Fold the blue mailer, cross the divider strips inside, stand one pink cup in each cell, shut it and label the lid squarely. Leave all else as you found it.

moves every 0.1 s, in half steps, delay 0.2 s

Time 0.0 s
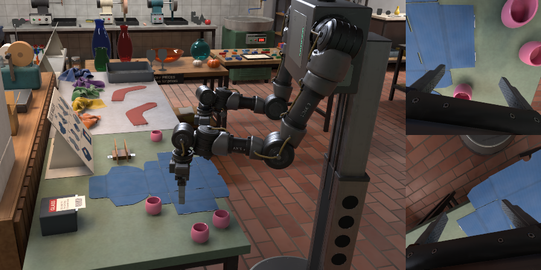C523 R504689662500600500500500400110e580645662 L486689551500600500500500400110e563640542

hold
R488484500500500509500 L488484500500500509500
R472458500499500523500 L472458500499500523500
R459438500501500534500 L461438499501500534500
R456432500500500537500 L456434500500500537500
R466448501500500528500 L466450501500500528500
R482476501499500514500 L482474501
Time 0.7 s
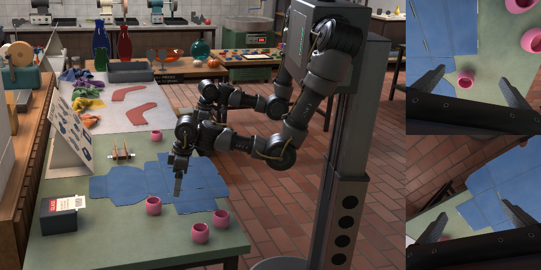C523 R497678662480598500500500400110e582645663 L479678551480598500500500400110e566641540

L494494501500500504500
L497500499
hold
hold
hold
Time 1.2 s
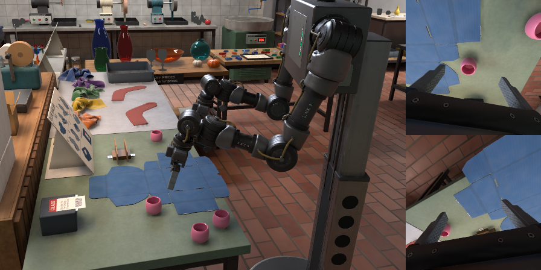C523 R495675662474597500500500400110e583645663 L477675551474597500500500400110e566641539

B500500497
B500500489
B500500478
B500500466
R502500503 L500500504 B500500455
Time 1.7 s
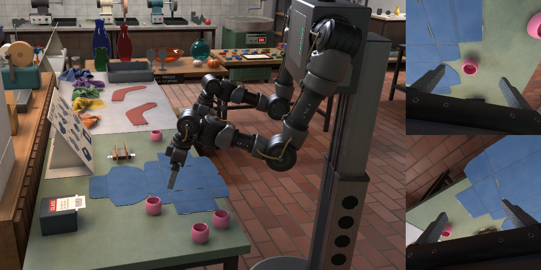C523 R496675664474597500498500400110e583645664 L476675553474597501498500400110e565641540

B500500446
B500500436
B500500430
L501500502 B500500424
R501498502 B500500421
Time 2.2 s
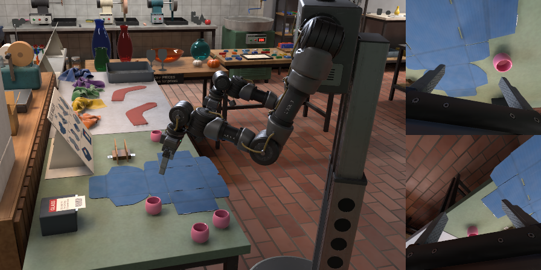C523 R509675686475597505480500402110e594645668 L469675580474597505480500402110e555641549

L501498502 B500500418
B500500418
R502500499 B500500418
L500500500 B500500421
B500500424
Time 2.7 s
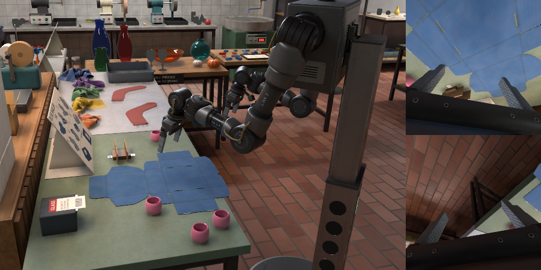C523 R541675715478597513450500413110e617645672 L469675628477597513450500413110e540641573

R500500500 B500500430
B500500438
B500500445
B500500455
L498500497 B500500465
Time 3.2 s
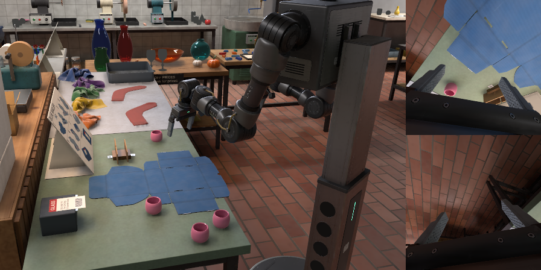C523 R570675730481597518430500428110e633645669 L479675663481597518430500428110e535641592

R497500499 B500500478
L498500497 B500500489
R496498498 L498500497 B506500497
B519500500
B535500501
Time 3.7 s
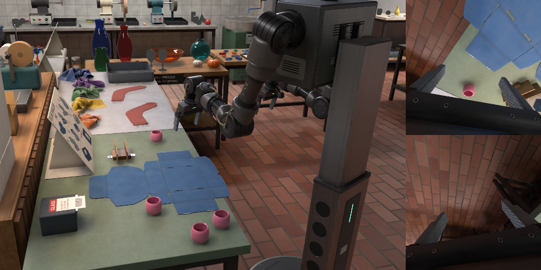C523 R579675733483597519425500434110e637645669 L483675672482596520425500434110e534641599

B547500501
B554500501
B553500501
B545500501
B531500501
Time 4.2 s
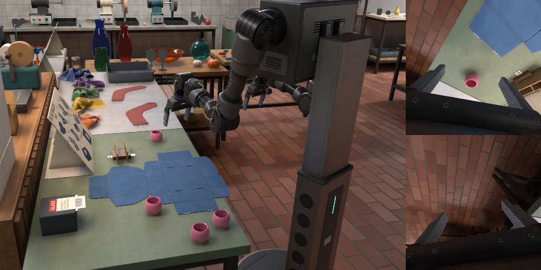C523 R562676751483597519425500433110e622645686 L467676690483597519425500433110e518641616

B514500501
B503500504
B500500511
B500500520
L497502499 B500500529
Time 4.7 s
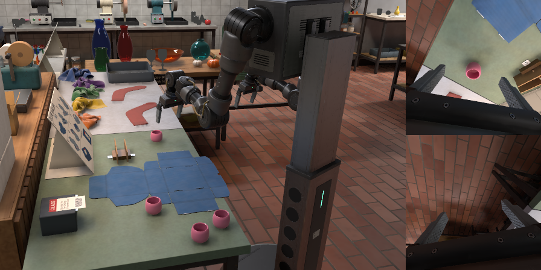C523 R556675756483597519426500433110e616645692 L462675694482597519426500433110e513641621

B500500537
R497500499 B500500545
L500498496 B500500552
R501498497 B499500559
B499500565
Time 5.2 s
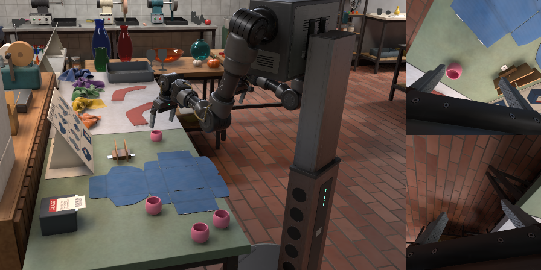C523 R538675749480597516437500423110e606645695 L453675674480597516437500423110e515641609

R497500499 B500500571
R497500499 B501500575
B500500580
L501500497 B500500583
B500500584
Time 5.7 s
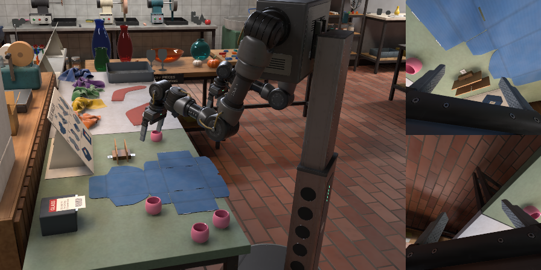C523 R508675730476597510459500409110e588645696 L446675636476597511459500409110e523641589

B500500587
B500500588
R500500500500498500500 B500500588
B500500585
B500500583
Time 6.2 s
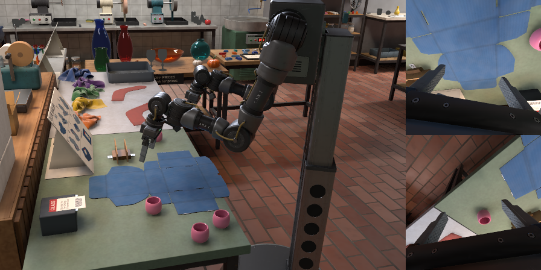C523 R481675699474597503489500401110e568645690 L451675590474597503488500401110e538641569

B500500580
B500500577
B500500574
B500500568
L498500501 B500500562
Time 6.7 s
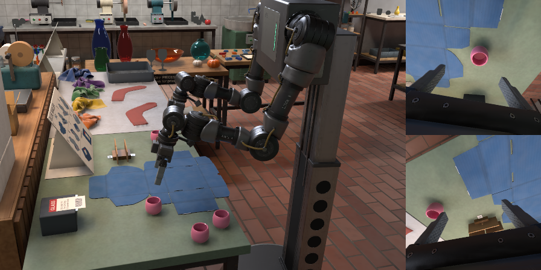C523 R467675667475597496515500401110e554645683 L466675554474597496514500401110e553641558

R501500502 B500500555
B500500547
B500500540
R499500503500502500500 L499500503 B500500532
B500500524
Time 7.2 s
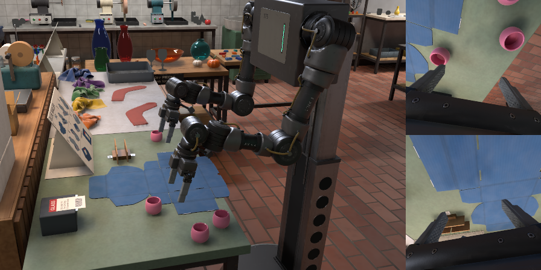C523 R461675639476597491536500407110e542645671 L484675528476597491536500407110e571641550

B500500516
R501500502 L499498503
hold
hold
L500500500
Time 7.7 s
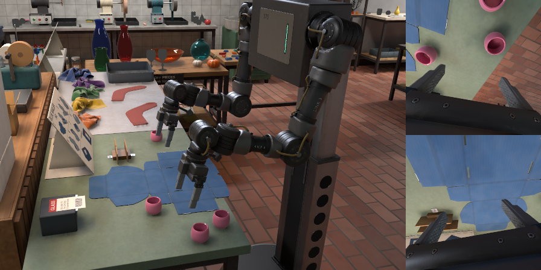C523 R461675632476597490540500408110e540645669 L489675523476597490540500408110e575641549

hold
hold
hold
R495496496499500503500
R488490491498498505500
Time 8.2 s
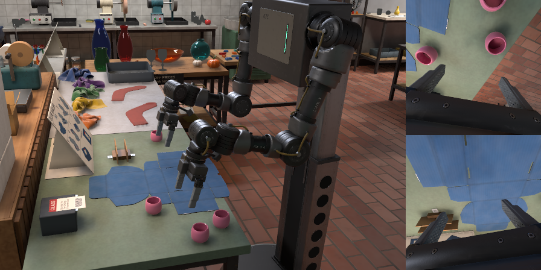C523 R461675632476597490540500408110e540645669 L489675523476597489540500408110e575641549

R477482483499498510500
R469476474497496515500
R462468466496494521500
R458460459492492523500
R454452452492492526500
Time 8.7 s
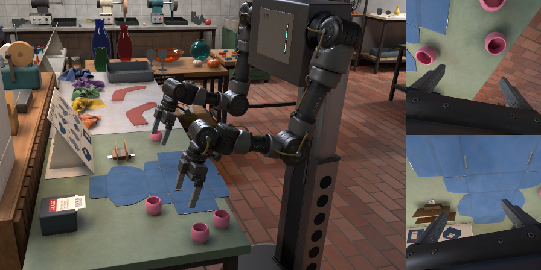C523 R455671627467593487543503410110e535645672 L489675523476597489540500408110e575641549

R457448444491490528500
R461440435490486531500
R468430428489480534500
R481426426489476534500
R492428426489474534500e432470539
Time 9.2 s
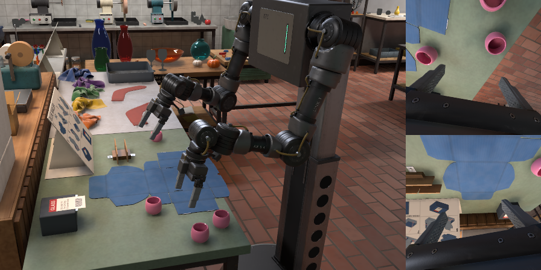C523 R444656612446581476551508414110e520641680 L489675523476597489540500408110e575641549

R504436426490472531500e430466540
R517448433491470528500e428460543
R528462445491470524500e430454547
R537476456493468520500e433448552
R547488469496466518500e436442553
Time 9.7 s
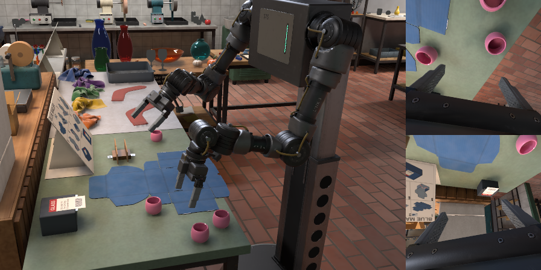C523 R445642596436564458565516426110e505634688 L489675523476597490540500408110e575641549

R563498478502462515500e439440551
R584508487509456516500e442440544
R597516496515452514500e446438538
R602526513519450512500e452438537
R597534532520454507500e457436538
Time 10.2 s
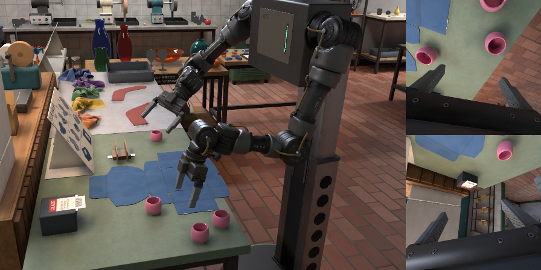C523 R464641590446556437584530455110e485616702 L489675523476597490540500408110e575641549

R596542551521458504500e463434540
R590544566522462502500e467434539
R584544579522464499500e472434539
R576542586523468496500e474436540
R570538591522474494500e480438537
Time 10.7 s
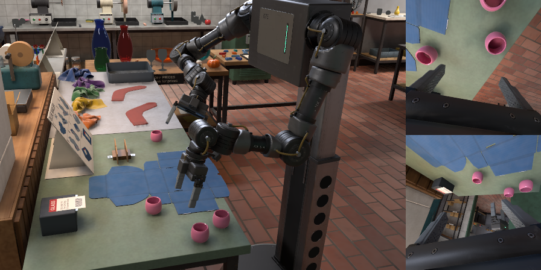C523 R484650601465565432592538489110e478604710 L489675523476597489540500408110e575641549

R565532594520478491500e486442536
R561526594519482489500e489444536
R557520587519484489500e491450533
R552514583517486490500e495454528
R548510576515490489500e499460526
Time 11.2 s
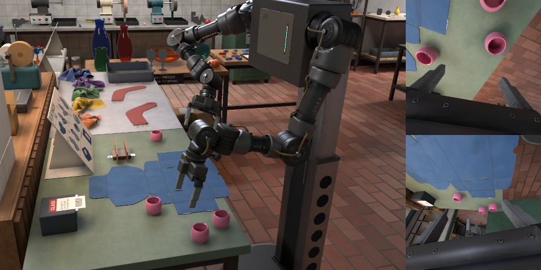C523 R502658627484579440594531516110e474587722 L489675523476597489540500408110e575641549

R542506566512492489500e502466524
R537504557512494489500e500470521
R532502548508496491500e503476517
R523500537508498493500
R519498526506498494500
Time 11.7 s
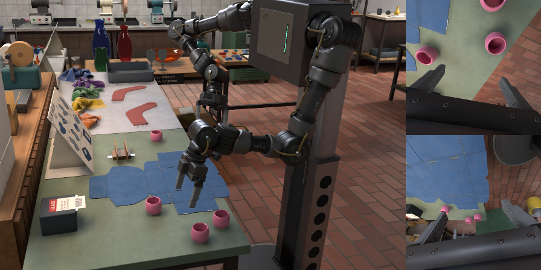C523 R512660642494585448595521524110e475580728 L489675523476597489540500408110e575641549

R513500515
R507500508
hold
hold
hold
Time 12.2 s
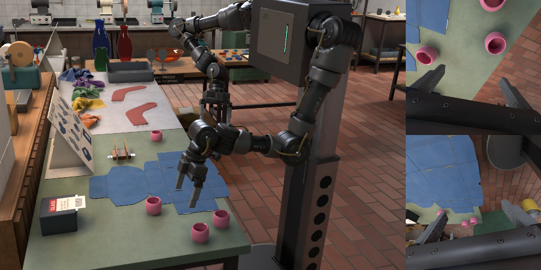C523 R515660647497587450595518526110e476577731 L489675523476597489540500408110e575641549

L498498501
L487490505498502504500
L466474513493506508500
L442456524490510515500
L420436537488514519500
L403418553484518525500
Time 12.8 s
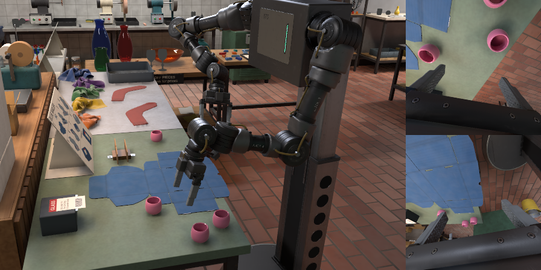C523 R515660647497587451595518526110e476577730 L485672525472595487538499407110e572640547

L394400569481522531500
L390388590481528536500
L385378614480536541500e433458476
L385378637479546549500e429450469
L389386662481560552500e430444466
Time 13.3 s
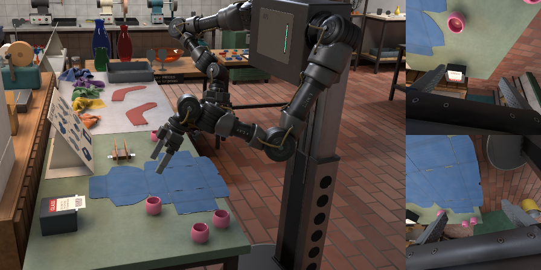C523 R515660647497587451595518526110e476577730 L459648542447582481521491403110e558632542

L409402683484572548500e429438472
L442426694484580541500e432432470
L480458695485584529500e436426468
L517498679486584515500e439420466
L548534645485582502500e445416464
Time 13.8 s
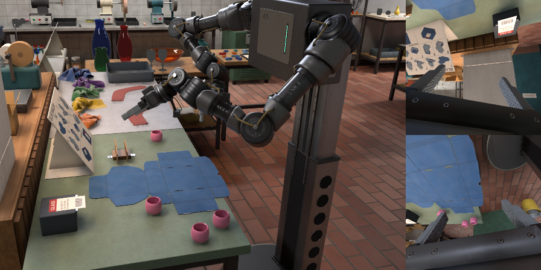C523 R515660647497587451595517526110e476577730 L437625580417555505478476405110e543619535

L570566603483576487500e452414465
L584586556479568475500e456412467
L591596510476556465500e461412472
L592598471475546459500e466414473
L585588440475534457500e473418476
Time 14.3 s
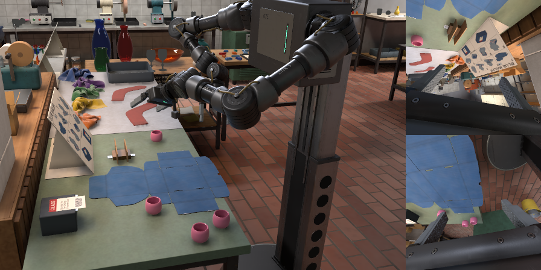C523 R515660647497587450595518526110e476577730 L451637613440563550421467448110e527594525

R500500500 L576572420475524457500e479426480
L567556411476514461500e484434484
L556540416478508466500e487444489
L543528425481504471500e490456494
L530516444485502478500e494468497
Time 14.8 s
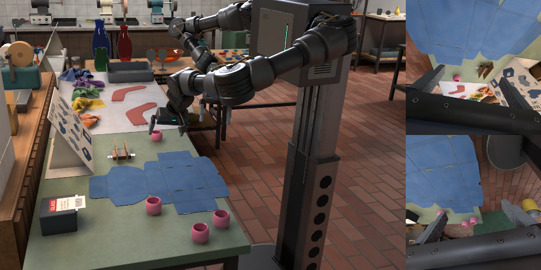C523 R515660647497587450595517526110e476577730 L469655599475585545405487472110e523579520

L520508466490500487500e494482501
L510502485496500493500e499490498
hold
hold
L500500500
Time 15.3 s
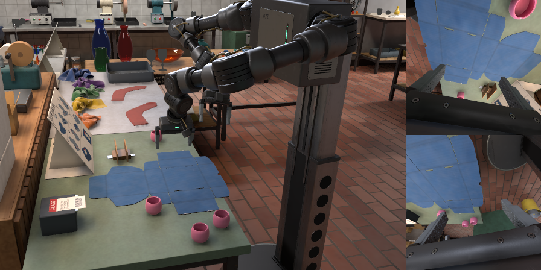C523 R515660647497587450595517526110e476577730 L476659586490593536403500474110e522572519

hold
R500502500 L500504500
R500514500e494510494 L500514500e500514500
R500530500e494526494 L500530500e500530500
R500546500e499544498 L500546500e500544500
R500554500e504552502 L500554500e501552502
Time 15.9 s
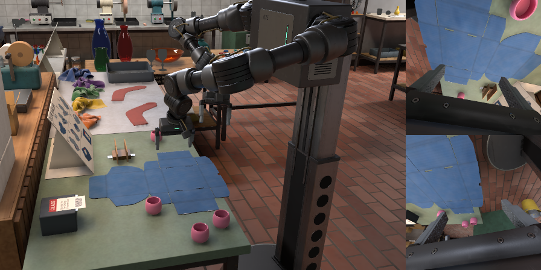C523 R515663647497587451595517526110e475580730 L476662586490593536403500474110e522575519

R500552500e503550501 L500552500e501550502
R500546500e501544502 L500546500e501544502
R500538500e500540500 L500538500e500538500
R502534499e498536501 L503534501e499538498
R500522500e496526500 L500522500e498528497
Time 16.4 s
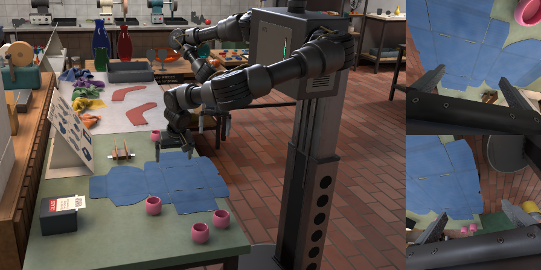C523 R515675647497587450595517526110e475592730 L476675586490593536403500474110e522587520

Re497512499 L500508500
hold
R502498499
hold
hold
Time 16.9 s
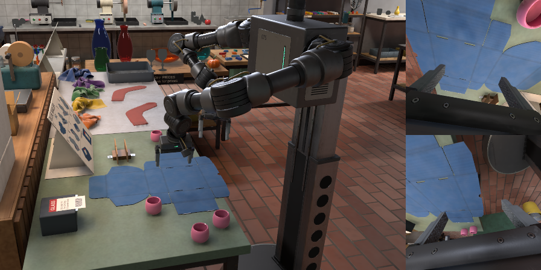C523 R515678647497587450595518526110e475595730 L476677586490593536403500474110e522590519

R509526492500500500460e514536501 L495534503500500500480
R519552485500500500460e527568503 L491568505
R524566482500500500460e539586503 L490586506
R521564481500500500460e540578502 L488582507
R523564480500500500460e538572494 L490584506
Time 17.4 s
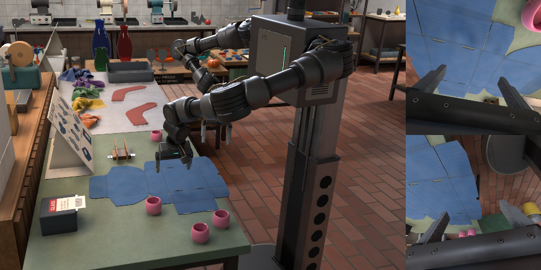C523 R518685645497587451595517526096e477602730 L475686587491593536403500474099e522594522

R523564480500502500460 L491578505
R523564480500502500460 L495550503
R522560483500500500460 L498520501
R515538489500500500469
R506514494
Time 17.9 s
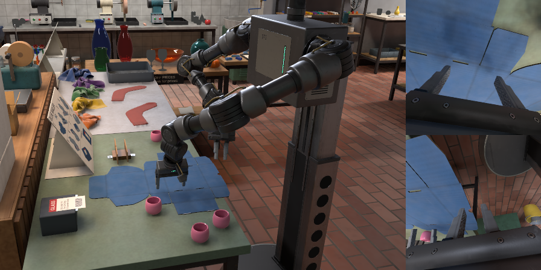C523 R524703640498587451595517525016e487622726 L473703588490593536403500474090e522606531

L500500500500502500500
hold
hold
hold
R496518500 L499514503
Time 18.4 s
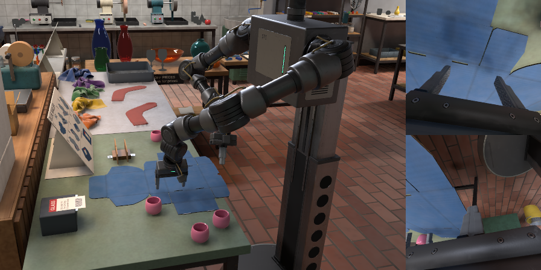C523 R525704639497587451595517525000e488624725 L473703588491593536403500475090e522606532

R490538499 L498528504
R485544497 L498528505
R479536496e493504483 L498518504
R485520497e491500489 L498512501
Re494498494 L501516502
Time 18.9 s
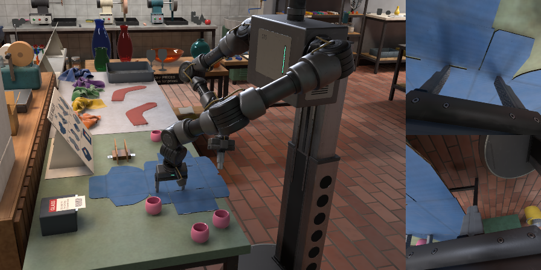C523 R522712639497587451595517525000e488625723 L472708589491593536403500475090e522609535

R496490500
R493478499
R490472499
R491470496
R486468496
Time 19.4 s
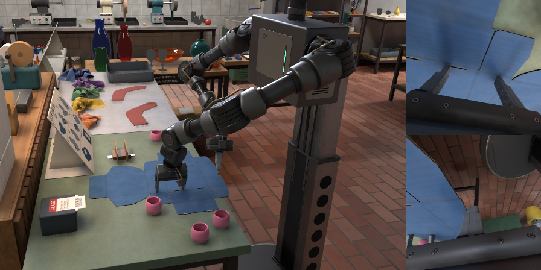C523 R521709638497587451595517525000e486623723 L472708589490593536403499475090e522609535

R483468494
R469460490 L503516501
R457454485
R442456480e460452486
R433466476e460452482
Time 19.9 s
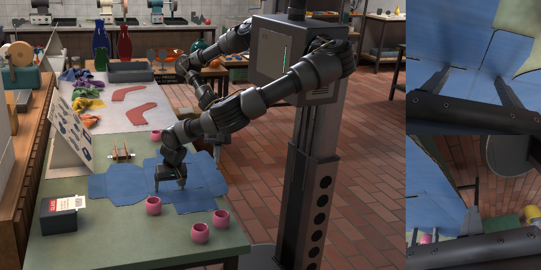C523 R517700638498587452595516526000e481616723 L471708589489593536403499474089e522609535

R427478473e465456479
R422490473e472464479
R425500478e477472481
R430510482e483482482
R437526485e488494484
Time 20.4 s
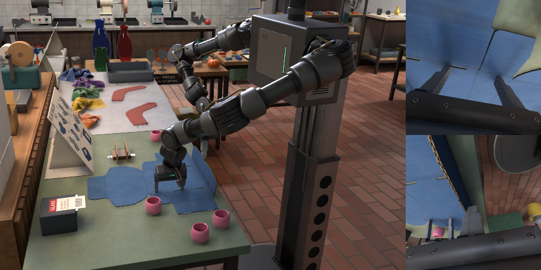C523 R503694633498587451595517526000e474607720 L471708589489593536403499474090e522609535

R442538487e495506482
R453550490e498516480
R464554493
R473546497
R481536499
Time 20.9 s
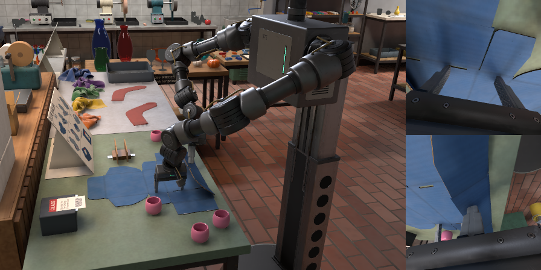C523 R490701630498586450595517526000e471606715 L471708589489593536403499474089e522609535

R499510507
R521482516
R545468530
R560468542504502500500
R563484547515502503500e502498503
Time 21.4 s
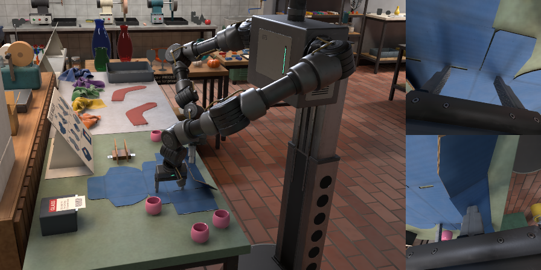C523 R494698632497587451595517525000e473606719 L472708589490592537403499475088e522609535

R559498547529504507500e481500458
R540508537537506509500e462502409
R526512529540506510500e456508366
R516514528540506510500e458508326
R513514527538506511500e469502288
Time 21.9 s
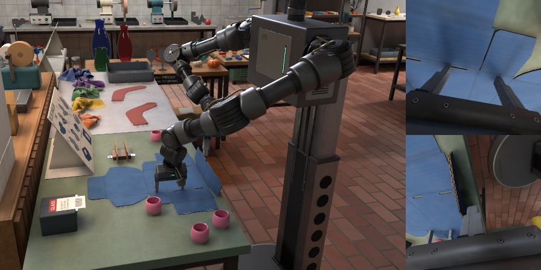C523 R507696642492595469595517525000e470606713 L472708589490593536403499474089e522609535

R509514527541506511500e491500266
R506514527542506513500e519504275
R501528527538506515500e538512320
R495550528531506514500e543522377
R492548523519504510500 L504516502499500498500
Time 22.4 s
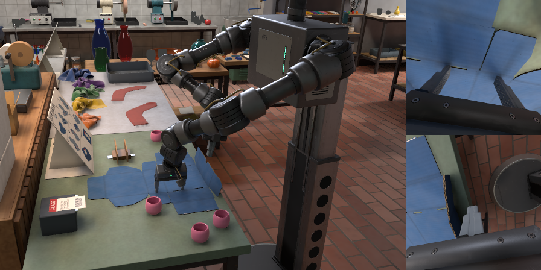C523 R511701650481598504595518526000e468608658 L472708589490592537403499475089e522609535

R495526512509502504500
hold
hold
hold
hold
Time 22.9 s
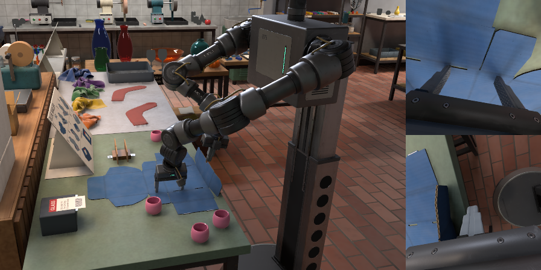C523 R510707653477596513595519526000e472611650 L472708589490593536403499474089e522609535

hold
R496502500
hold
hold
hold
R476500514492496509500
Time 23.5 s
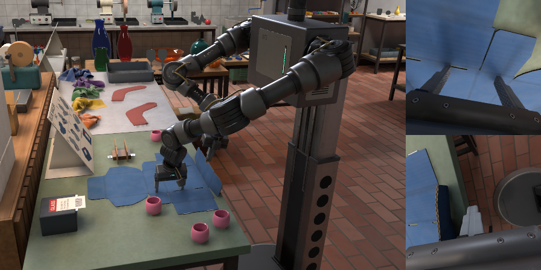C523 R510707653477596513595519526000e472611651 L472708589490593536403499474089e522609535

R456498527481492515500
R451496528477492513500
R456494520480494505500
R460492511481496499500e463458661
R464494505482496496500e477454679
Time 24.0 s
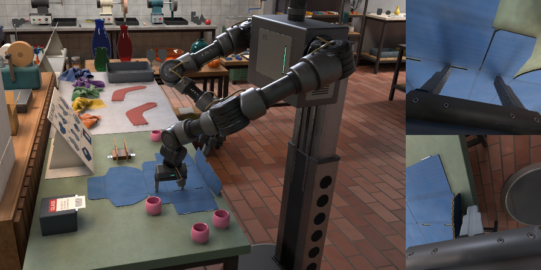C523 R501706657469595499591530527000e467609667 L472708589490593536403499474089e522609535

R461494497479496496500e496456675
R460494490478496494500e512466654
R458492483478496494500e523480634
R452492468476494491500e529488612
R451494454477492488500e528496581
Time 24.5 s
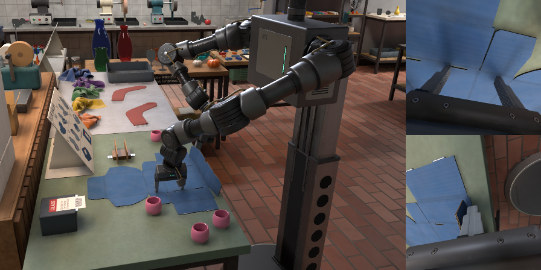C523 R493705658472595485592531525000e464601699 L472708589490593536403499474089e522609535

R458496443483492487500e515502538
R474496434489492485500e502510492
R493498431499496482500e487512452
R506498430510498481500e474506414
R523502436520500482500e468502378
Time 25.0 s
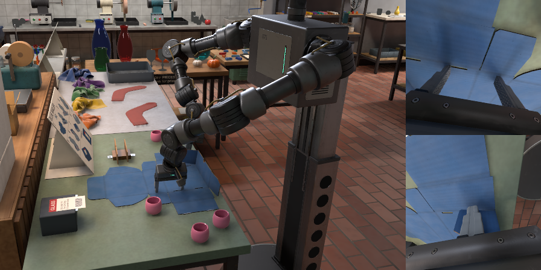C523 R484704644485595471594523527000e468601711 L472708589490593536403499474089e522609535

R536506445527502482500
R549512461532504487500
R552514475531504494500
R536510486520502498500
R511504499505500502500
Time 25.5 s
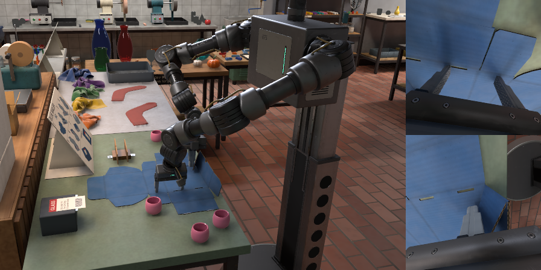C523 R494705632497600493596505528000e463603679 L472708589490593536403499474089e522609535

R468492525482498505500
R436482550464494509500
R421478575467486512500e517466695
R421482584482474513500e522458653
R415488569504456502500
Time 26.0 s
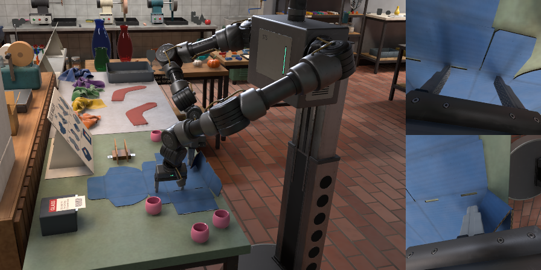C523 R486703640492597479594514531000e464600701 L471708589490593536403499474089e522609535

R408494552523440492500e488452507
R411496534529432490500e480464465
R426500524525428495500
R437504515516424500500e485488453
R445506508511422503500e489498460
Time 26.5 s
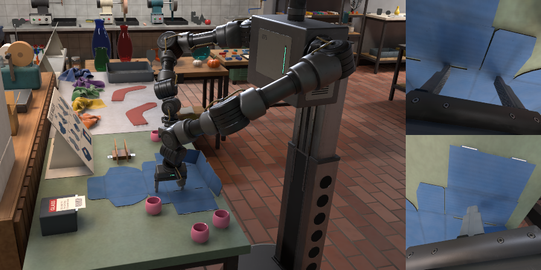C523 R465701652503600491567505574000e463590705 L471708589490592537403499475089e522609535

R449508504510422506500e491502459
R450508501510422506500e494506465
R450506501509422504500e495502466
R453510502509424504500e497504470
R455522502507430505500e498518464
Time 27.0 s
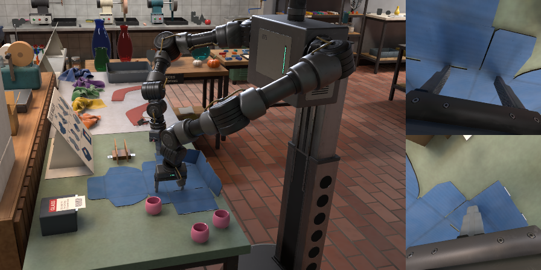C523 R452702654502600502504498600000e461590696 L471708589490593536403499475089e522609535

R462538498507440505500e504528470
R476536498504462502500e506532483
R490528499e507526496
Re504516500
R499506498501500502500
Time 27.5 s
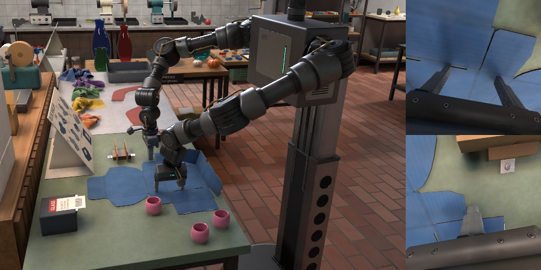C523 R445709654498600506463493593000e461596690 L471708589490593536403499475089e522609535

hold
R500506500500500500500
hold
hold
R501504490500496500500
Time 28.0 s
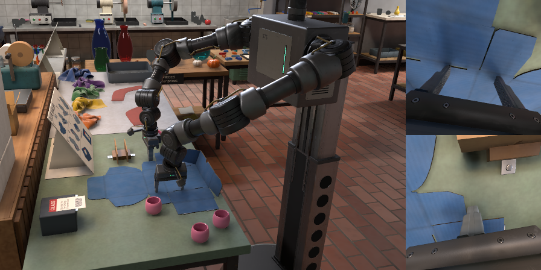C523 R445709654497600506462493592000e462596690 L471708589490593536403499475089e522609535

R504504482499492503500
R504502482494492513500
R502502487487496526500
R503502489482500533500
R502500487482502533500 L504516500
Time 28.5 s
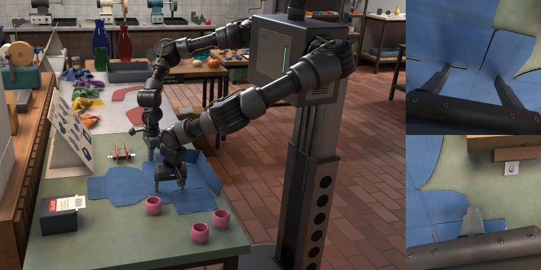C523 R445709653487599503459492591000e462596693 L471708589490593536403499475089e522609535

R502500487483512530500
R504500486483522526500
R504498486482526513500
R503494489484524500500
R501488490490514494500
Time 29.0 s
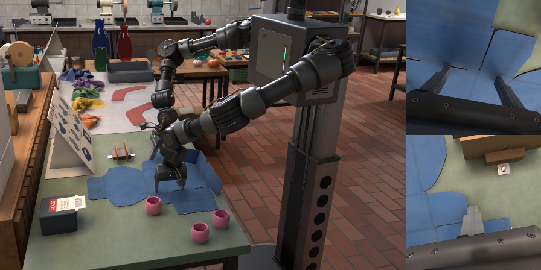C523 R445708652463593495471493595000e464599702 L471708589490593536403499475089e522609535

R501480490492504491500 L505516502
R504466482480498486500
R506452474464498481500
R511448459455496482500
R514454448455494486500e516484553
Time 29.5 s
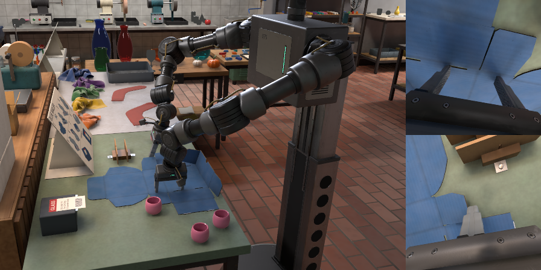C523 R446703651470594486478507597000e465597707 L472708589490593536403499474089e522609535

R516468438468492493500
R515478434484494495500
R517486433495496498500
R516494436
R517506437
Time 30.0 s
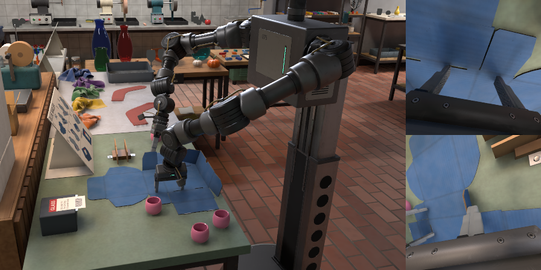C523 R450693636479590461474534591000e467594714 L472708589490593536403499474089e522609535

R517518440
R515530445
R512542452
R508552461e501534453
R506554474
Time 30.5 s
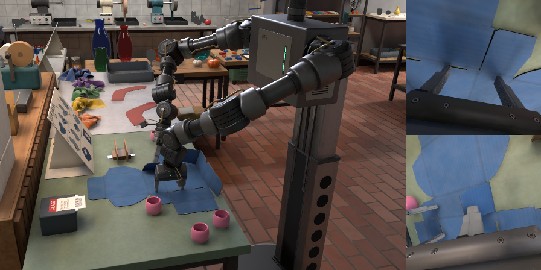C523 R454699621479589461474534591000e465600701 L472708589490593536403499474089e522609535

R504536486
R502516495
hold
hold
R496476514
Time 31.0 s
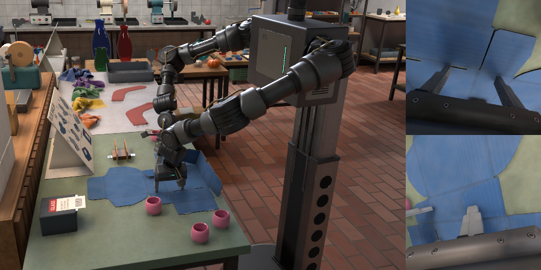C523 R455706618479589461474534591000e465605696 L472708589490593536403499474089e522609535

R493448529499500498500
R494438550500504496500
R503452558501510490500
R518474545503526477500
R533490522504540463500e496484500
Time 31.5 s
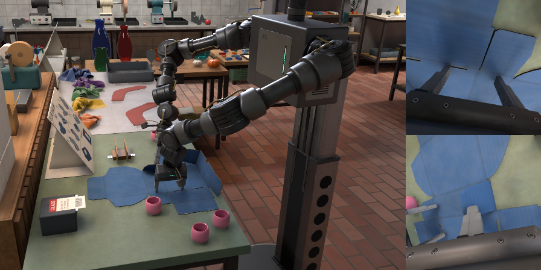C523 R455695626480590461478534591000e465597706 L472708589490593536403499474089e522609535

R542498506507550455500e492492482
R542504501507554455540e494500481 L504512500
R543512499505560460540e498512480 L507492496
R543518494506566467540 L511468491499500498460
R544520489507568471540 L527440494500500500460
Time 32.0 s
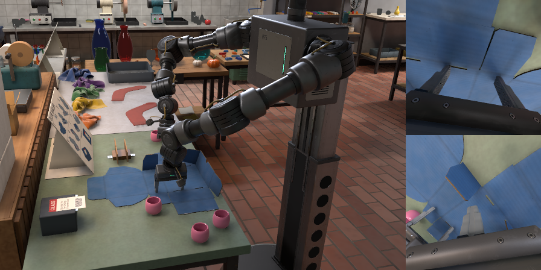C523 R465695630498595469530530591006e464596704 L472707589490593536403500475090e522609534

R542520485506570474540 L552424498498500501460
R543522487506570474540 L573428500491500500460e509456439
R543522487506570474540 L582440502483498503460e504456459
R542522490508570473500 L589452502475496505460e495460482
R538524490507566475500 L593462502471496505460
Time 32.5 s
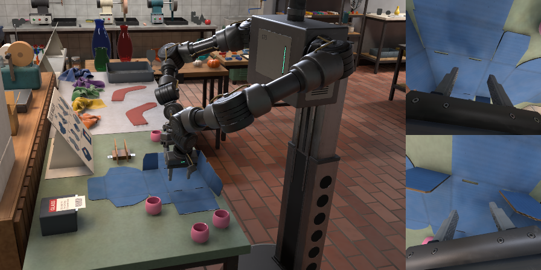C523 R475699627503596474578514561071e465603700 L483692588489594532403498474053e524601522

R526532492505542484500 L599470504468496504469
R512538493502516495500 L598476506470496503500
R504532495 L597490516479496503500
R502522499 L595506529488498502500e473496573
R497514499 L596522535491500500500e472500585
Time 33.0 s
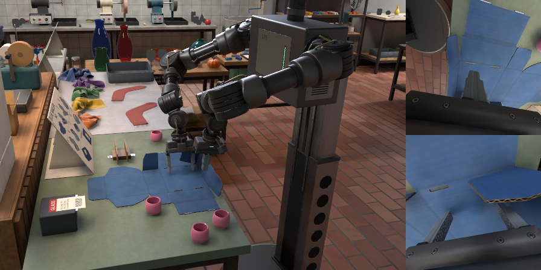C523 R482708624508597475596500528089e468612696 L509684590483598507405486472000e519594528

R499518498 L586532534490500499500e479516597
L558558525476498498500
L522578510461496497500
L495590498461496499500
L480586489470496503500
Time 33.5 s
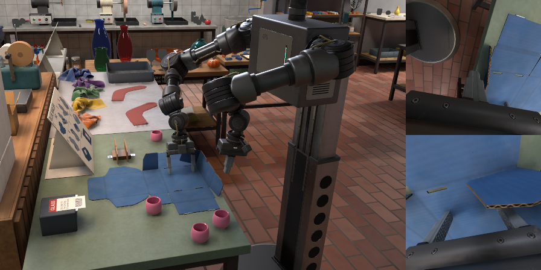C523 R482708624507597476596500528089e469612696 L527695596483598490405481473000e515601555

L480558486483498503500
hold
hold
L498500501500500500500
hold
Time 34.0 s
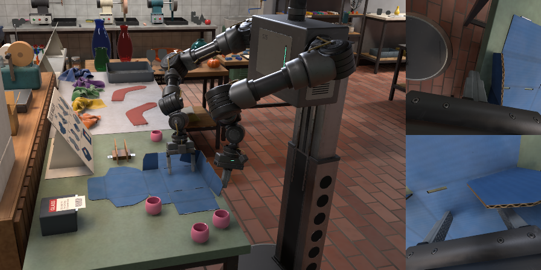C523 R482708624507597476596500528089e468612696 L525707595482595476406476475000e518609564

hold
L487496477509502511500
L477492456518502520500
L466490448524504518500
L456490456527506515500e516492362
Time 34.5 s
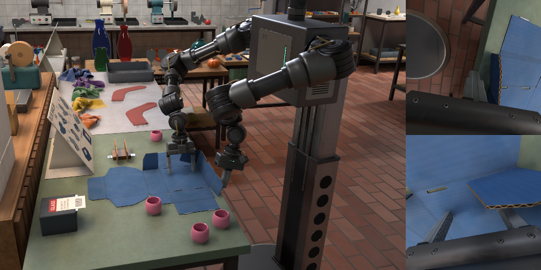C523 R482708624507597475596500528089e468612696 L523706591475595481408471474000e517608558

L444490470529506511500e540508339
L438494480532506507500e552508349
L432496493530508504500
L430496510526508501500
L437494531519506496500
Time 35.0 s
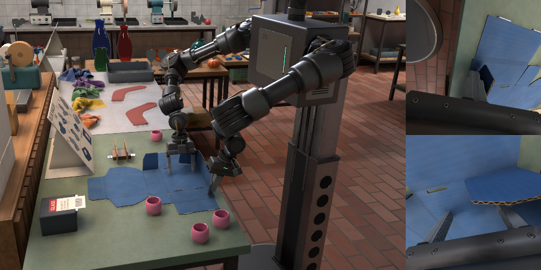C523 R482708624507597476596500528089e469612696 L510704584467594506409470471000e525607524

L445494545513506490500
L460496555507504484500
L474500559500502479500
L491504561492500474500e464492594
L503508563487498473500e466494609
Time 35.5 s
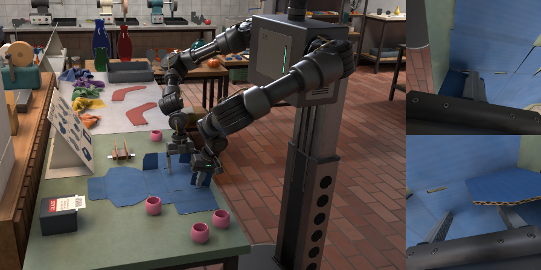C523 R482708624507597476596500527089e468612696 L499703595477596516406482473000e522605530

L519512558482496476500
L530514549479496480500
L523508528486496487500
L506502503496500498500
L483494462512502514500
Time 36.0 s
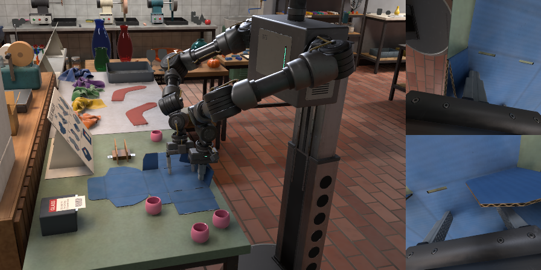C523 R482708624507597475596500527089e468612696 L503705608495600503404495472000e517606551

L469484421525506527500
L470478395521514529500e531474340
L478482388508526518500
L467490397495544498500
L451496406485560478500
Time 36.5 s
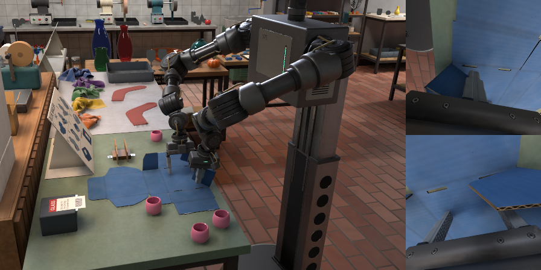C523 R482708624507597476596500527089e469612696 L498701590479597515404482480000e521601527

L444498421482570476500
L448500440484572484500e477470536
L456504456486574492500e480484541
L457506465489576497500e483488542
L458506471490578499500e488498539
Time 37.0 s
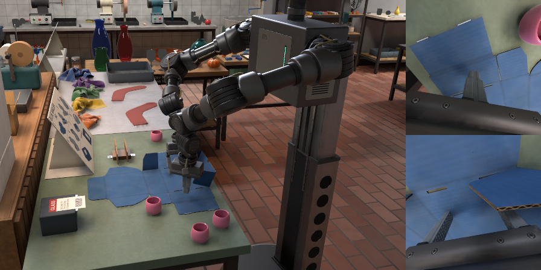C523 R482708624507597476596500527089e468612696 L487701571499600508408496540000e517592530

L458508471488578500500e491512537
L459508473488578500500e495518535
L459512473490576499500e493520541
L460524474490570499500e500532544
L466538480491562500500e504546544
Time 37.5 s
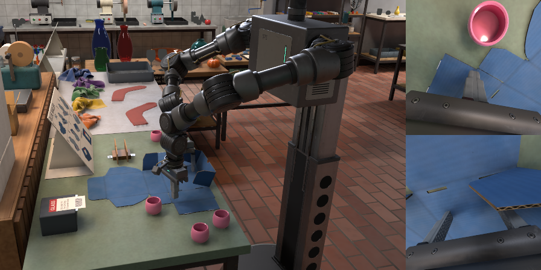C523 R482708624507597476596500527089e468612696 L477702564502600498454503589000e515594540

L480536489496538500500e506544531
L490528494e506530519
L496516498e504516507
L499508498500500500500
hold
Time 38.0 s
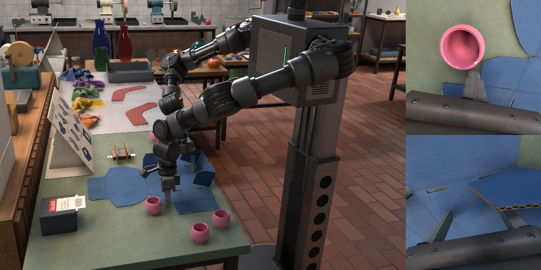C523 R482708624507597476596500527089e469612696 L472709561501600494481507598000e516602547

hold
L496502509500504500500
L494502517498508501500
L495502515496508514500e506504474
L494500510496504530500
L495500507497502539500
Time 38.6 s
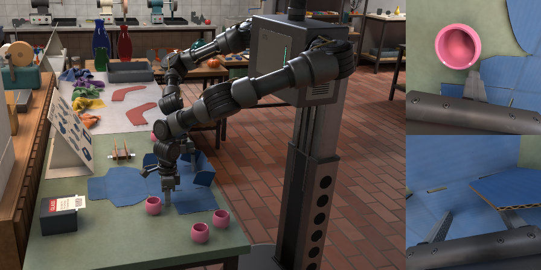C523 R482708624507597476596500527089e468612696 L472709563501600493484507598000e516602548

L496498509497498539500
L497498511499488535500
L497498511502478529500
R500518500 L499496510506476519500
L498494508512478509500
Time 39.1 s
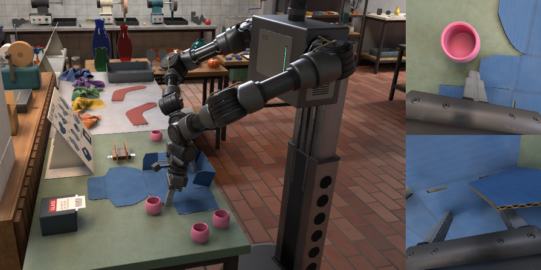C523 R481708624507597476596500527089e468612696 L472708563469594486478507597000e520604533

L498488508513488499500
L498482508513498495500
L495466515523502496500
L492454526538502502500
L488450539546504508500
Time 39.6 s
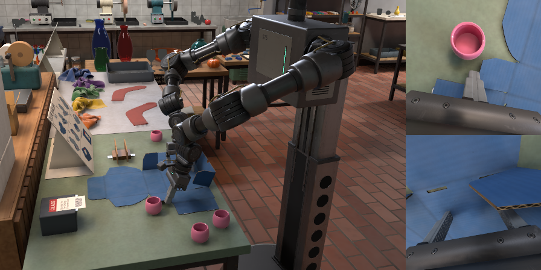C523 R481708624507597475596500527089e468612696 L472705564467594490466498594000e522602527

L484458548544506512500
L481468559531506510500
L478478563516506505500
L479486567
L478496563
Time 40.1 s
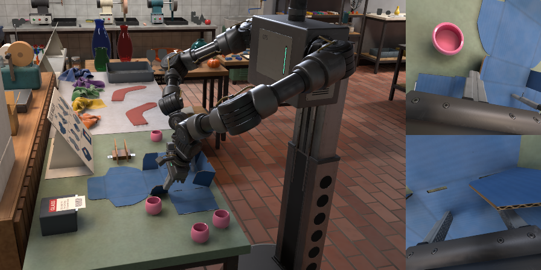C523 R481708624507597476596500527089e468612696 L469694574461590520471467590000e526600517

R500518500 L479508560
L480518558e480512558
L481530552500502500500e486518556
L483542547e491528558
L487552537e499536551
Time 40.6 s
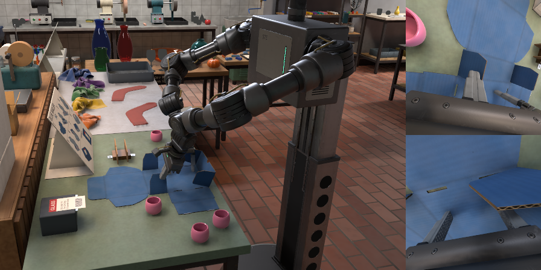C523 R481708624507597475596500527089e468612696 L464695590461590522473466590000e521603531

L491556528e503538546
L495538515e504526528
L496512500e503506505
L500476484e498482476
L506450467e498462448
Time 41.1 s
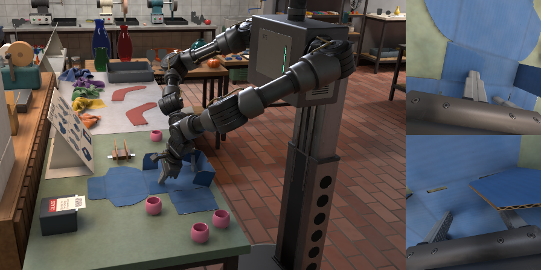C523 R481708624507597475596500527089e468612696 L462705597461590522473466590000e521610540

L511444450e504456431
L515450441501496497500e508460433
L513456442502480483500
L507456448502464467500
L502458460503454457500
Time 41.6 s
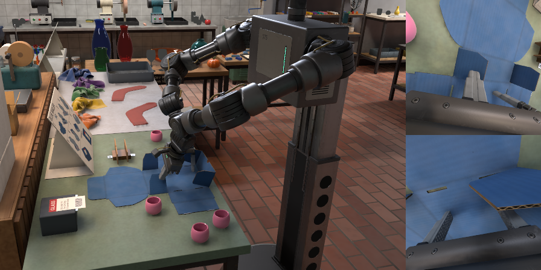C523 R481708624507597475596500527089e469612696 L465695589461590522472466590000e522602528

L499460470502450455540
L498474485502444460540
L499492498503438469540
L499502507501436474540
L498502508501438477540
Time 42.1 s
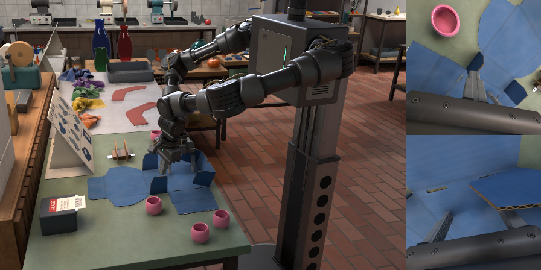C523 R481708624507597475596500527089e468612696 L466684579486598513427481566008e517595533

L498500508501438477540
L497502506502438478540
L498502508502438478540
L498504508501436477536e491496561
L498502508501438477500e489484561
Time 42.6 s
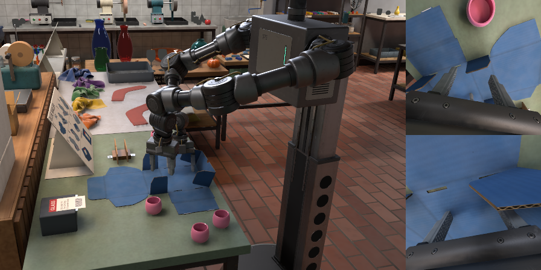C523 R481708624507597475596500527089e468612696 L466684581500599511401498516080e515597546

L497500506500442479500
L495500503499462487500e496488537
hold
hold
hold
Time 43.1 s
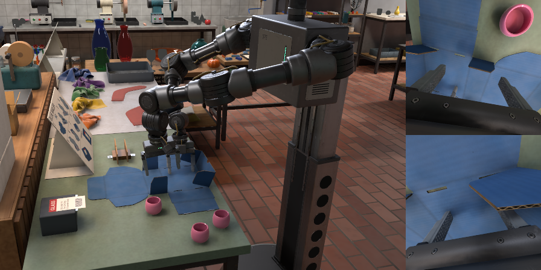C523 R481708624507597475596500527089e468613696 L466684583510599514405514471108e512594557

hold
hold
L496504498
L495504498
L495504498
hold
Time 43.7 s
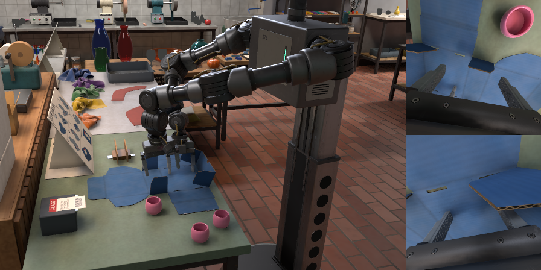C523 R481708624507597475596500527089e468613696 L466684583510599513405514472108e512594558

hold
L499524498
L499544498
L504554500e509524520
L510544501e505516493
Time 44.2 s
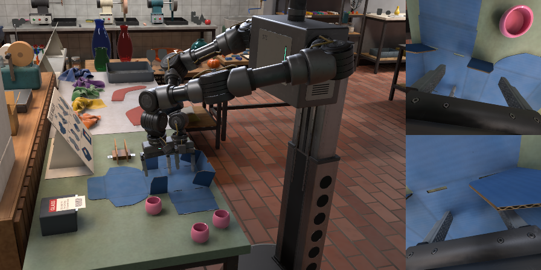C523 R481708624507597475596500527089e468613696 L466688583510599514405514472108e513597561

L524518502e503504448
L532488507
L538470511
L545472514
L548478516
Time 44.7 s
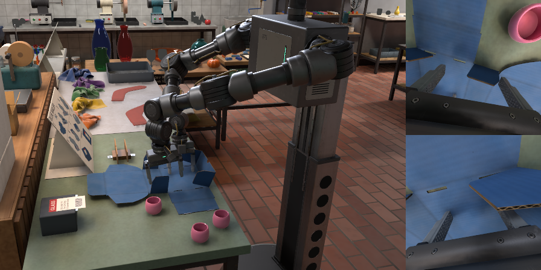C523 R481708624507597475596500527089e469612696 L471692584509599513405513472109e514597550

L551484517502502496500e507492455
L555492515e506490462
L556500514e507500471
L555510515e509512479
L553518516
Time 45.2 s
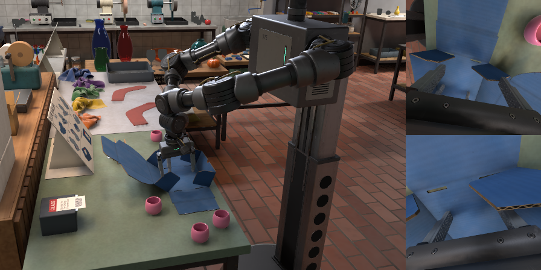C523 R482708624507597475596500528089e468612696 L481686587508599513405512472109e515595539

L542522513498500501500
L527524508497500506487
L511524503498500505500
L500522500502500499476
L493520499501500497500
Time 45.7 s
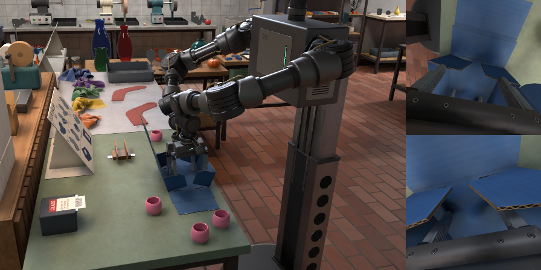C523 R482708624507597475596500528089e468612696 L492689590504599512404507472106e518598534

L488522500499500503489
L486526499496500509500
L487526498495500512491
L490528499
L494522501498500501493
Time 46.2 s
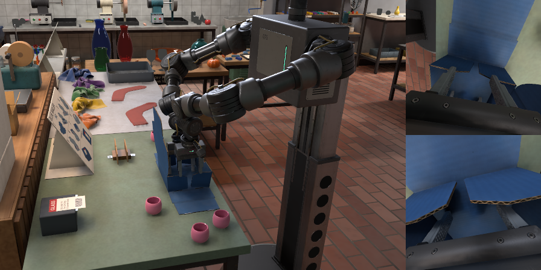C523 R482708624507597475596500528089e468612696 L491691591499599511404502472062e519600534

L495524503
hold
hold
hold
R498494505
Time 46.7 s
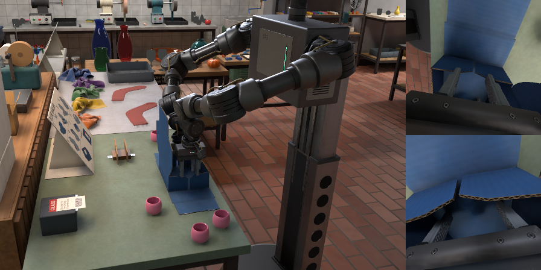C523 R482708624507597475596500528089e468612696 L491692591497599510404500472050e518601535

R497466511499500498460e490472515
R495424516499500498460
R496396525500496500460
R493396545502482503500
R487414567504464507500
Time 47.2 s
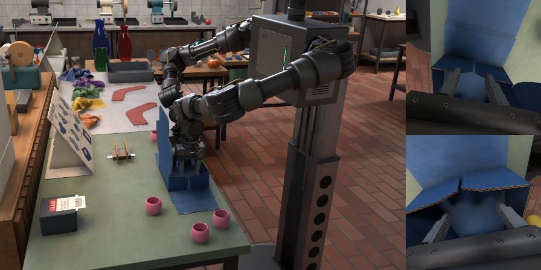C523 R482695628507597475596500528089e466604701 L491692591497599510404500472050e518600535

R480450583509444511500
R476482592510430513460
R475500594511424515460e510468545
R475506594511424515460e512472546
R474508593511424515460e515476547
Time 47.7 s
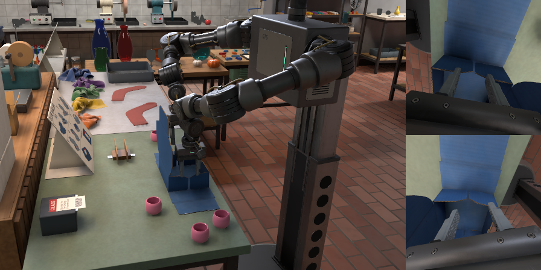C523 R478683648507599484571506570045e466591714 L491692591497599510404500472050e518600535

R473512591512424514469
R470526581511424512500
R467540572512422509500
R464558562513422506500
R461570552515424505500
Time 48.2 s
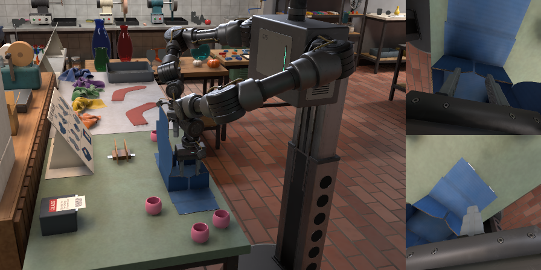C523 R472687670502600497511503599000e470588724 L491692591497599510404500472050e518601535

R465588540514436504500e497534479
R471596526508452502500e497542470
R482578513505472502500
R490546503501488502500
R497518499
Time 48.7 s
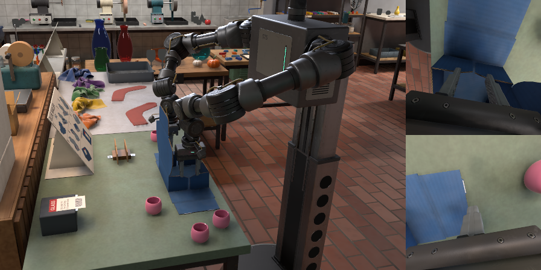C523 R464706679498600506464494593000e470595721 L491692591497599510404500472050e518600535

hold
hold
R503504489501496497500 L496518500500500500500
R506502483500494500500
R506502483494494513500
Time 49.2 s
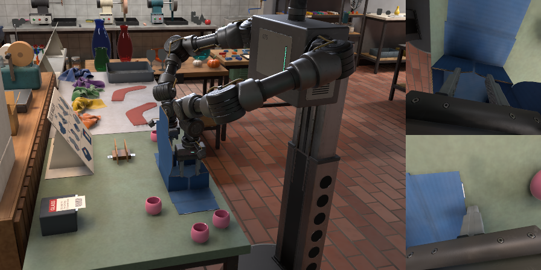C523 R464709679497600506461493592000e470598720 L491692591497599510404500472050e518601535

R502502487485496527500
R502500487482498533500
R502500487482502533500
R502500487483512530500 L496518498
R503500485482520524500
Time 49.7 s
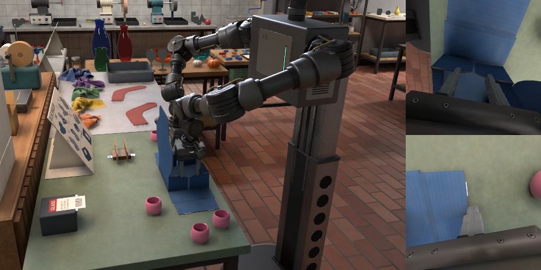C523 R465708678475597498460492591000e475599728 L491692592497599510404500472051e518601535

R501498486484524512500
R499494487484524500500
R499488489489514493500
R500480488494502490500
R501468490496498489500
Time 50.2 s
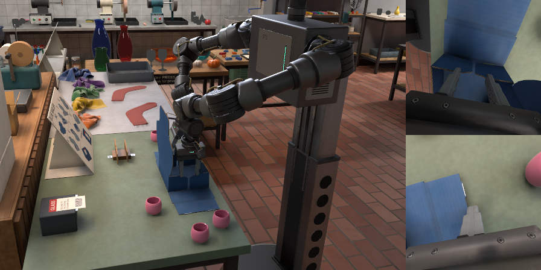C523 R465707678464593493477499597000e480601734 L491692592497599510404500472051e518601535

R500456488490500487500
R503442480474500487500
R506432469455500486500
R509430456440498483500
R511434446431496484520e552468560
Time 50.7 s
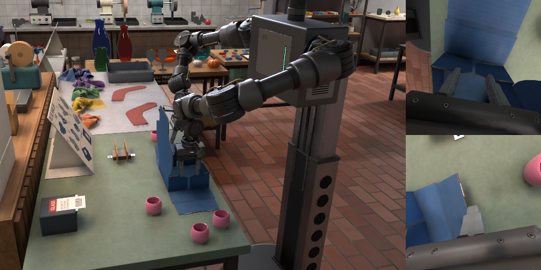C523 R466695674474594477477517596000e484592743 L491692592497599510404500472052e518601535

R500450443432496486500
R487466445437496490540
R483478441444502495540
R487486436451508498540
R490496430461510499534
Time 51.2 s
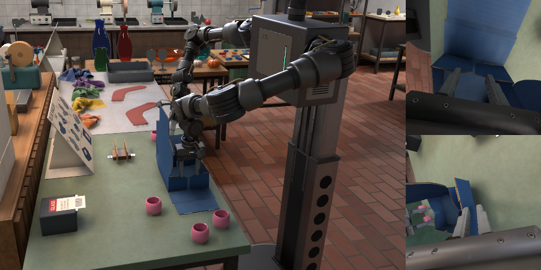C523 R466684663484573434479563575022e492589751 L490692592497599510404500472051e518601535

R491504427469512502536
R491512424477512504500
R493518431486512503509
R498520436493510504500
R501520442500508504496e482536460
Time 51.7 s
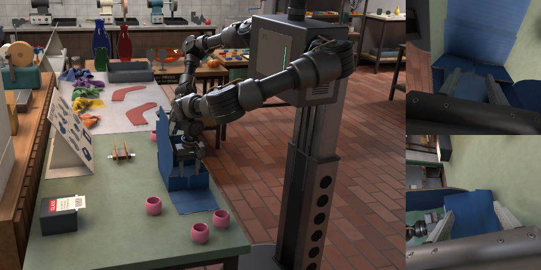C523 R465684645477551417483582555081e490601745 L490692592497599510404500472051e518601535

R505520449515504505500
R507520452527500508492
R506522467536500511500
R503528480541500511490
R501532493543500510500
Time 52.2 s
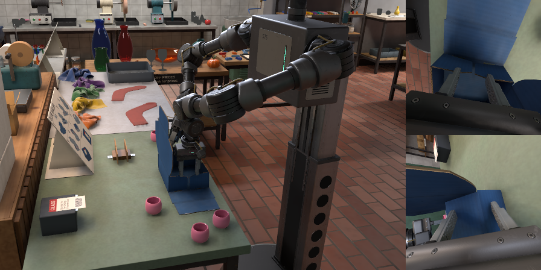C523 R466689631470559425481573565070e484609733 L490692592497599510404500472051e518601535

R502532495540498510489
R500532496540498510500 L499514494
R502530495540498510491 L501508490
R499528498537498509500 L501504486
R499526503536498507496e469500437 L502500487
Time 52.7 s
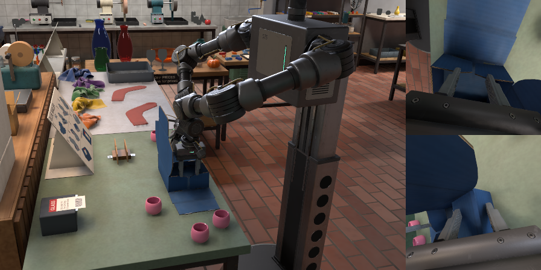C523 R466694631462578450475543587042e477610723 L491692591497599510404500472052e519600534

R498528505542500509500e465502419
R499528507546500513500e468512394
R498526505547500515500e473522375
R495524507547500515500e487536365
R493520511546500513500e504544369
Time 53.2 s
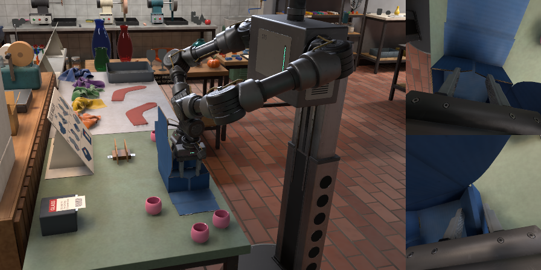C523 R467701632454586479471509595038e469612702 L491692589497599510404500472052e519600533

R493516516541502511503e512540380
R495510515530502508500e511524413
R494506510e507510455
hold
R498502505503500501497
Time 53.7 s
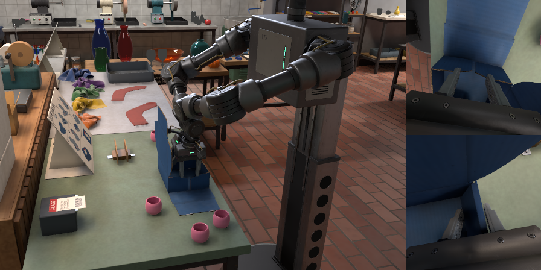C523 R466704633448585502472480594042e471619679 L491692589497599510404500472052e519600533

R498502504
R498502501503500501490
hold
R498504501503500501506
R498504501
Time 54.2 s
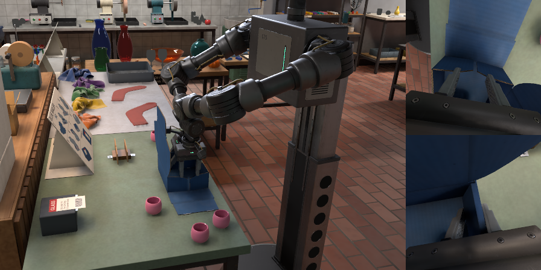C523 R466703634447585502472480594034e471619679 L491692589497599510404500472052e519600533

hold
hold
hold
R498502505504500500489e494486478 L500502500
R497500511507500501475e487474466
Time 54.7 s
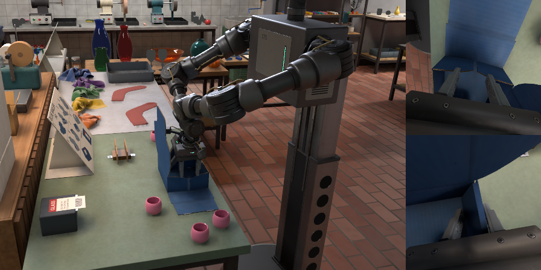C523 R465704634447585503472479594041e471619678 L491692589497599510404500472052e519600533

R494498513505500502500e488472470
R495498512e492480486
R494502510504502502490e498494488
R495504507504502502490e500496484
R494506510506502503491e502498478
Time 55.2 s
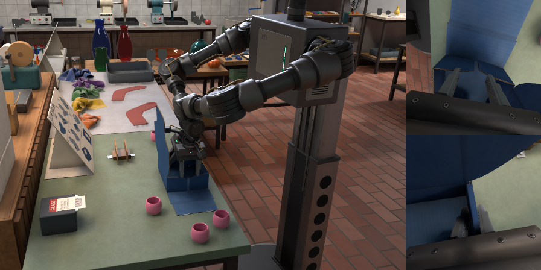C523 R465703636447585503472479594018e468613675 L491692589497599510404500472052e519600533

R493506508509500504491e502500476
R492506507508500502500e504504482
R494508506501502502500e498504505
R494508506493502499500e498498529
R495506503487502498500
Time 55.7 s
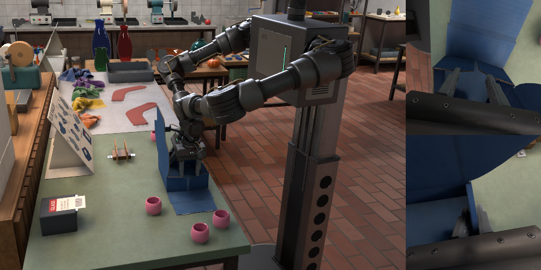C523 R465702636448585501471482594016e467611675 L491692589497599510404500472052e519600533

R495504503485500497500
R497504502486500496500
R497504502487500498496
R497508499492500498500
R497514499
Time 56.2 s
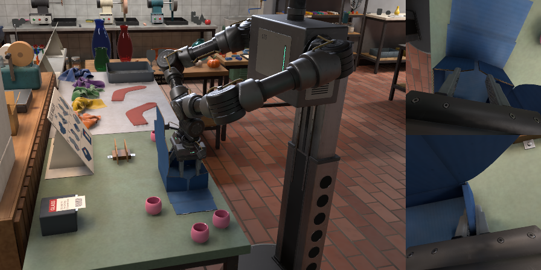C523 R465703635452587488472497596009e465607689 L491692590497599510404500472052e519600533

R500518500
R500524500
R500526500
R500524500500498500510
R500524500500498500503
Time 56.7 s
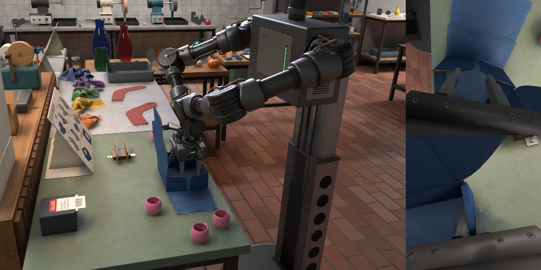C523 R465704635452587486472500596009e466607692 L491692589497599510404500472052e519600533

R500524500
hold
R497518499
hold
hold
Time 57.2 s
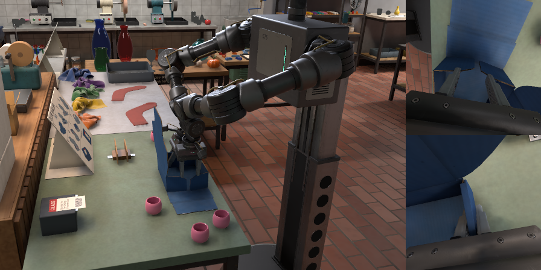C523 R465705636456589487472500596012e466607692 L491692589497599510404500472051e519600533

R495516498496500509487 L497486499
R495514498 L501470493500504500460
R495514498497500511500 L512462477497528502460
L528468461495554503460
L534482446492570502460
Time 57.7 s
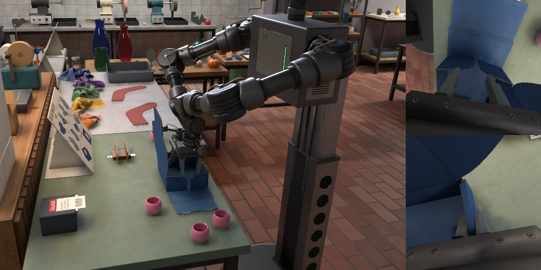C523 R466705636456589487472500596009e466607692 L493687588497600509402499479049e519597530

L529494438491572500465e506464462
L526504432491572500500
L523510432493572499500
L523514432493574499500
L518518435493574499500
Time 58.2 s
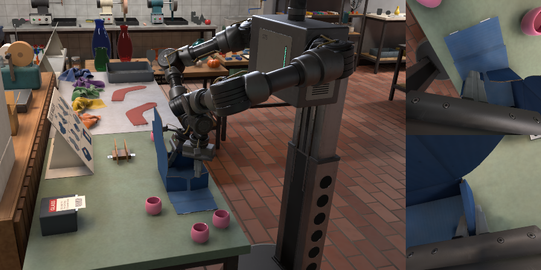C523 R466705636456589487472500596009e465607692 L501685572499600503409498540000e521589519

L511528439492572498500
L504538442492572498500
L497546446494572497500e502502496
L492556449493570495500
L490572462494558497500
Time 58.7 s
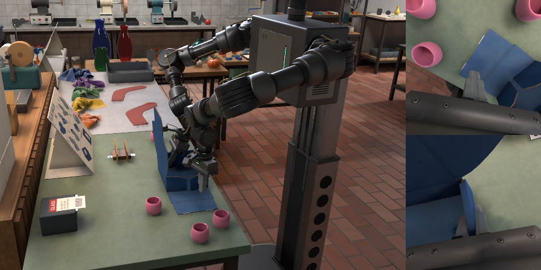C523 R466705636456589487472500596009e465607692 L504693556501600497451503587000e524588514

L490586474496544498500e505558518
L492568486497524499500e512556509
L495540496e510540506
L498516501e505518502
Le503506498
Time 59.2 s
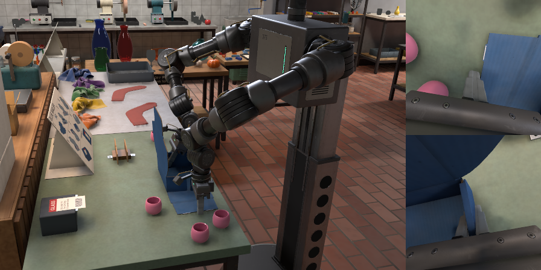C523 R466705636456589487472500596009e466607692 L502709550501600493482507598000e525598517

hold
hold
L487504510500506500500
L477504516501510502500
L475504517499508514500
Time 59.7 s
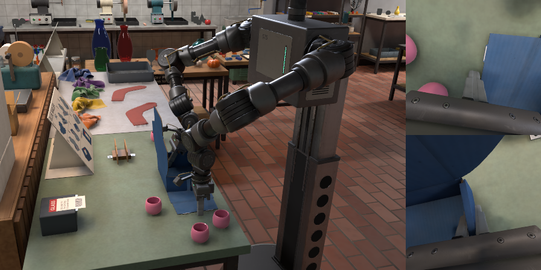C523 R466705636456589487472500596009e465607692 L502709550501600493484508598000e525599517

L483502510496504530500
L488502507495500540500
L491500508498496540500e530524467
L491500508498488538500e536540470
L492500509502478531500
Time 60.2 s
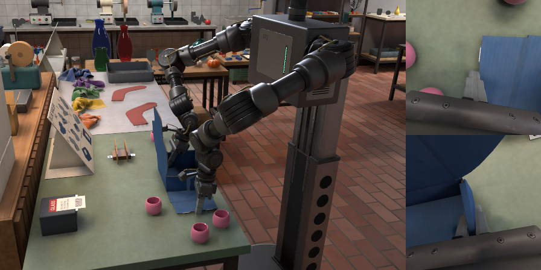C523 R466705636456589488473500596009e466607692 L500709551481598489486508599000e527599515

L494498510507474521500
L493494508510476510500
L495488507512486500500
L497482506509496495500
L495468507509500492500
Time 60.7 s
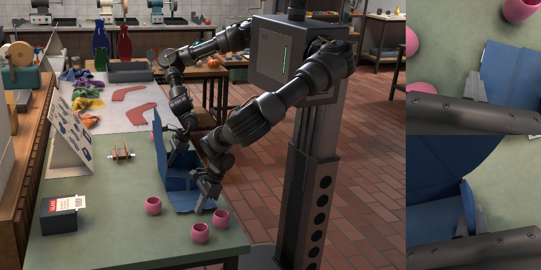C523 R465705636456589488473500596009e466607692 L500707551465593487467501595000e533605509

R494512494 L494456510515502494500
R494510494 L492440518529500502500
R494508494 L491432528544500512500
L488430544558502518500
R495506496 L481436552566504522520
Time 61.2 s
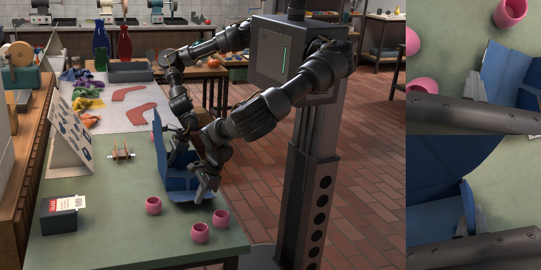C523 R465705636456589487473500596009e466607692 L499695555466594506468483593000e539598498

L470450549565504525500e593528440
L461466541559504526540
L455478542552500526540
L455486546544494525540
L454494553535488521537
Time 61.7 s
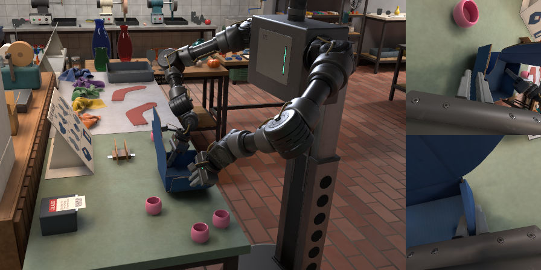C523 R465705636456589488473500596009e466607692 L492684566449570550479434572026e559605486

L455504558526488517539
L456512560517488513500
L459518558510488513512e480552550
L466518554505490509500
L473518550499494503496
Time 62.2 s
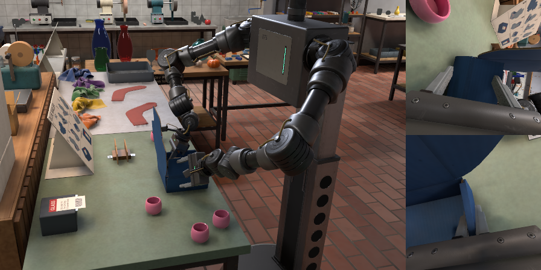C523 R465705636456589488473500596009e466607692 L481684580435550557485418555082e559620495

L479520549486496496500
L482520545471498493489
L489522534462500489500
L495528519459500489490
L499530507461500488500
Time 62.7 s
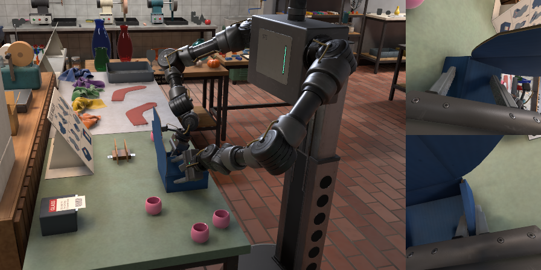C523 R465705636456589488473500596009e466607692 L476689591435559547482427566070e549623506

L501530506461500488489
L501530502460500486500
L499528503460502486491
L499528498463502487500
L500526500464500489495
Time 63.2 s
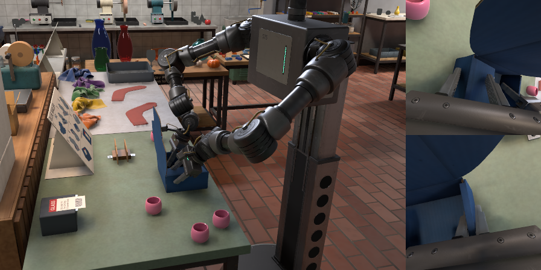C523 R465705636456589488473499596009e466607692 L476694591440576525476453585044e540620513

L501528497461500488500e458500577
L499530498455500486500
L499530494450500485500
L501526493450500485503
R496508493 L504522486453498485500
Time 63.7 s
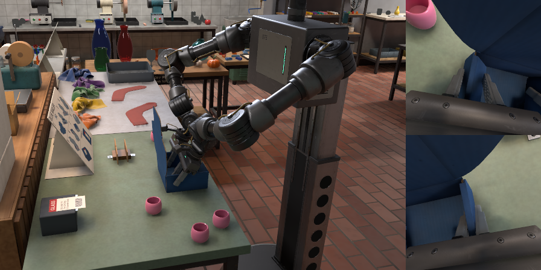C523 R465705636456589488472500596009e466607692 L476700591449586493473492596038e527620536

L505516484461498488500
L504512486474498492500
hold
hold
hold
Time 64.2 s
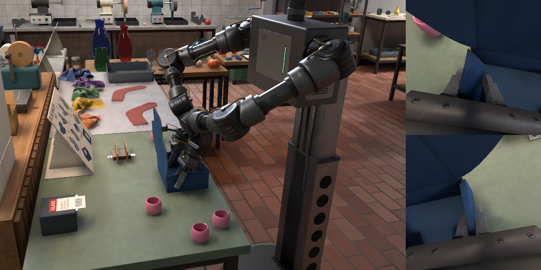C523 R465705636456589487472500596009e465607692 L477704589457585470473520594041e525622554

hold
hold
L500504491495500498490
L501502486492500498490
L501502481492500498475
L501504481
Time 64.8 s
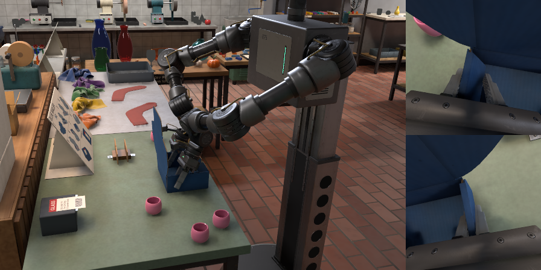C523 R465705636456589487472500596009e465607692 L477703588457585469473521594038e525622554

L500506491494500497490
L499506494494498497490
L499506494494498497490
hold
L499506494496498498500
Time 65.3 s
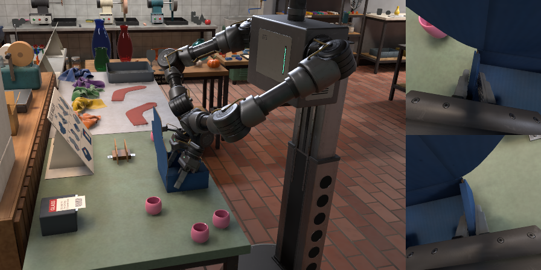C523 R465705636456589487472500596009e465607692 L478703586456585470474520594018e525622551

L497504495503498501500
L496504498510498501500
L495504498514500504500
L495504498514500504500
L496502498514498504495
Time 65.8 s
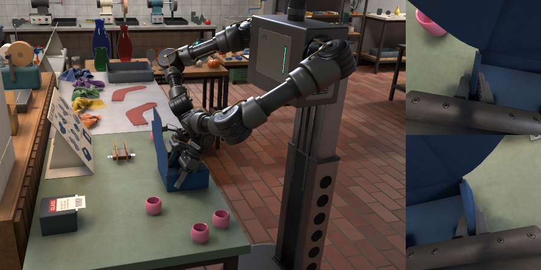C523 R465705636457589487471500596009e465607692 L478703587454586478473510596012e526621543

L496506498509498504500
L496512498
L496516498
L498524497
L498528497
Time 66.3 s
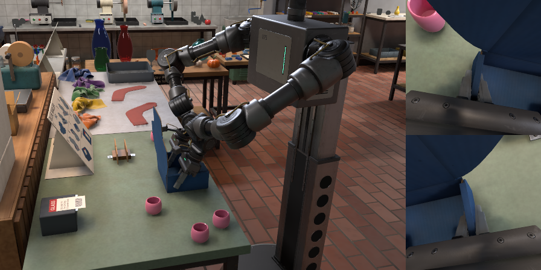C523 R465705636456589487472500596009e465607692 L477703587452586486472500596009e528621538

L498528497
L498526497502502499503
L498526497
L498526497
L495522496498500504500
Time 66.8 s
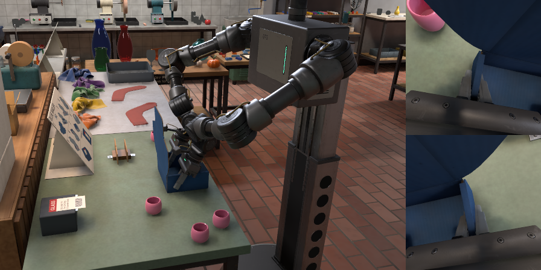C523 R465705636456589487472500596009e465607692 L477705587453587487473500596012e528621538

hold
hold
hold
R495504496497500511515 L493514495498500508511
R495500496 L493512495
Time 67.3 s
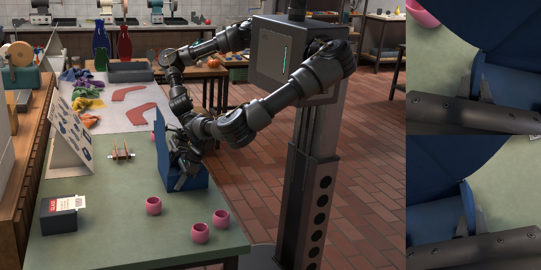C523 R465705636456589487472500596009e465607692 L478705588455589487473500596012e528621539

R495496496 L493508495
R499488498496500509500 L497498495
R515462503493500504500 L514466501502500508500
R533428509489500497500 L534428508510500506500
R542404513485500490500e491448544 L548402512520500503500e503480457
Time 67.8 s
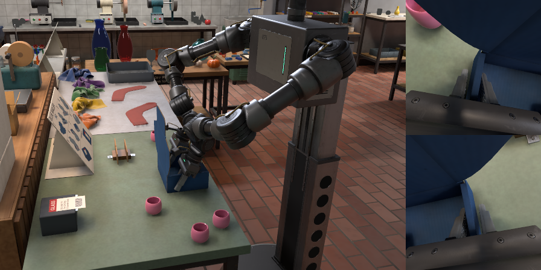C523 R466704636454588486472500596024e465607692 L478704587455588487473500596023e528622538

R541400516482502485500e490438552 L549394514524502498500e484446456
R527414510487502489500e488438528 L530394508517502497500e458406475
R506434510494502494500 L510404501e446386498
R488458539495508487500 L500440500e461416508
R479478576493516476500 L501478497
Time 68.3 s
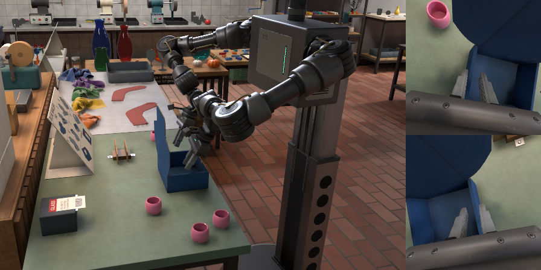C523 R474680639462589476473514595024e462592702 L487677590454589501474486595023e522606530

R477486598489520469500
R479486601488522470500
R483486599489522469500
R488486596491520468500
R494488598493522467500
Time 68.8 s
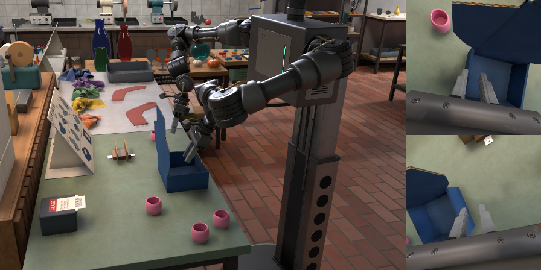C523 R469676660477594474492525597024e473585731 L488674590454589500473486595023e520601530

R501490603494522469500
R505490605494522469500
R505488598494520469500
R502492561497514479500
hold
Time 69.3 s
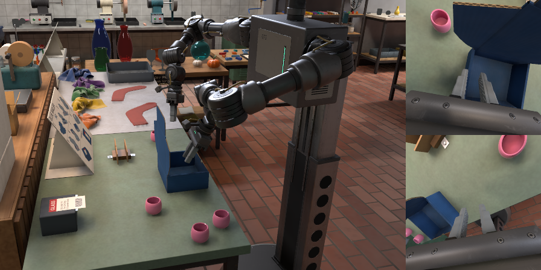C523 R469672688501595470521530593024e495577756 L487675590454589500473486595023e520601530

hold
hold
hold
hold
R501500502
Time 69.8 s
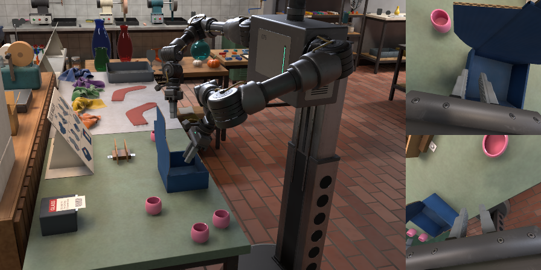C523 R468672690504595469524529593024e496576757 L487675589454589500473486595023e520601530

R503500501 L502498503
R503500501 L504498502
hold
hold
hold
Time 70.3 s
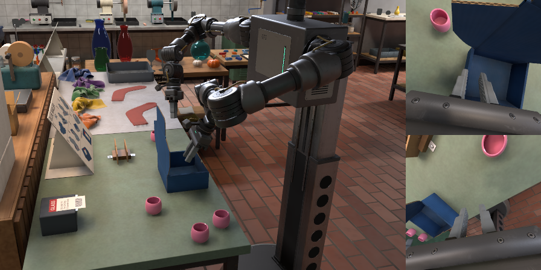C523 R469672691504595469524529593024e496576757 L488674590454589500474486595023e520601530

B500500504
B500500517
B500500536
R500500496 L500500496500498500500 B500500553
L501500493 B500500560
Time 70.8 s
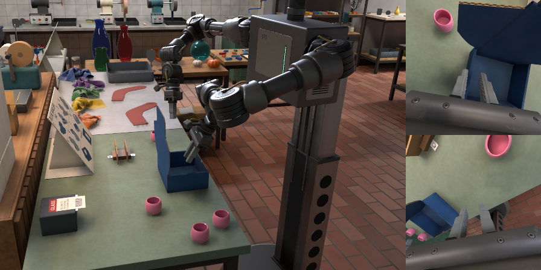C523 R466672685505595469520529594024e490576752 L490674586455589498469486594023e525601527

R499498494 B500500556
B500500544
B500500527
R501502506 L501498506
R501502506 L499498507
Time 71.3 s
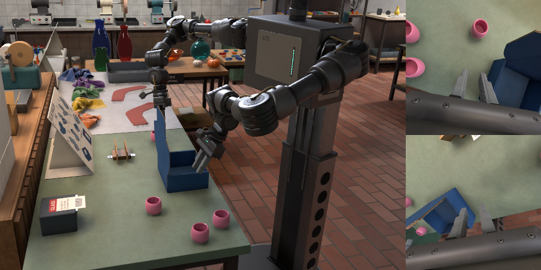C523 R458672661511595471503529596024e470576732 L499674567456589490452486587023e543601517

hold
hold
hold
R502498499
hold
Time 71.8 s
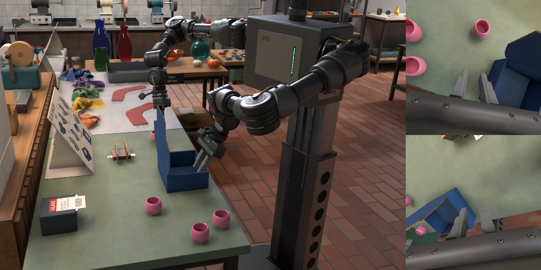C523 R458672662511595471503529596024e470576732 L499674568456589490452486587023e543601517

L500500500
hold
hold
R471502502498474508500
R442506508494448517500
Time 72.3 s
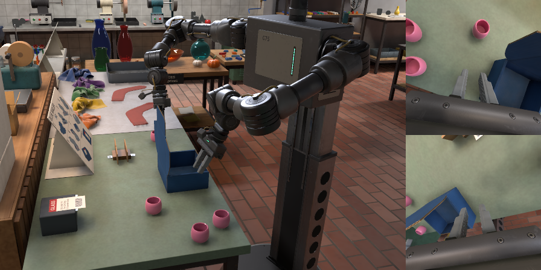C523 R458672662511595471503529596024e470576732 L499674568456589490453486587023e543601517

R424510511492434523500
R423510514492432523500
R425508513491434521500
R425508510492434523500
R428508511492434523500
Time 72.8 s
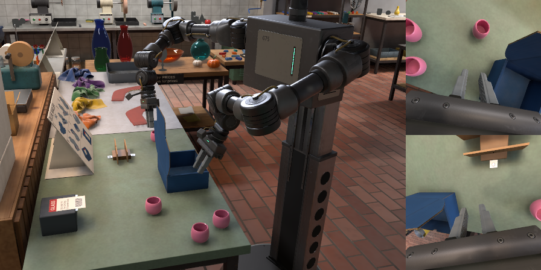C523 R441674665510595470450531581024e467577728 L499674568456589490452486587023e543601517

R426508512492432523500
R425510513491432524500e474500462
R425510510492434523500e472500454
R428508507492434523500e470500448
R431510500492434523500
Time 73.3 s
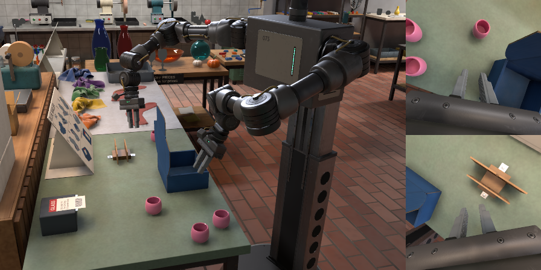C523 R424676667510594468412523541024e462578721 L499674568456589490452486587023e543601517

R436516488492432526500
R445526476492436523500
R463554463495450519500
R480574456496464514500
R494558469499480507500
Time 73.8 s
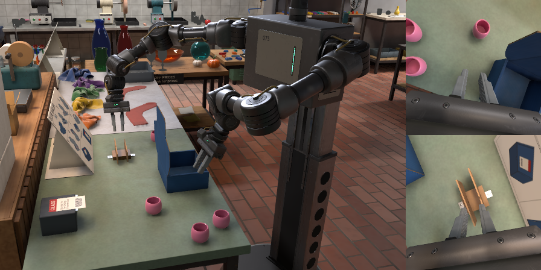C523 R408681665510594467401505485024e454580705 L499674568456589490452486587023e543601517

R499524487
hold
R503498501498502501500
hold
hold
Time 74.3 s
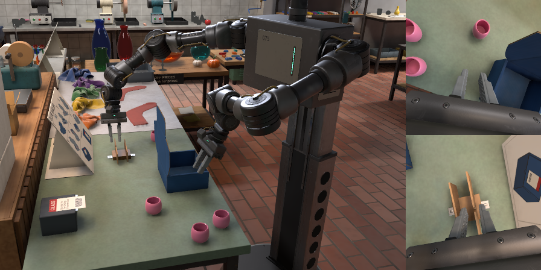C523 R406690660510594467404500472024e452587695 L499674568456589490453486587023e543601517

R500518500
R499536503500502500500
R502548503
R501544502
R500528500
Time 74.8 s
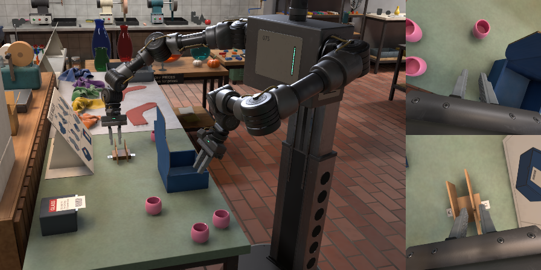C523 R406696660509594467404500474024e452592692 L499674568456589490452486587023e543601517

hold
hold
R501500502500500500476
R501500502
hold
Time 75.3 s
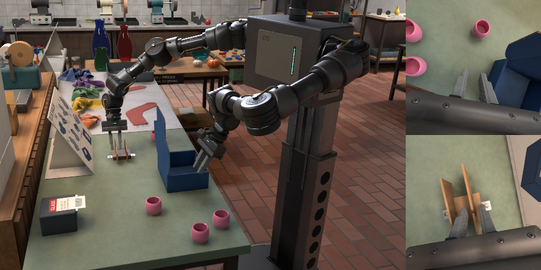C523 R406700660509594467404500474024e452595691 L499674568456589490453486587023e543601517

hold
hold
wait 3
R501498497
hold
hold
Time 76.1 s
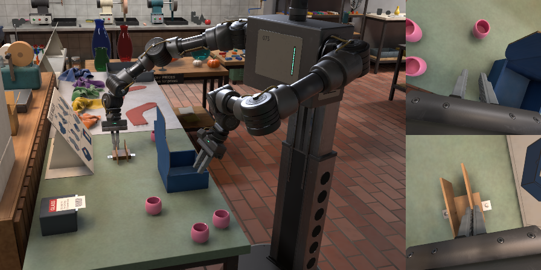C523 R406700660509594467404500474003e453595691 L499674568456589490453486587023e543601517

hold
R500484500
R500464500
R501428502
R506404506
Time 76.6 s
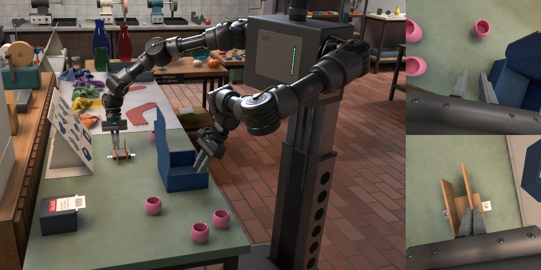C523 R406698660509594467404500474003e452592692 L499674568456589490452486587023e543601517

R518406527
R537428548
R566460552
R594486541
R611500525
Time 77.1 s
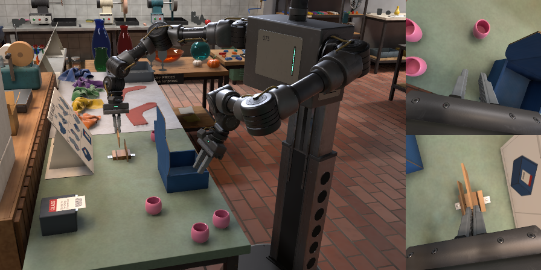C523 R411678666509594467404500474003e456577711 L499674567456589490453486587023e543601517

R615498513
R615498504
R616500505
R617500507
R616500505
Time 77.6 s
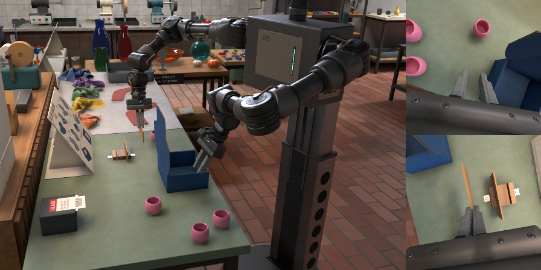C523 R439678671509594467404500474003e470576732 L499674568456589490453486587023e543601517

R612500494500498500500
R607500478
R586498444
R564500415e454510455
R542500396e430512422
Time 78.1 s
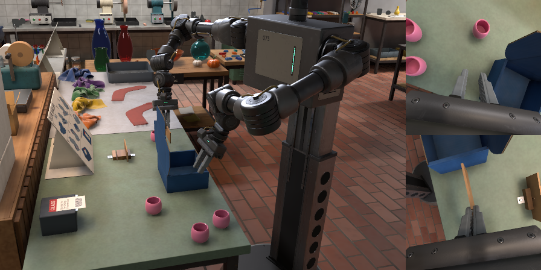C523 R467678669509594467404499473003e476576738 L499674568456589490453486587023e543601517

R530500391
R528500387
R528500387
R525498387
R522500389e447510371
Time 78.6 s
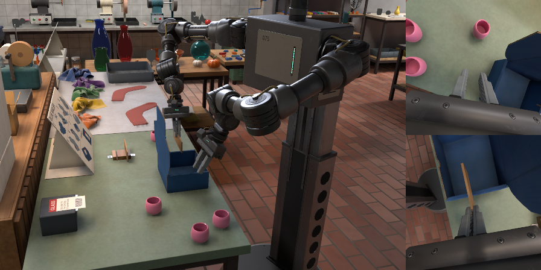C523 R477678642509594467404500473003e458580714 L499674568456589490452486587023e543601517

R518506391e457512372
R515510402
R510506437
R505502476
hold
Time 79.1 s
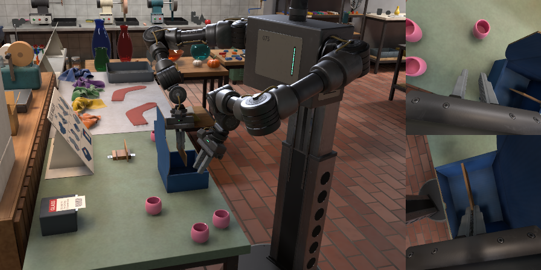C523 R482679615509594467404500473003e449584685 L499674567456589490452486587023e543601517

hold
hold
hold
hold
R499500498
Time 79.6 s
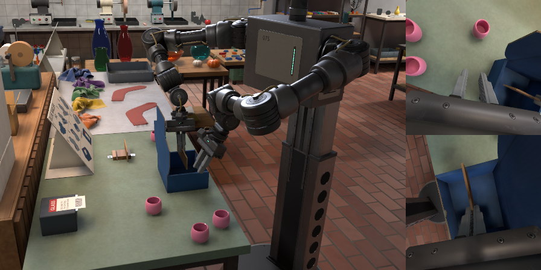C523 R482679614509594467404500473003e449584685 L499674568456589490453486587023e543601517

hold
hold
hold
hold
R502522499
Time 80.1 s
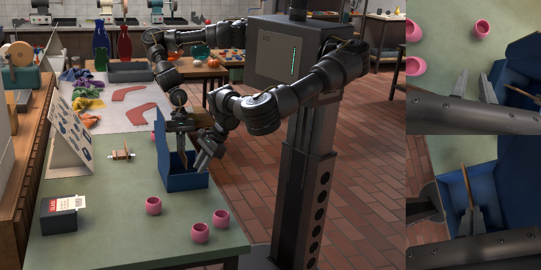C523 R482679614509594467404500473003e449584685 L499674568456589490452486587023e543601517

R501546497
R501560497
R500560500
R500560500
R500556500
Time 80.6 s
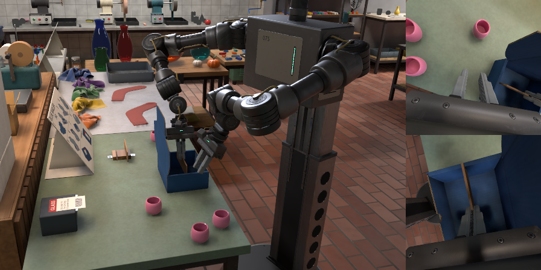C523 R482689614509594467404500473003e450590684 L499674568456589490452486587023e543601517

R500540500e506524490
R500520500
R500512500
R503510501500498500500
R501506502
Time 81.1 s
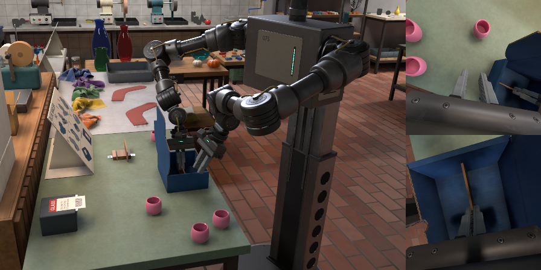C523 R482699614509594467404500473003e451597682 L499674568456589490452486587023e543601517

hold
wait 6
R501500502
hold
hold
hold
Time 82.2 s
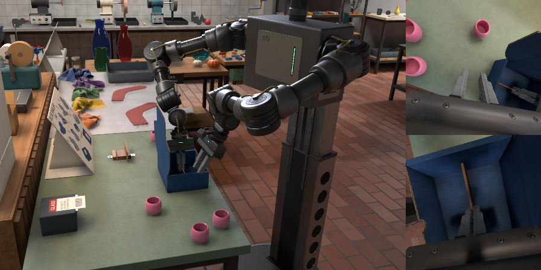C523 R482700614509594467404500472003e452598683 L499674568456589490453486587023e543601517

R500500500500500500517
hold
hold
hold
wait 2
R499490503
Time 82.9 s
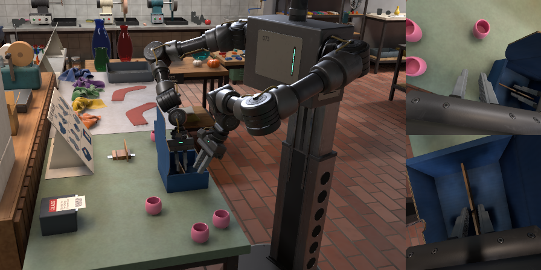C523 R482700614509594467404500472020e452598683 L499674568456589490453486587023e543601517

R497476511
R498446517502504499500
R505414520503508498500
R502406536506522494500
R494426563510542490500e502440556
R485456587517560486504
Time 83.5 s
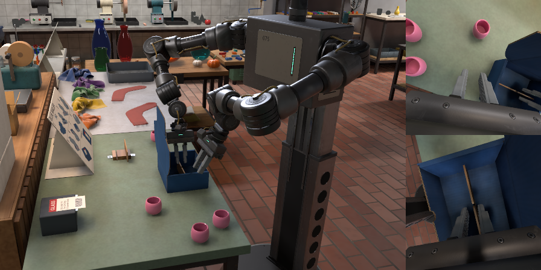C523 R482687618509594468403501476020e450588689 L499674568456589490453486587023e543601517

R479476597519566485500
R477488598517568486500
R477492598518570487500
R476496596517570490500
R475498594517568493500
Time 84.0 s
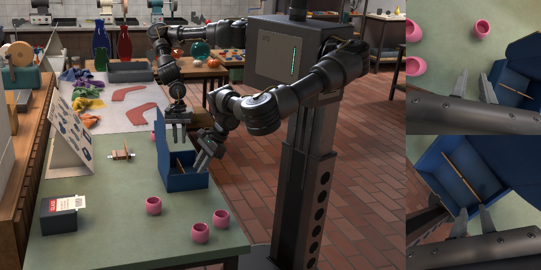C523 R478678640505597477405512530024e455579709 L499674568456589490453486587023e543601517

R474500595517568493500e534482568
R473500594517568493500e534482559
R465500584515570494500
R453500568514570497500
R436500545512570500500
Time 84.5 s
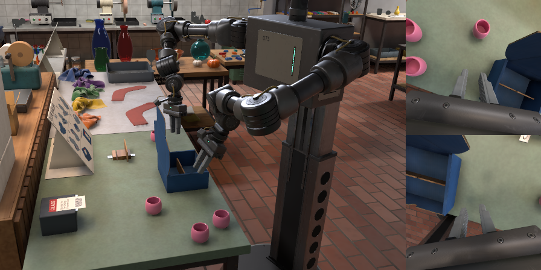C523 R471678664502599489441510580024e464576725 L499674568456589490453486587023e543601517

R421500522512568505500
R410500507512570505500
R403500495513570506500e464494449
R402500494511570507500e464494445
R399498493511570507500e464494440
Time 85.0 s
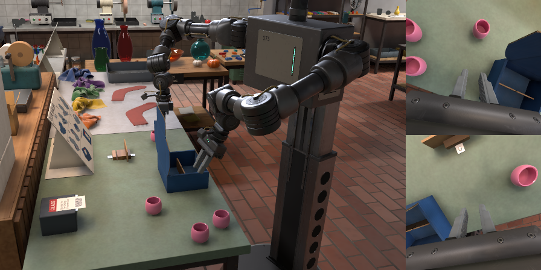C523 R455678672497600498493502600024e464575724 L499674568456589490452486587023e543601517

R400498495511570507500e464500433
R402498494511570507500e465504426
R409502490510568510500e466506425
R420504481510568510500
R439508466510570513500
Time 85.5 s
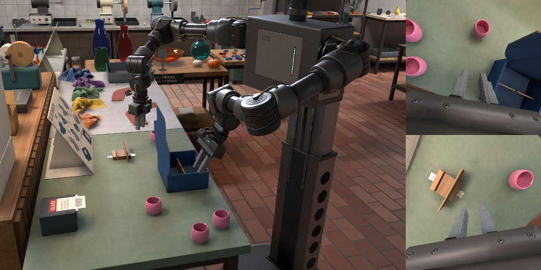C523 R427677671495599512558494581024e453574705 L499674568456589490453486587023e543600517

R471510445511568515500
R495536443509560516500
R506564453507548512500
R508568477505530509500
R504538491
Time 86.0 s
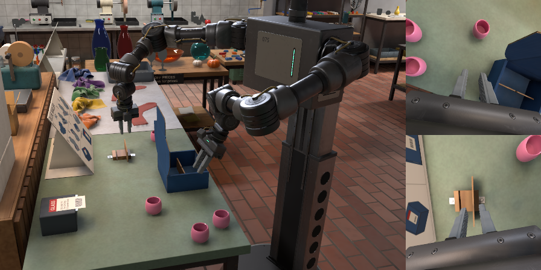C523 R417683660493597523593498536024e448583684 L499674567456589490453486587023e543601517

R502510499499504503500
hold
hold
hold
R499500498
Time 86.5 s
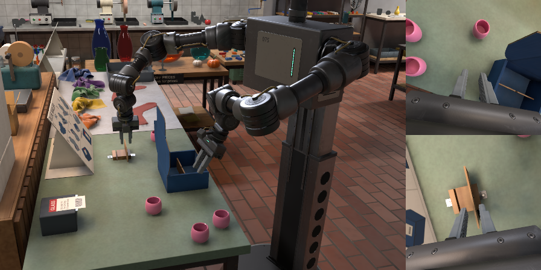C523 R418690658493597525597500526024e449586681 L499674568456589490453486587023e543601517

L499500498
L499500498
hold
hold
R500518500
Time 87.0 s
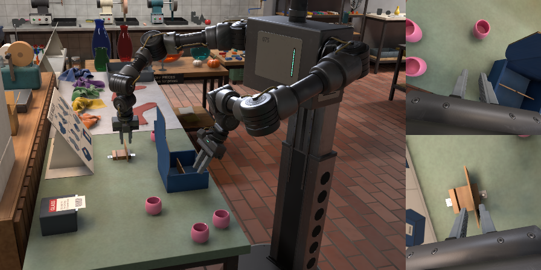C523 R418690658493597525596500526024e449586681 L499674567456589490452486587023e543601517

R500536500
R500548500
R500544500
R502528499
hold
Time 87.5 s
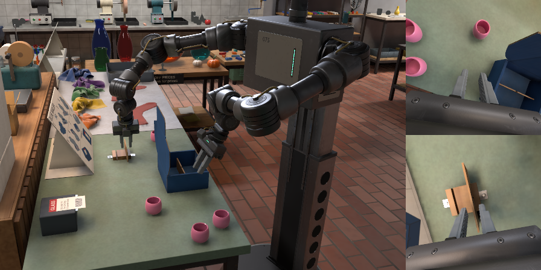C523 R418697658493597525596500526024e449592678 L499674567456589490452486587023e543601517

hold
R501498502500500500476
hold
hold
hold
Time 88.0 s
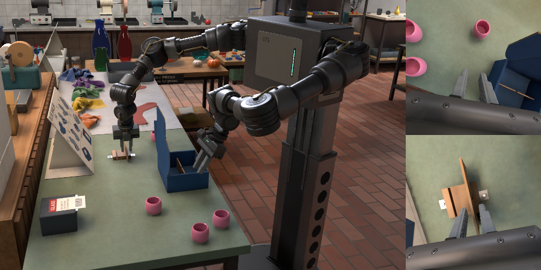C523 R418700658493597525596500526024e450593677 L499674567456589490453486587023e543601517

hold
hold
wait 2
R500484500
R500464500
R500430500
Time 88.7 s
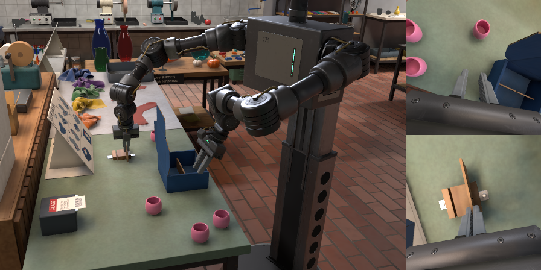C523 R418700658493597525596500526003e449592678 L499674567456589490453486587023e543601517

R500406504500498500500
R493408529499488498500
R494428554498478497500
R523462565497464495500e517462591
R561486555495454496500e525476592
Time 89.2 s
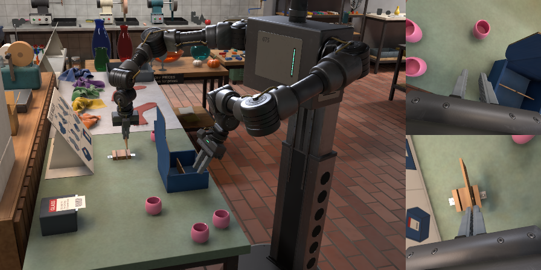C523 R417683660492597524596500530003e449582686 L499674567456589490453486587023e543601517

R593500534496454498500e528486585
R607498515496458498500
R613500505498460497500
R612498503498460497500
R610502507498460497500
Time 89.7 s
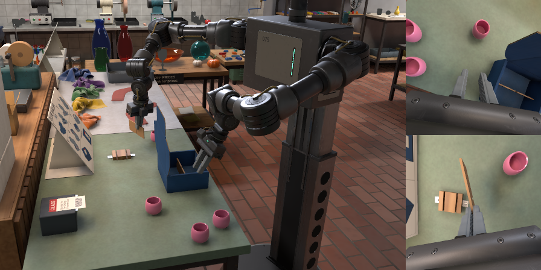C523 R433678671487598518579499561003e454576707 L499674568456589490452486587023e543601517

R611502506496460498500
R610500491497458495500
R607500469500456491500e481512467
R587500439502456487500e462514418
R568500413503456485500e455514385
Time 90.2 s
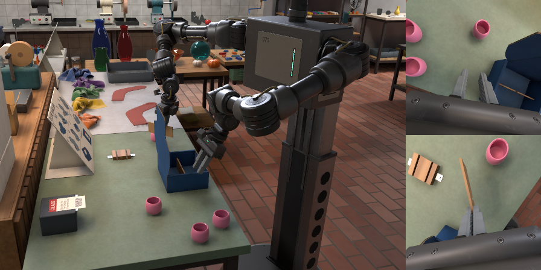C523 R464678671484598509549499587003e457579712 L499674568456589490453486587023e543601517

R553500399505458484500e457512363
R547500397505460484500e467506360
R543500397503460489500e477504359
R539500395499460498500e486494349
R532500390494460510500e500496339
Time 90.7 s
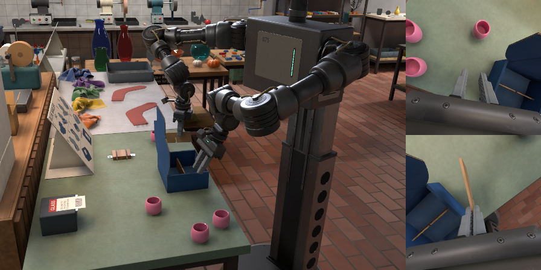C523 R480678649494599508512493599003e448582679 L498674567456589490452486587023e543601517

R525500389490460519500e515492333
R521506391486462524500e532498337
R516512403486466524500e540508360
R512510440491478517500e528512412
R504504479e512506468
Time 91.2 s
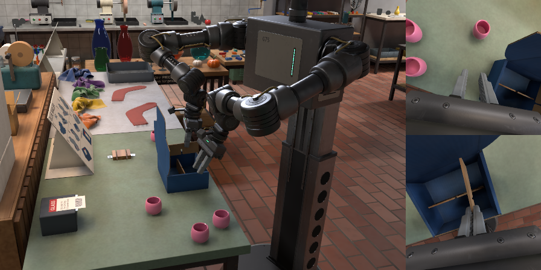C523 R487679621480598497478498598003e453581639 L499674567456589490452486587023e543601517

R500500500498498501500
hold
hold
hold
R498514497
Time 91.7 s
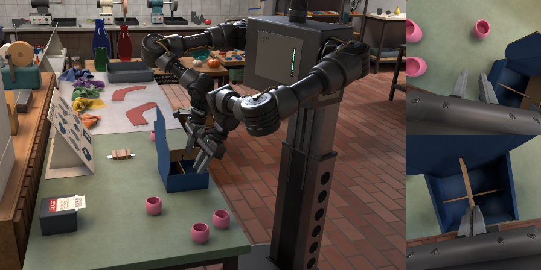C523 R488680616475597493472500596003e454582635 L498674568456589490453486587023e543601517

R498528497
R496534498
R496532498498500501500
R498524497
R502514499
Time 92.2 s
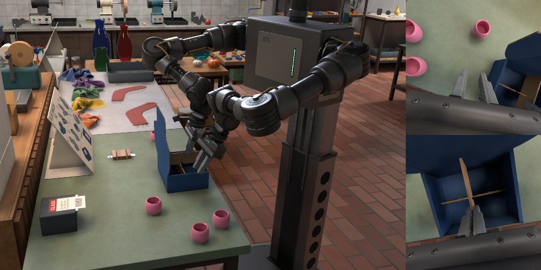C523 R487685615475597493472500596003e454588637 L499674567456589490453486587023e543601517

R502508499
R500508500
R500508500 L500500500
R500508500
R500512500
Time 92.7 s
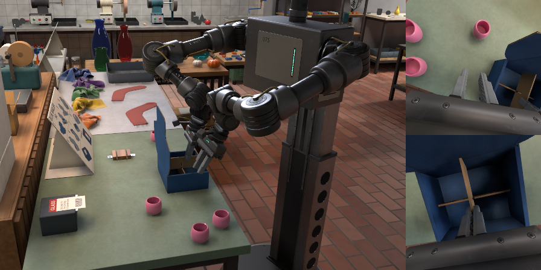C523 R487689615475597493472500596003e455591637 L499674567456589490453486587023e543601517

R500514500
R501516502
R501516502
R500518500
R500518500
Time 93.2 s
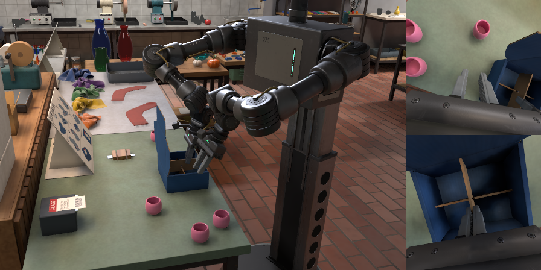C523 R487692615475597493472500596003e455594639 L499674567456589490453486587023e543601517

R500520500
R500524500
R500526500
R500526500
R500516500
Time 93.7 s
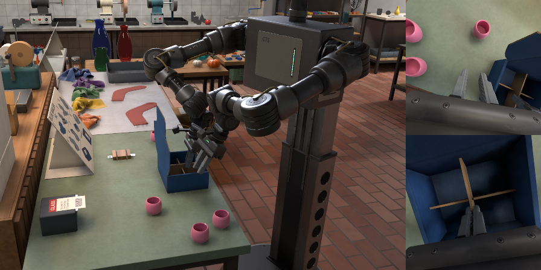C523 R487697615475597493472500596003e455597640 L499674567456589490453486587023e543601517

hold
R500502500
hold
hold
R500500500
hold
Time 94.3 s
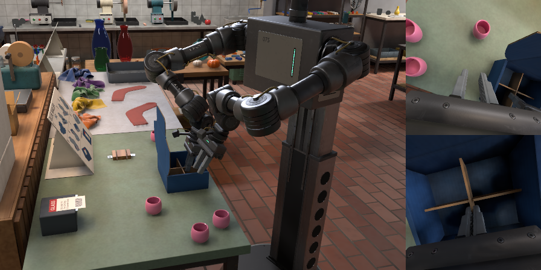C523 R487700615475597493472500596003e456600642 L499674567456589490452486587023e543601517

hold
hold
R500500500500500500515
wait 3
R503494501
R508480502
R513454506502500499500
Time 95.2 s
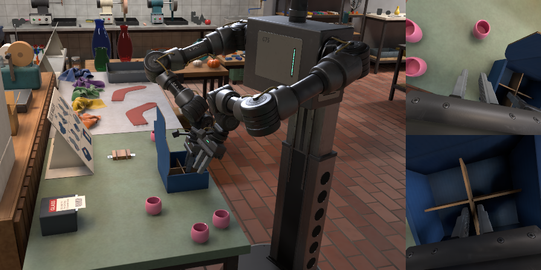C523 R487700615475597493472500596018e456600641 L499674567456589490453486587023e543601517

R511418512502500496500
R504404532507500489500
R489422570516500475500
R478450602521496465482e454436662
R470472621519486464500e467454693
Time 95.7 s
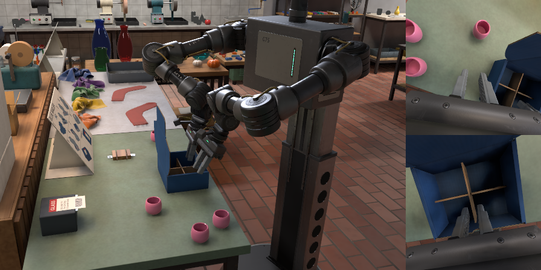C523 R489683620480598496471498596018e451585646 L499674567456589490453486587023e543601517

R466486618508470474500e490472690
R463492609493452492500e514486695
R466496590481440506500e539504703
R469498575474438515500e567514708
R471500570473440518500e592510706
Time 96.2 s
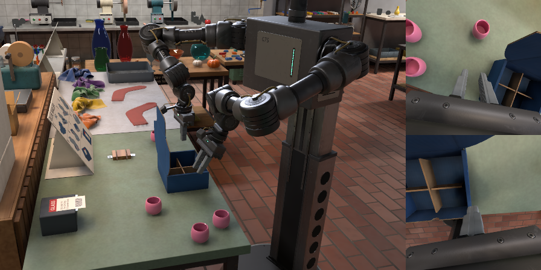C523 R480678648498600500448499585000e450579695 L498674567456589490453486587023e543601517

R469500566474444519500
R468500564474446519500
R464500574474456519500
R457502591473470522500
R455504604478500522500
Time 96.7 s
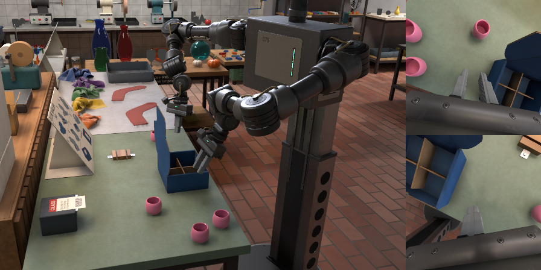C523 R473678665490596475413504550000e477578739 L498674567456589490453486587023e543601517

R457506607485536518500
R461508601488562511500
R464510594492572507500
R465512591494574506500
R465514589495572507500e505490502
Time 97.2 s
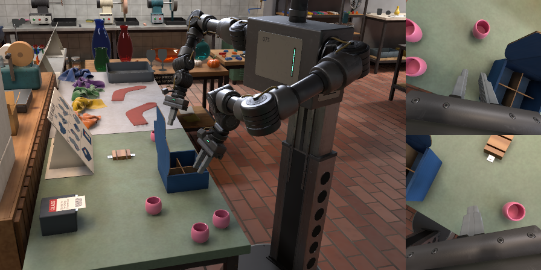C523 R463679688472590466421499561000e497571754 L499674567456589490453486587023e543601517

R457534575497560506500e467502482
R448560550498546504500e429526464
R457558522498528501500e435532463
R480532505
hold
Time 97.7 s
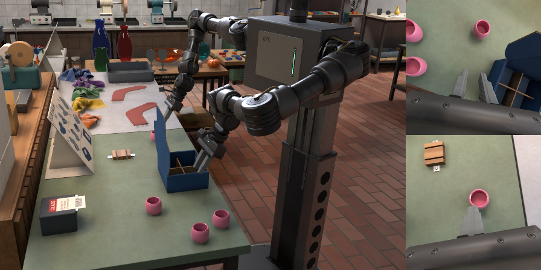C523 R451688709453587485469500595000e490573750 L499674567456589490452486587023e543601517

R504498500501500502500
hold
hold
R491522496
R481542495
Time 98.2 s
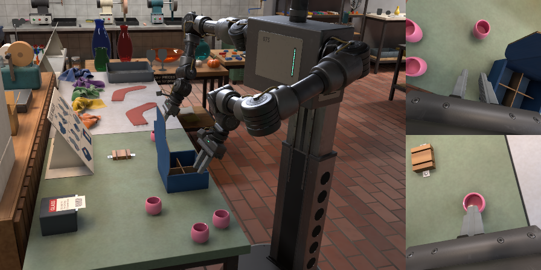C523 R450690709452587486471500596000e489573749 L499674567455589490453486587023e543601517

R475552493
R475546493500500500525
R485530495
R494514497
R497504499
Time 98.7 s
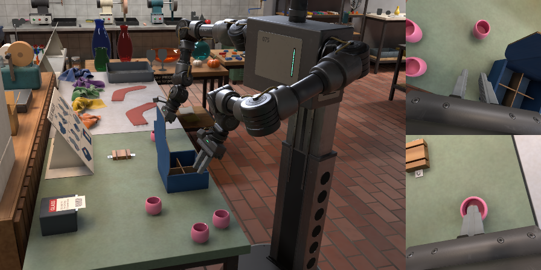C523 R445700708452587486471500596000e481581742 L498674567456589490452486587023e543601517

hold
hold
hold
R502484499
R502462499
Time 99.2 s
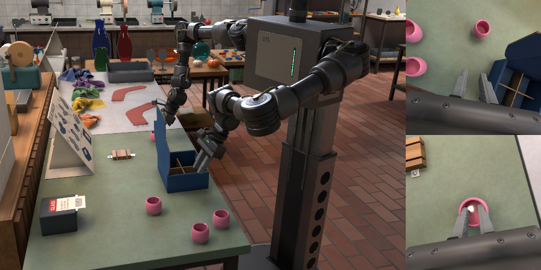C523 R445702708452587486471500596019e481582742 L499674567456589490453486587023e543601517

R500426500
R503400494
R520400470500492500500
R539418443501484497500
R554456421501476497500
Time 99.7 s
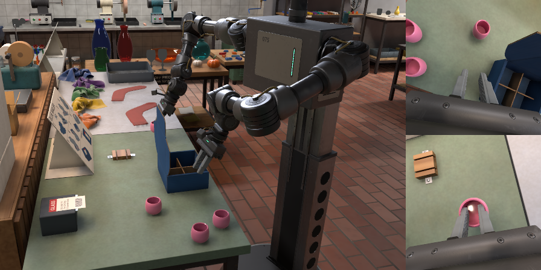C523 R446683706452587485470500595020e492570751 L499674567456589490452486587023e543601517

R560484406501472497500
R566498398501470497500
R567500400501468497500
R568500401501458497500
R566500405501446497500
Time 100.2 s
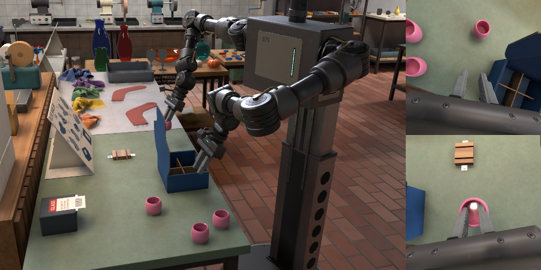C523 R461678683459588476448499585020e489572749 L498674567456589490452486587023e543601517

R556498416499436498500
R545498426497430499500
R540500436497428499500
R535500441499428498500
R535498444500428500500
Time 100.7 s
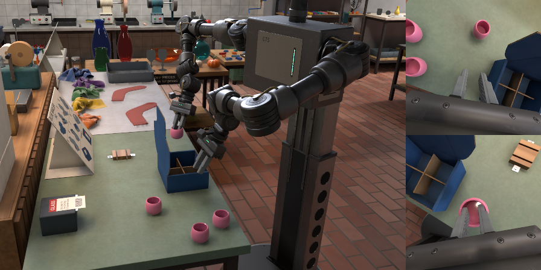C523 R474678663477588459413500550020e483577744 L499674567456589490453486587023e543601517

R535498441498428501500
R538500433497434499500
R539500423497446499500
R535498416498486501500e445538428
R526498421498530501500
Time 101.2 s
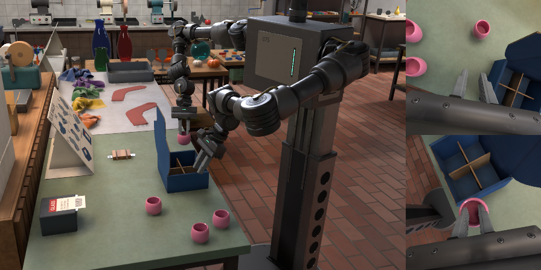C523 R485678645507588452401500487020e471585732 L499674567456589490452486587023e543601517

R516498436497558499500
R511500450497568499500
R505504460498572501500
R504508466498566501500
R502506476498542501500
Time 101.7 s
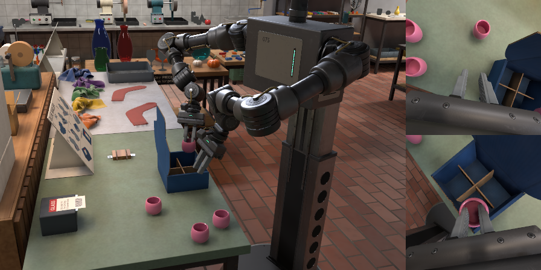C523 R488678630485587453405500530020e462597715 L499674567456589490453486587023e543601517

hold
R500500500500504500500
hold
hold
hold
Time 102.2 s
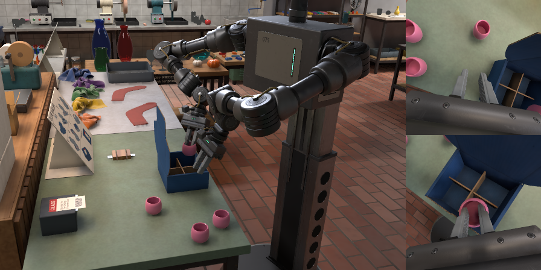C523 R489679627476587456412500548020e460602708 L499674567456589490453486587023e543601517

hold
hold
hold
R498522501
R495546498e523534519
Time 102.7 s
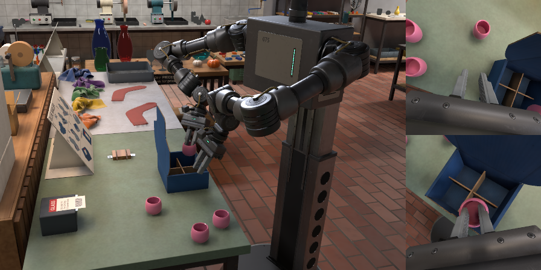C523 R489679627476587456412500548020e460602708 L499674567456589490453486587023e543601517

R494560501e527540519
R496558500e527540515
R498560501e528542512
R500556500
R502540499
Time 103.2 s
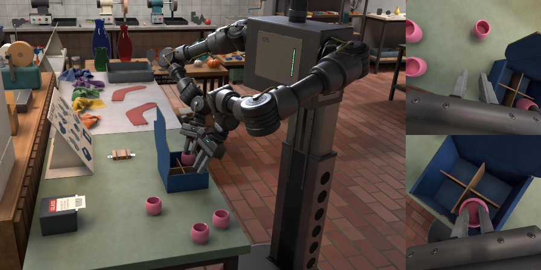C523 R488693627476587456412500548020e466611711 L499674567456589490453486587023e543601517

R501524497
R500516500
R500512500
R500506500
hold
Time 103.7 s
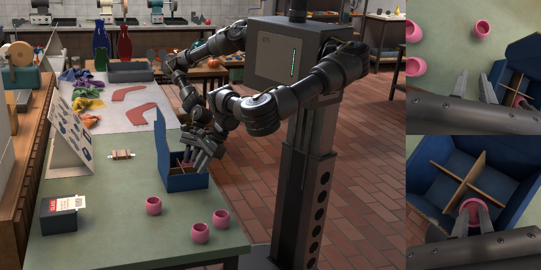C523 R488700627476587456412500548020e469616711 L499674567456589490453486587023e543601517

hold
R500502500500500500490
R501502502500500500490
R501502502500500500491
R500502500500500500490
hold
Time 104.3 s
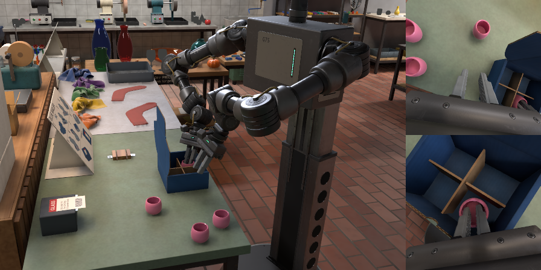C523 R488701627476587456412500548010e469616711 L499674567456589490453486587023e543601517

hold
R501496502 L506500494500502500477
R508484509 L535508469496508500500e509468472
R510468517500502500500 L568516438489512501500e513438449
R508442518499504498500 L587518418488516502500e531444434
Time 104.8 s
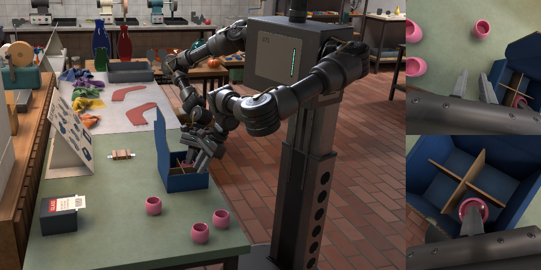C523 R488700627476587456412500548000e469615712 L499674566456589490453486587018e544599514

R501424513497510495500 L594520414488518500500e558480423
R498430513496524484500 L592524415488518500500e579506416
R496452514492538474500 L583530419488516500500e605536413
R497470515489546469500 L548552434491512500500
R500478516488548467500 L515570450493510499500
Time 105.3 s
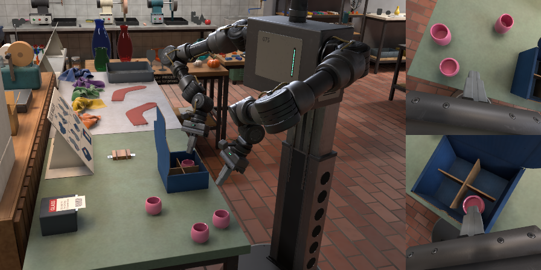C523 R489685631477587456419508558000e465603716 L521680546453587487467496594000e559595495

R501480518489548469500 L498552469
R500482516488548470500
R500482516487550468500
R497482523489548469500
R484482548499540470500
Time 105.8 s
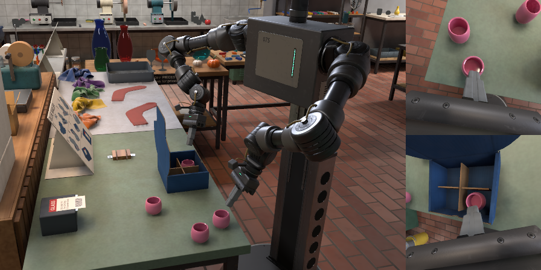C523 R489680635482588456451531581000e465597719 L525691537452587486472500596000e575604488

R467484576509532472500
R458486593515528473500
R457486598515528473500 L500500500
R455486599514528472500
R455486599514528472500
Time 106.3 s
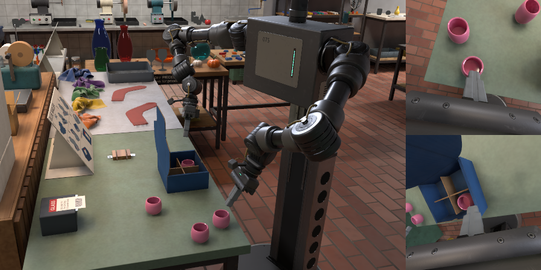C523 R482675651491593463493536593000e472582734 L525690537452587486472500596000e575604488

R458486595516528472500
R459486590515526473500
R473490557509516483500
hold
R498500501502500499500
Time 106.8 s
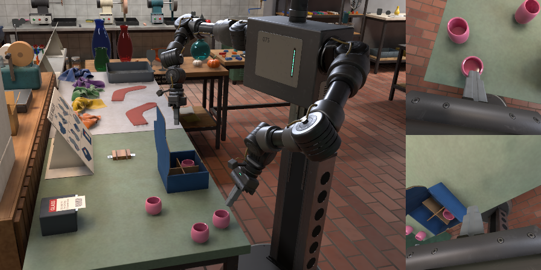C523 R472672673505596474521525595000e482575743 L525690537452587486472500596000e575604488

hold
hold
L488520495
L478540490
L472550486
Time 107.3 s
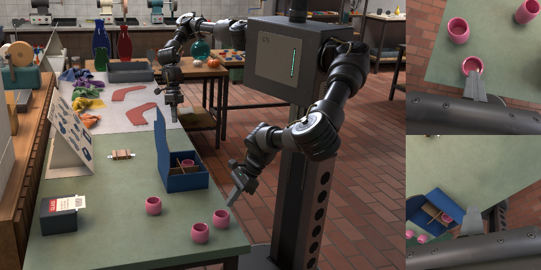C523 R471672676508597475525522594000e482574744 L525691537452587486472500596000e576605488

L473548490500500500525
L481532495
L492518498
R501500502 L497504499
hold
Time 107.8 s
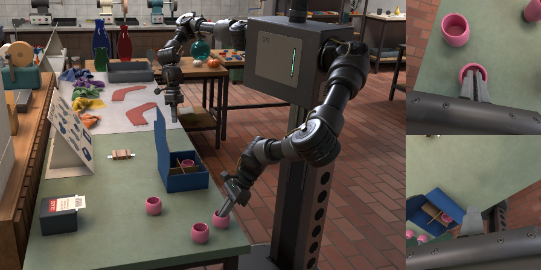C523 R471672676508597475524522594000e482574744 L519701535452587486472500596016e576610490

hold
hold
L500486500
L500466500
L499430498e484456488
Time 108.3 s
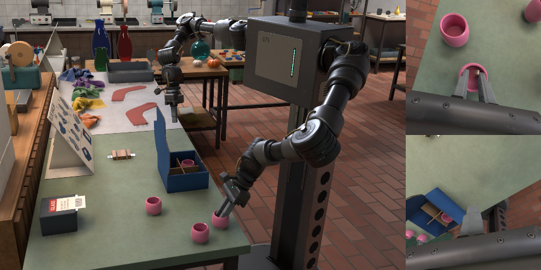C523 R471672676508597475524522594000e482574744 L519701535452587486472500596019e576610490

L498406505500502500500e469438490
L489400529500508500500e446434506
L482420558500516500500e428446527
L475452586499526498500
L470478602499532498500
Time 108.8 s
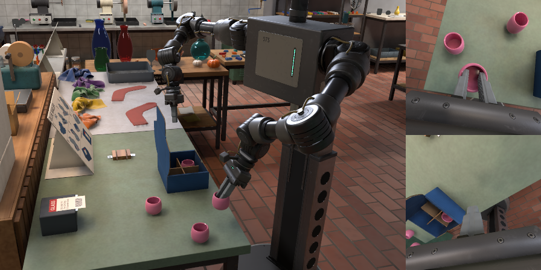C523 R471672676508597475524522594000e482574744 L517680540451587489478499597020e567597490

L470496609499534498500
L470500609501532497500
L469498612501534497500
L470498609502534499500
L469498612500534500500e451508567
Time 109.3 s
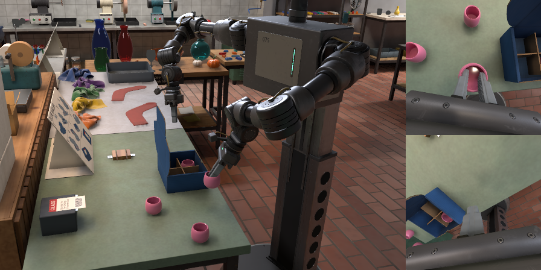C523 R471672676508597475524522594000e482574744 L509678567452588503506500600020e550598505

L468498610500534500500e452502569
L466498609500534500500e456502569
L463500604501532502500e465506564
L460504599502532503500e471510562
L459508590502530503500e477512557
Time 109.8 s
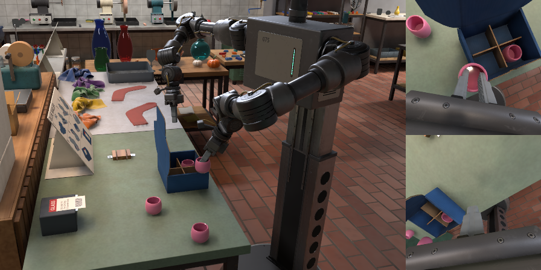C523 R471672676508597475524522594000e482574744 L500678595455588517535500594020e539599523

L472506555502518503500e488508535
L490502522501508502500
hold
hold
hold
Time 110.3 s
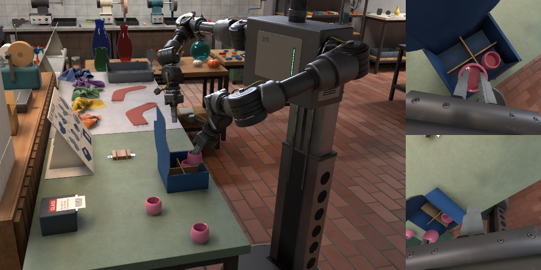C523 R471672676508597475524522594000e482574744 L495679608457587524549500587020e535601531

hold
L497522495
L493546492
L495560491500498500500
L499558494
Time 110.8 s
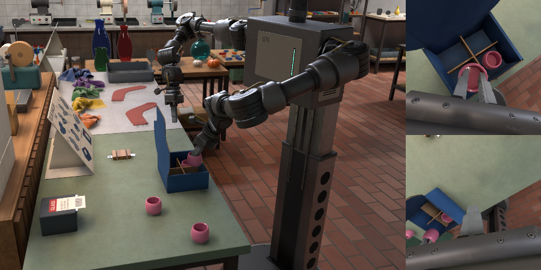C523 R471672676508597475524522594000e482574744 L494684607457587524548500588020e536604531

L501560497
L502558499
L500540500
L502524499
L502514499
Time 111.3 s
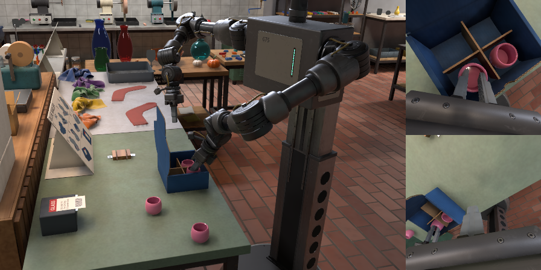C523 R471672676508597475524522594000e482574744 L494698606456587523548500588020e540613533

L502512499
L500506500
hold
hold
L500502500500500500490
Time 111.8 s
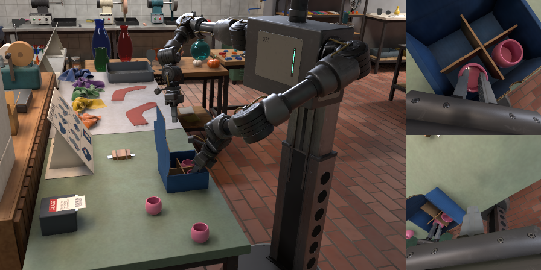C523 R471672676508597475524522594000e482574744 L494700606456587523548500588020e540614533

L500502500501500502490
L500502500501500502490
L500502500500500500494
L500500500500500500490
hold
L502498499
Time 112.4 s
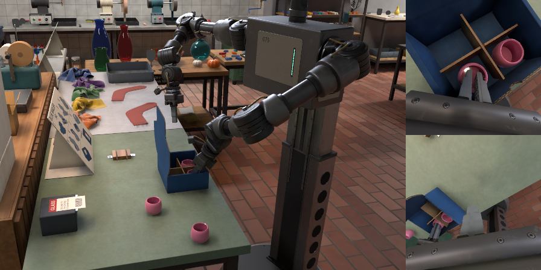C523 R471672676508597475524522594000e482574744 L494701606456587524548500588000e541614533

L510484494
L519466489
L519432489
L519406489499498498500
L523404464501490497500
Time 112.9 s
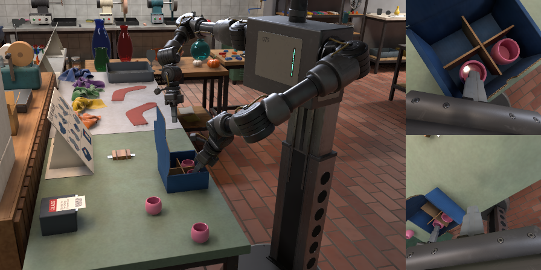C523 R471672676508597475524522594000e482574744 L497694605456586524548500588000e540611529

L529428430500480496500e503444448
L524460401498472497500e517458437
L517480384498470497500e530468432
L510494379498468497500
L505500380499470498500
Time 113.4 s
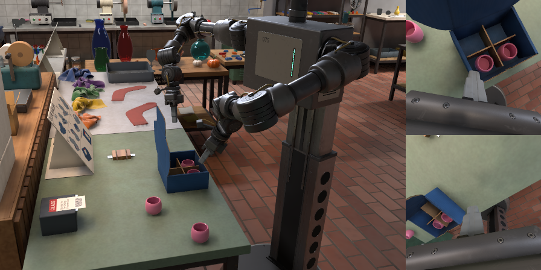C523 R471672676508597475524522594000e482574744 L502678586454588516532500595000e543599515

L503502379499470498500
L505502380499470498500
L511504378500468500500
L520508381498470501500
L525510382499470503500
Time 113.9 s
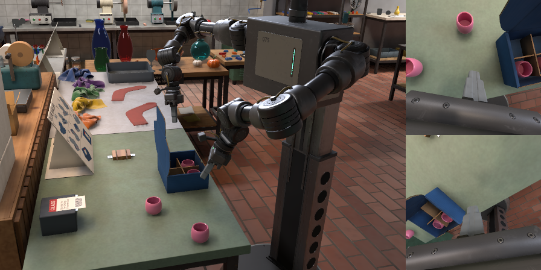C523 R471672676508597475524522594000e482574744 L504678556453588503505500600000e557596497

L528512383499470503500e574492444
L526514384499470503500
L521518387499470503500
L502544407499476503500
L483562434499486503500
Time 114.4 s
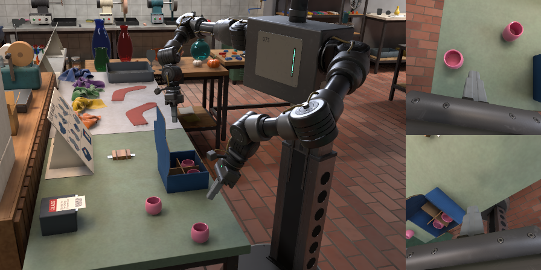C523 R471672676508597475524522594000e482574744 L510682526452587489478500598000e576595484

L482550464498494501500
hold
L497502502
hold
hold
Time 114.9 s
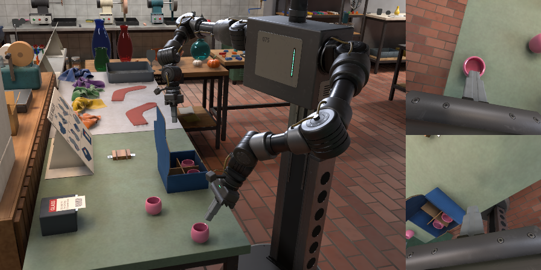C523 R471672676508597475524522594000e482574744 L508690517452587486472500596000e580600484

hold
hold
L499500503
hold
hold
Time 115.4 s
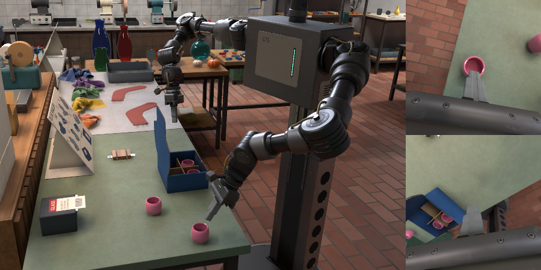C523 R471672676508597475524522594000e482574744 L508691517452587486472500596000e580601484

hold
L488518495
L475538493
L470550492
L473548492500500500525
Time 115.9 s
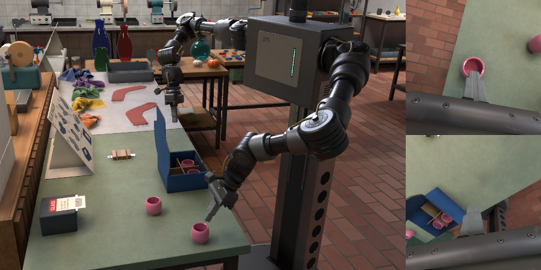C523 R471672676508597475524522594000e482574744 L506693517452587486472500596000e579601484

L481534495
L492518498
hold
hold
hold
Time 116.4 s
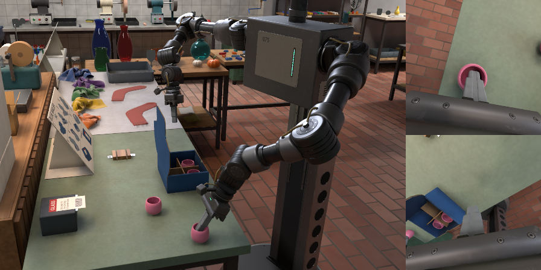C523 R471672676508597475524522594000e482574744 L501702515452587486472500596000e576607489

hold
hold
hold
hold
hold
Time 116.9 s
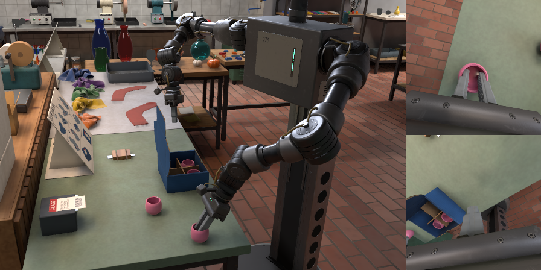C523 R471672676508597475524522594000e482574744 L501702515452587486472500596019e576607489

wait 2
L500484500
L500462500
L500426500e498452480
L501400506e493436479
L501400534e477442492
L503422570500502500500e459460509
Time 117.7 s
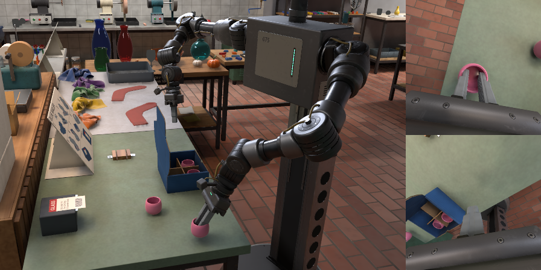C523 R471672676508597475524522594000e482574744 L501694515452587486472500596019e576603487

L503456599500506500500e440484532
L505482614500506500500e428502548
L507498622501506497500
L505500626501506497500
L497500621500506500500
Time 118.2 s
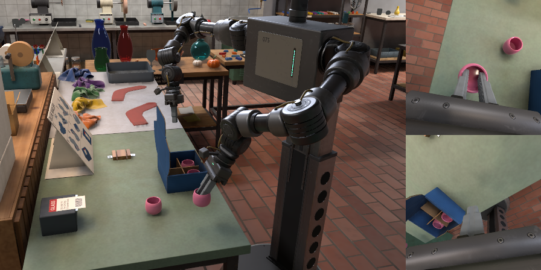C523 R471672676508597475524522594000e482574744 L502678533451586487475500597020e565595490

L491500622500506500500e415508597
L482500618500506500500e412486608
L471498615500508500500e423482611
L466500614500508500500e438492609
L460498612500506500500e450502607
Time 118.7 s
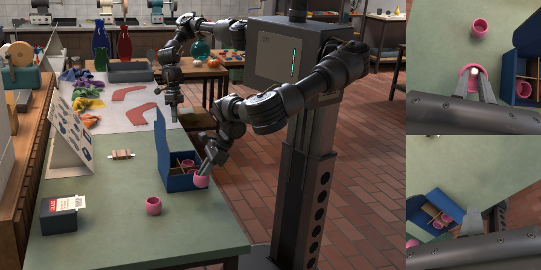C523 R471672676508597475524522594000e482574744 L501678565451587490480500598020e543596514

L449498605500506500500
L434498595500506500500e474514588
L417504581500506500500
L416510562500506500500
L442506535
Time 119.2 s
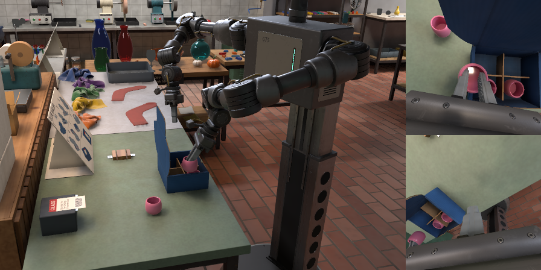C523 R471672676508597475524522594000e482574744 L488678592451587493486500599020e531597540

L476500511
hold
hold
hold
L500500500
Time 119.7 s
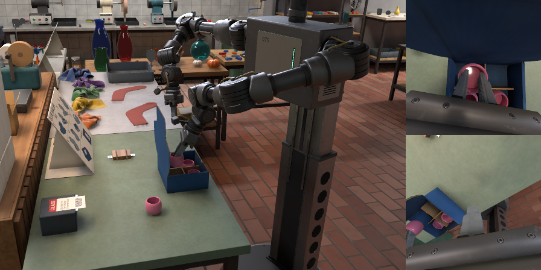C523 R471672676508597475524522594000e482574744 L476679601451587494488500599020e529598549

L498504501
L496524498501502502500
L493544495e512536498
L494558494e520554498
L499560498500500500500e522558502
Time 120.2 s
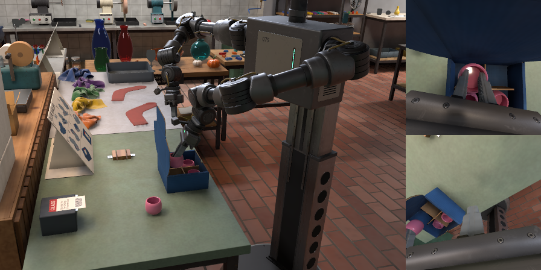C523 R471672676508597475524522594000e482574744 L476682600450587495489500599020e530601549

L500560500e523556503
L500556500e519546505
L502538499e515532503
L502524499e512524500
L502514499e511518499
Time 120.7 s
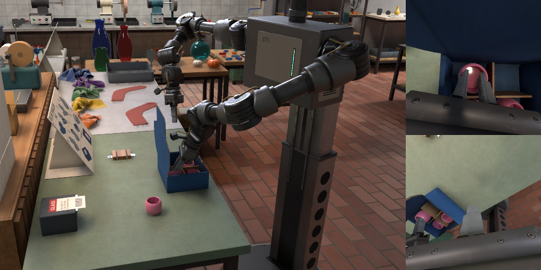C523 R471672676508597475524522594000e482574744 L475697600450587494489500599020e535613550

L502512499e509516500
Le506510499
L500502500
hold
hold
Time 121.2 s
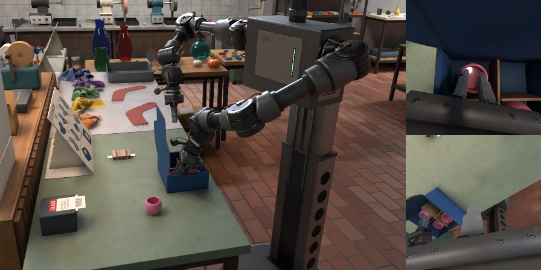C523 R471672676508597475524522594000e482574744 L475701600450587494489500599020e537616550

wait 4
L502498499
hold
hold
hold
L500500500500500500490
L500500500500500500490
L501498502500500500490
L502498499500500500493
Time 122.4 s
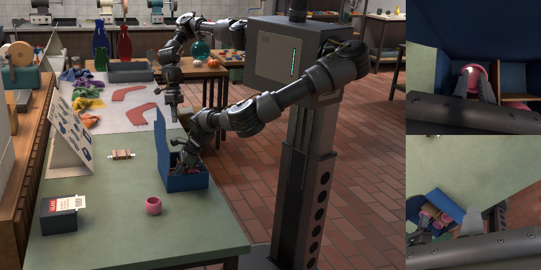C523 R471672676508597475524522594000e482574744 L475701600450587495489500599020e537616550

L500500500500500500490
hold
L503498501
L512484500
L524466502
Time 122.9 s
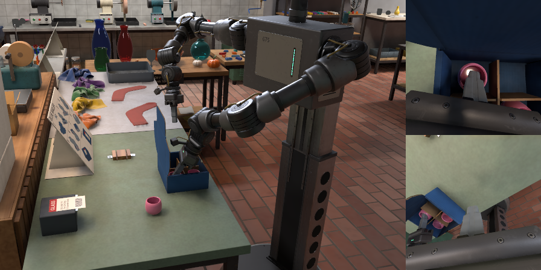C523 R471672676508597475524522594000e482574744 L475700600450587494489500599000e537616550

L538436506
L546414504
L554410481e496478465
L560426452e491456448
L557452417e492432422
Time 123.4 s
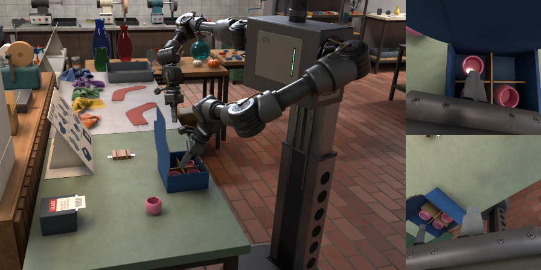C523 R471672676508597475524522594000e482574744 L485684600450586495490499599000e536613544

L550476398e499418409
L546492386e513420401
L541498382e532442394
L532500383e556474388
L519500383e575498389
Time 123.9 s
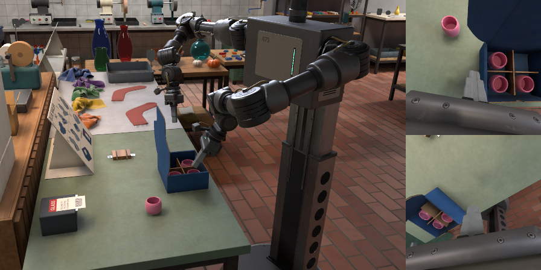C523 R471672676508597475524522594000e482574744 L497677576450586495489500599000e539596521

L488500390e573500406
L453502398e555490432
L426500413
L409498430
L397500441
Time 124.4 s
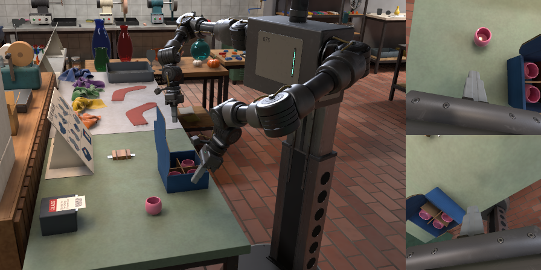C523 R471671676508597475524522594000e482574744 L492678549451587494489500599000e553594501

L400504462
L426514515
L456526569
L465552580
L462568558
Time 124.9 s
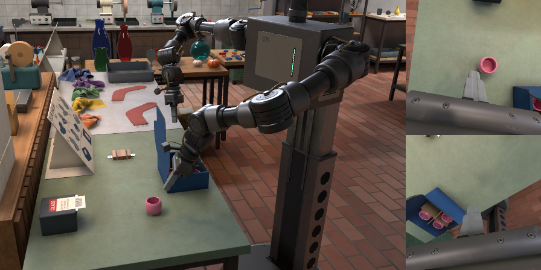C523 R471672676508597475524522594000e482574744 L471681546451587495489500599000e546596509

L474552526
L489522509
hold
hold
hold
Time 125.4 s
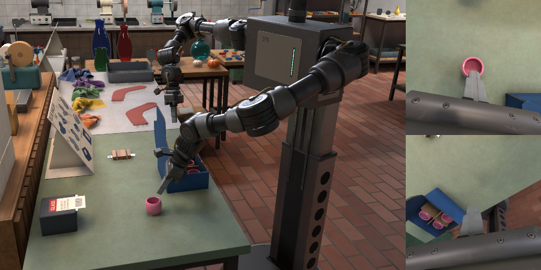C523 R471672676508597475524522594000e482574744 L465690554450587494489500599000e542603519

hold
hold
R500502500 L500502500
hold
R500500500
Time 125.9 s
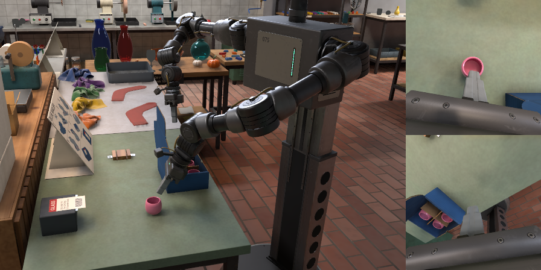C523 R471672676508597475524522594000e482574744 L465690554450587494489500599000e542603519

hold
hold
hold
L487518498
L477538497
L473552497
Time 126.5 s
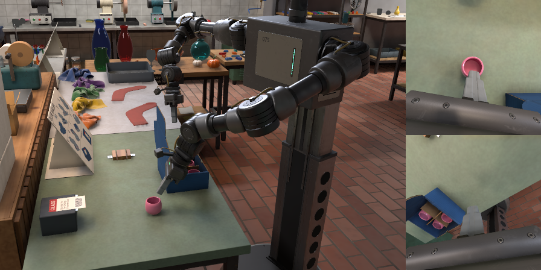C523 R471672676508597475524522594000e482574744 L465691554450587494489500599000e542603520

L473550497500500500525
L480532497
L492516498
hold
hold
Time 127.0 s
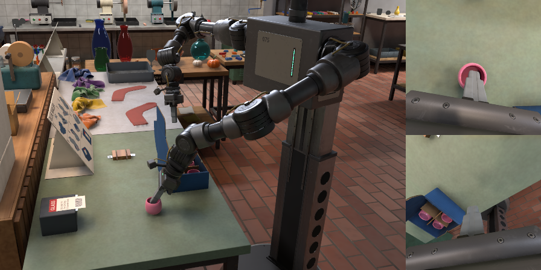C523 R470672676508597475524522594000e482574744 L459701553451587495489500599000e540609528

L500500500
hold
hold
L500486500
L500464500
L499430498
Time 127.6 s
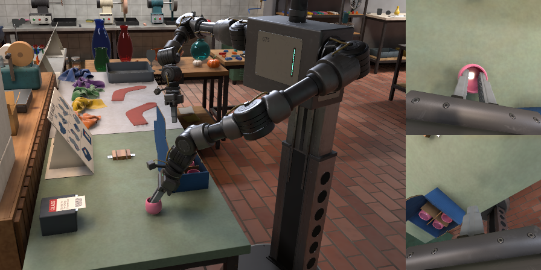C523 R471672676508597475524522594000e482574744 L459701553451587495489500599019e540609528

L502406495
L508400473e503430448
L518418446
L530452419
L545482410
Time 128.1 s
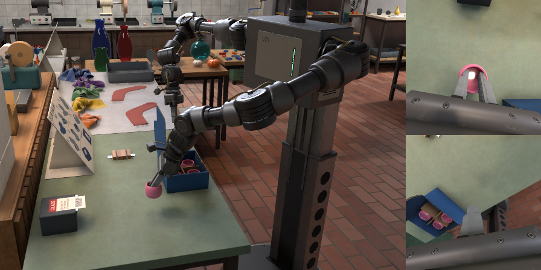C523 R471672676508597475524522594000e482574744 L461680548450586494489500599020e541595517

L571496434
L587498471
L566498495
hold
hold
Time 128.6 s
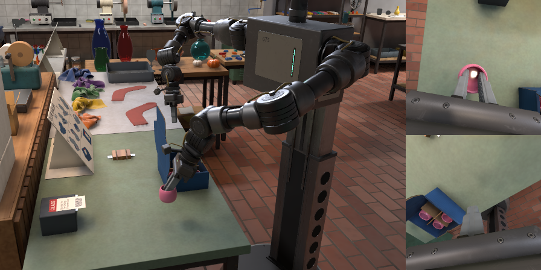C523 R471672676508597475524522594000e482574744 L476678535450587495489500599020e552593501

hold
L500502500
hold
hold
L503498498
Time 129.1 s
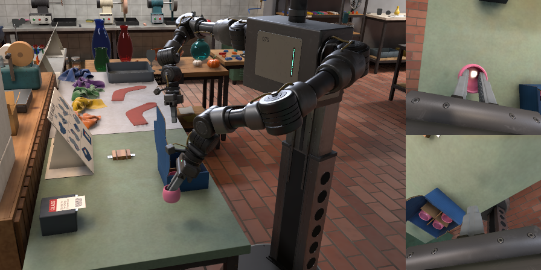C523 R471672676508597475524522594000e482574744 L477678535450587495489500599020e554593500

L503498498
hold
hold
hold
R499500498 L501500497
R494500494 L497500495 B498500498
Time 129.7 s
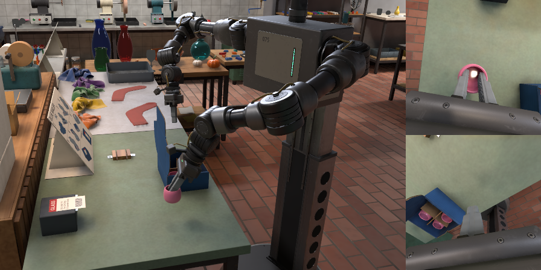C523 R471672676508597475524522594000e482574744 L477678535450587495489500599020e554593499

R490500490 L494500490 B495500496
R487498485 L492498486500498500500 B492500493
R484498484500498500500 L490496483 B490500491
R479498480 L488496479 B488500489
R473500472501496502500 L487498473500498500500 B486500487
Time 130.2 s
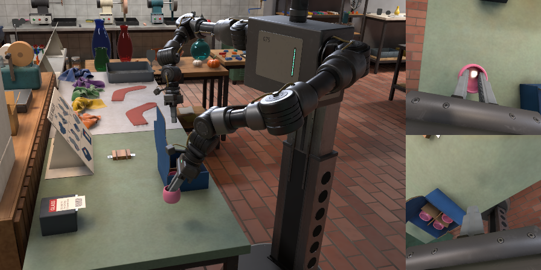C523 R471672676507597475526522594000e483575745 L476678535451587495489500599020e554592501

R470500467 L488500467500496500500 B485500486
R468500463500496500500 L488500463500494500500 B484500486
R467500461500496500500e460504463 L490498462500494500500 B484500486
R467500459500494500500 L492498461 B484500487
R467498461 L493498463499496503500 B486500488
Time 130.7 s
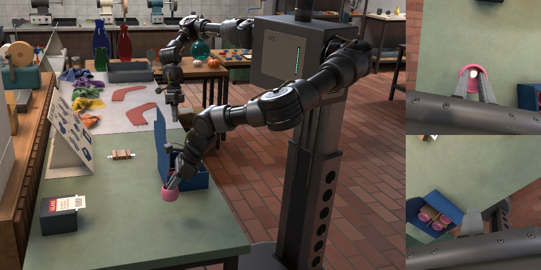C523 R471672679507597475527522594000e487577747 L475678538451587496491500600020e555592506

R472500463500494500500 L495498464500494500500 B487500489
R475498468 L498500469500494500500 B490500491
R480500472500496500500 L500500472500496500500 B492500493
R485500478500496500500 L503500477500496500500 B495500496
R492500482 L506498483 B497500498
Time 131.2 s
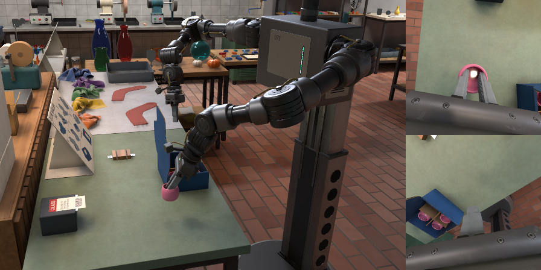C523 R471672679507597475527522594000e488578746 L475678537450587495491500600020e558592510

R497500486500498500500 L506500487500498500500
R499500489 L508500491
R498500492500498500500 L506500494500498500500
hold
hold
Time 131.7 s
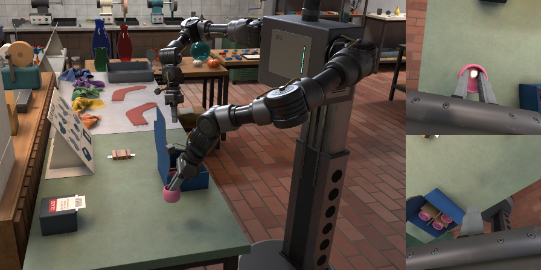C523 R471672676508597475525522594000e487579744 L477678535451587495489500599020e560592508

hold
R499500498 L501500497 B500500500
R497500495 L502500495 B499500498
R492500491500498500500 L500500491500498500500 B497500495
R490498487 L496498489 B495500491
R487498485500498500500 L495496487500498500500 B493500488
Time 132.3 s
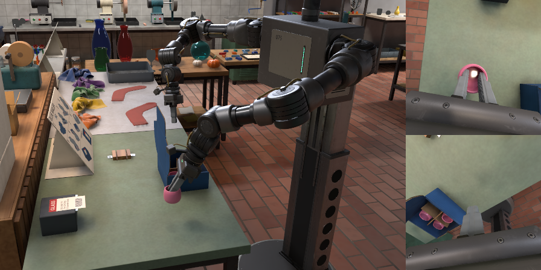C523 R470672676508597475525522594000e487579744 L477678535451587495489500599020e560592508

R482500480500498500500 L496496481500498500500 B491500485
R478500473500496500500 L497498474500496500500 B489500484
R473498465500494500500 L498498464500494500500 B488500481
R469498458500494500500 L500498459500494500500 B488500480
R466500453500494500500 L500500452500494500500 B487500477
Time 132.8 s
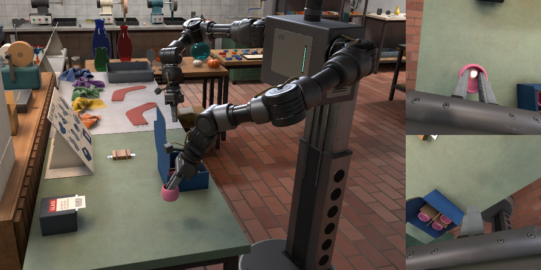C523 R471672679508597475526522594000e492580746 L475678538451587496491500600020e558591513

R464500449500492500500 L501500449500492500500 B486500477
R462500446501492502500 L503500448498492501500 B485500476
R461498444501492502500 L504498447498492501500 B484500476
R462498441500492500500 L507498443500490500500 B484500475
R461498439498490501500e466496436 L509498442501490502500 B485500476
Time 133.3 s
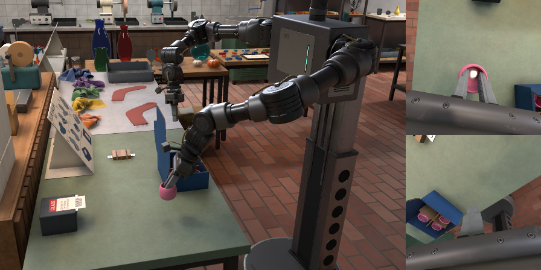C523 R471672681507597475528522594000e497581745 L473678540451587496492500600020e557591516

R462500441498490501500 L509498442500490500500 B486500477
R462500441501490502500 L508500440500490500500 B487500478
R466500444500492500500 L508500445500492500500 B487500480
R468500447500492500500 L512500447500492500500 B488500482
R472500451500492500500 L512500452500492500500 B490500484
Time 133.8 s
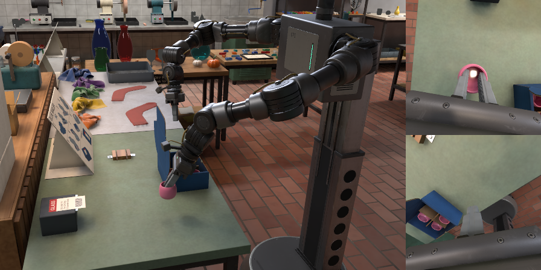C523 R471672682507597475528522594000e504581741 L473678541450587496492500600020e559591519

R478498457501492502500 L512498456500492500500 B492500486
R480500461501494502500 L511500462500494500500 B493500490
R484500463500496500500 L512500465500494500500 B495500493
R490500471500496500500 L513500474 B498500496
R493498479 L513500479500496500500
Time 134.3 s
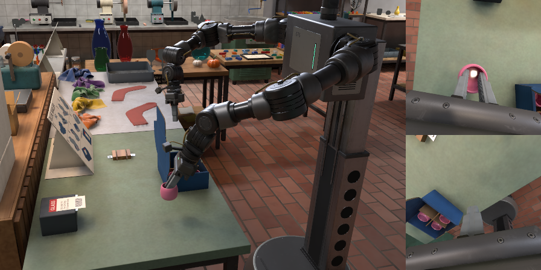C523 R471672680507597475527522594000e507581736 L474678539451587496491500600020e560590519

R496500484500496500500 L510500485
R498500488 L507498489500498500500
hold
R501498497 L504498495
hold
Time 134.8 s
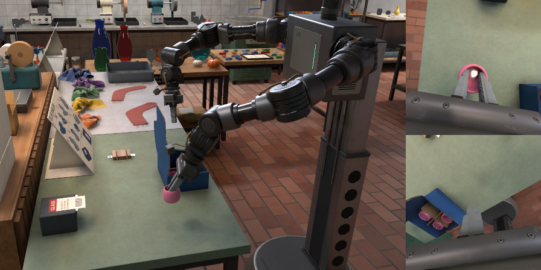C523 R470672676508597475524522594000e507581731 L477678535451587495489500599020e563590516

R500500500
R499500503 L499500503
hold
hold
L534498531
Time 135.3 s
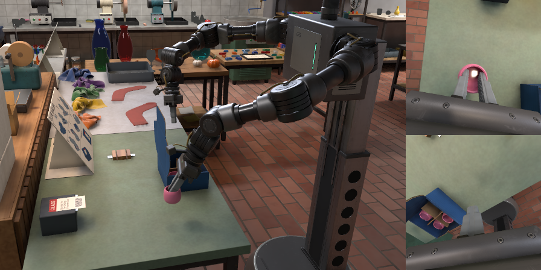C523 R470672675508597475524522594000e506581731 L477678534451587495489500599020e563590516

L570498562
L588498579
L585498581
L574500589
L554500596
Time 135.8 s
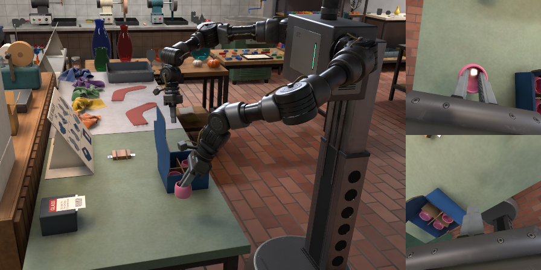C523 R470672675508597475524522594000e506581731 L490678546450587495489500599020e567591512

L525500608e453510552
L498500614e435506576
L477498617
L467498613
L460498608
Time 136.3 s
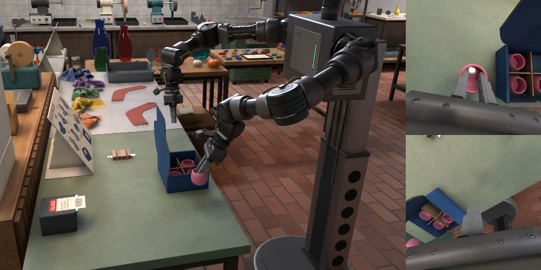C523 R470672675508597475524522594000e506581731 L498678572450587495489500599020e556594526

L456500605
L448498603
L441498598
L437498596
L435498597499502503500
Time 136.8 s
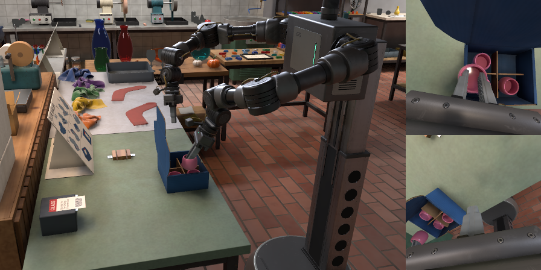C523 R470672676508597475524522594000e506581731 L488678597451587495489500599020e545596547

L436502594
L442508584
L464506550
hold
L499498498
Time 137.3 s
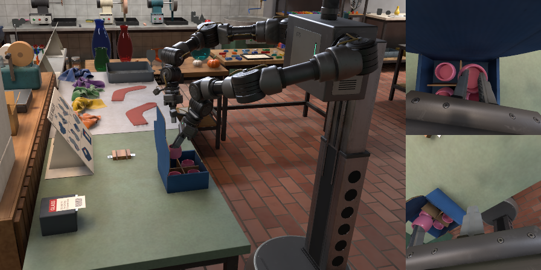C523 R470672676508597475524522594000e507581731 L471679622450587495490500599020e540597580

hold
hold
hold
L498500501
L497500502
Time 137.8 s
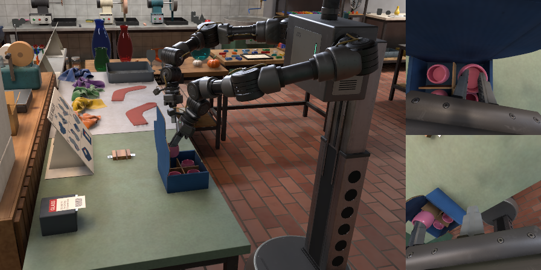C523 R470672675508597475524522594000e506581731 L470679623450586495490500599020e540597580

hold
hold
hold
hold
L494522497
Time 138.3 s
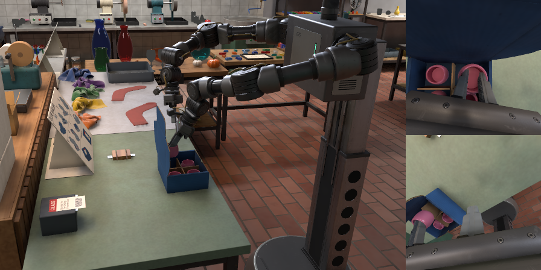C523 R470672676508597475524522594000e507581731 L470679623450586495490500599020e540597580

L489544493
L492558493
L496558498
L499560498
L500556500
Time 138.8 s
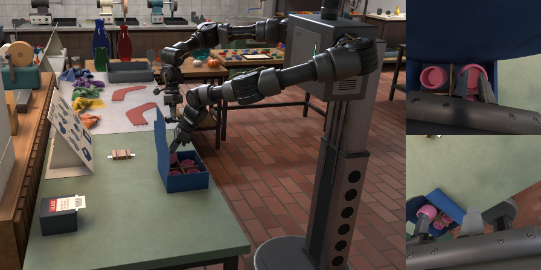C523 R470672676508597475524522594000e507581731 L468690622450587495490500599020e542603585

L500540500
L501524502
L502516499
L502512499
L500506500
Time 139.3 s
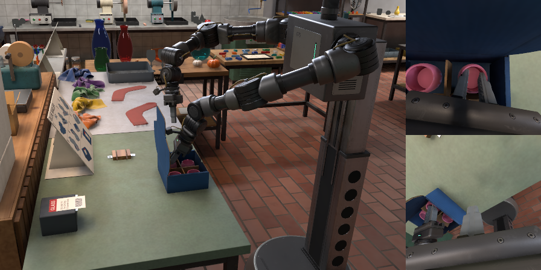C523 R470672676508597475524522594000e507581731 L468700622450586495490500599020e545609590

hold
hold
L500502500500500500490
L500502500500500500490
L500500500500500500490
hold
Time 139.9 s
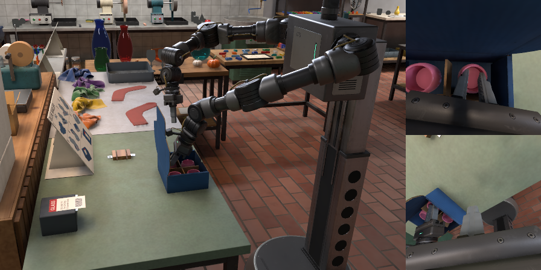C523 R470672676508597475524522594000e506581731 L468700622450586495490500599020e545610591

L500500500500500500490
hold
hold
hold
R502494496499496503500 L503498501
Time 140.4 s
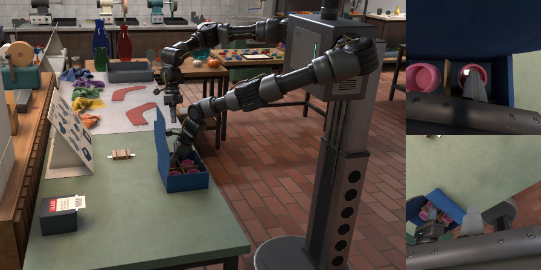C523 R470672676508597475524522594000e507581731 L468701622450586495490500599000e545610591

R513470486495476512500 L513486502
R524442473492454523500 L524468502
R533426465489440529500 L539436503
R537422463490438531500 L548412503499502498500
R535424464490438531500 L555408483498510497500e481442419
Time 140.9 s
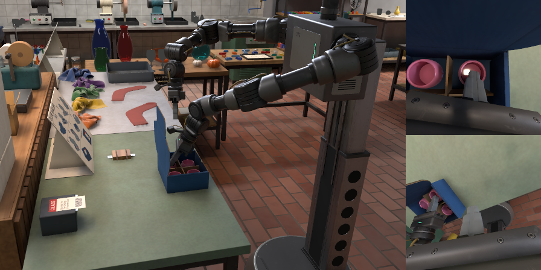C523 R473664672503596473501527596000e507578735 L471696623450586495490500599000e544608586

R532424463490438531500 L559420457496520493500
R529428463489440529500 L561442429494530490500
R526430457491440528500 L556454413495534487500
R518436451493440532500 L553460403495538487500
R511442443495440535500 L548456402496540489536
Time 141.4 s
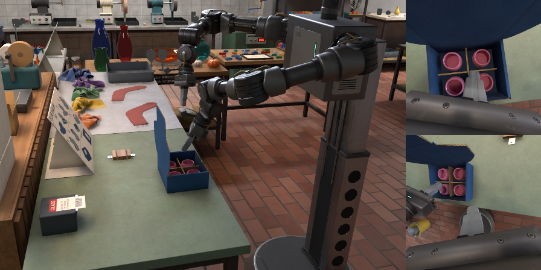C523 R481645663494593463444527578000e510567742 L485677614453588500505503600000e541596563

R500454436496442537500e491474473 L544454404496540489500
R487462429496444537500e488474459 L541450406497538490500
R479470422499444539500 L538448405498540492500
R477470419499444542500 L537448403498540492500
R476470417499444542500 L538448400497542490500
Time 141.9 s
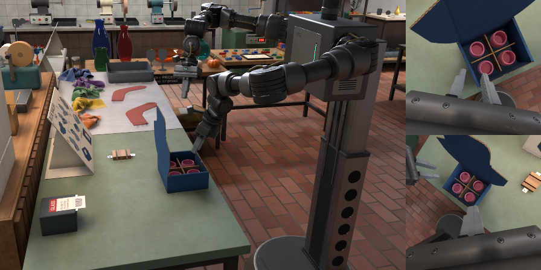C523 R481632645486588454406502533000e508559735 L498664588463592512542505591036e552582528

R476470417499444542500 L531448404497542490500
R469472414499446542500 L498450420498550492500
R463474411499450539500 L458458443502556495500
R447480406499460531500 L419472479502552496500e464466539
R433488407497472520500 L398488507502544496500
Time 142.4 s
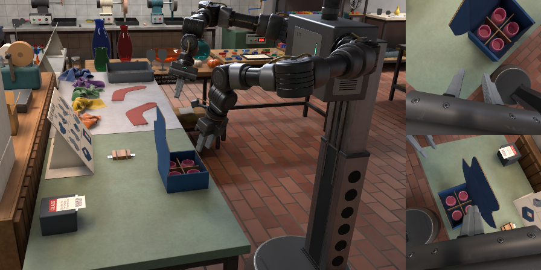C523 R475625625479582446405469490000e505557723 L502652568475594521572504570036e563573514

R424494407499486510500 L387494523502542496500
R426496418 L395496525503536498500
R453496446 L434494517503522501500
L476496507499508503500
hold
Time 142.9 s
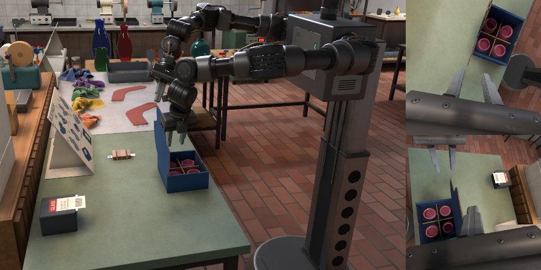C523 R457623601479579442413458474000e504557695 L475649570488594532593499538036e545567539

R505496502498500501500
hold
hold
L497502499
hold
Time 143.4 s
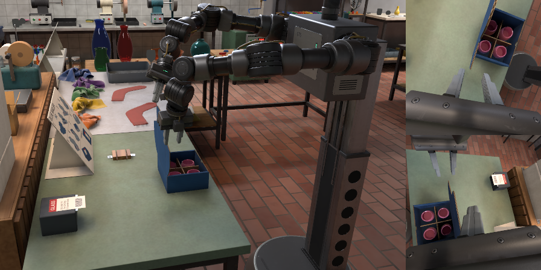C523 R457622601479578442413458475000e504558695 L476649570487594531593500537036e545567539

R500500500
hold
hold
L500500500
hold
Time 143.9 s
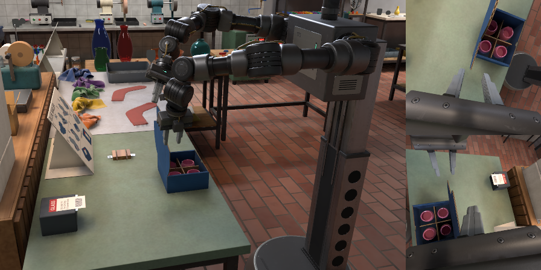C523 R457623601479578442413458475000e504558695 L476649570487594531593500538036e545567539

hold
R511508482 L498516505501506502500
R521520468 L496534509499510503500
R522532462 L495546512499510503500
R514538469 L493546511499506503500
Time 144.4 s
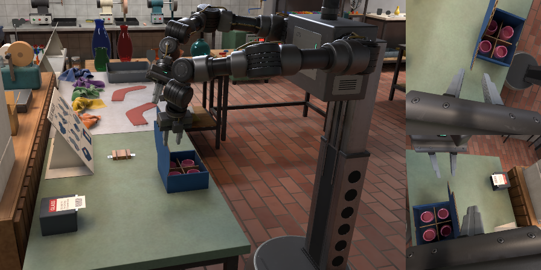C523 R458624599479578442413458475000e504558694 L475651571487594532594501535036e545568540

R509546479 L495546515
R506546487 L495540515
R502530496 L497526511500500500500
hold
hold
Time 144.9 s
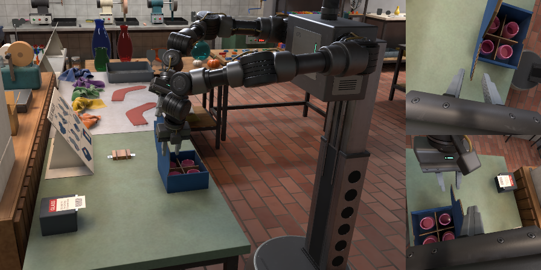C523 R461635593479579442413458475000e504566688 L474662574488594532595502531036e542576546

L501498497500500500464
hold
hold
R500500500
hold
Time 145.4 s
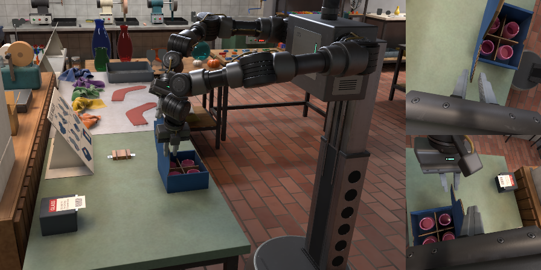C523 R461635593479578442413458475000e504566688 L474662574488594532595502531007e542576546

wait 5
R503498501
hold
hold
hold
R523504508
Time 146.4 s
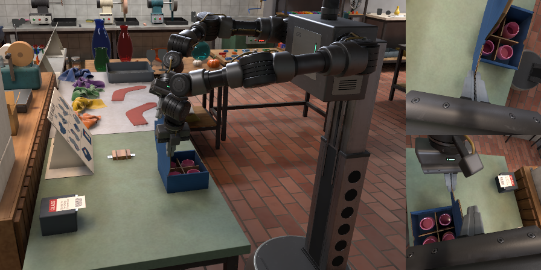C523 R462635593479578442413458475000e504565688 L474662574488594532595502531002e542576546

R545512514
R558516518
R558522518
R555532515 L500500500
R549540514
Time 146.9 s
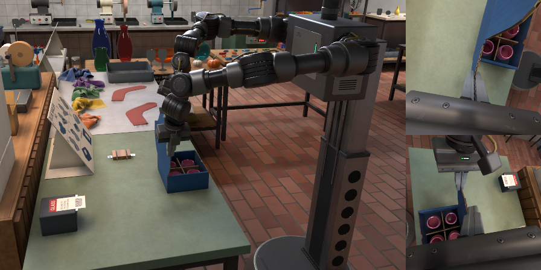C523 R471637596478578441413457475000e503566694 L474662574487594532595503531002e542576545

R541550511
R533556509
R519562505e501534497
R508566502
R492564498
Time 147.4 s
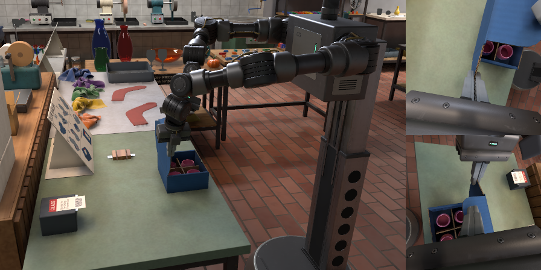C523 R480647598478578441413457475000e503572698 L474662574487594532595503530002e543576545

R484560495
R485540497
R498516504
R520478530
R540452562
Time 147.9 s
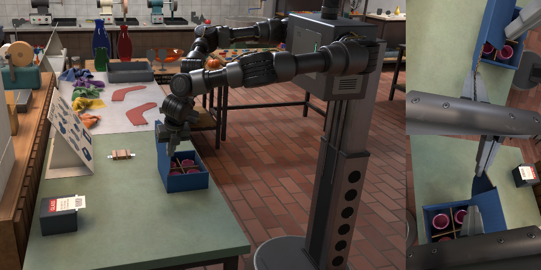C523 R478659598479578441413457475000e503580695 L474662574488594532595502531002e542576546

R551448586
R551464598
R522480607
R486486614
R463492617e520484608
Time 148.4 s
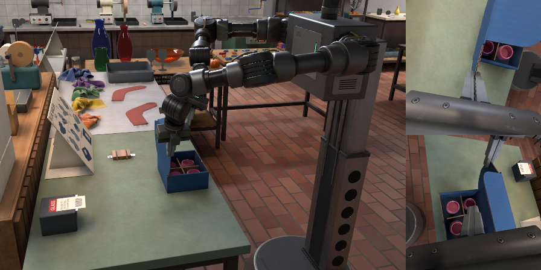C523 R488649616478578441413457475000e503573712 L474662574487594532595502531002e542576546

R458492616502498499536e527484600
R451492608504500495500e527484584
R442494597508500491500e520478555
R422502558518502478500
R410508519527502466500
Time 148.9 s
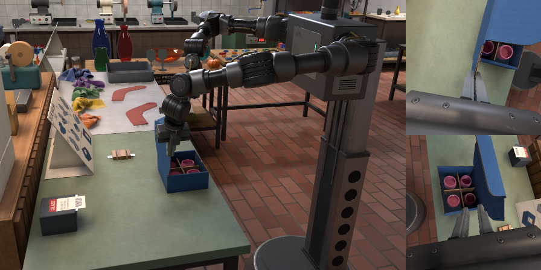C523 R476647647481580444412461474032e509568740 L474662574487594532595502531002e542576546

R414506491529502465500e464466364
R429506485525502472500e474474361
R442504487521502476500
R449504492519504477500
R467500494
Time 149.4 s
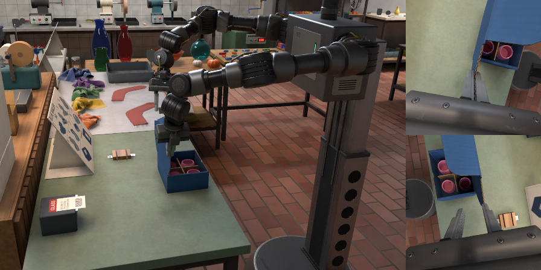C523 R456649648504592462405491470036e503563711 L474662574488594532595501531002e542576546

hold
R498500501503500501500
R501500502
hold
hold
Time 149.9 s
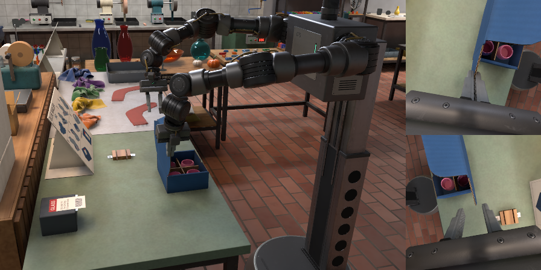C523 R452649647509594467404498471036e503564698 L474662574488594532595502531002e542576546

hold
R503518494500502500500
R505536488498504501500
R505546485
R504544486
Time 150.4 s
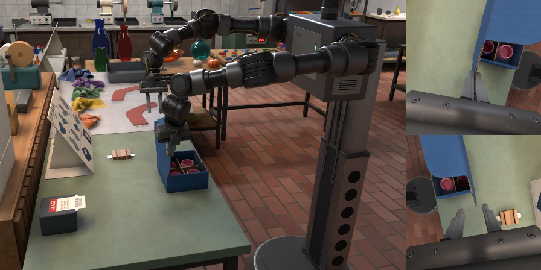C523 R453652646508594467404498472036e503566697 L474662574488594532595502531002e542576546

R503544485
R503542485
R503526489
R502510496
hold
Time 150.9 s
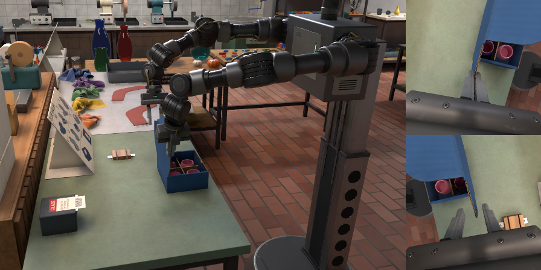C523 R454663642508594466404498472036e503574694 L474662574488594532595502531002e542576546

R501500502501500502464
R500498500
R500498500500500500500
hold
hold
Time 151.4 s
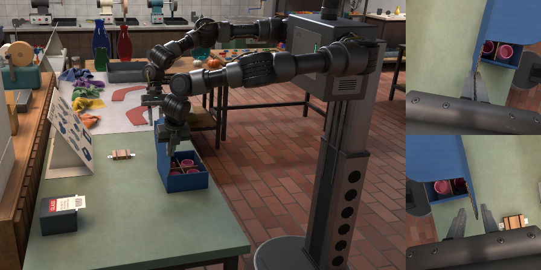C523 R453662642507594467404497472016e503573694 L474662574488594532595502531002e542576546

hold
hold
hold
R508502498500518500500 L507502505500482500500
R515502498500536500500 L512502509500464500500
R521502497498544501500 L515502514502456499500
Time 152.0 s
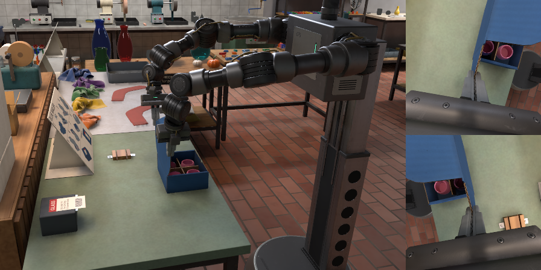C523 R454662643506594466403498477002e503573695 L474662574486594531594502535002e543576544

R522502494497544499500 L513502515503456501500
R521502493497544499500 L513502518503454501500e516508468
R520502491497544499500 L513502518503454501500
R522502490497544499500 L513502518503454501500
R522502490497544499500 L513502518503456501500
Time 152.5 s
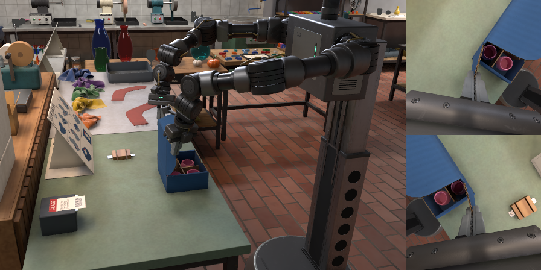C523 R459663643492594466401497516002e502574709 L478663577474594523573503568002e548578534

R522502490496542500500 L513502518504456502500
R523502492496544500500 L515504519503456505500
R525504491493544504500 L517506522502456508500
R526508490491542508500 L517508522504458511500
R528508489490542510500 L517510525503458514500
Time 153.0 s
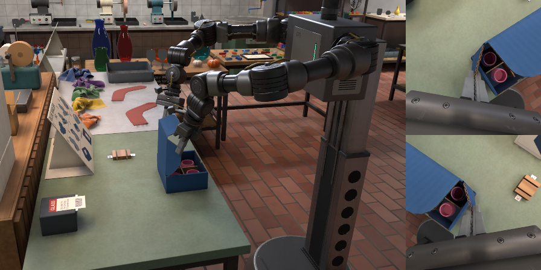C523 R463663641479593469413497549002e503577714 L482663580465593514545504589002e550581532

R528510489490542510500 L517510525503458514500
R528510489489542509500 L517510525503458514500
R528510489490540510500 L516510523503460514500
R525512488488540511500 L514510524504460516500
R525512488485540511500 L514512524505460518500
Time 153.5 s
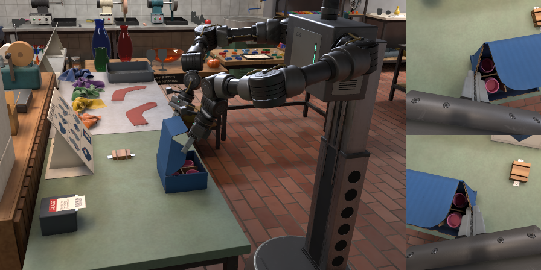C523 R470665639458587474438494579002e504582716 L486665586450587498508506599002e549587534

R525514488485538513500 L514514524506462519500
R525518488483536514500 L516516523506464522500
R527524491482530522500 L521524520502470529500
R530530497482522529500 L524530518497478536500
R531536501483510535500e511542491 L527534515494490538500
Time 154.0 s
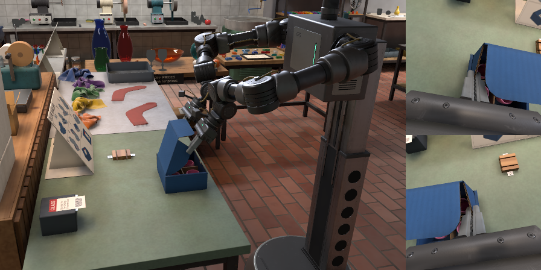C523 R476668636439577481469499595002e504590708 L489668591438577483474501596002e546595544

R532542505485502538500e503506473 L526538513490498540500
R530544508489498538500e496478433 L524540509488502539500e513548527
R524542509491496537500 L521540509486504536500e507536533
R512528505495496524500 L514526504490504522500e501518527
L505510502495502507500e497504515
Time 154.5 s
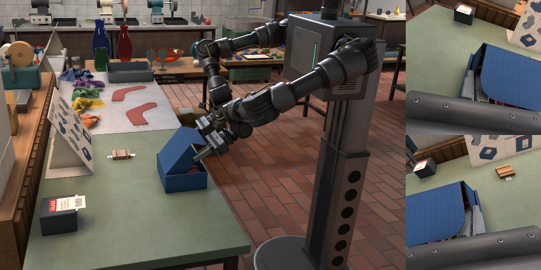C523 R483677637415548477475503597002e506597699 L496678594417549473468497595002e548609554

Le498498501
R501504502
hold
hold
hold
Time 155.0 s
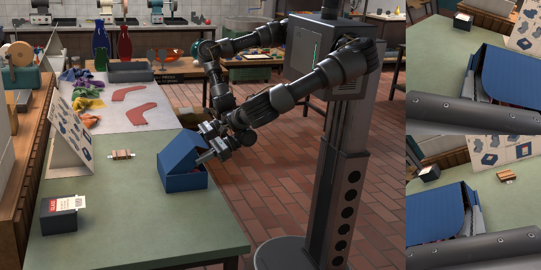C523 R484679638412541476474502597002e507596690 L497680594413542473469498595002e548612557

L498500501500500500512
hold
L498500501
hold
hold
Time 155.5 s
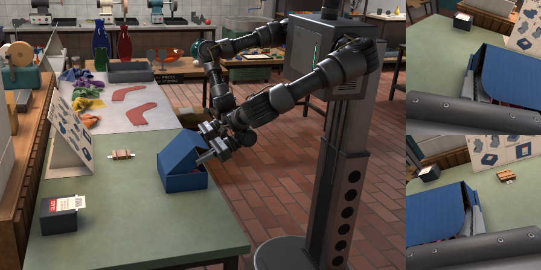C523 R484679638412541476474502597002e507596690 L497680594413542473469497595014e548612557

hold
L506498503
L521492509
L535488512
L542488513
L542488497
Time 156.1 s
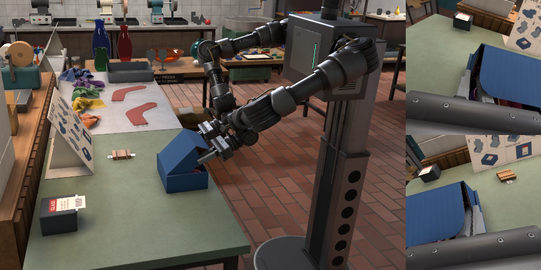C523 R484679638412541475474503596002e507596689 L500679596413542473469498595014e552617554

L534490467e528510447
L520490450504502495500e510472437
L501482453517506486500e489438437
L488474467527508478500e468396447
L481468474531508473486e445338460
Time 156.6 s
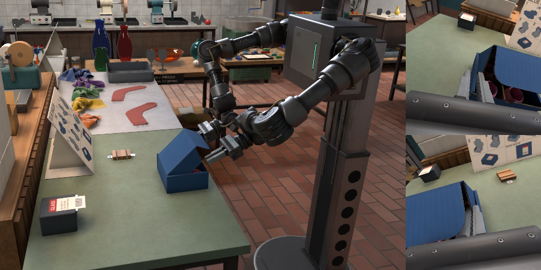C523 R484679638412541475474503597002e507596689 L507675589415547477471494595014e557617541

L481470474529508470500e443298473
L479470471532510468500e483318450
L480470472534512467500e530382419
L468474488541516463500e556448404
L450476513547522462500e549478428
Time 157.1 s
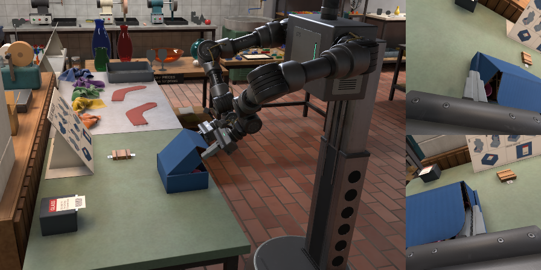C523 R484679638412541475474502596002e507596689 L502668583429570498474476593000e551579528

L434484533554528458500e525492467
L425488550554532458500e498502504
L425494559554532458500e472522539
L428498568553532460500e453540571
L449506577539524471500e452542582
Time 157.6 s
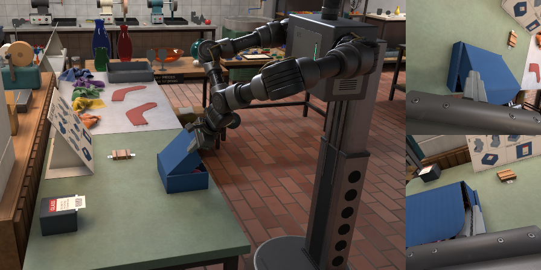C523 R484679638412541475474502596002e507596689 L487665591461580545480445581000e555578523

R498502501501500497512 L475516590522512485500e460542576
L498522577e478530550
R498502501 L509520541502500499500
L510512510
hold
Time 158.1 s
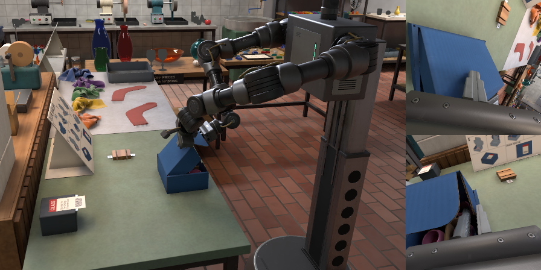C523 R484680638413542475474502596014e507596689 L481668608478574563480433572000e547586538

R510496501
R523490508
R536486511
R542486513
R529488527
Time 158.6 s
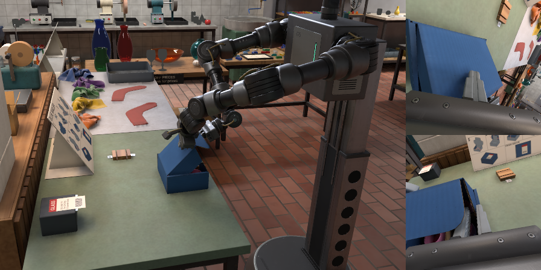C523 R488678639413542475474502597014e507598693 L481669608478574563480433572000e547586538

R510492550500500500486
R505492553500498484500 L503504501
R520490535499494457500 L505506502
R533484518497492437500 L507510501499498503500
R539480512496490433500 L508510502
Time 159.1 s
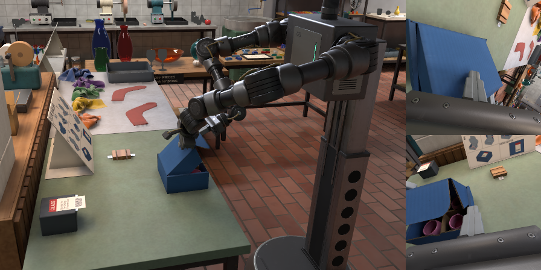C523 R492676648417549475473504596000e506595699 L482669608478574563480433572000e547586538

R538482511496490433500 L508508502
R539484503496488433500
R540492482496486433500
R545502458495484434500
R547508437493480435500
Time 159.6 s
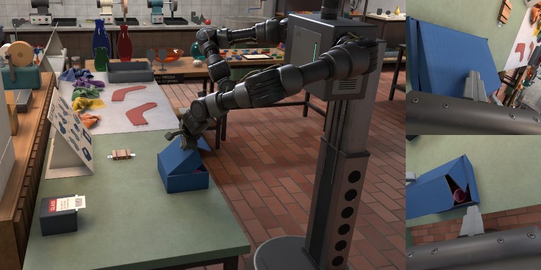C523 R503672649465587466473525593000e506586727 L483670609476574563480433572000e548588537

R544512424492480438500
R531510413493484451500e489510432
R516506406496490472500
R503500425497496490500
R502500462498500497500
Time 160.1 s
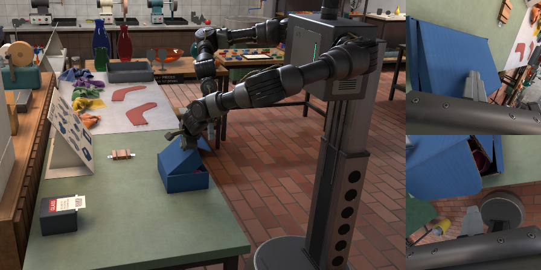C523 R512675633509591460475541588000e505586720 L483670609477574563480433572000e548588537

hold
hold
hold
R486498499500498500500 L504502502500498500500
R477500499 L506502506
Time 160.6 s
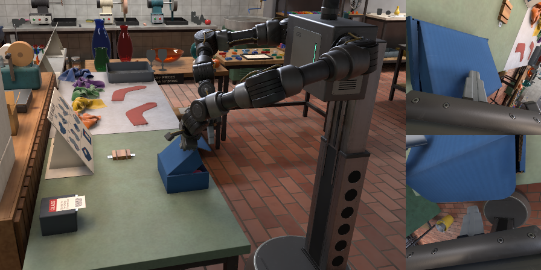C523 R512675626512591459476542587000e504587711 L483670609477574563480433572000e548588537

R478514498499500503500 L508504507500498500500
R488530500499502507500 L507506505
R490538499497504511500 L509508504498498501500
R487536498497506511500 L508510502499498503500
R485534497497506511500 L508510502
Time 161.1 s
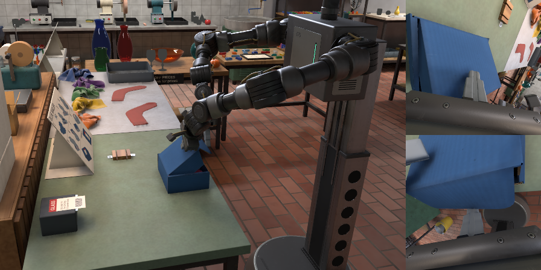C523 R508679625508591459474542587000e504590710 L484671609475574562479433572000e548588536

R481530495495506512500 L508510502500498500500
R481530495497504511500 L508512502500498500500
R479526496498504508500 L508512502
R481516495498502505500 L506512503498500501500
R484508495 L505510502498500501500
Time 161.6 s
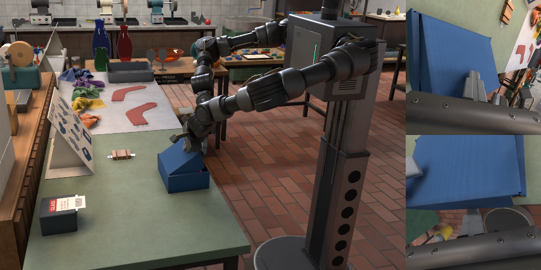C523 R504687624499590456474542587000e506596711 L486673610473574562479433571000e549590535

L505512502498498501500
L508516502500498500500
L508518502501498502500
L508516502499498503500
L505514502
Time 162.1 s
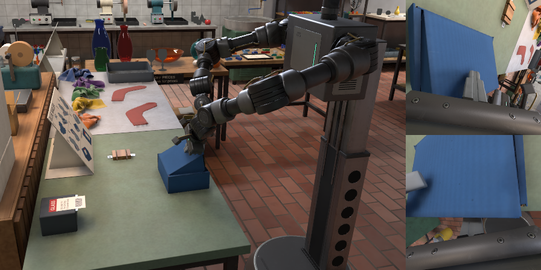C523 R502689624497590456474542587000e506598710 L487676610471574561479433571000e550592534

R503500501 L505516502498498501500
L505516502
L503514501499498503500
L503508501
L500504500
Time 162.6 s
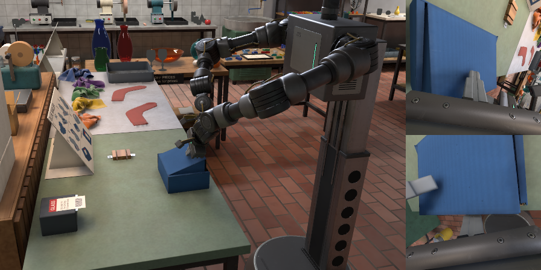C523 R502688624497590456474542587000e506597710 L489680611468574560479433571000e551595534

hold
hold
R515482522
R527466544 L500502500
R514456566e497460568 L500506500
R492458576 L503510501
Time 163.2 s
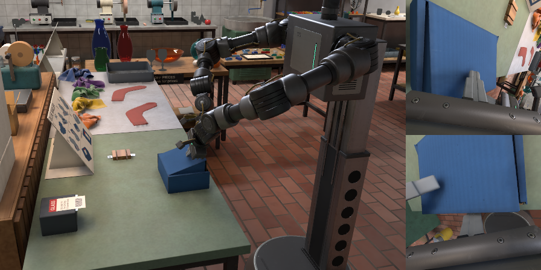C523 R503687625497590456474542587000e506597711 L489680611468573560480433571000e551596534

R479458581 L503514501
R476462578500500500500 L503516501
R461466573499502503500 L503516501
R446472567498502505500 L503514501
R434478558498504505500 L500514500
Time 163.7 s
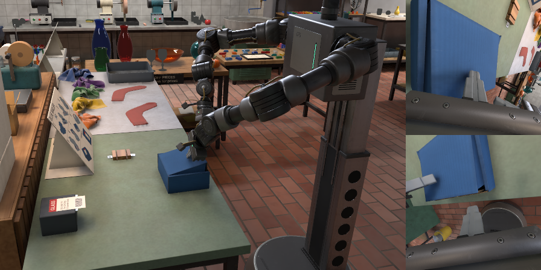C523 R501676645496589455474542587000e508586734 L489683611468573560479433571000e552598534

R425482554498504508500 L500514500
R423482551498504508500 L500514500
R428484548498504508500e512484530 L500514500
R453488531498504505500e505484518 L500514500
R482496513 L500514500e498506505
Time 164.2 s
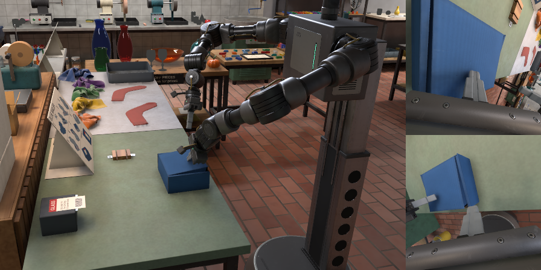C523 R485671659490588454474542587000e511582743 L490686611468573560480433571000e552599535

L500514500
L500510500
L500510500
hold
hold
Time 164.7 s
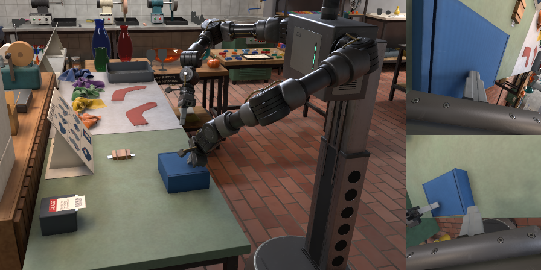C523 R479669663487588454475542587000e512580745 L490689611468573560480433571000e552601537

hold
L507490484
L514478472498498501500
R502500499 L516458468488496502500
L515444471476494502500
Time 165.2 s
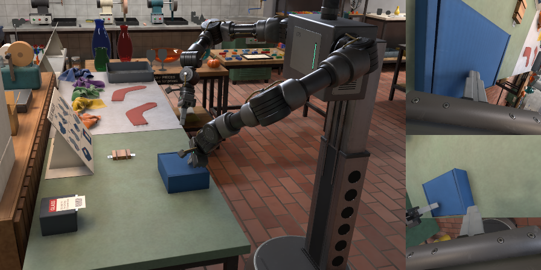C523 R479669663487588454475542587000e512580745 L491688609468574559479433572000e552601536

L512446468464492505500
L507462459456490504500
L503470457452490504500
L506474450454488503500e470432533
R500500500 L537482440473486497500
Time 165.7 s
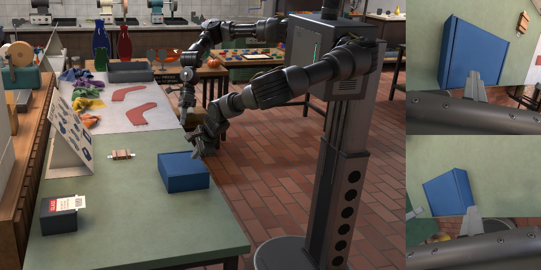C523 R479669663487588454475542587000e512580745 L494676599461587532475457587000e550583532

L570490428496484489500
L591494421508484482500
R502498496501500502500 L593496422511484482500
L595496425511484482500e566488421
L597498431511484480500e569486426
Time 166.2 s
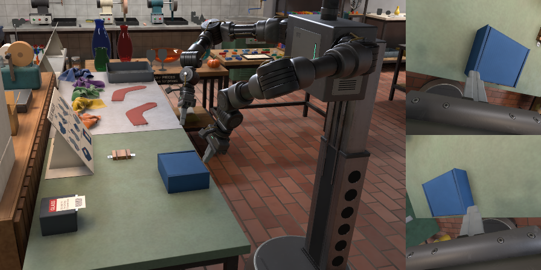C523 R479669662487588454474542587000e512580746 L510673582466592521461466586000e557577520

L598496437510484481500
R500500500 L601496438510482481500
L602496437509482479500
L602498437509482479500
L602498440510484481500
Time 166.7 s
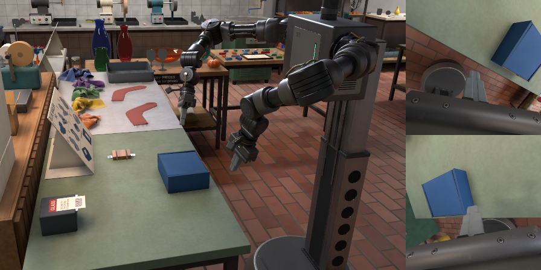C523 R479669663487588454474542587000e512580746 L533672566477594524444467576000e573574505

L596498446508484482500
L562496467505490488500
hold
hold
hold
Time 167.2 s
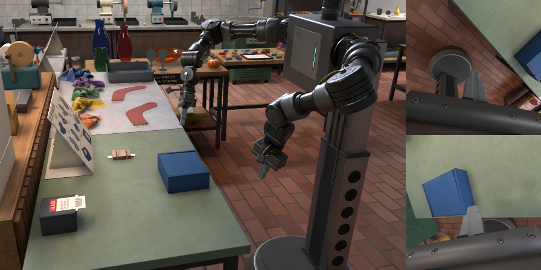C523 R480669662487588454474542587000e512580745 L555672554486595528431471567000e595574492

hold
hold
L502500499
L502500496
hold
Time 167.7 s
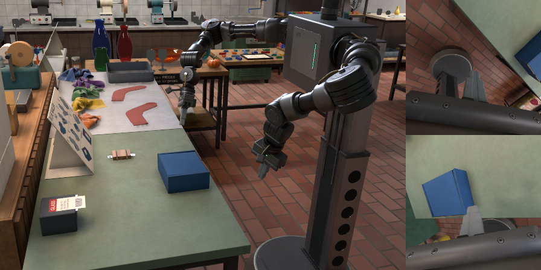C523 R479669663487588454474542587000e512580745 L554672554487595528431471567000e594573492

hold
hold
hold
B504500496
B516500486
B532499471
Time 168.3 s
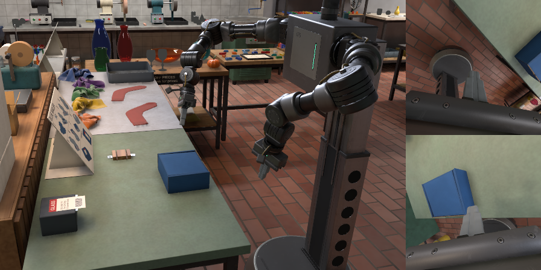C523 R479669663487588454474542587000e512580746 L554672554487595528431471567000e594574492

R492506502 B545498458
L485504502 B553498451
R491508505 B554498452
B550498455
B537499465
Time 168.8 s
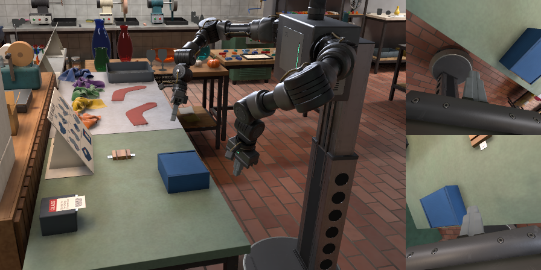C523 R463670678481588456486542590000e505580757 L523672560490595529440471575000e551573494

R506494499 B519499482
hold
R510492494 L511498496
hold
hold
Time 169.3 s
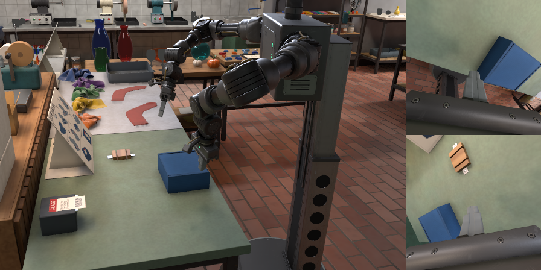C523 R453669689478588457493542590000e503580763 L504672567493595530447471580000e531573498

hold
L497500502
hold
hold
hold
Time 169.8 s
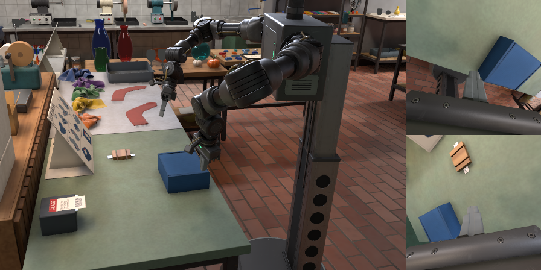C523 R453670689477588458493542590000e503580763 L504672567493595530447471580000e531574498

hold
L455496489494478510500
L411492477490456522500
L389490471489446529500
L388490469492446530540e477500516
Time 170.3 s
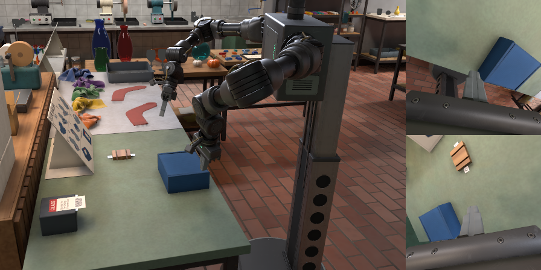C523 R454669689477588458493542590000e503580763 L502672566489595528444471577000e531573498

L389492471495448532500e478508517
L387496472500450537500e483518514
L386502473507452540500
L388504474509454541500
L390504473512456541500
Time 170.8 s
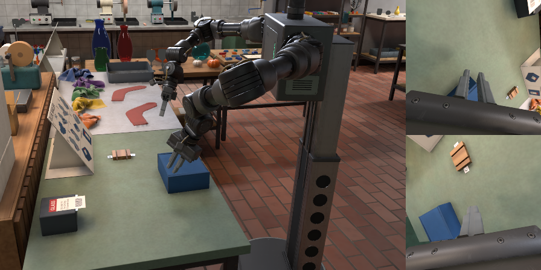C523 R454669689477588458493542590000e503580763 L473670559455589510424456548023e526575501

L387504475514456545500e487556521
L387504475512456546500e477556532
L389506475511456544500e467558544
L388508474513456543500e461562557
L392514472512460541500e460562567
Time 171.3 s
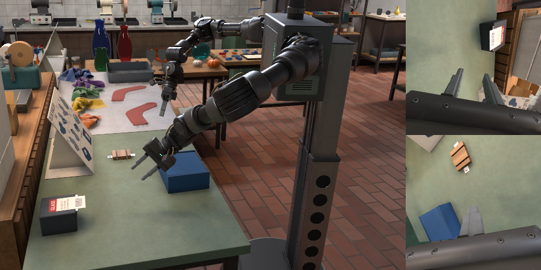C523 R454669689477588458493542591000e503580763 L442671551423564492436424509040e521591508

L404534465509468532500e464564571
L424550460505480520500
L457536474501490511500
L484516488
hold
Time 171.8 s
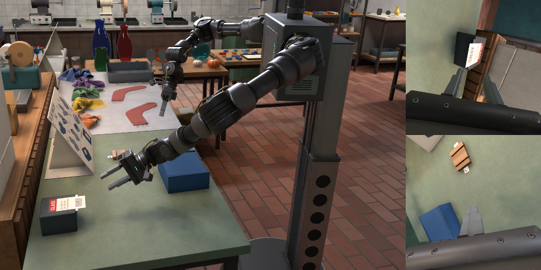C523 R454669689477588458493542590000e503580763 L418679543414543474458410488040e513605523

hold
hold
hold
hold
L498502501
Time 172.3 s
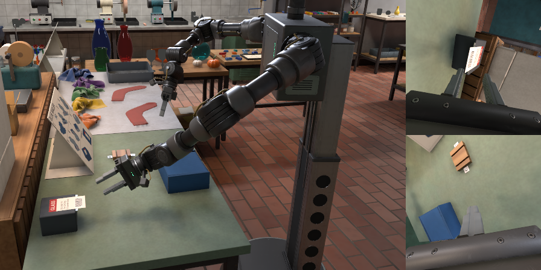C523 R454669689477588458493542590000e503580763 L417680542414542473459409488040e513606524

hold
hold
hold
L484522493
L469540486
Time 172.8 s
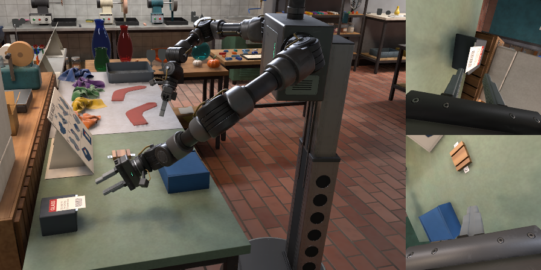C523 R454669689477588458493542590000e503580763 L417680542414542473459409488040e513606524

L455542482
L450530480501502502500
L457516485
L471506489
L474498492
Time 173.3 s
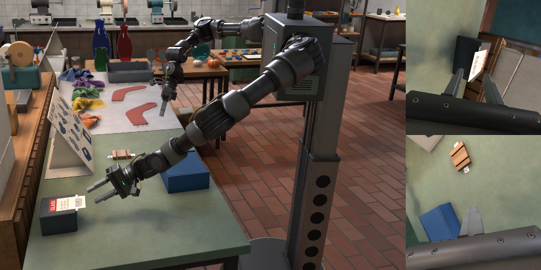C523 R454669689477588458493542590000e503580763 L408688538413542474460409488040e511614535

L480498493
L486498496
hold
hold
hold
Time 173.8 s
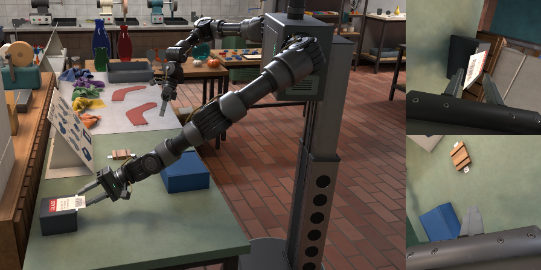C523 R454669689477588458493542590000e503580763 L402688537413542474460409488040e509616539

L502500499500500500460
hold
L500500500
hold
hold
hold
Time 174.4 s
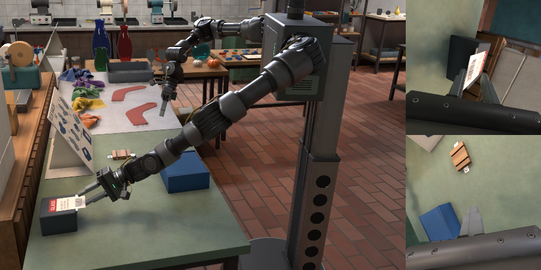C523 R454669689477588458493542590000e503580763 L402688537413542474460409488016e509616539

hold
hold
hold
hold
L511490503
L519476505
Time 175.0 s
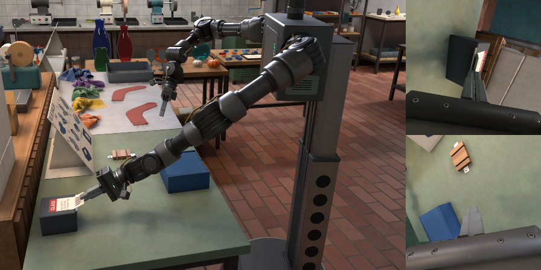C523 R454669689477588458493542590000e503580763 L402688537413541474460409488000e509616539

L527448508e502444439
L524422505
L518414504
L514420504
L506448503
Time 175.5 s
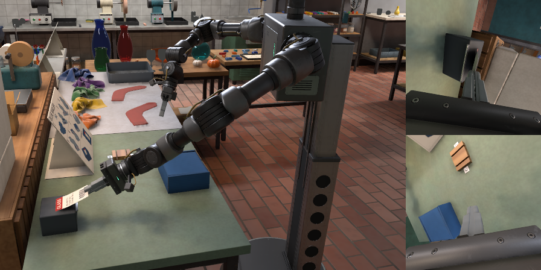C523 R454669689477588458493542590000e503580763 L407679538413542474460409488000e510607529

L501476502
L500494500
hold
hold
hold
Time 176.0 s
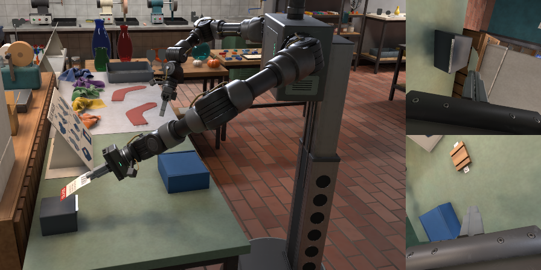C523 R454669689477588458493542590000e503580763 L409668539413542474460409488000e512599522

hold
L500498500
hold
hold
hold
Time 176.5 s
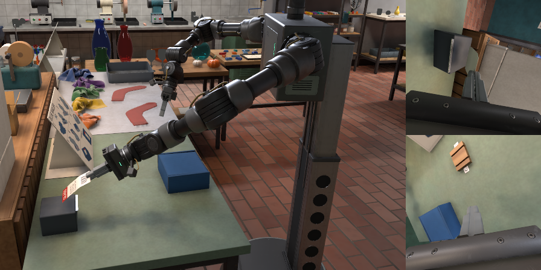C523 R454669689477588458493542590000e503580763 L408668538413542474460409488000e512599522

B496500504
B484500515
B469499528
L512494493 B455499536
R513490495 L516490496501500502500 B447499540
B446499542
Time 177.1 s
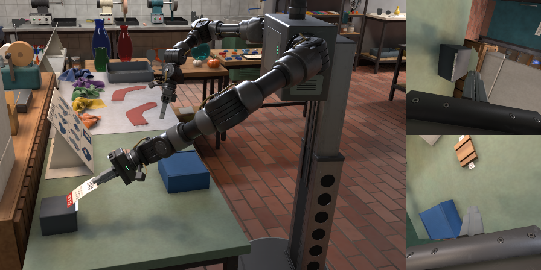C523 R458670679481588456487542590000e504580755 L423669526416543468460410485000e534599516

B453499538
B465500528
B482501513
R488510502 L483510503
hold
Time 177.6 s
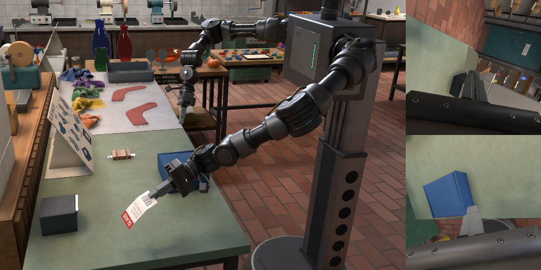C523 R479668663486587454474542587000e510580745 L466666506420541457464409480000e569599511

hold
hold
hold
hold
hold
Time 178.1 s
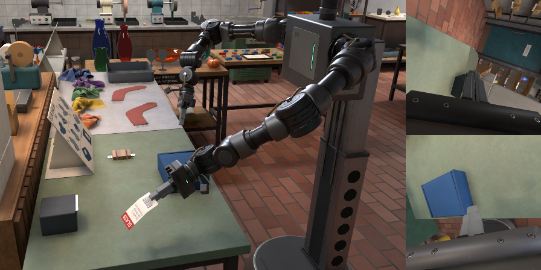C523 R479669663487588454475542587000e511580746 L466667507420542457463409480000e570599512

hold
hold
hold
L510498538500502500500 B500500500
L515500579500504500500
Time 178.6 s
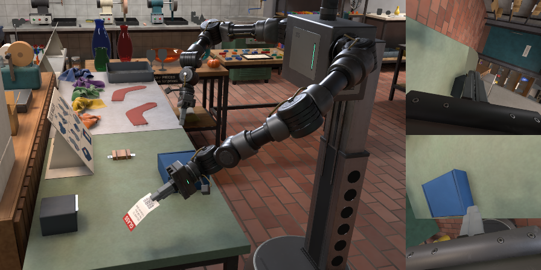C523 R479669663487588454474542587000e511580746 L466668506420542456463409479000e570599512

L518502605500506500500
L519500602e482502517
L521500601500504500500
L519500602500506500500
L519502598500506500500
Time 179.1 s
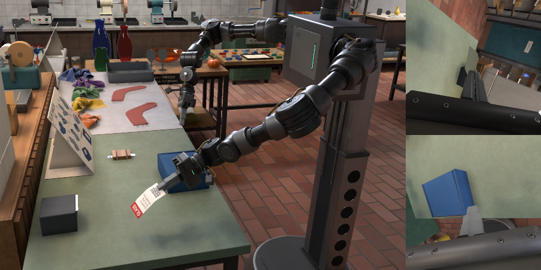C523 R479669663487588454474542587000e511581746 L470668527419542459463409480000e567600515

R500500496501496502500 L518502600500506500500
R493502483501476513500 L518500600
R487502468503456526500 L518500600500504500500
R483504459505444534500 L518502600500506500500
R482502455506440535500 L520502599500506500500
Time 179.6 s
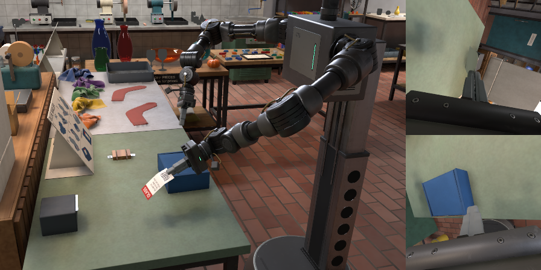C523 R478669661487587453462540584000e510581743 L475668553417542463462409482000e561604523

R482502457505440536500 L520502599500504500500
R482502457504442535500 L520500599500504500500
R483504459504442535500e485492458 L519500602500506500500
R482502457506440535500 L520500604500506500500
R481502458506440535500 L520502599500504500500
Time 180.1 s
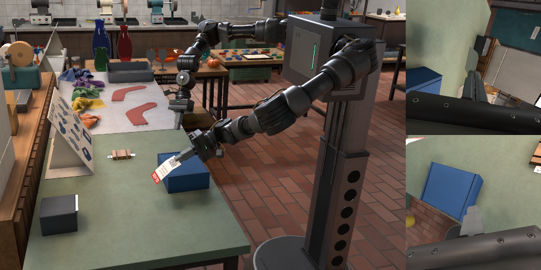C523 R474670651485585450420520557000e507580735 L479668576416542466461409484000e555607534

R482502457505440534500 L520500599500504500500
R482502457504440535500 L520500599498506501500
R482502457505442536500 L521500601498506501500
R483504459505442536500 L521502601500506500500
R483502459504444532500 L518500596
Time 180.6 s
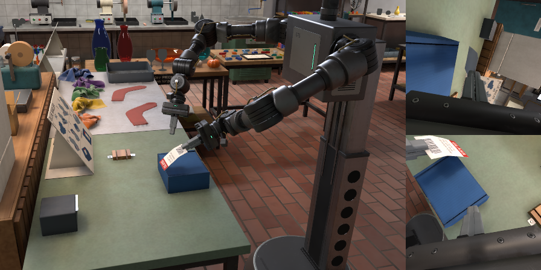C523 R469671638488583446401487502000e503578721 L484668604414542471460409487000e549612554

R491502475502464520500 L512498558500502500500
R496500489500486509500 L505500525
hold
hold
hold
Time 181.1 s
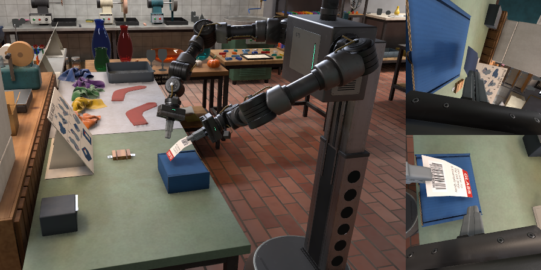C523 R466672632490582444409469471000e502578714 L487668620414542472460409487000e547615565

L501510502
L500522504500502500500
L500530504
L500530504
L506528503
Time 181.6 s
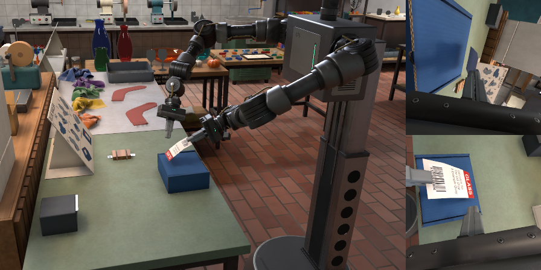C523 R466672632489582444409469472000e502578714 L487671620413542473460409488000e548616565

L514528504
L516528505
L515528505
L512528505
L511530503
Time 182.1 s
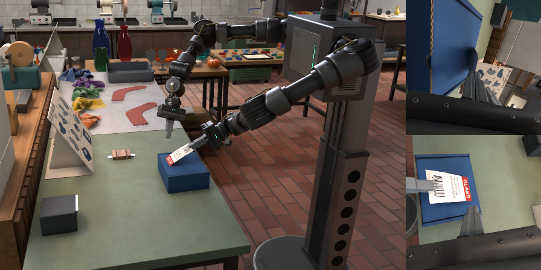C523 R466672632489582444409469472000e502578714 L490679621413542473460409488000e549619569

L510532501
L508530502
L505518502
hold
hold
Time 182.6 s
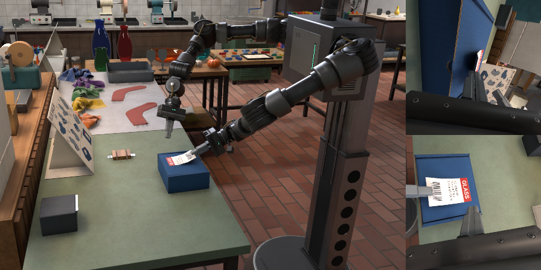C523 R466672632489582444409469472000e502578714 L492686622413542473460409488000e550621572

hold
hold
R508514474
R513530446
R518540430
R515540434
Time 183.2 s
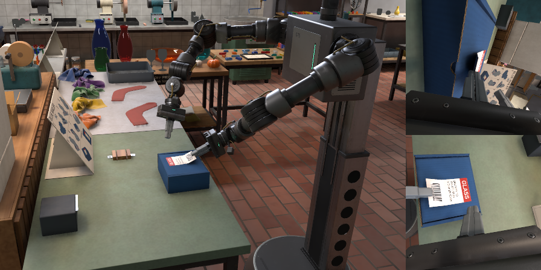C523 R467674629490582444409469472000e502581710 L492687622413542473460409488000e550622572

R513550449
R510558465
R505550484
R502534495
R500516500501502502500
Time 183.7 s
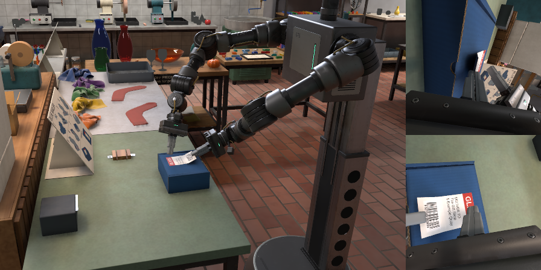C523 R470686616490582444409469472000e504591697 L492687622413542473460409488000e550622572

L500500500500500500511
hold
hold
hold
hold
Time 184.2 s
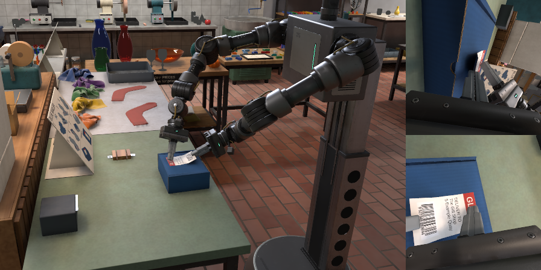C523 R470689615488582444409469472000e505593696 L492687622413542473460409488007e550622572

L500498500
hold
hold
L502498499
L510494501
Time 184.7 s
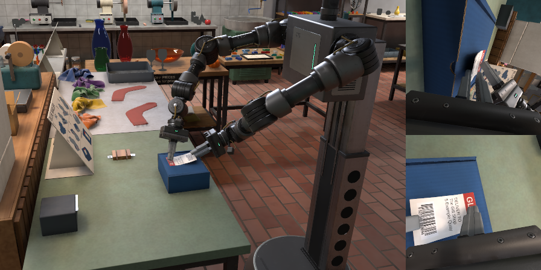C523 R470689615488582444409469472000e504593697 L492686622413542473460409488011e550621572

L518490504
L522490506
L525486504
L540472493502500499500
R501502502 L553456477502500496500
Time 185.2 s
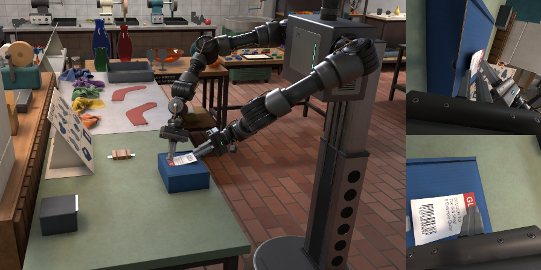C523 R470689615488582444409469472000e505593697 L495685623413542474460409488011e550621572

R501492502 L550452455503500489500
R504480502 L538454437505500484540
R519478505 L528458424506498478540
R534486508e495478519 L524458422506500478540
R546502513e498492524 L523460423506500478540
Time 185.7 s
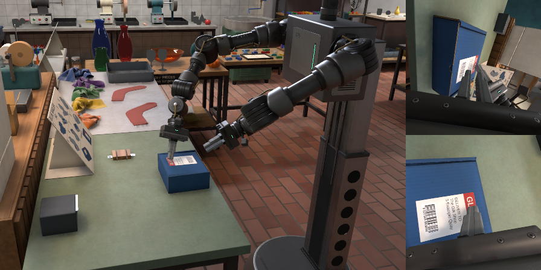C523 R471687615489582445409469472000e504591697 L506675616416549475453413486011e549616559

R543512515e501508527 L523458423506500478540
R528522509e505524520 L522462421508500477540
R511524503e506528506 L519462425507500480540
L513478449502500487529
R500506500
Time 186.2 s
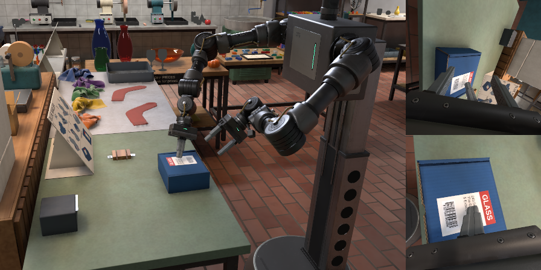C523 R480689618489582445409469472000e504592703 L513663594430568479435427480089e574630530

L496500498
hold
R500494500
R503482501
R516478505
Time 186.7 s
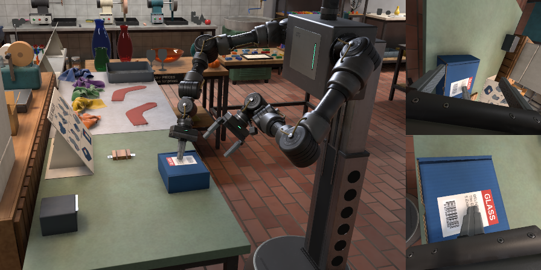C523 R480689618489582444409469472000e504592703 L514661590432571479432429480110e577631529

R534486511
R543500515
R542510513
R527522508
R510524501
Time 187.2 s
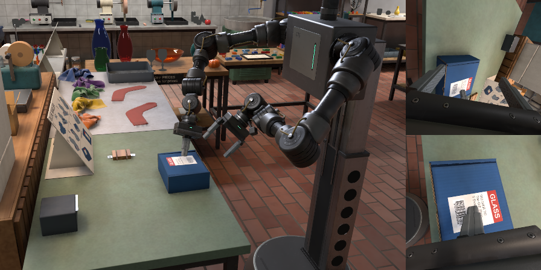C523 R486687620489582445409469472000e504591708 L514661590432570479433429480110e577631529

R502518499
hold
R500508500
hold
hold
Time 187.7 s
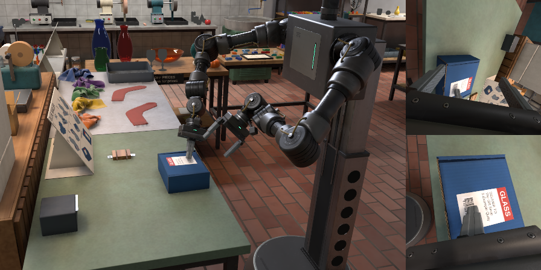C523 R489689621488582444409469472000e504593708 L514661590432570479433429480110e577631529

hold
R499488503
R495468512500500500540
R480452534500500500540
R469448559500500500540
R459446574500500500540
R458448577499500498540
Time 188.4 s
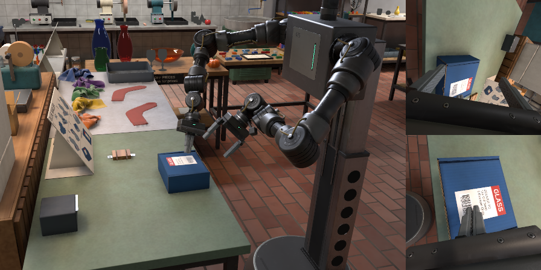C523 R486683625488582445409469472009e504589712 L514662589432571479432429480110e577631529

R461450577499500498540
R466454577500498500540
R469454582500498500540
R471456586500500500536e518456564
R473460587e522458559
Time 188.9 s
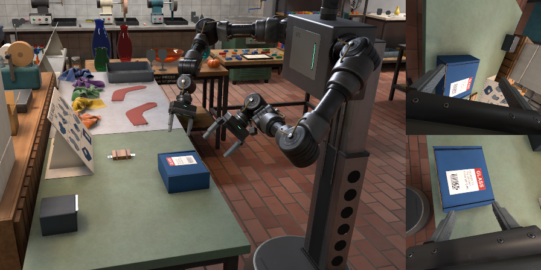C523 R476669647489582444409469472088e506576733 L514662590432570479432429480110e577631529

R475462581e523468556
R486476552
hold
R500500500
hold
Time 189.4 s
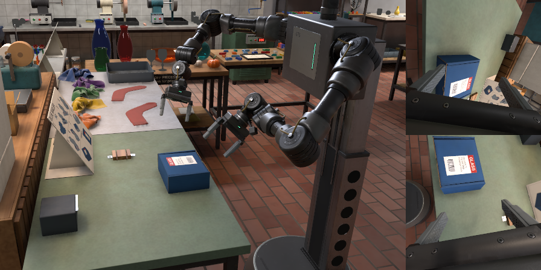C523 R471662663489582444409469472110e510569744 L514661590432570479433429480110e577631529

hold
hold
hold
hold
hold
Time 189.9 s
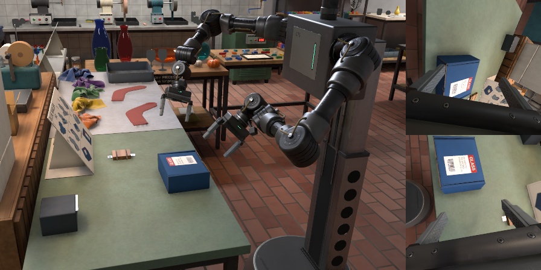C523 R471662663489582444409469472110e510569744 L514661590432570479433429480110e577631529

hold
hold
hold
hold
hold
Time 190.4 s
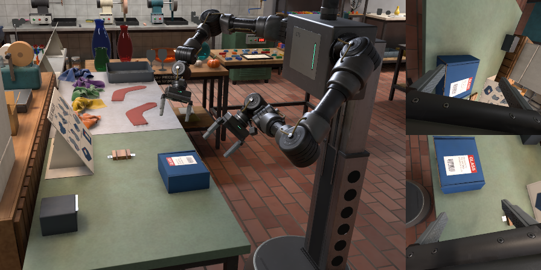C523 R471662663489582444409469472110e510569744 L514661590432570479433429480110e577631529

hold
hold
hold
hold
hold
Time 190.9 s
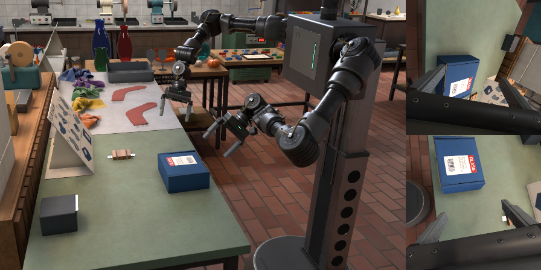C523 R471662663489582444409469472110e510569744 L514661590432570479432429480110e577631529

done
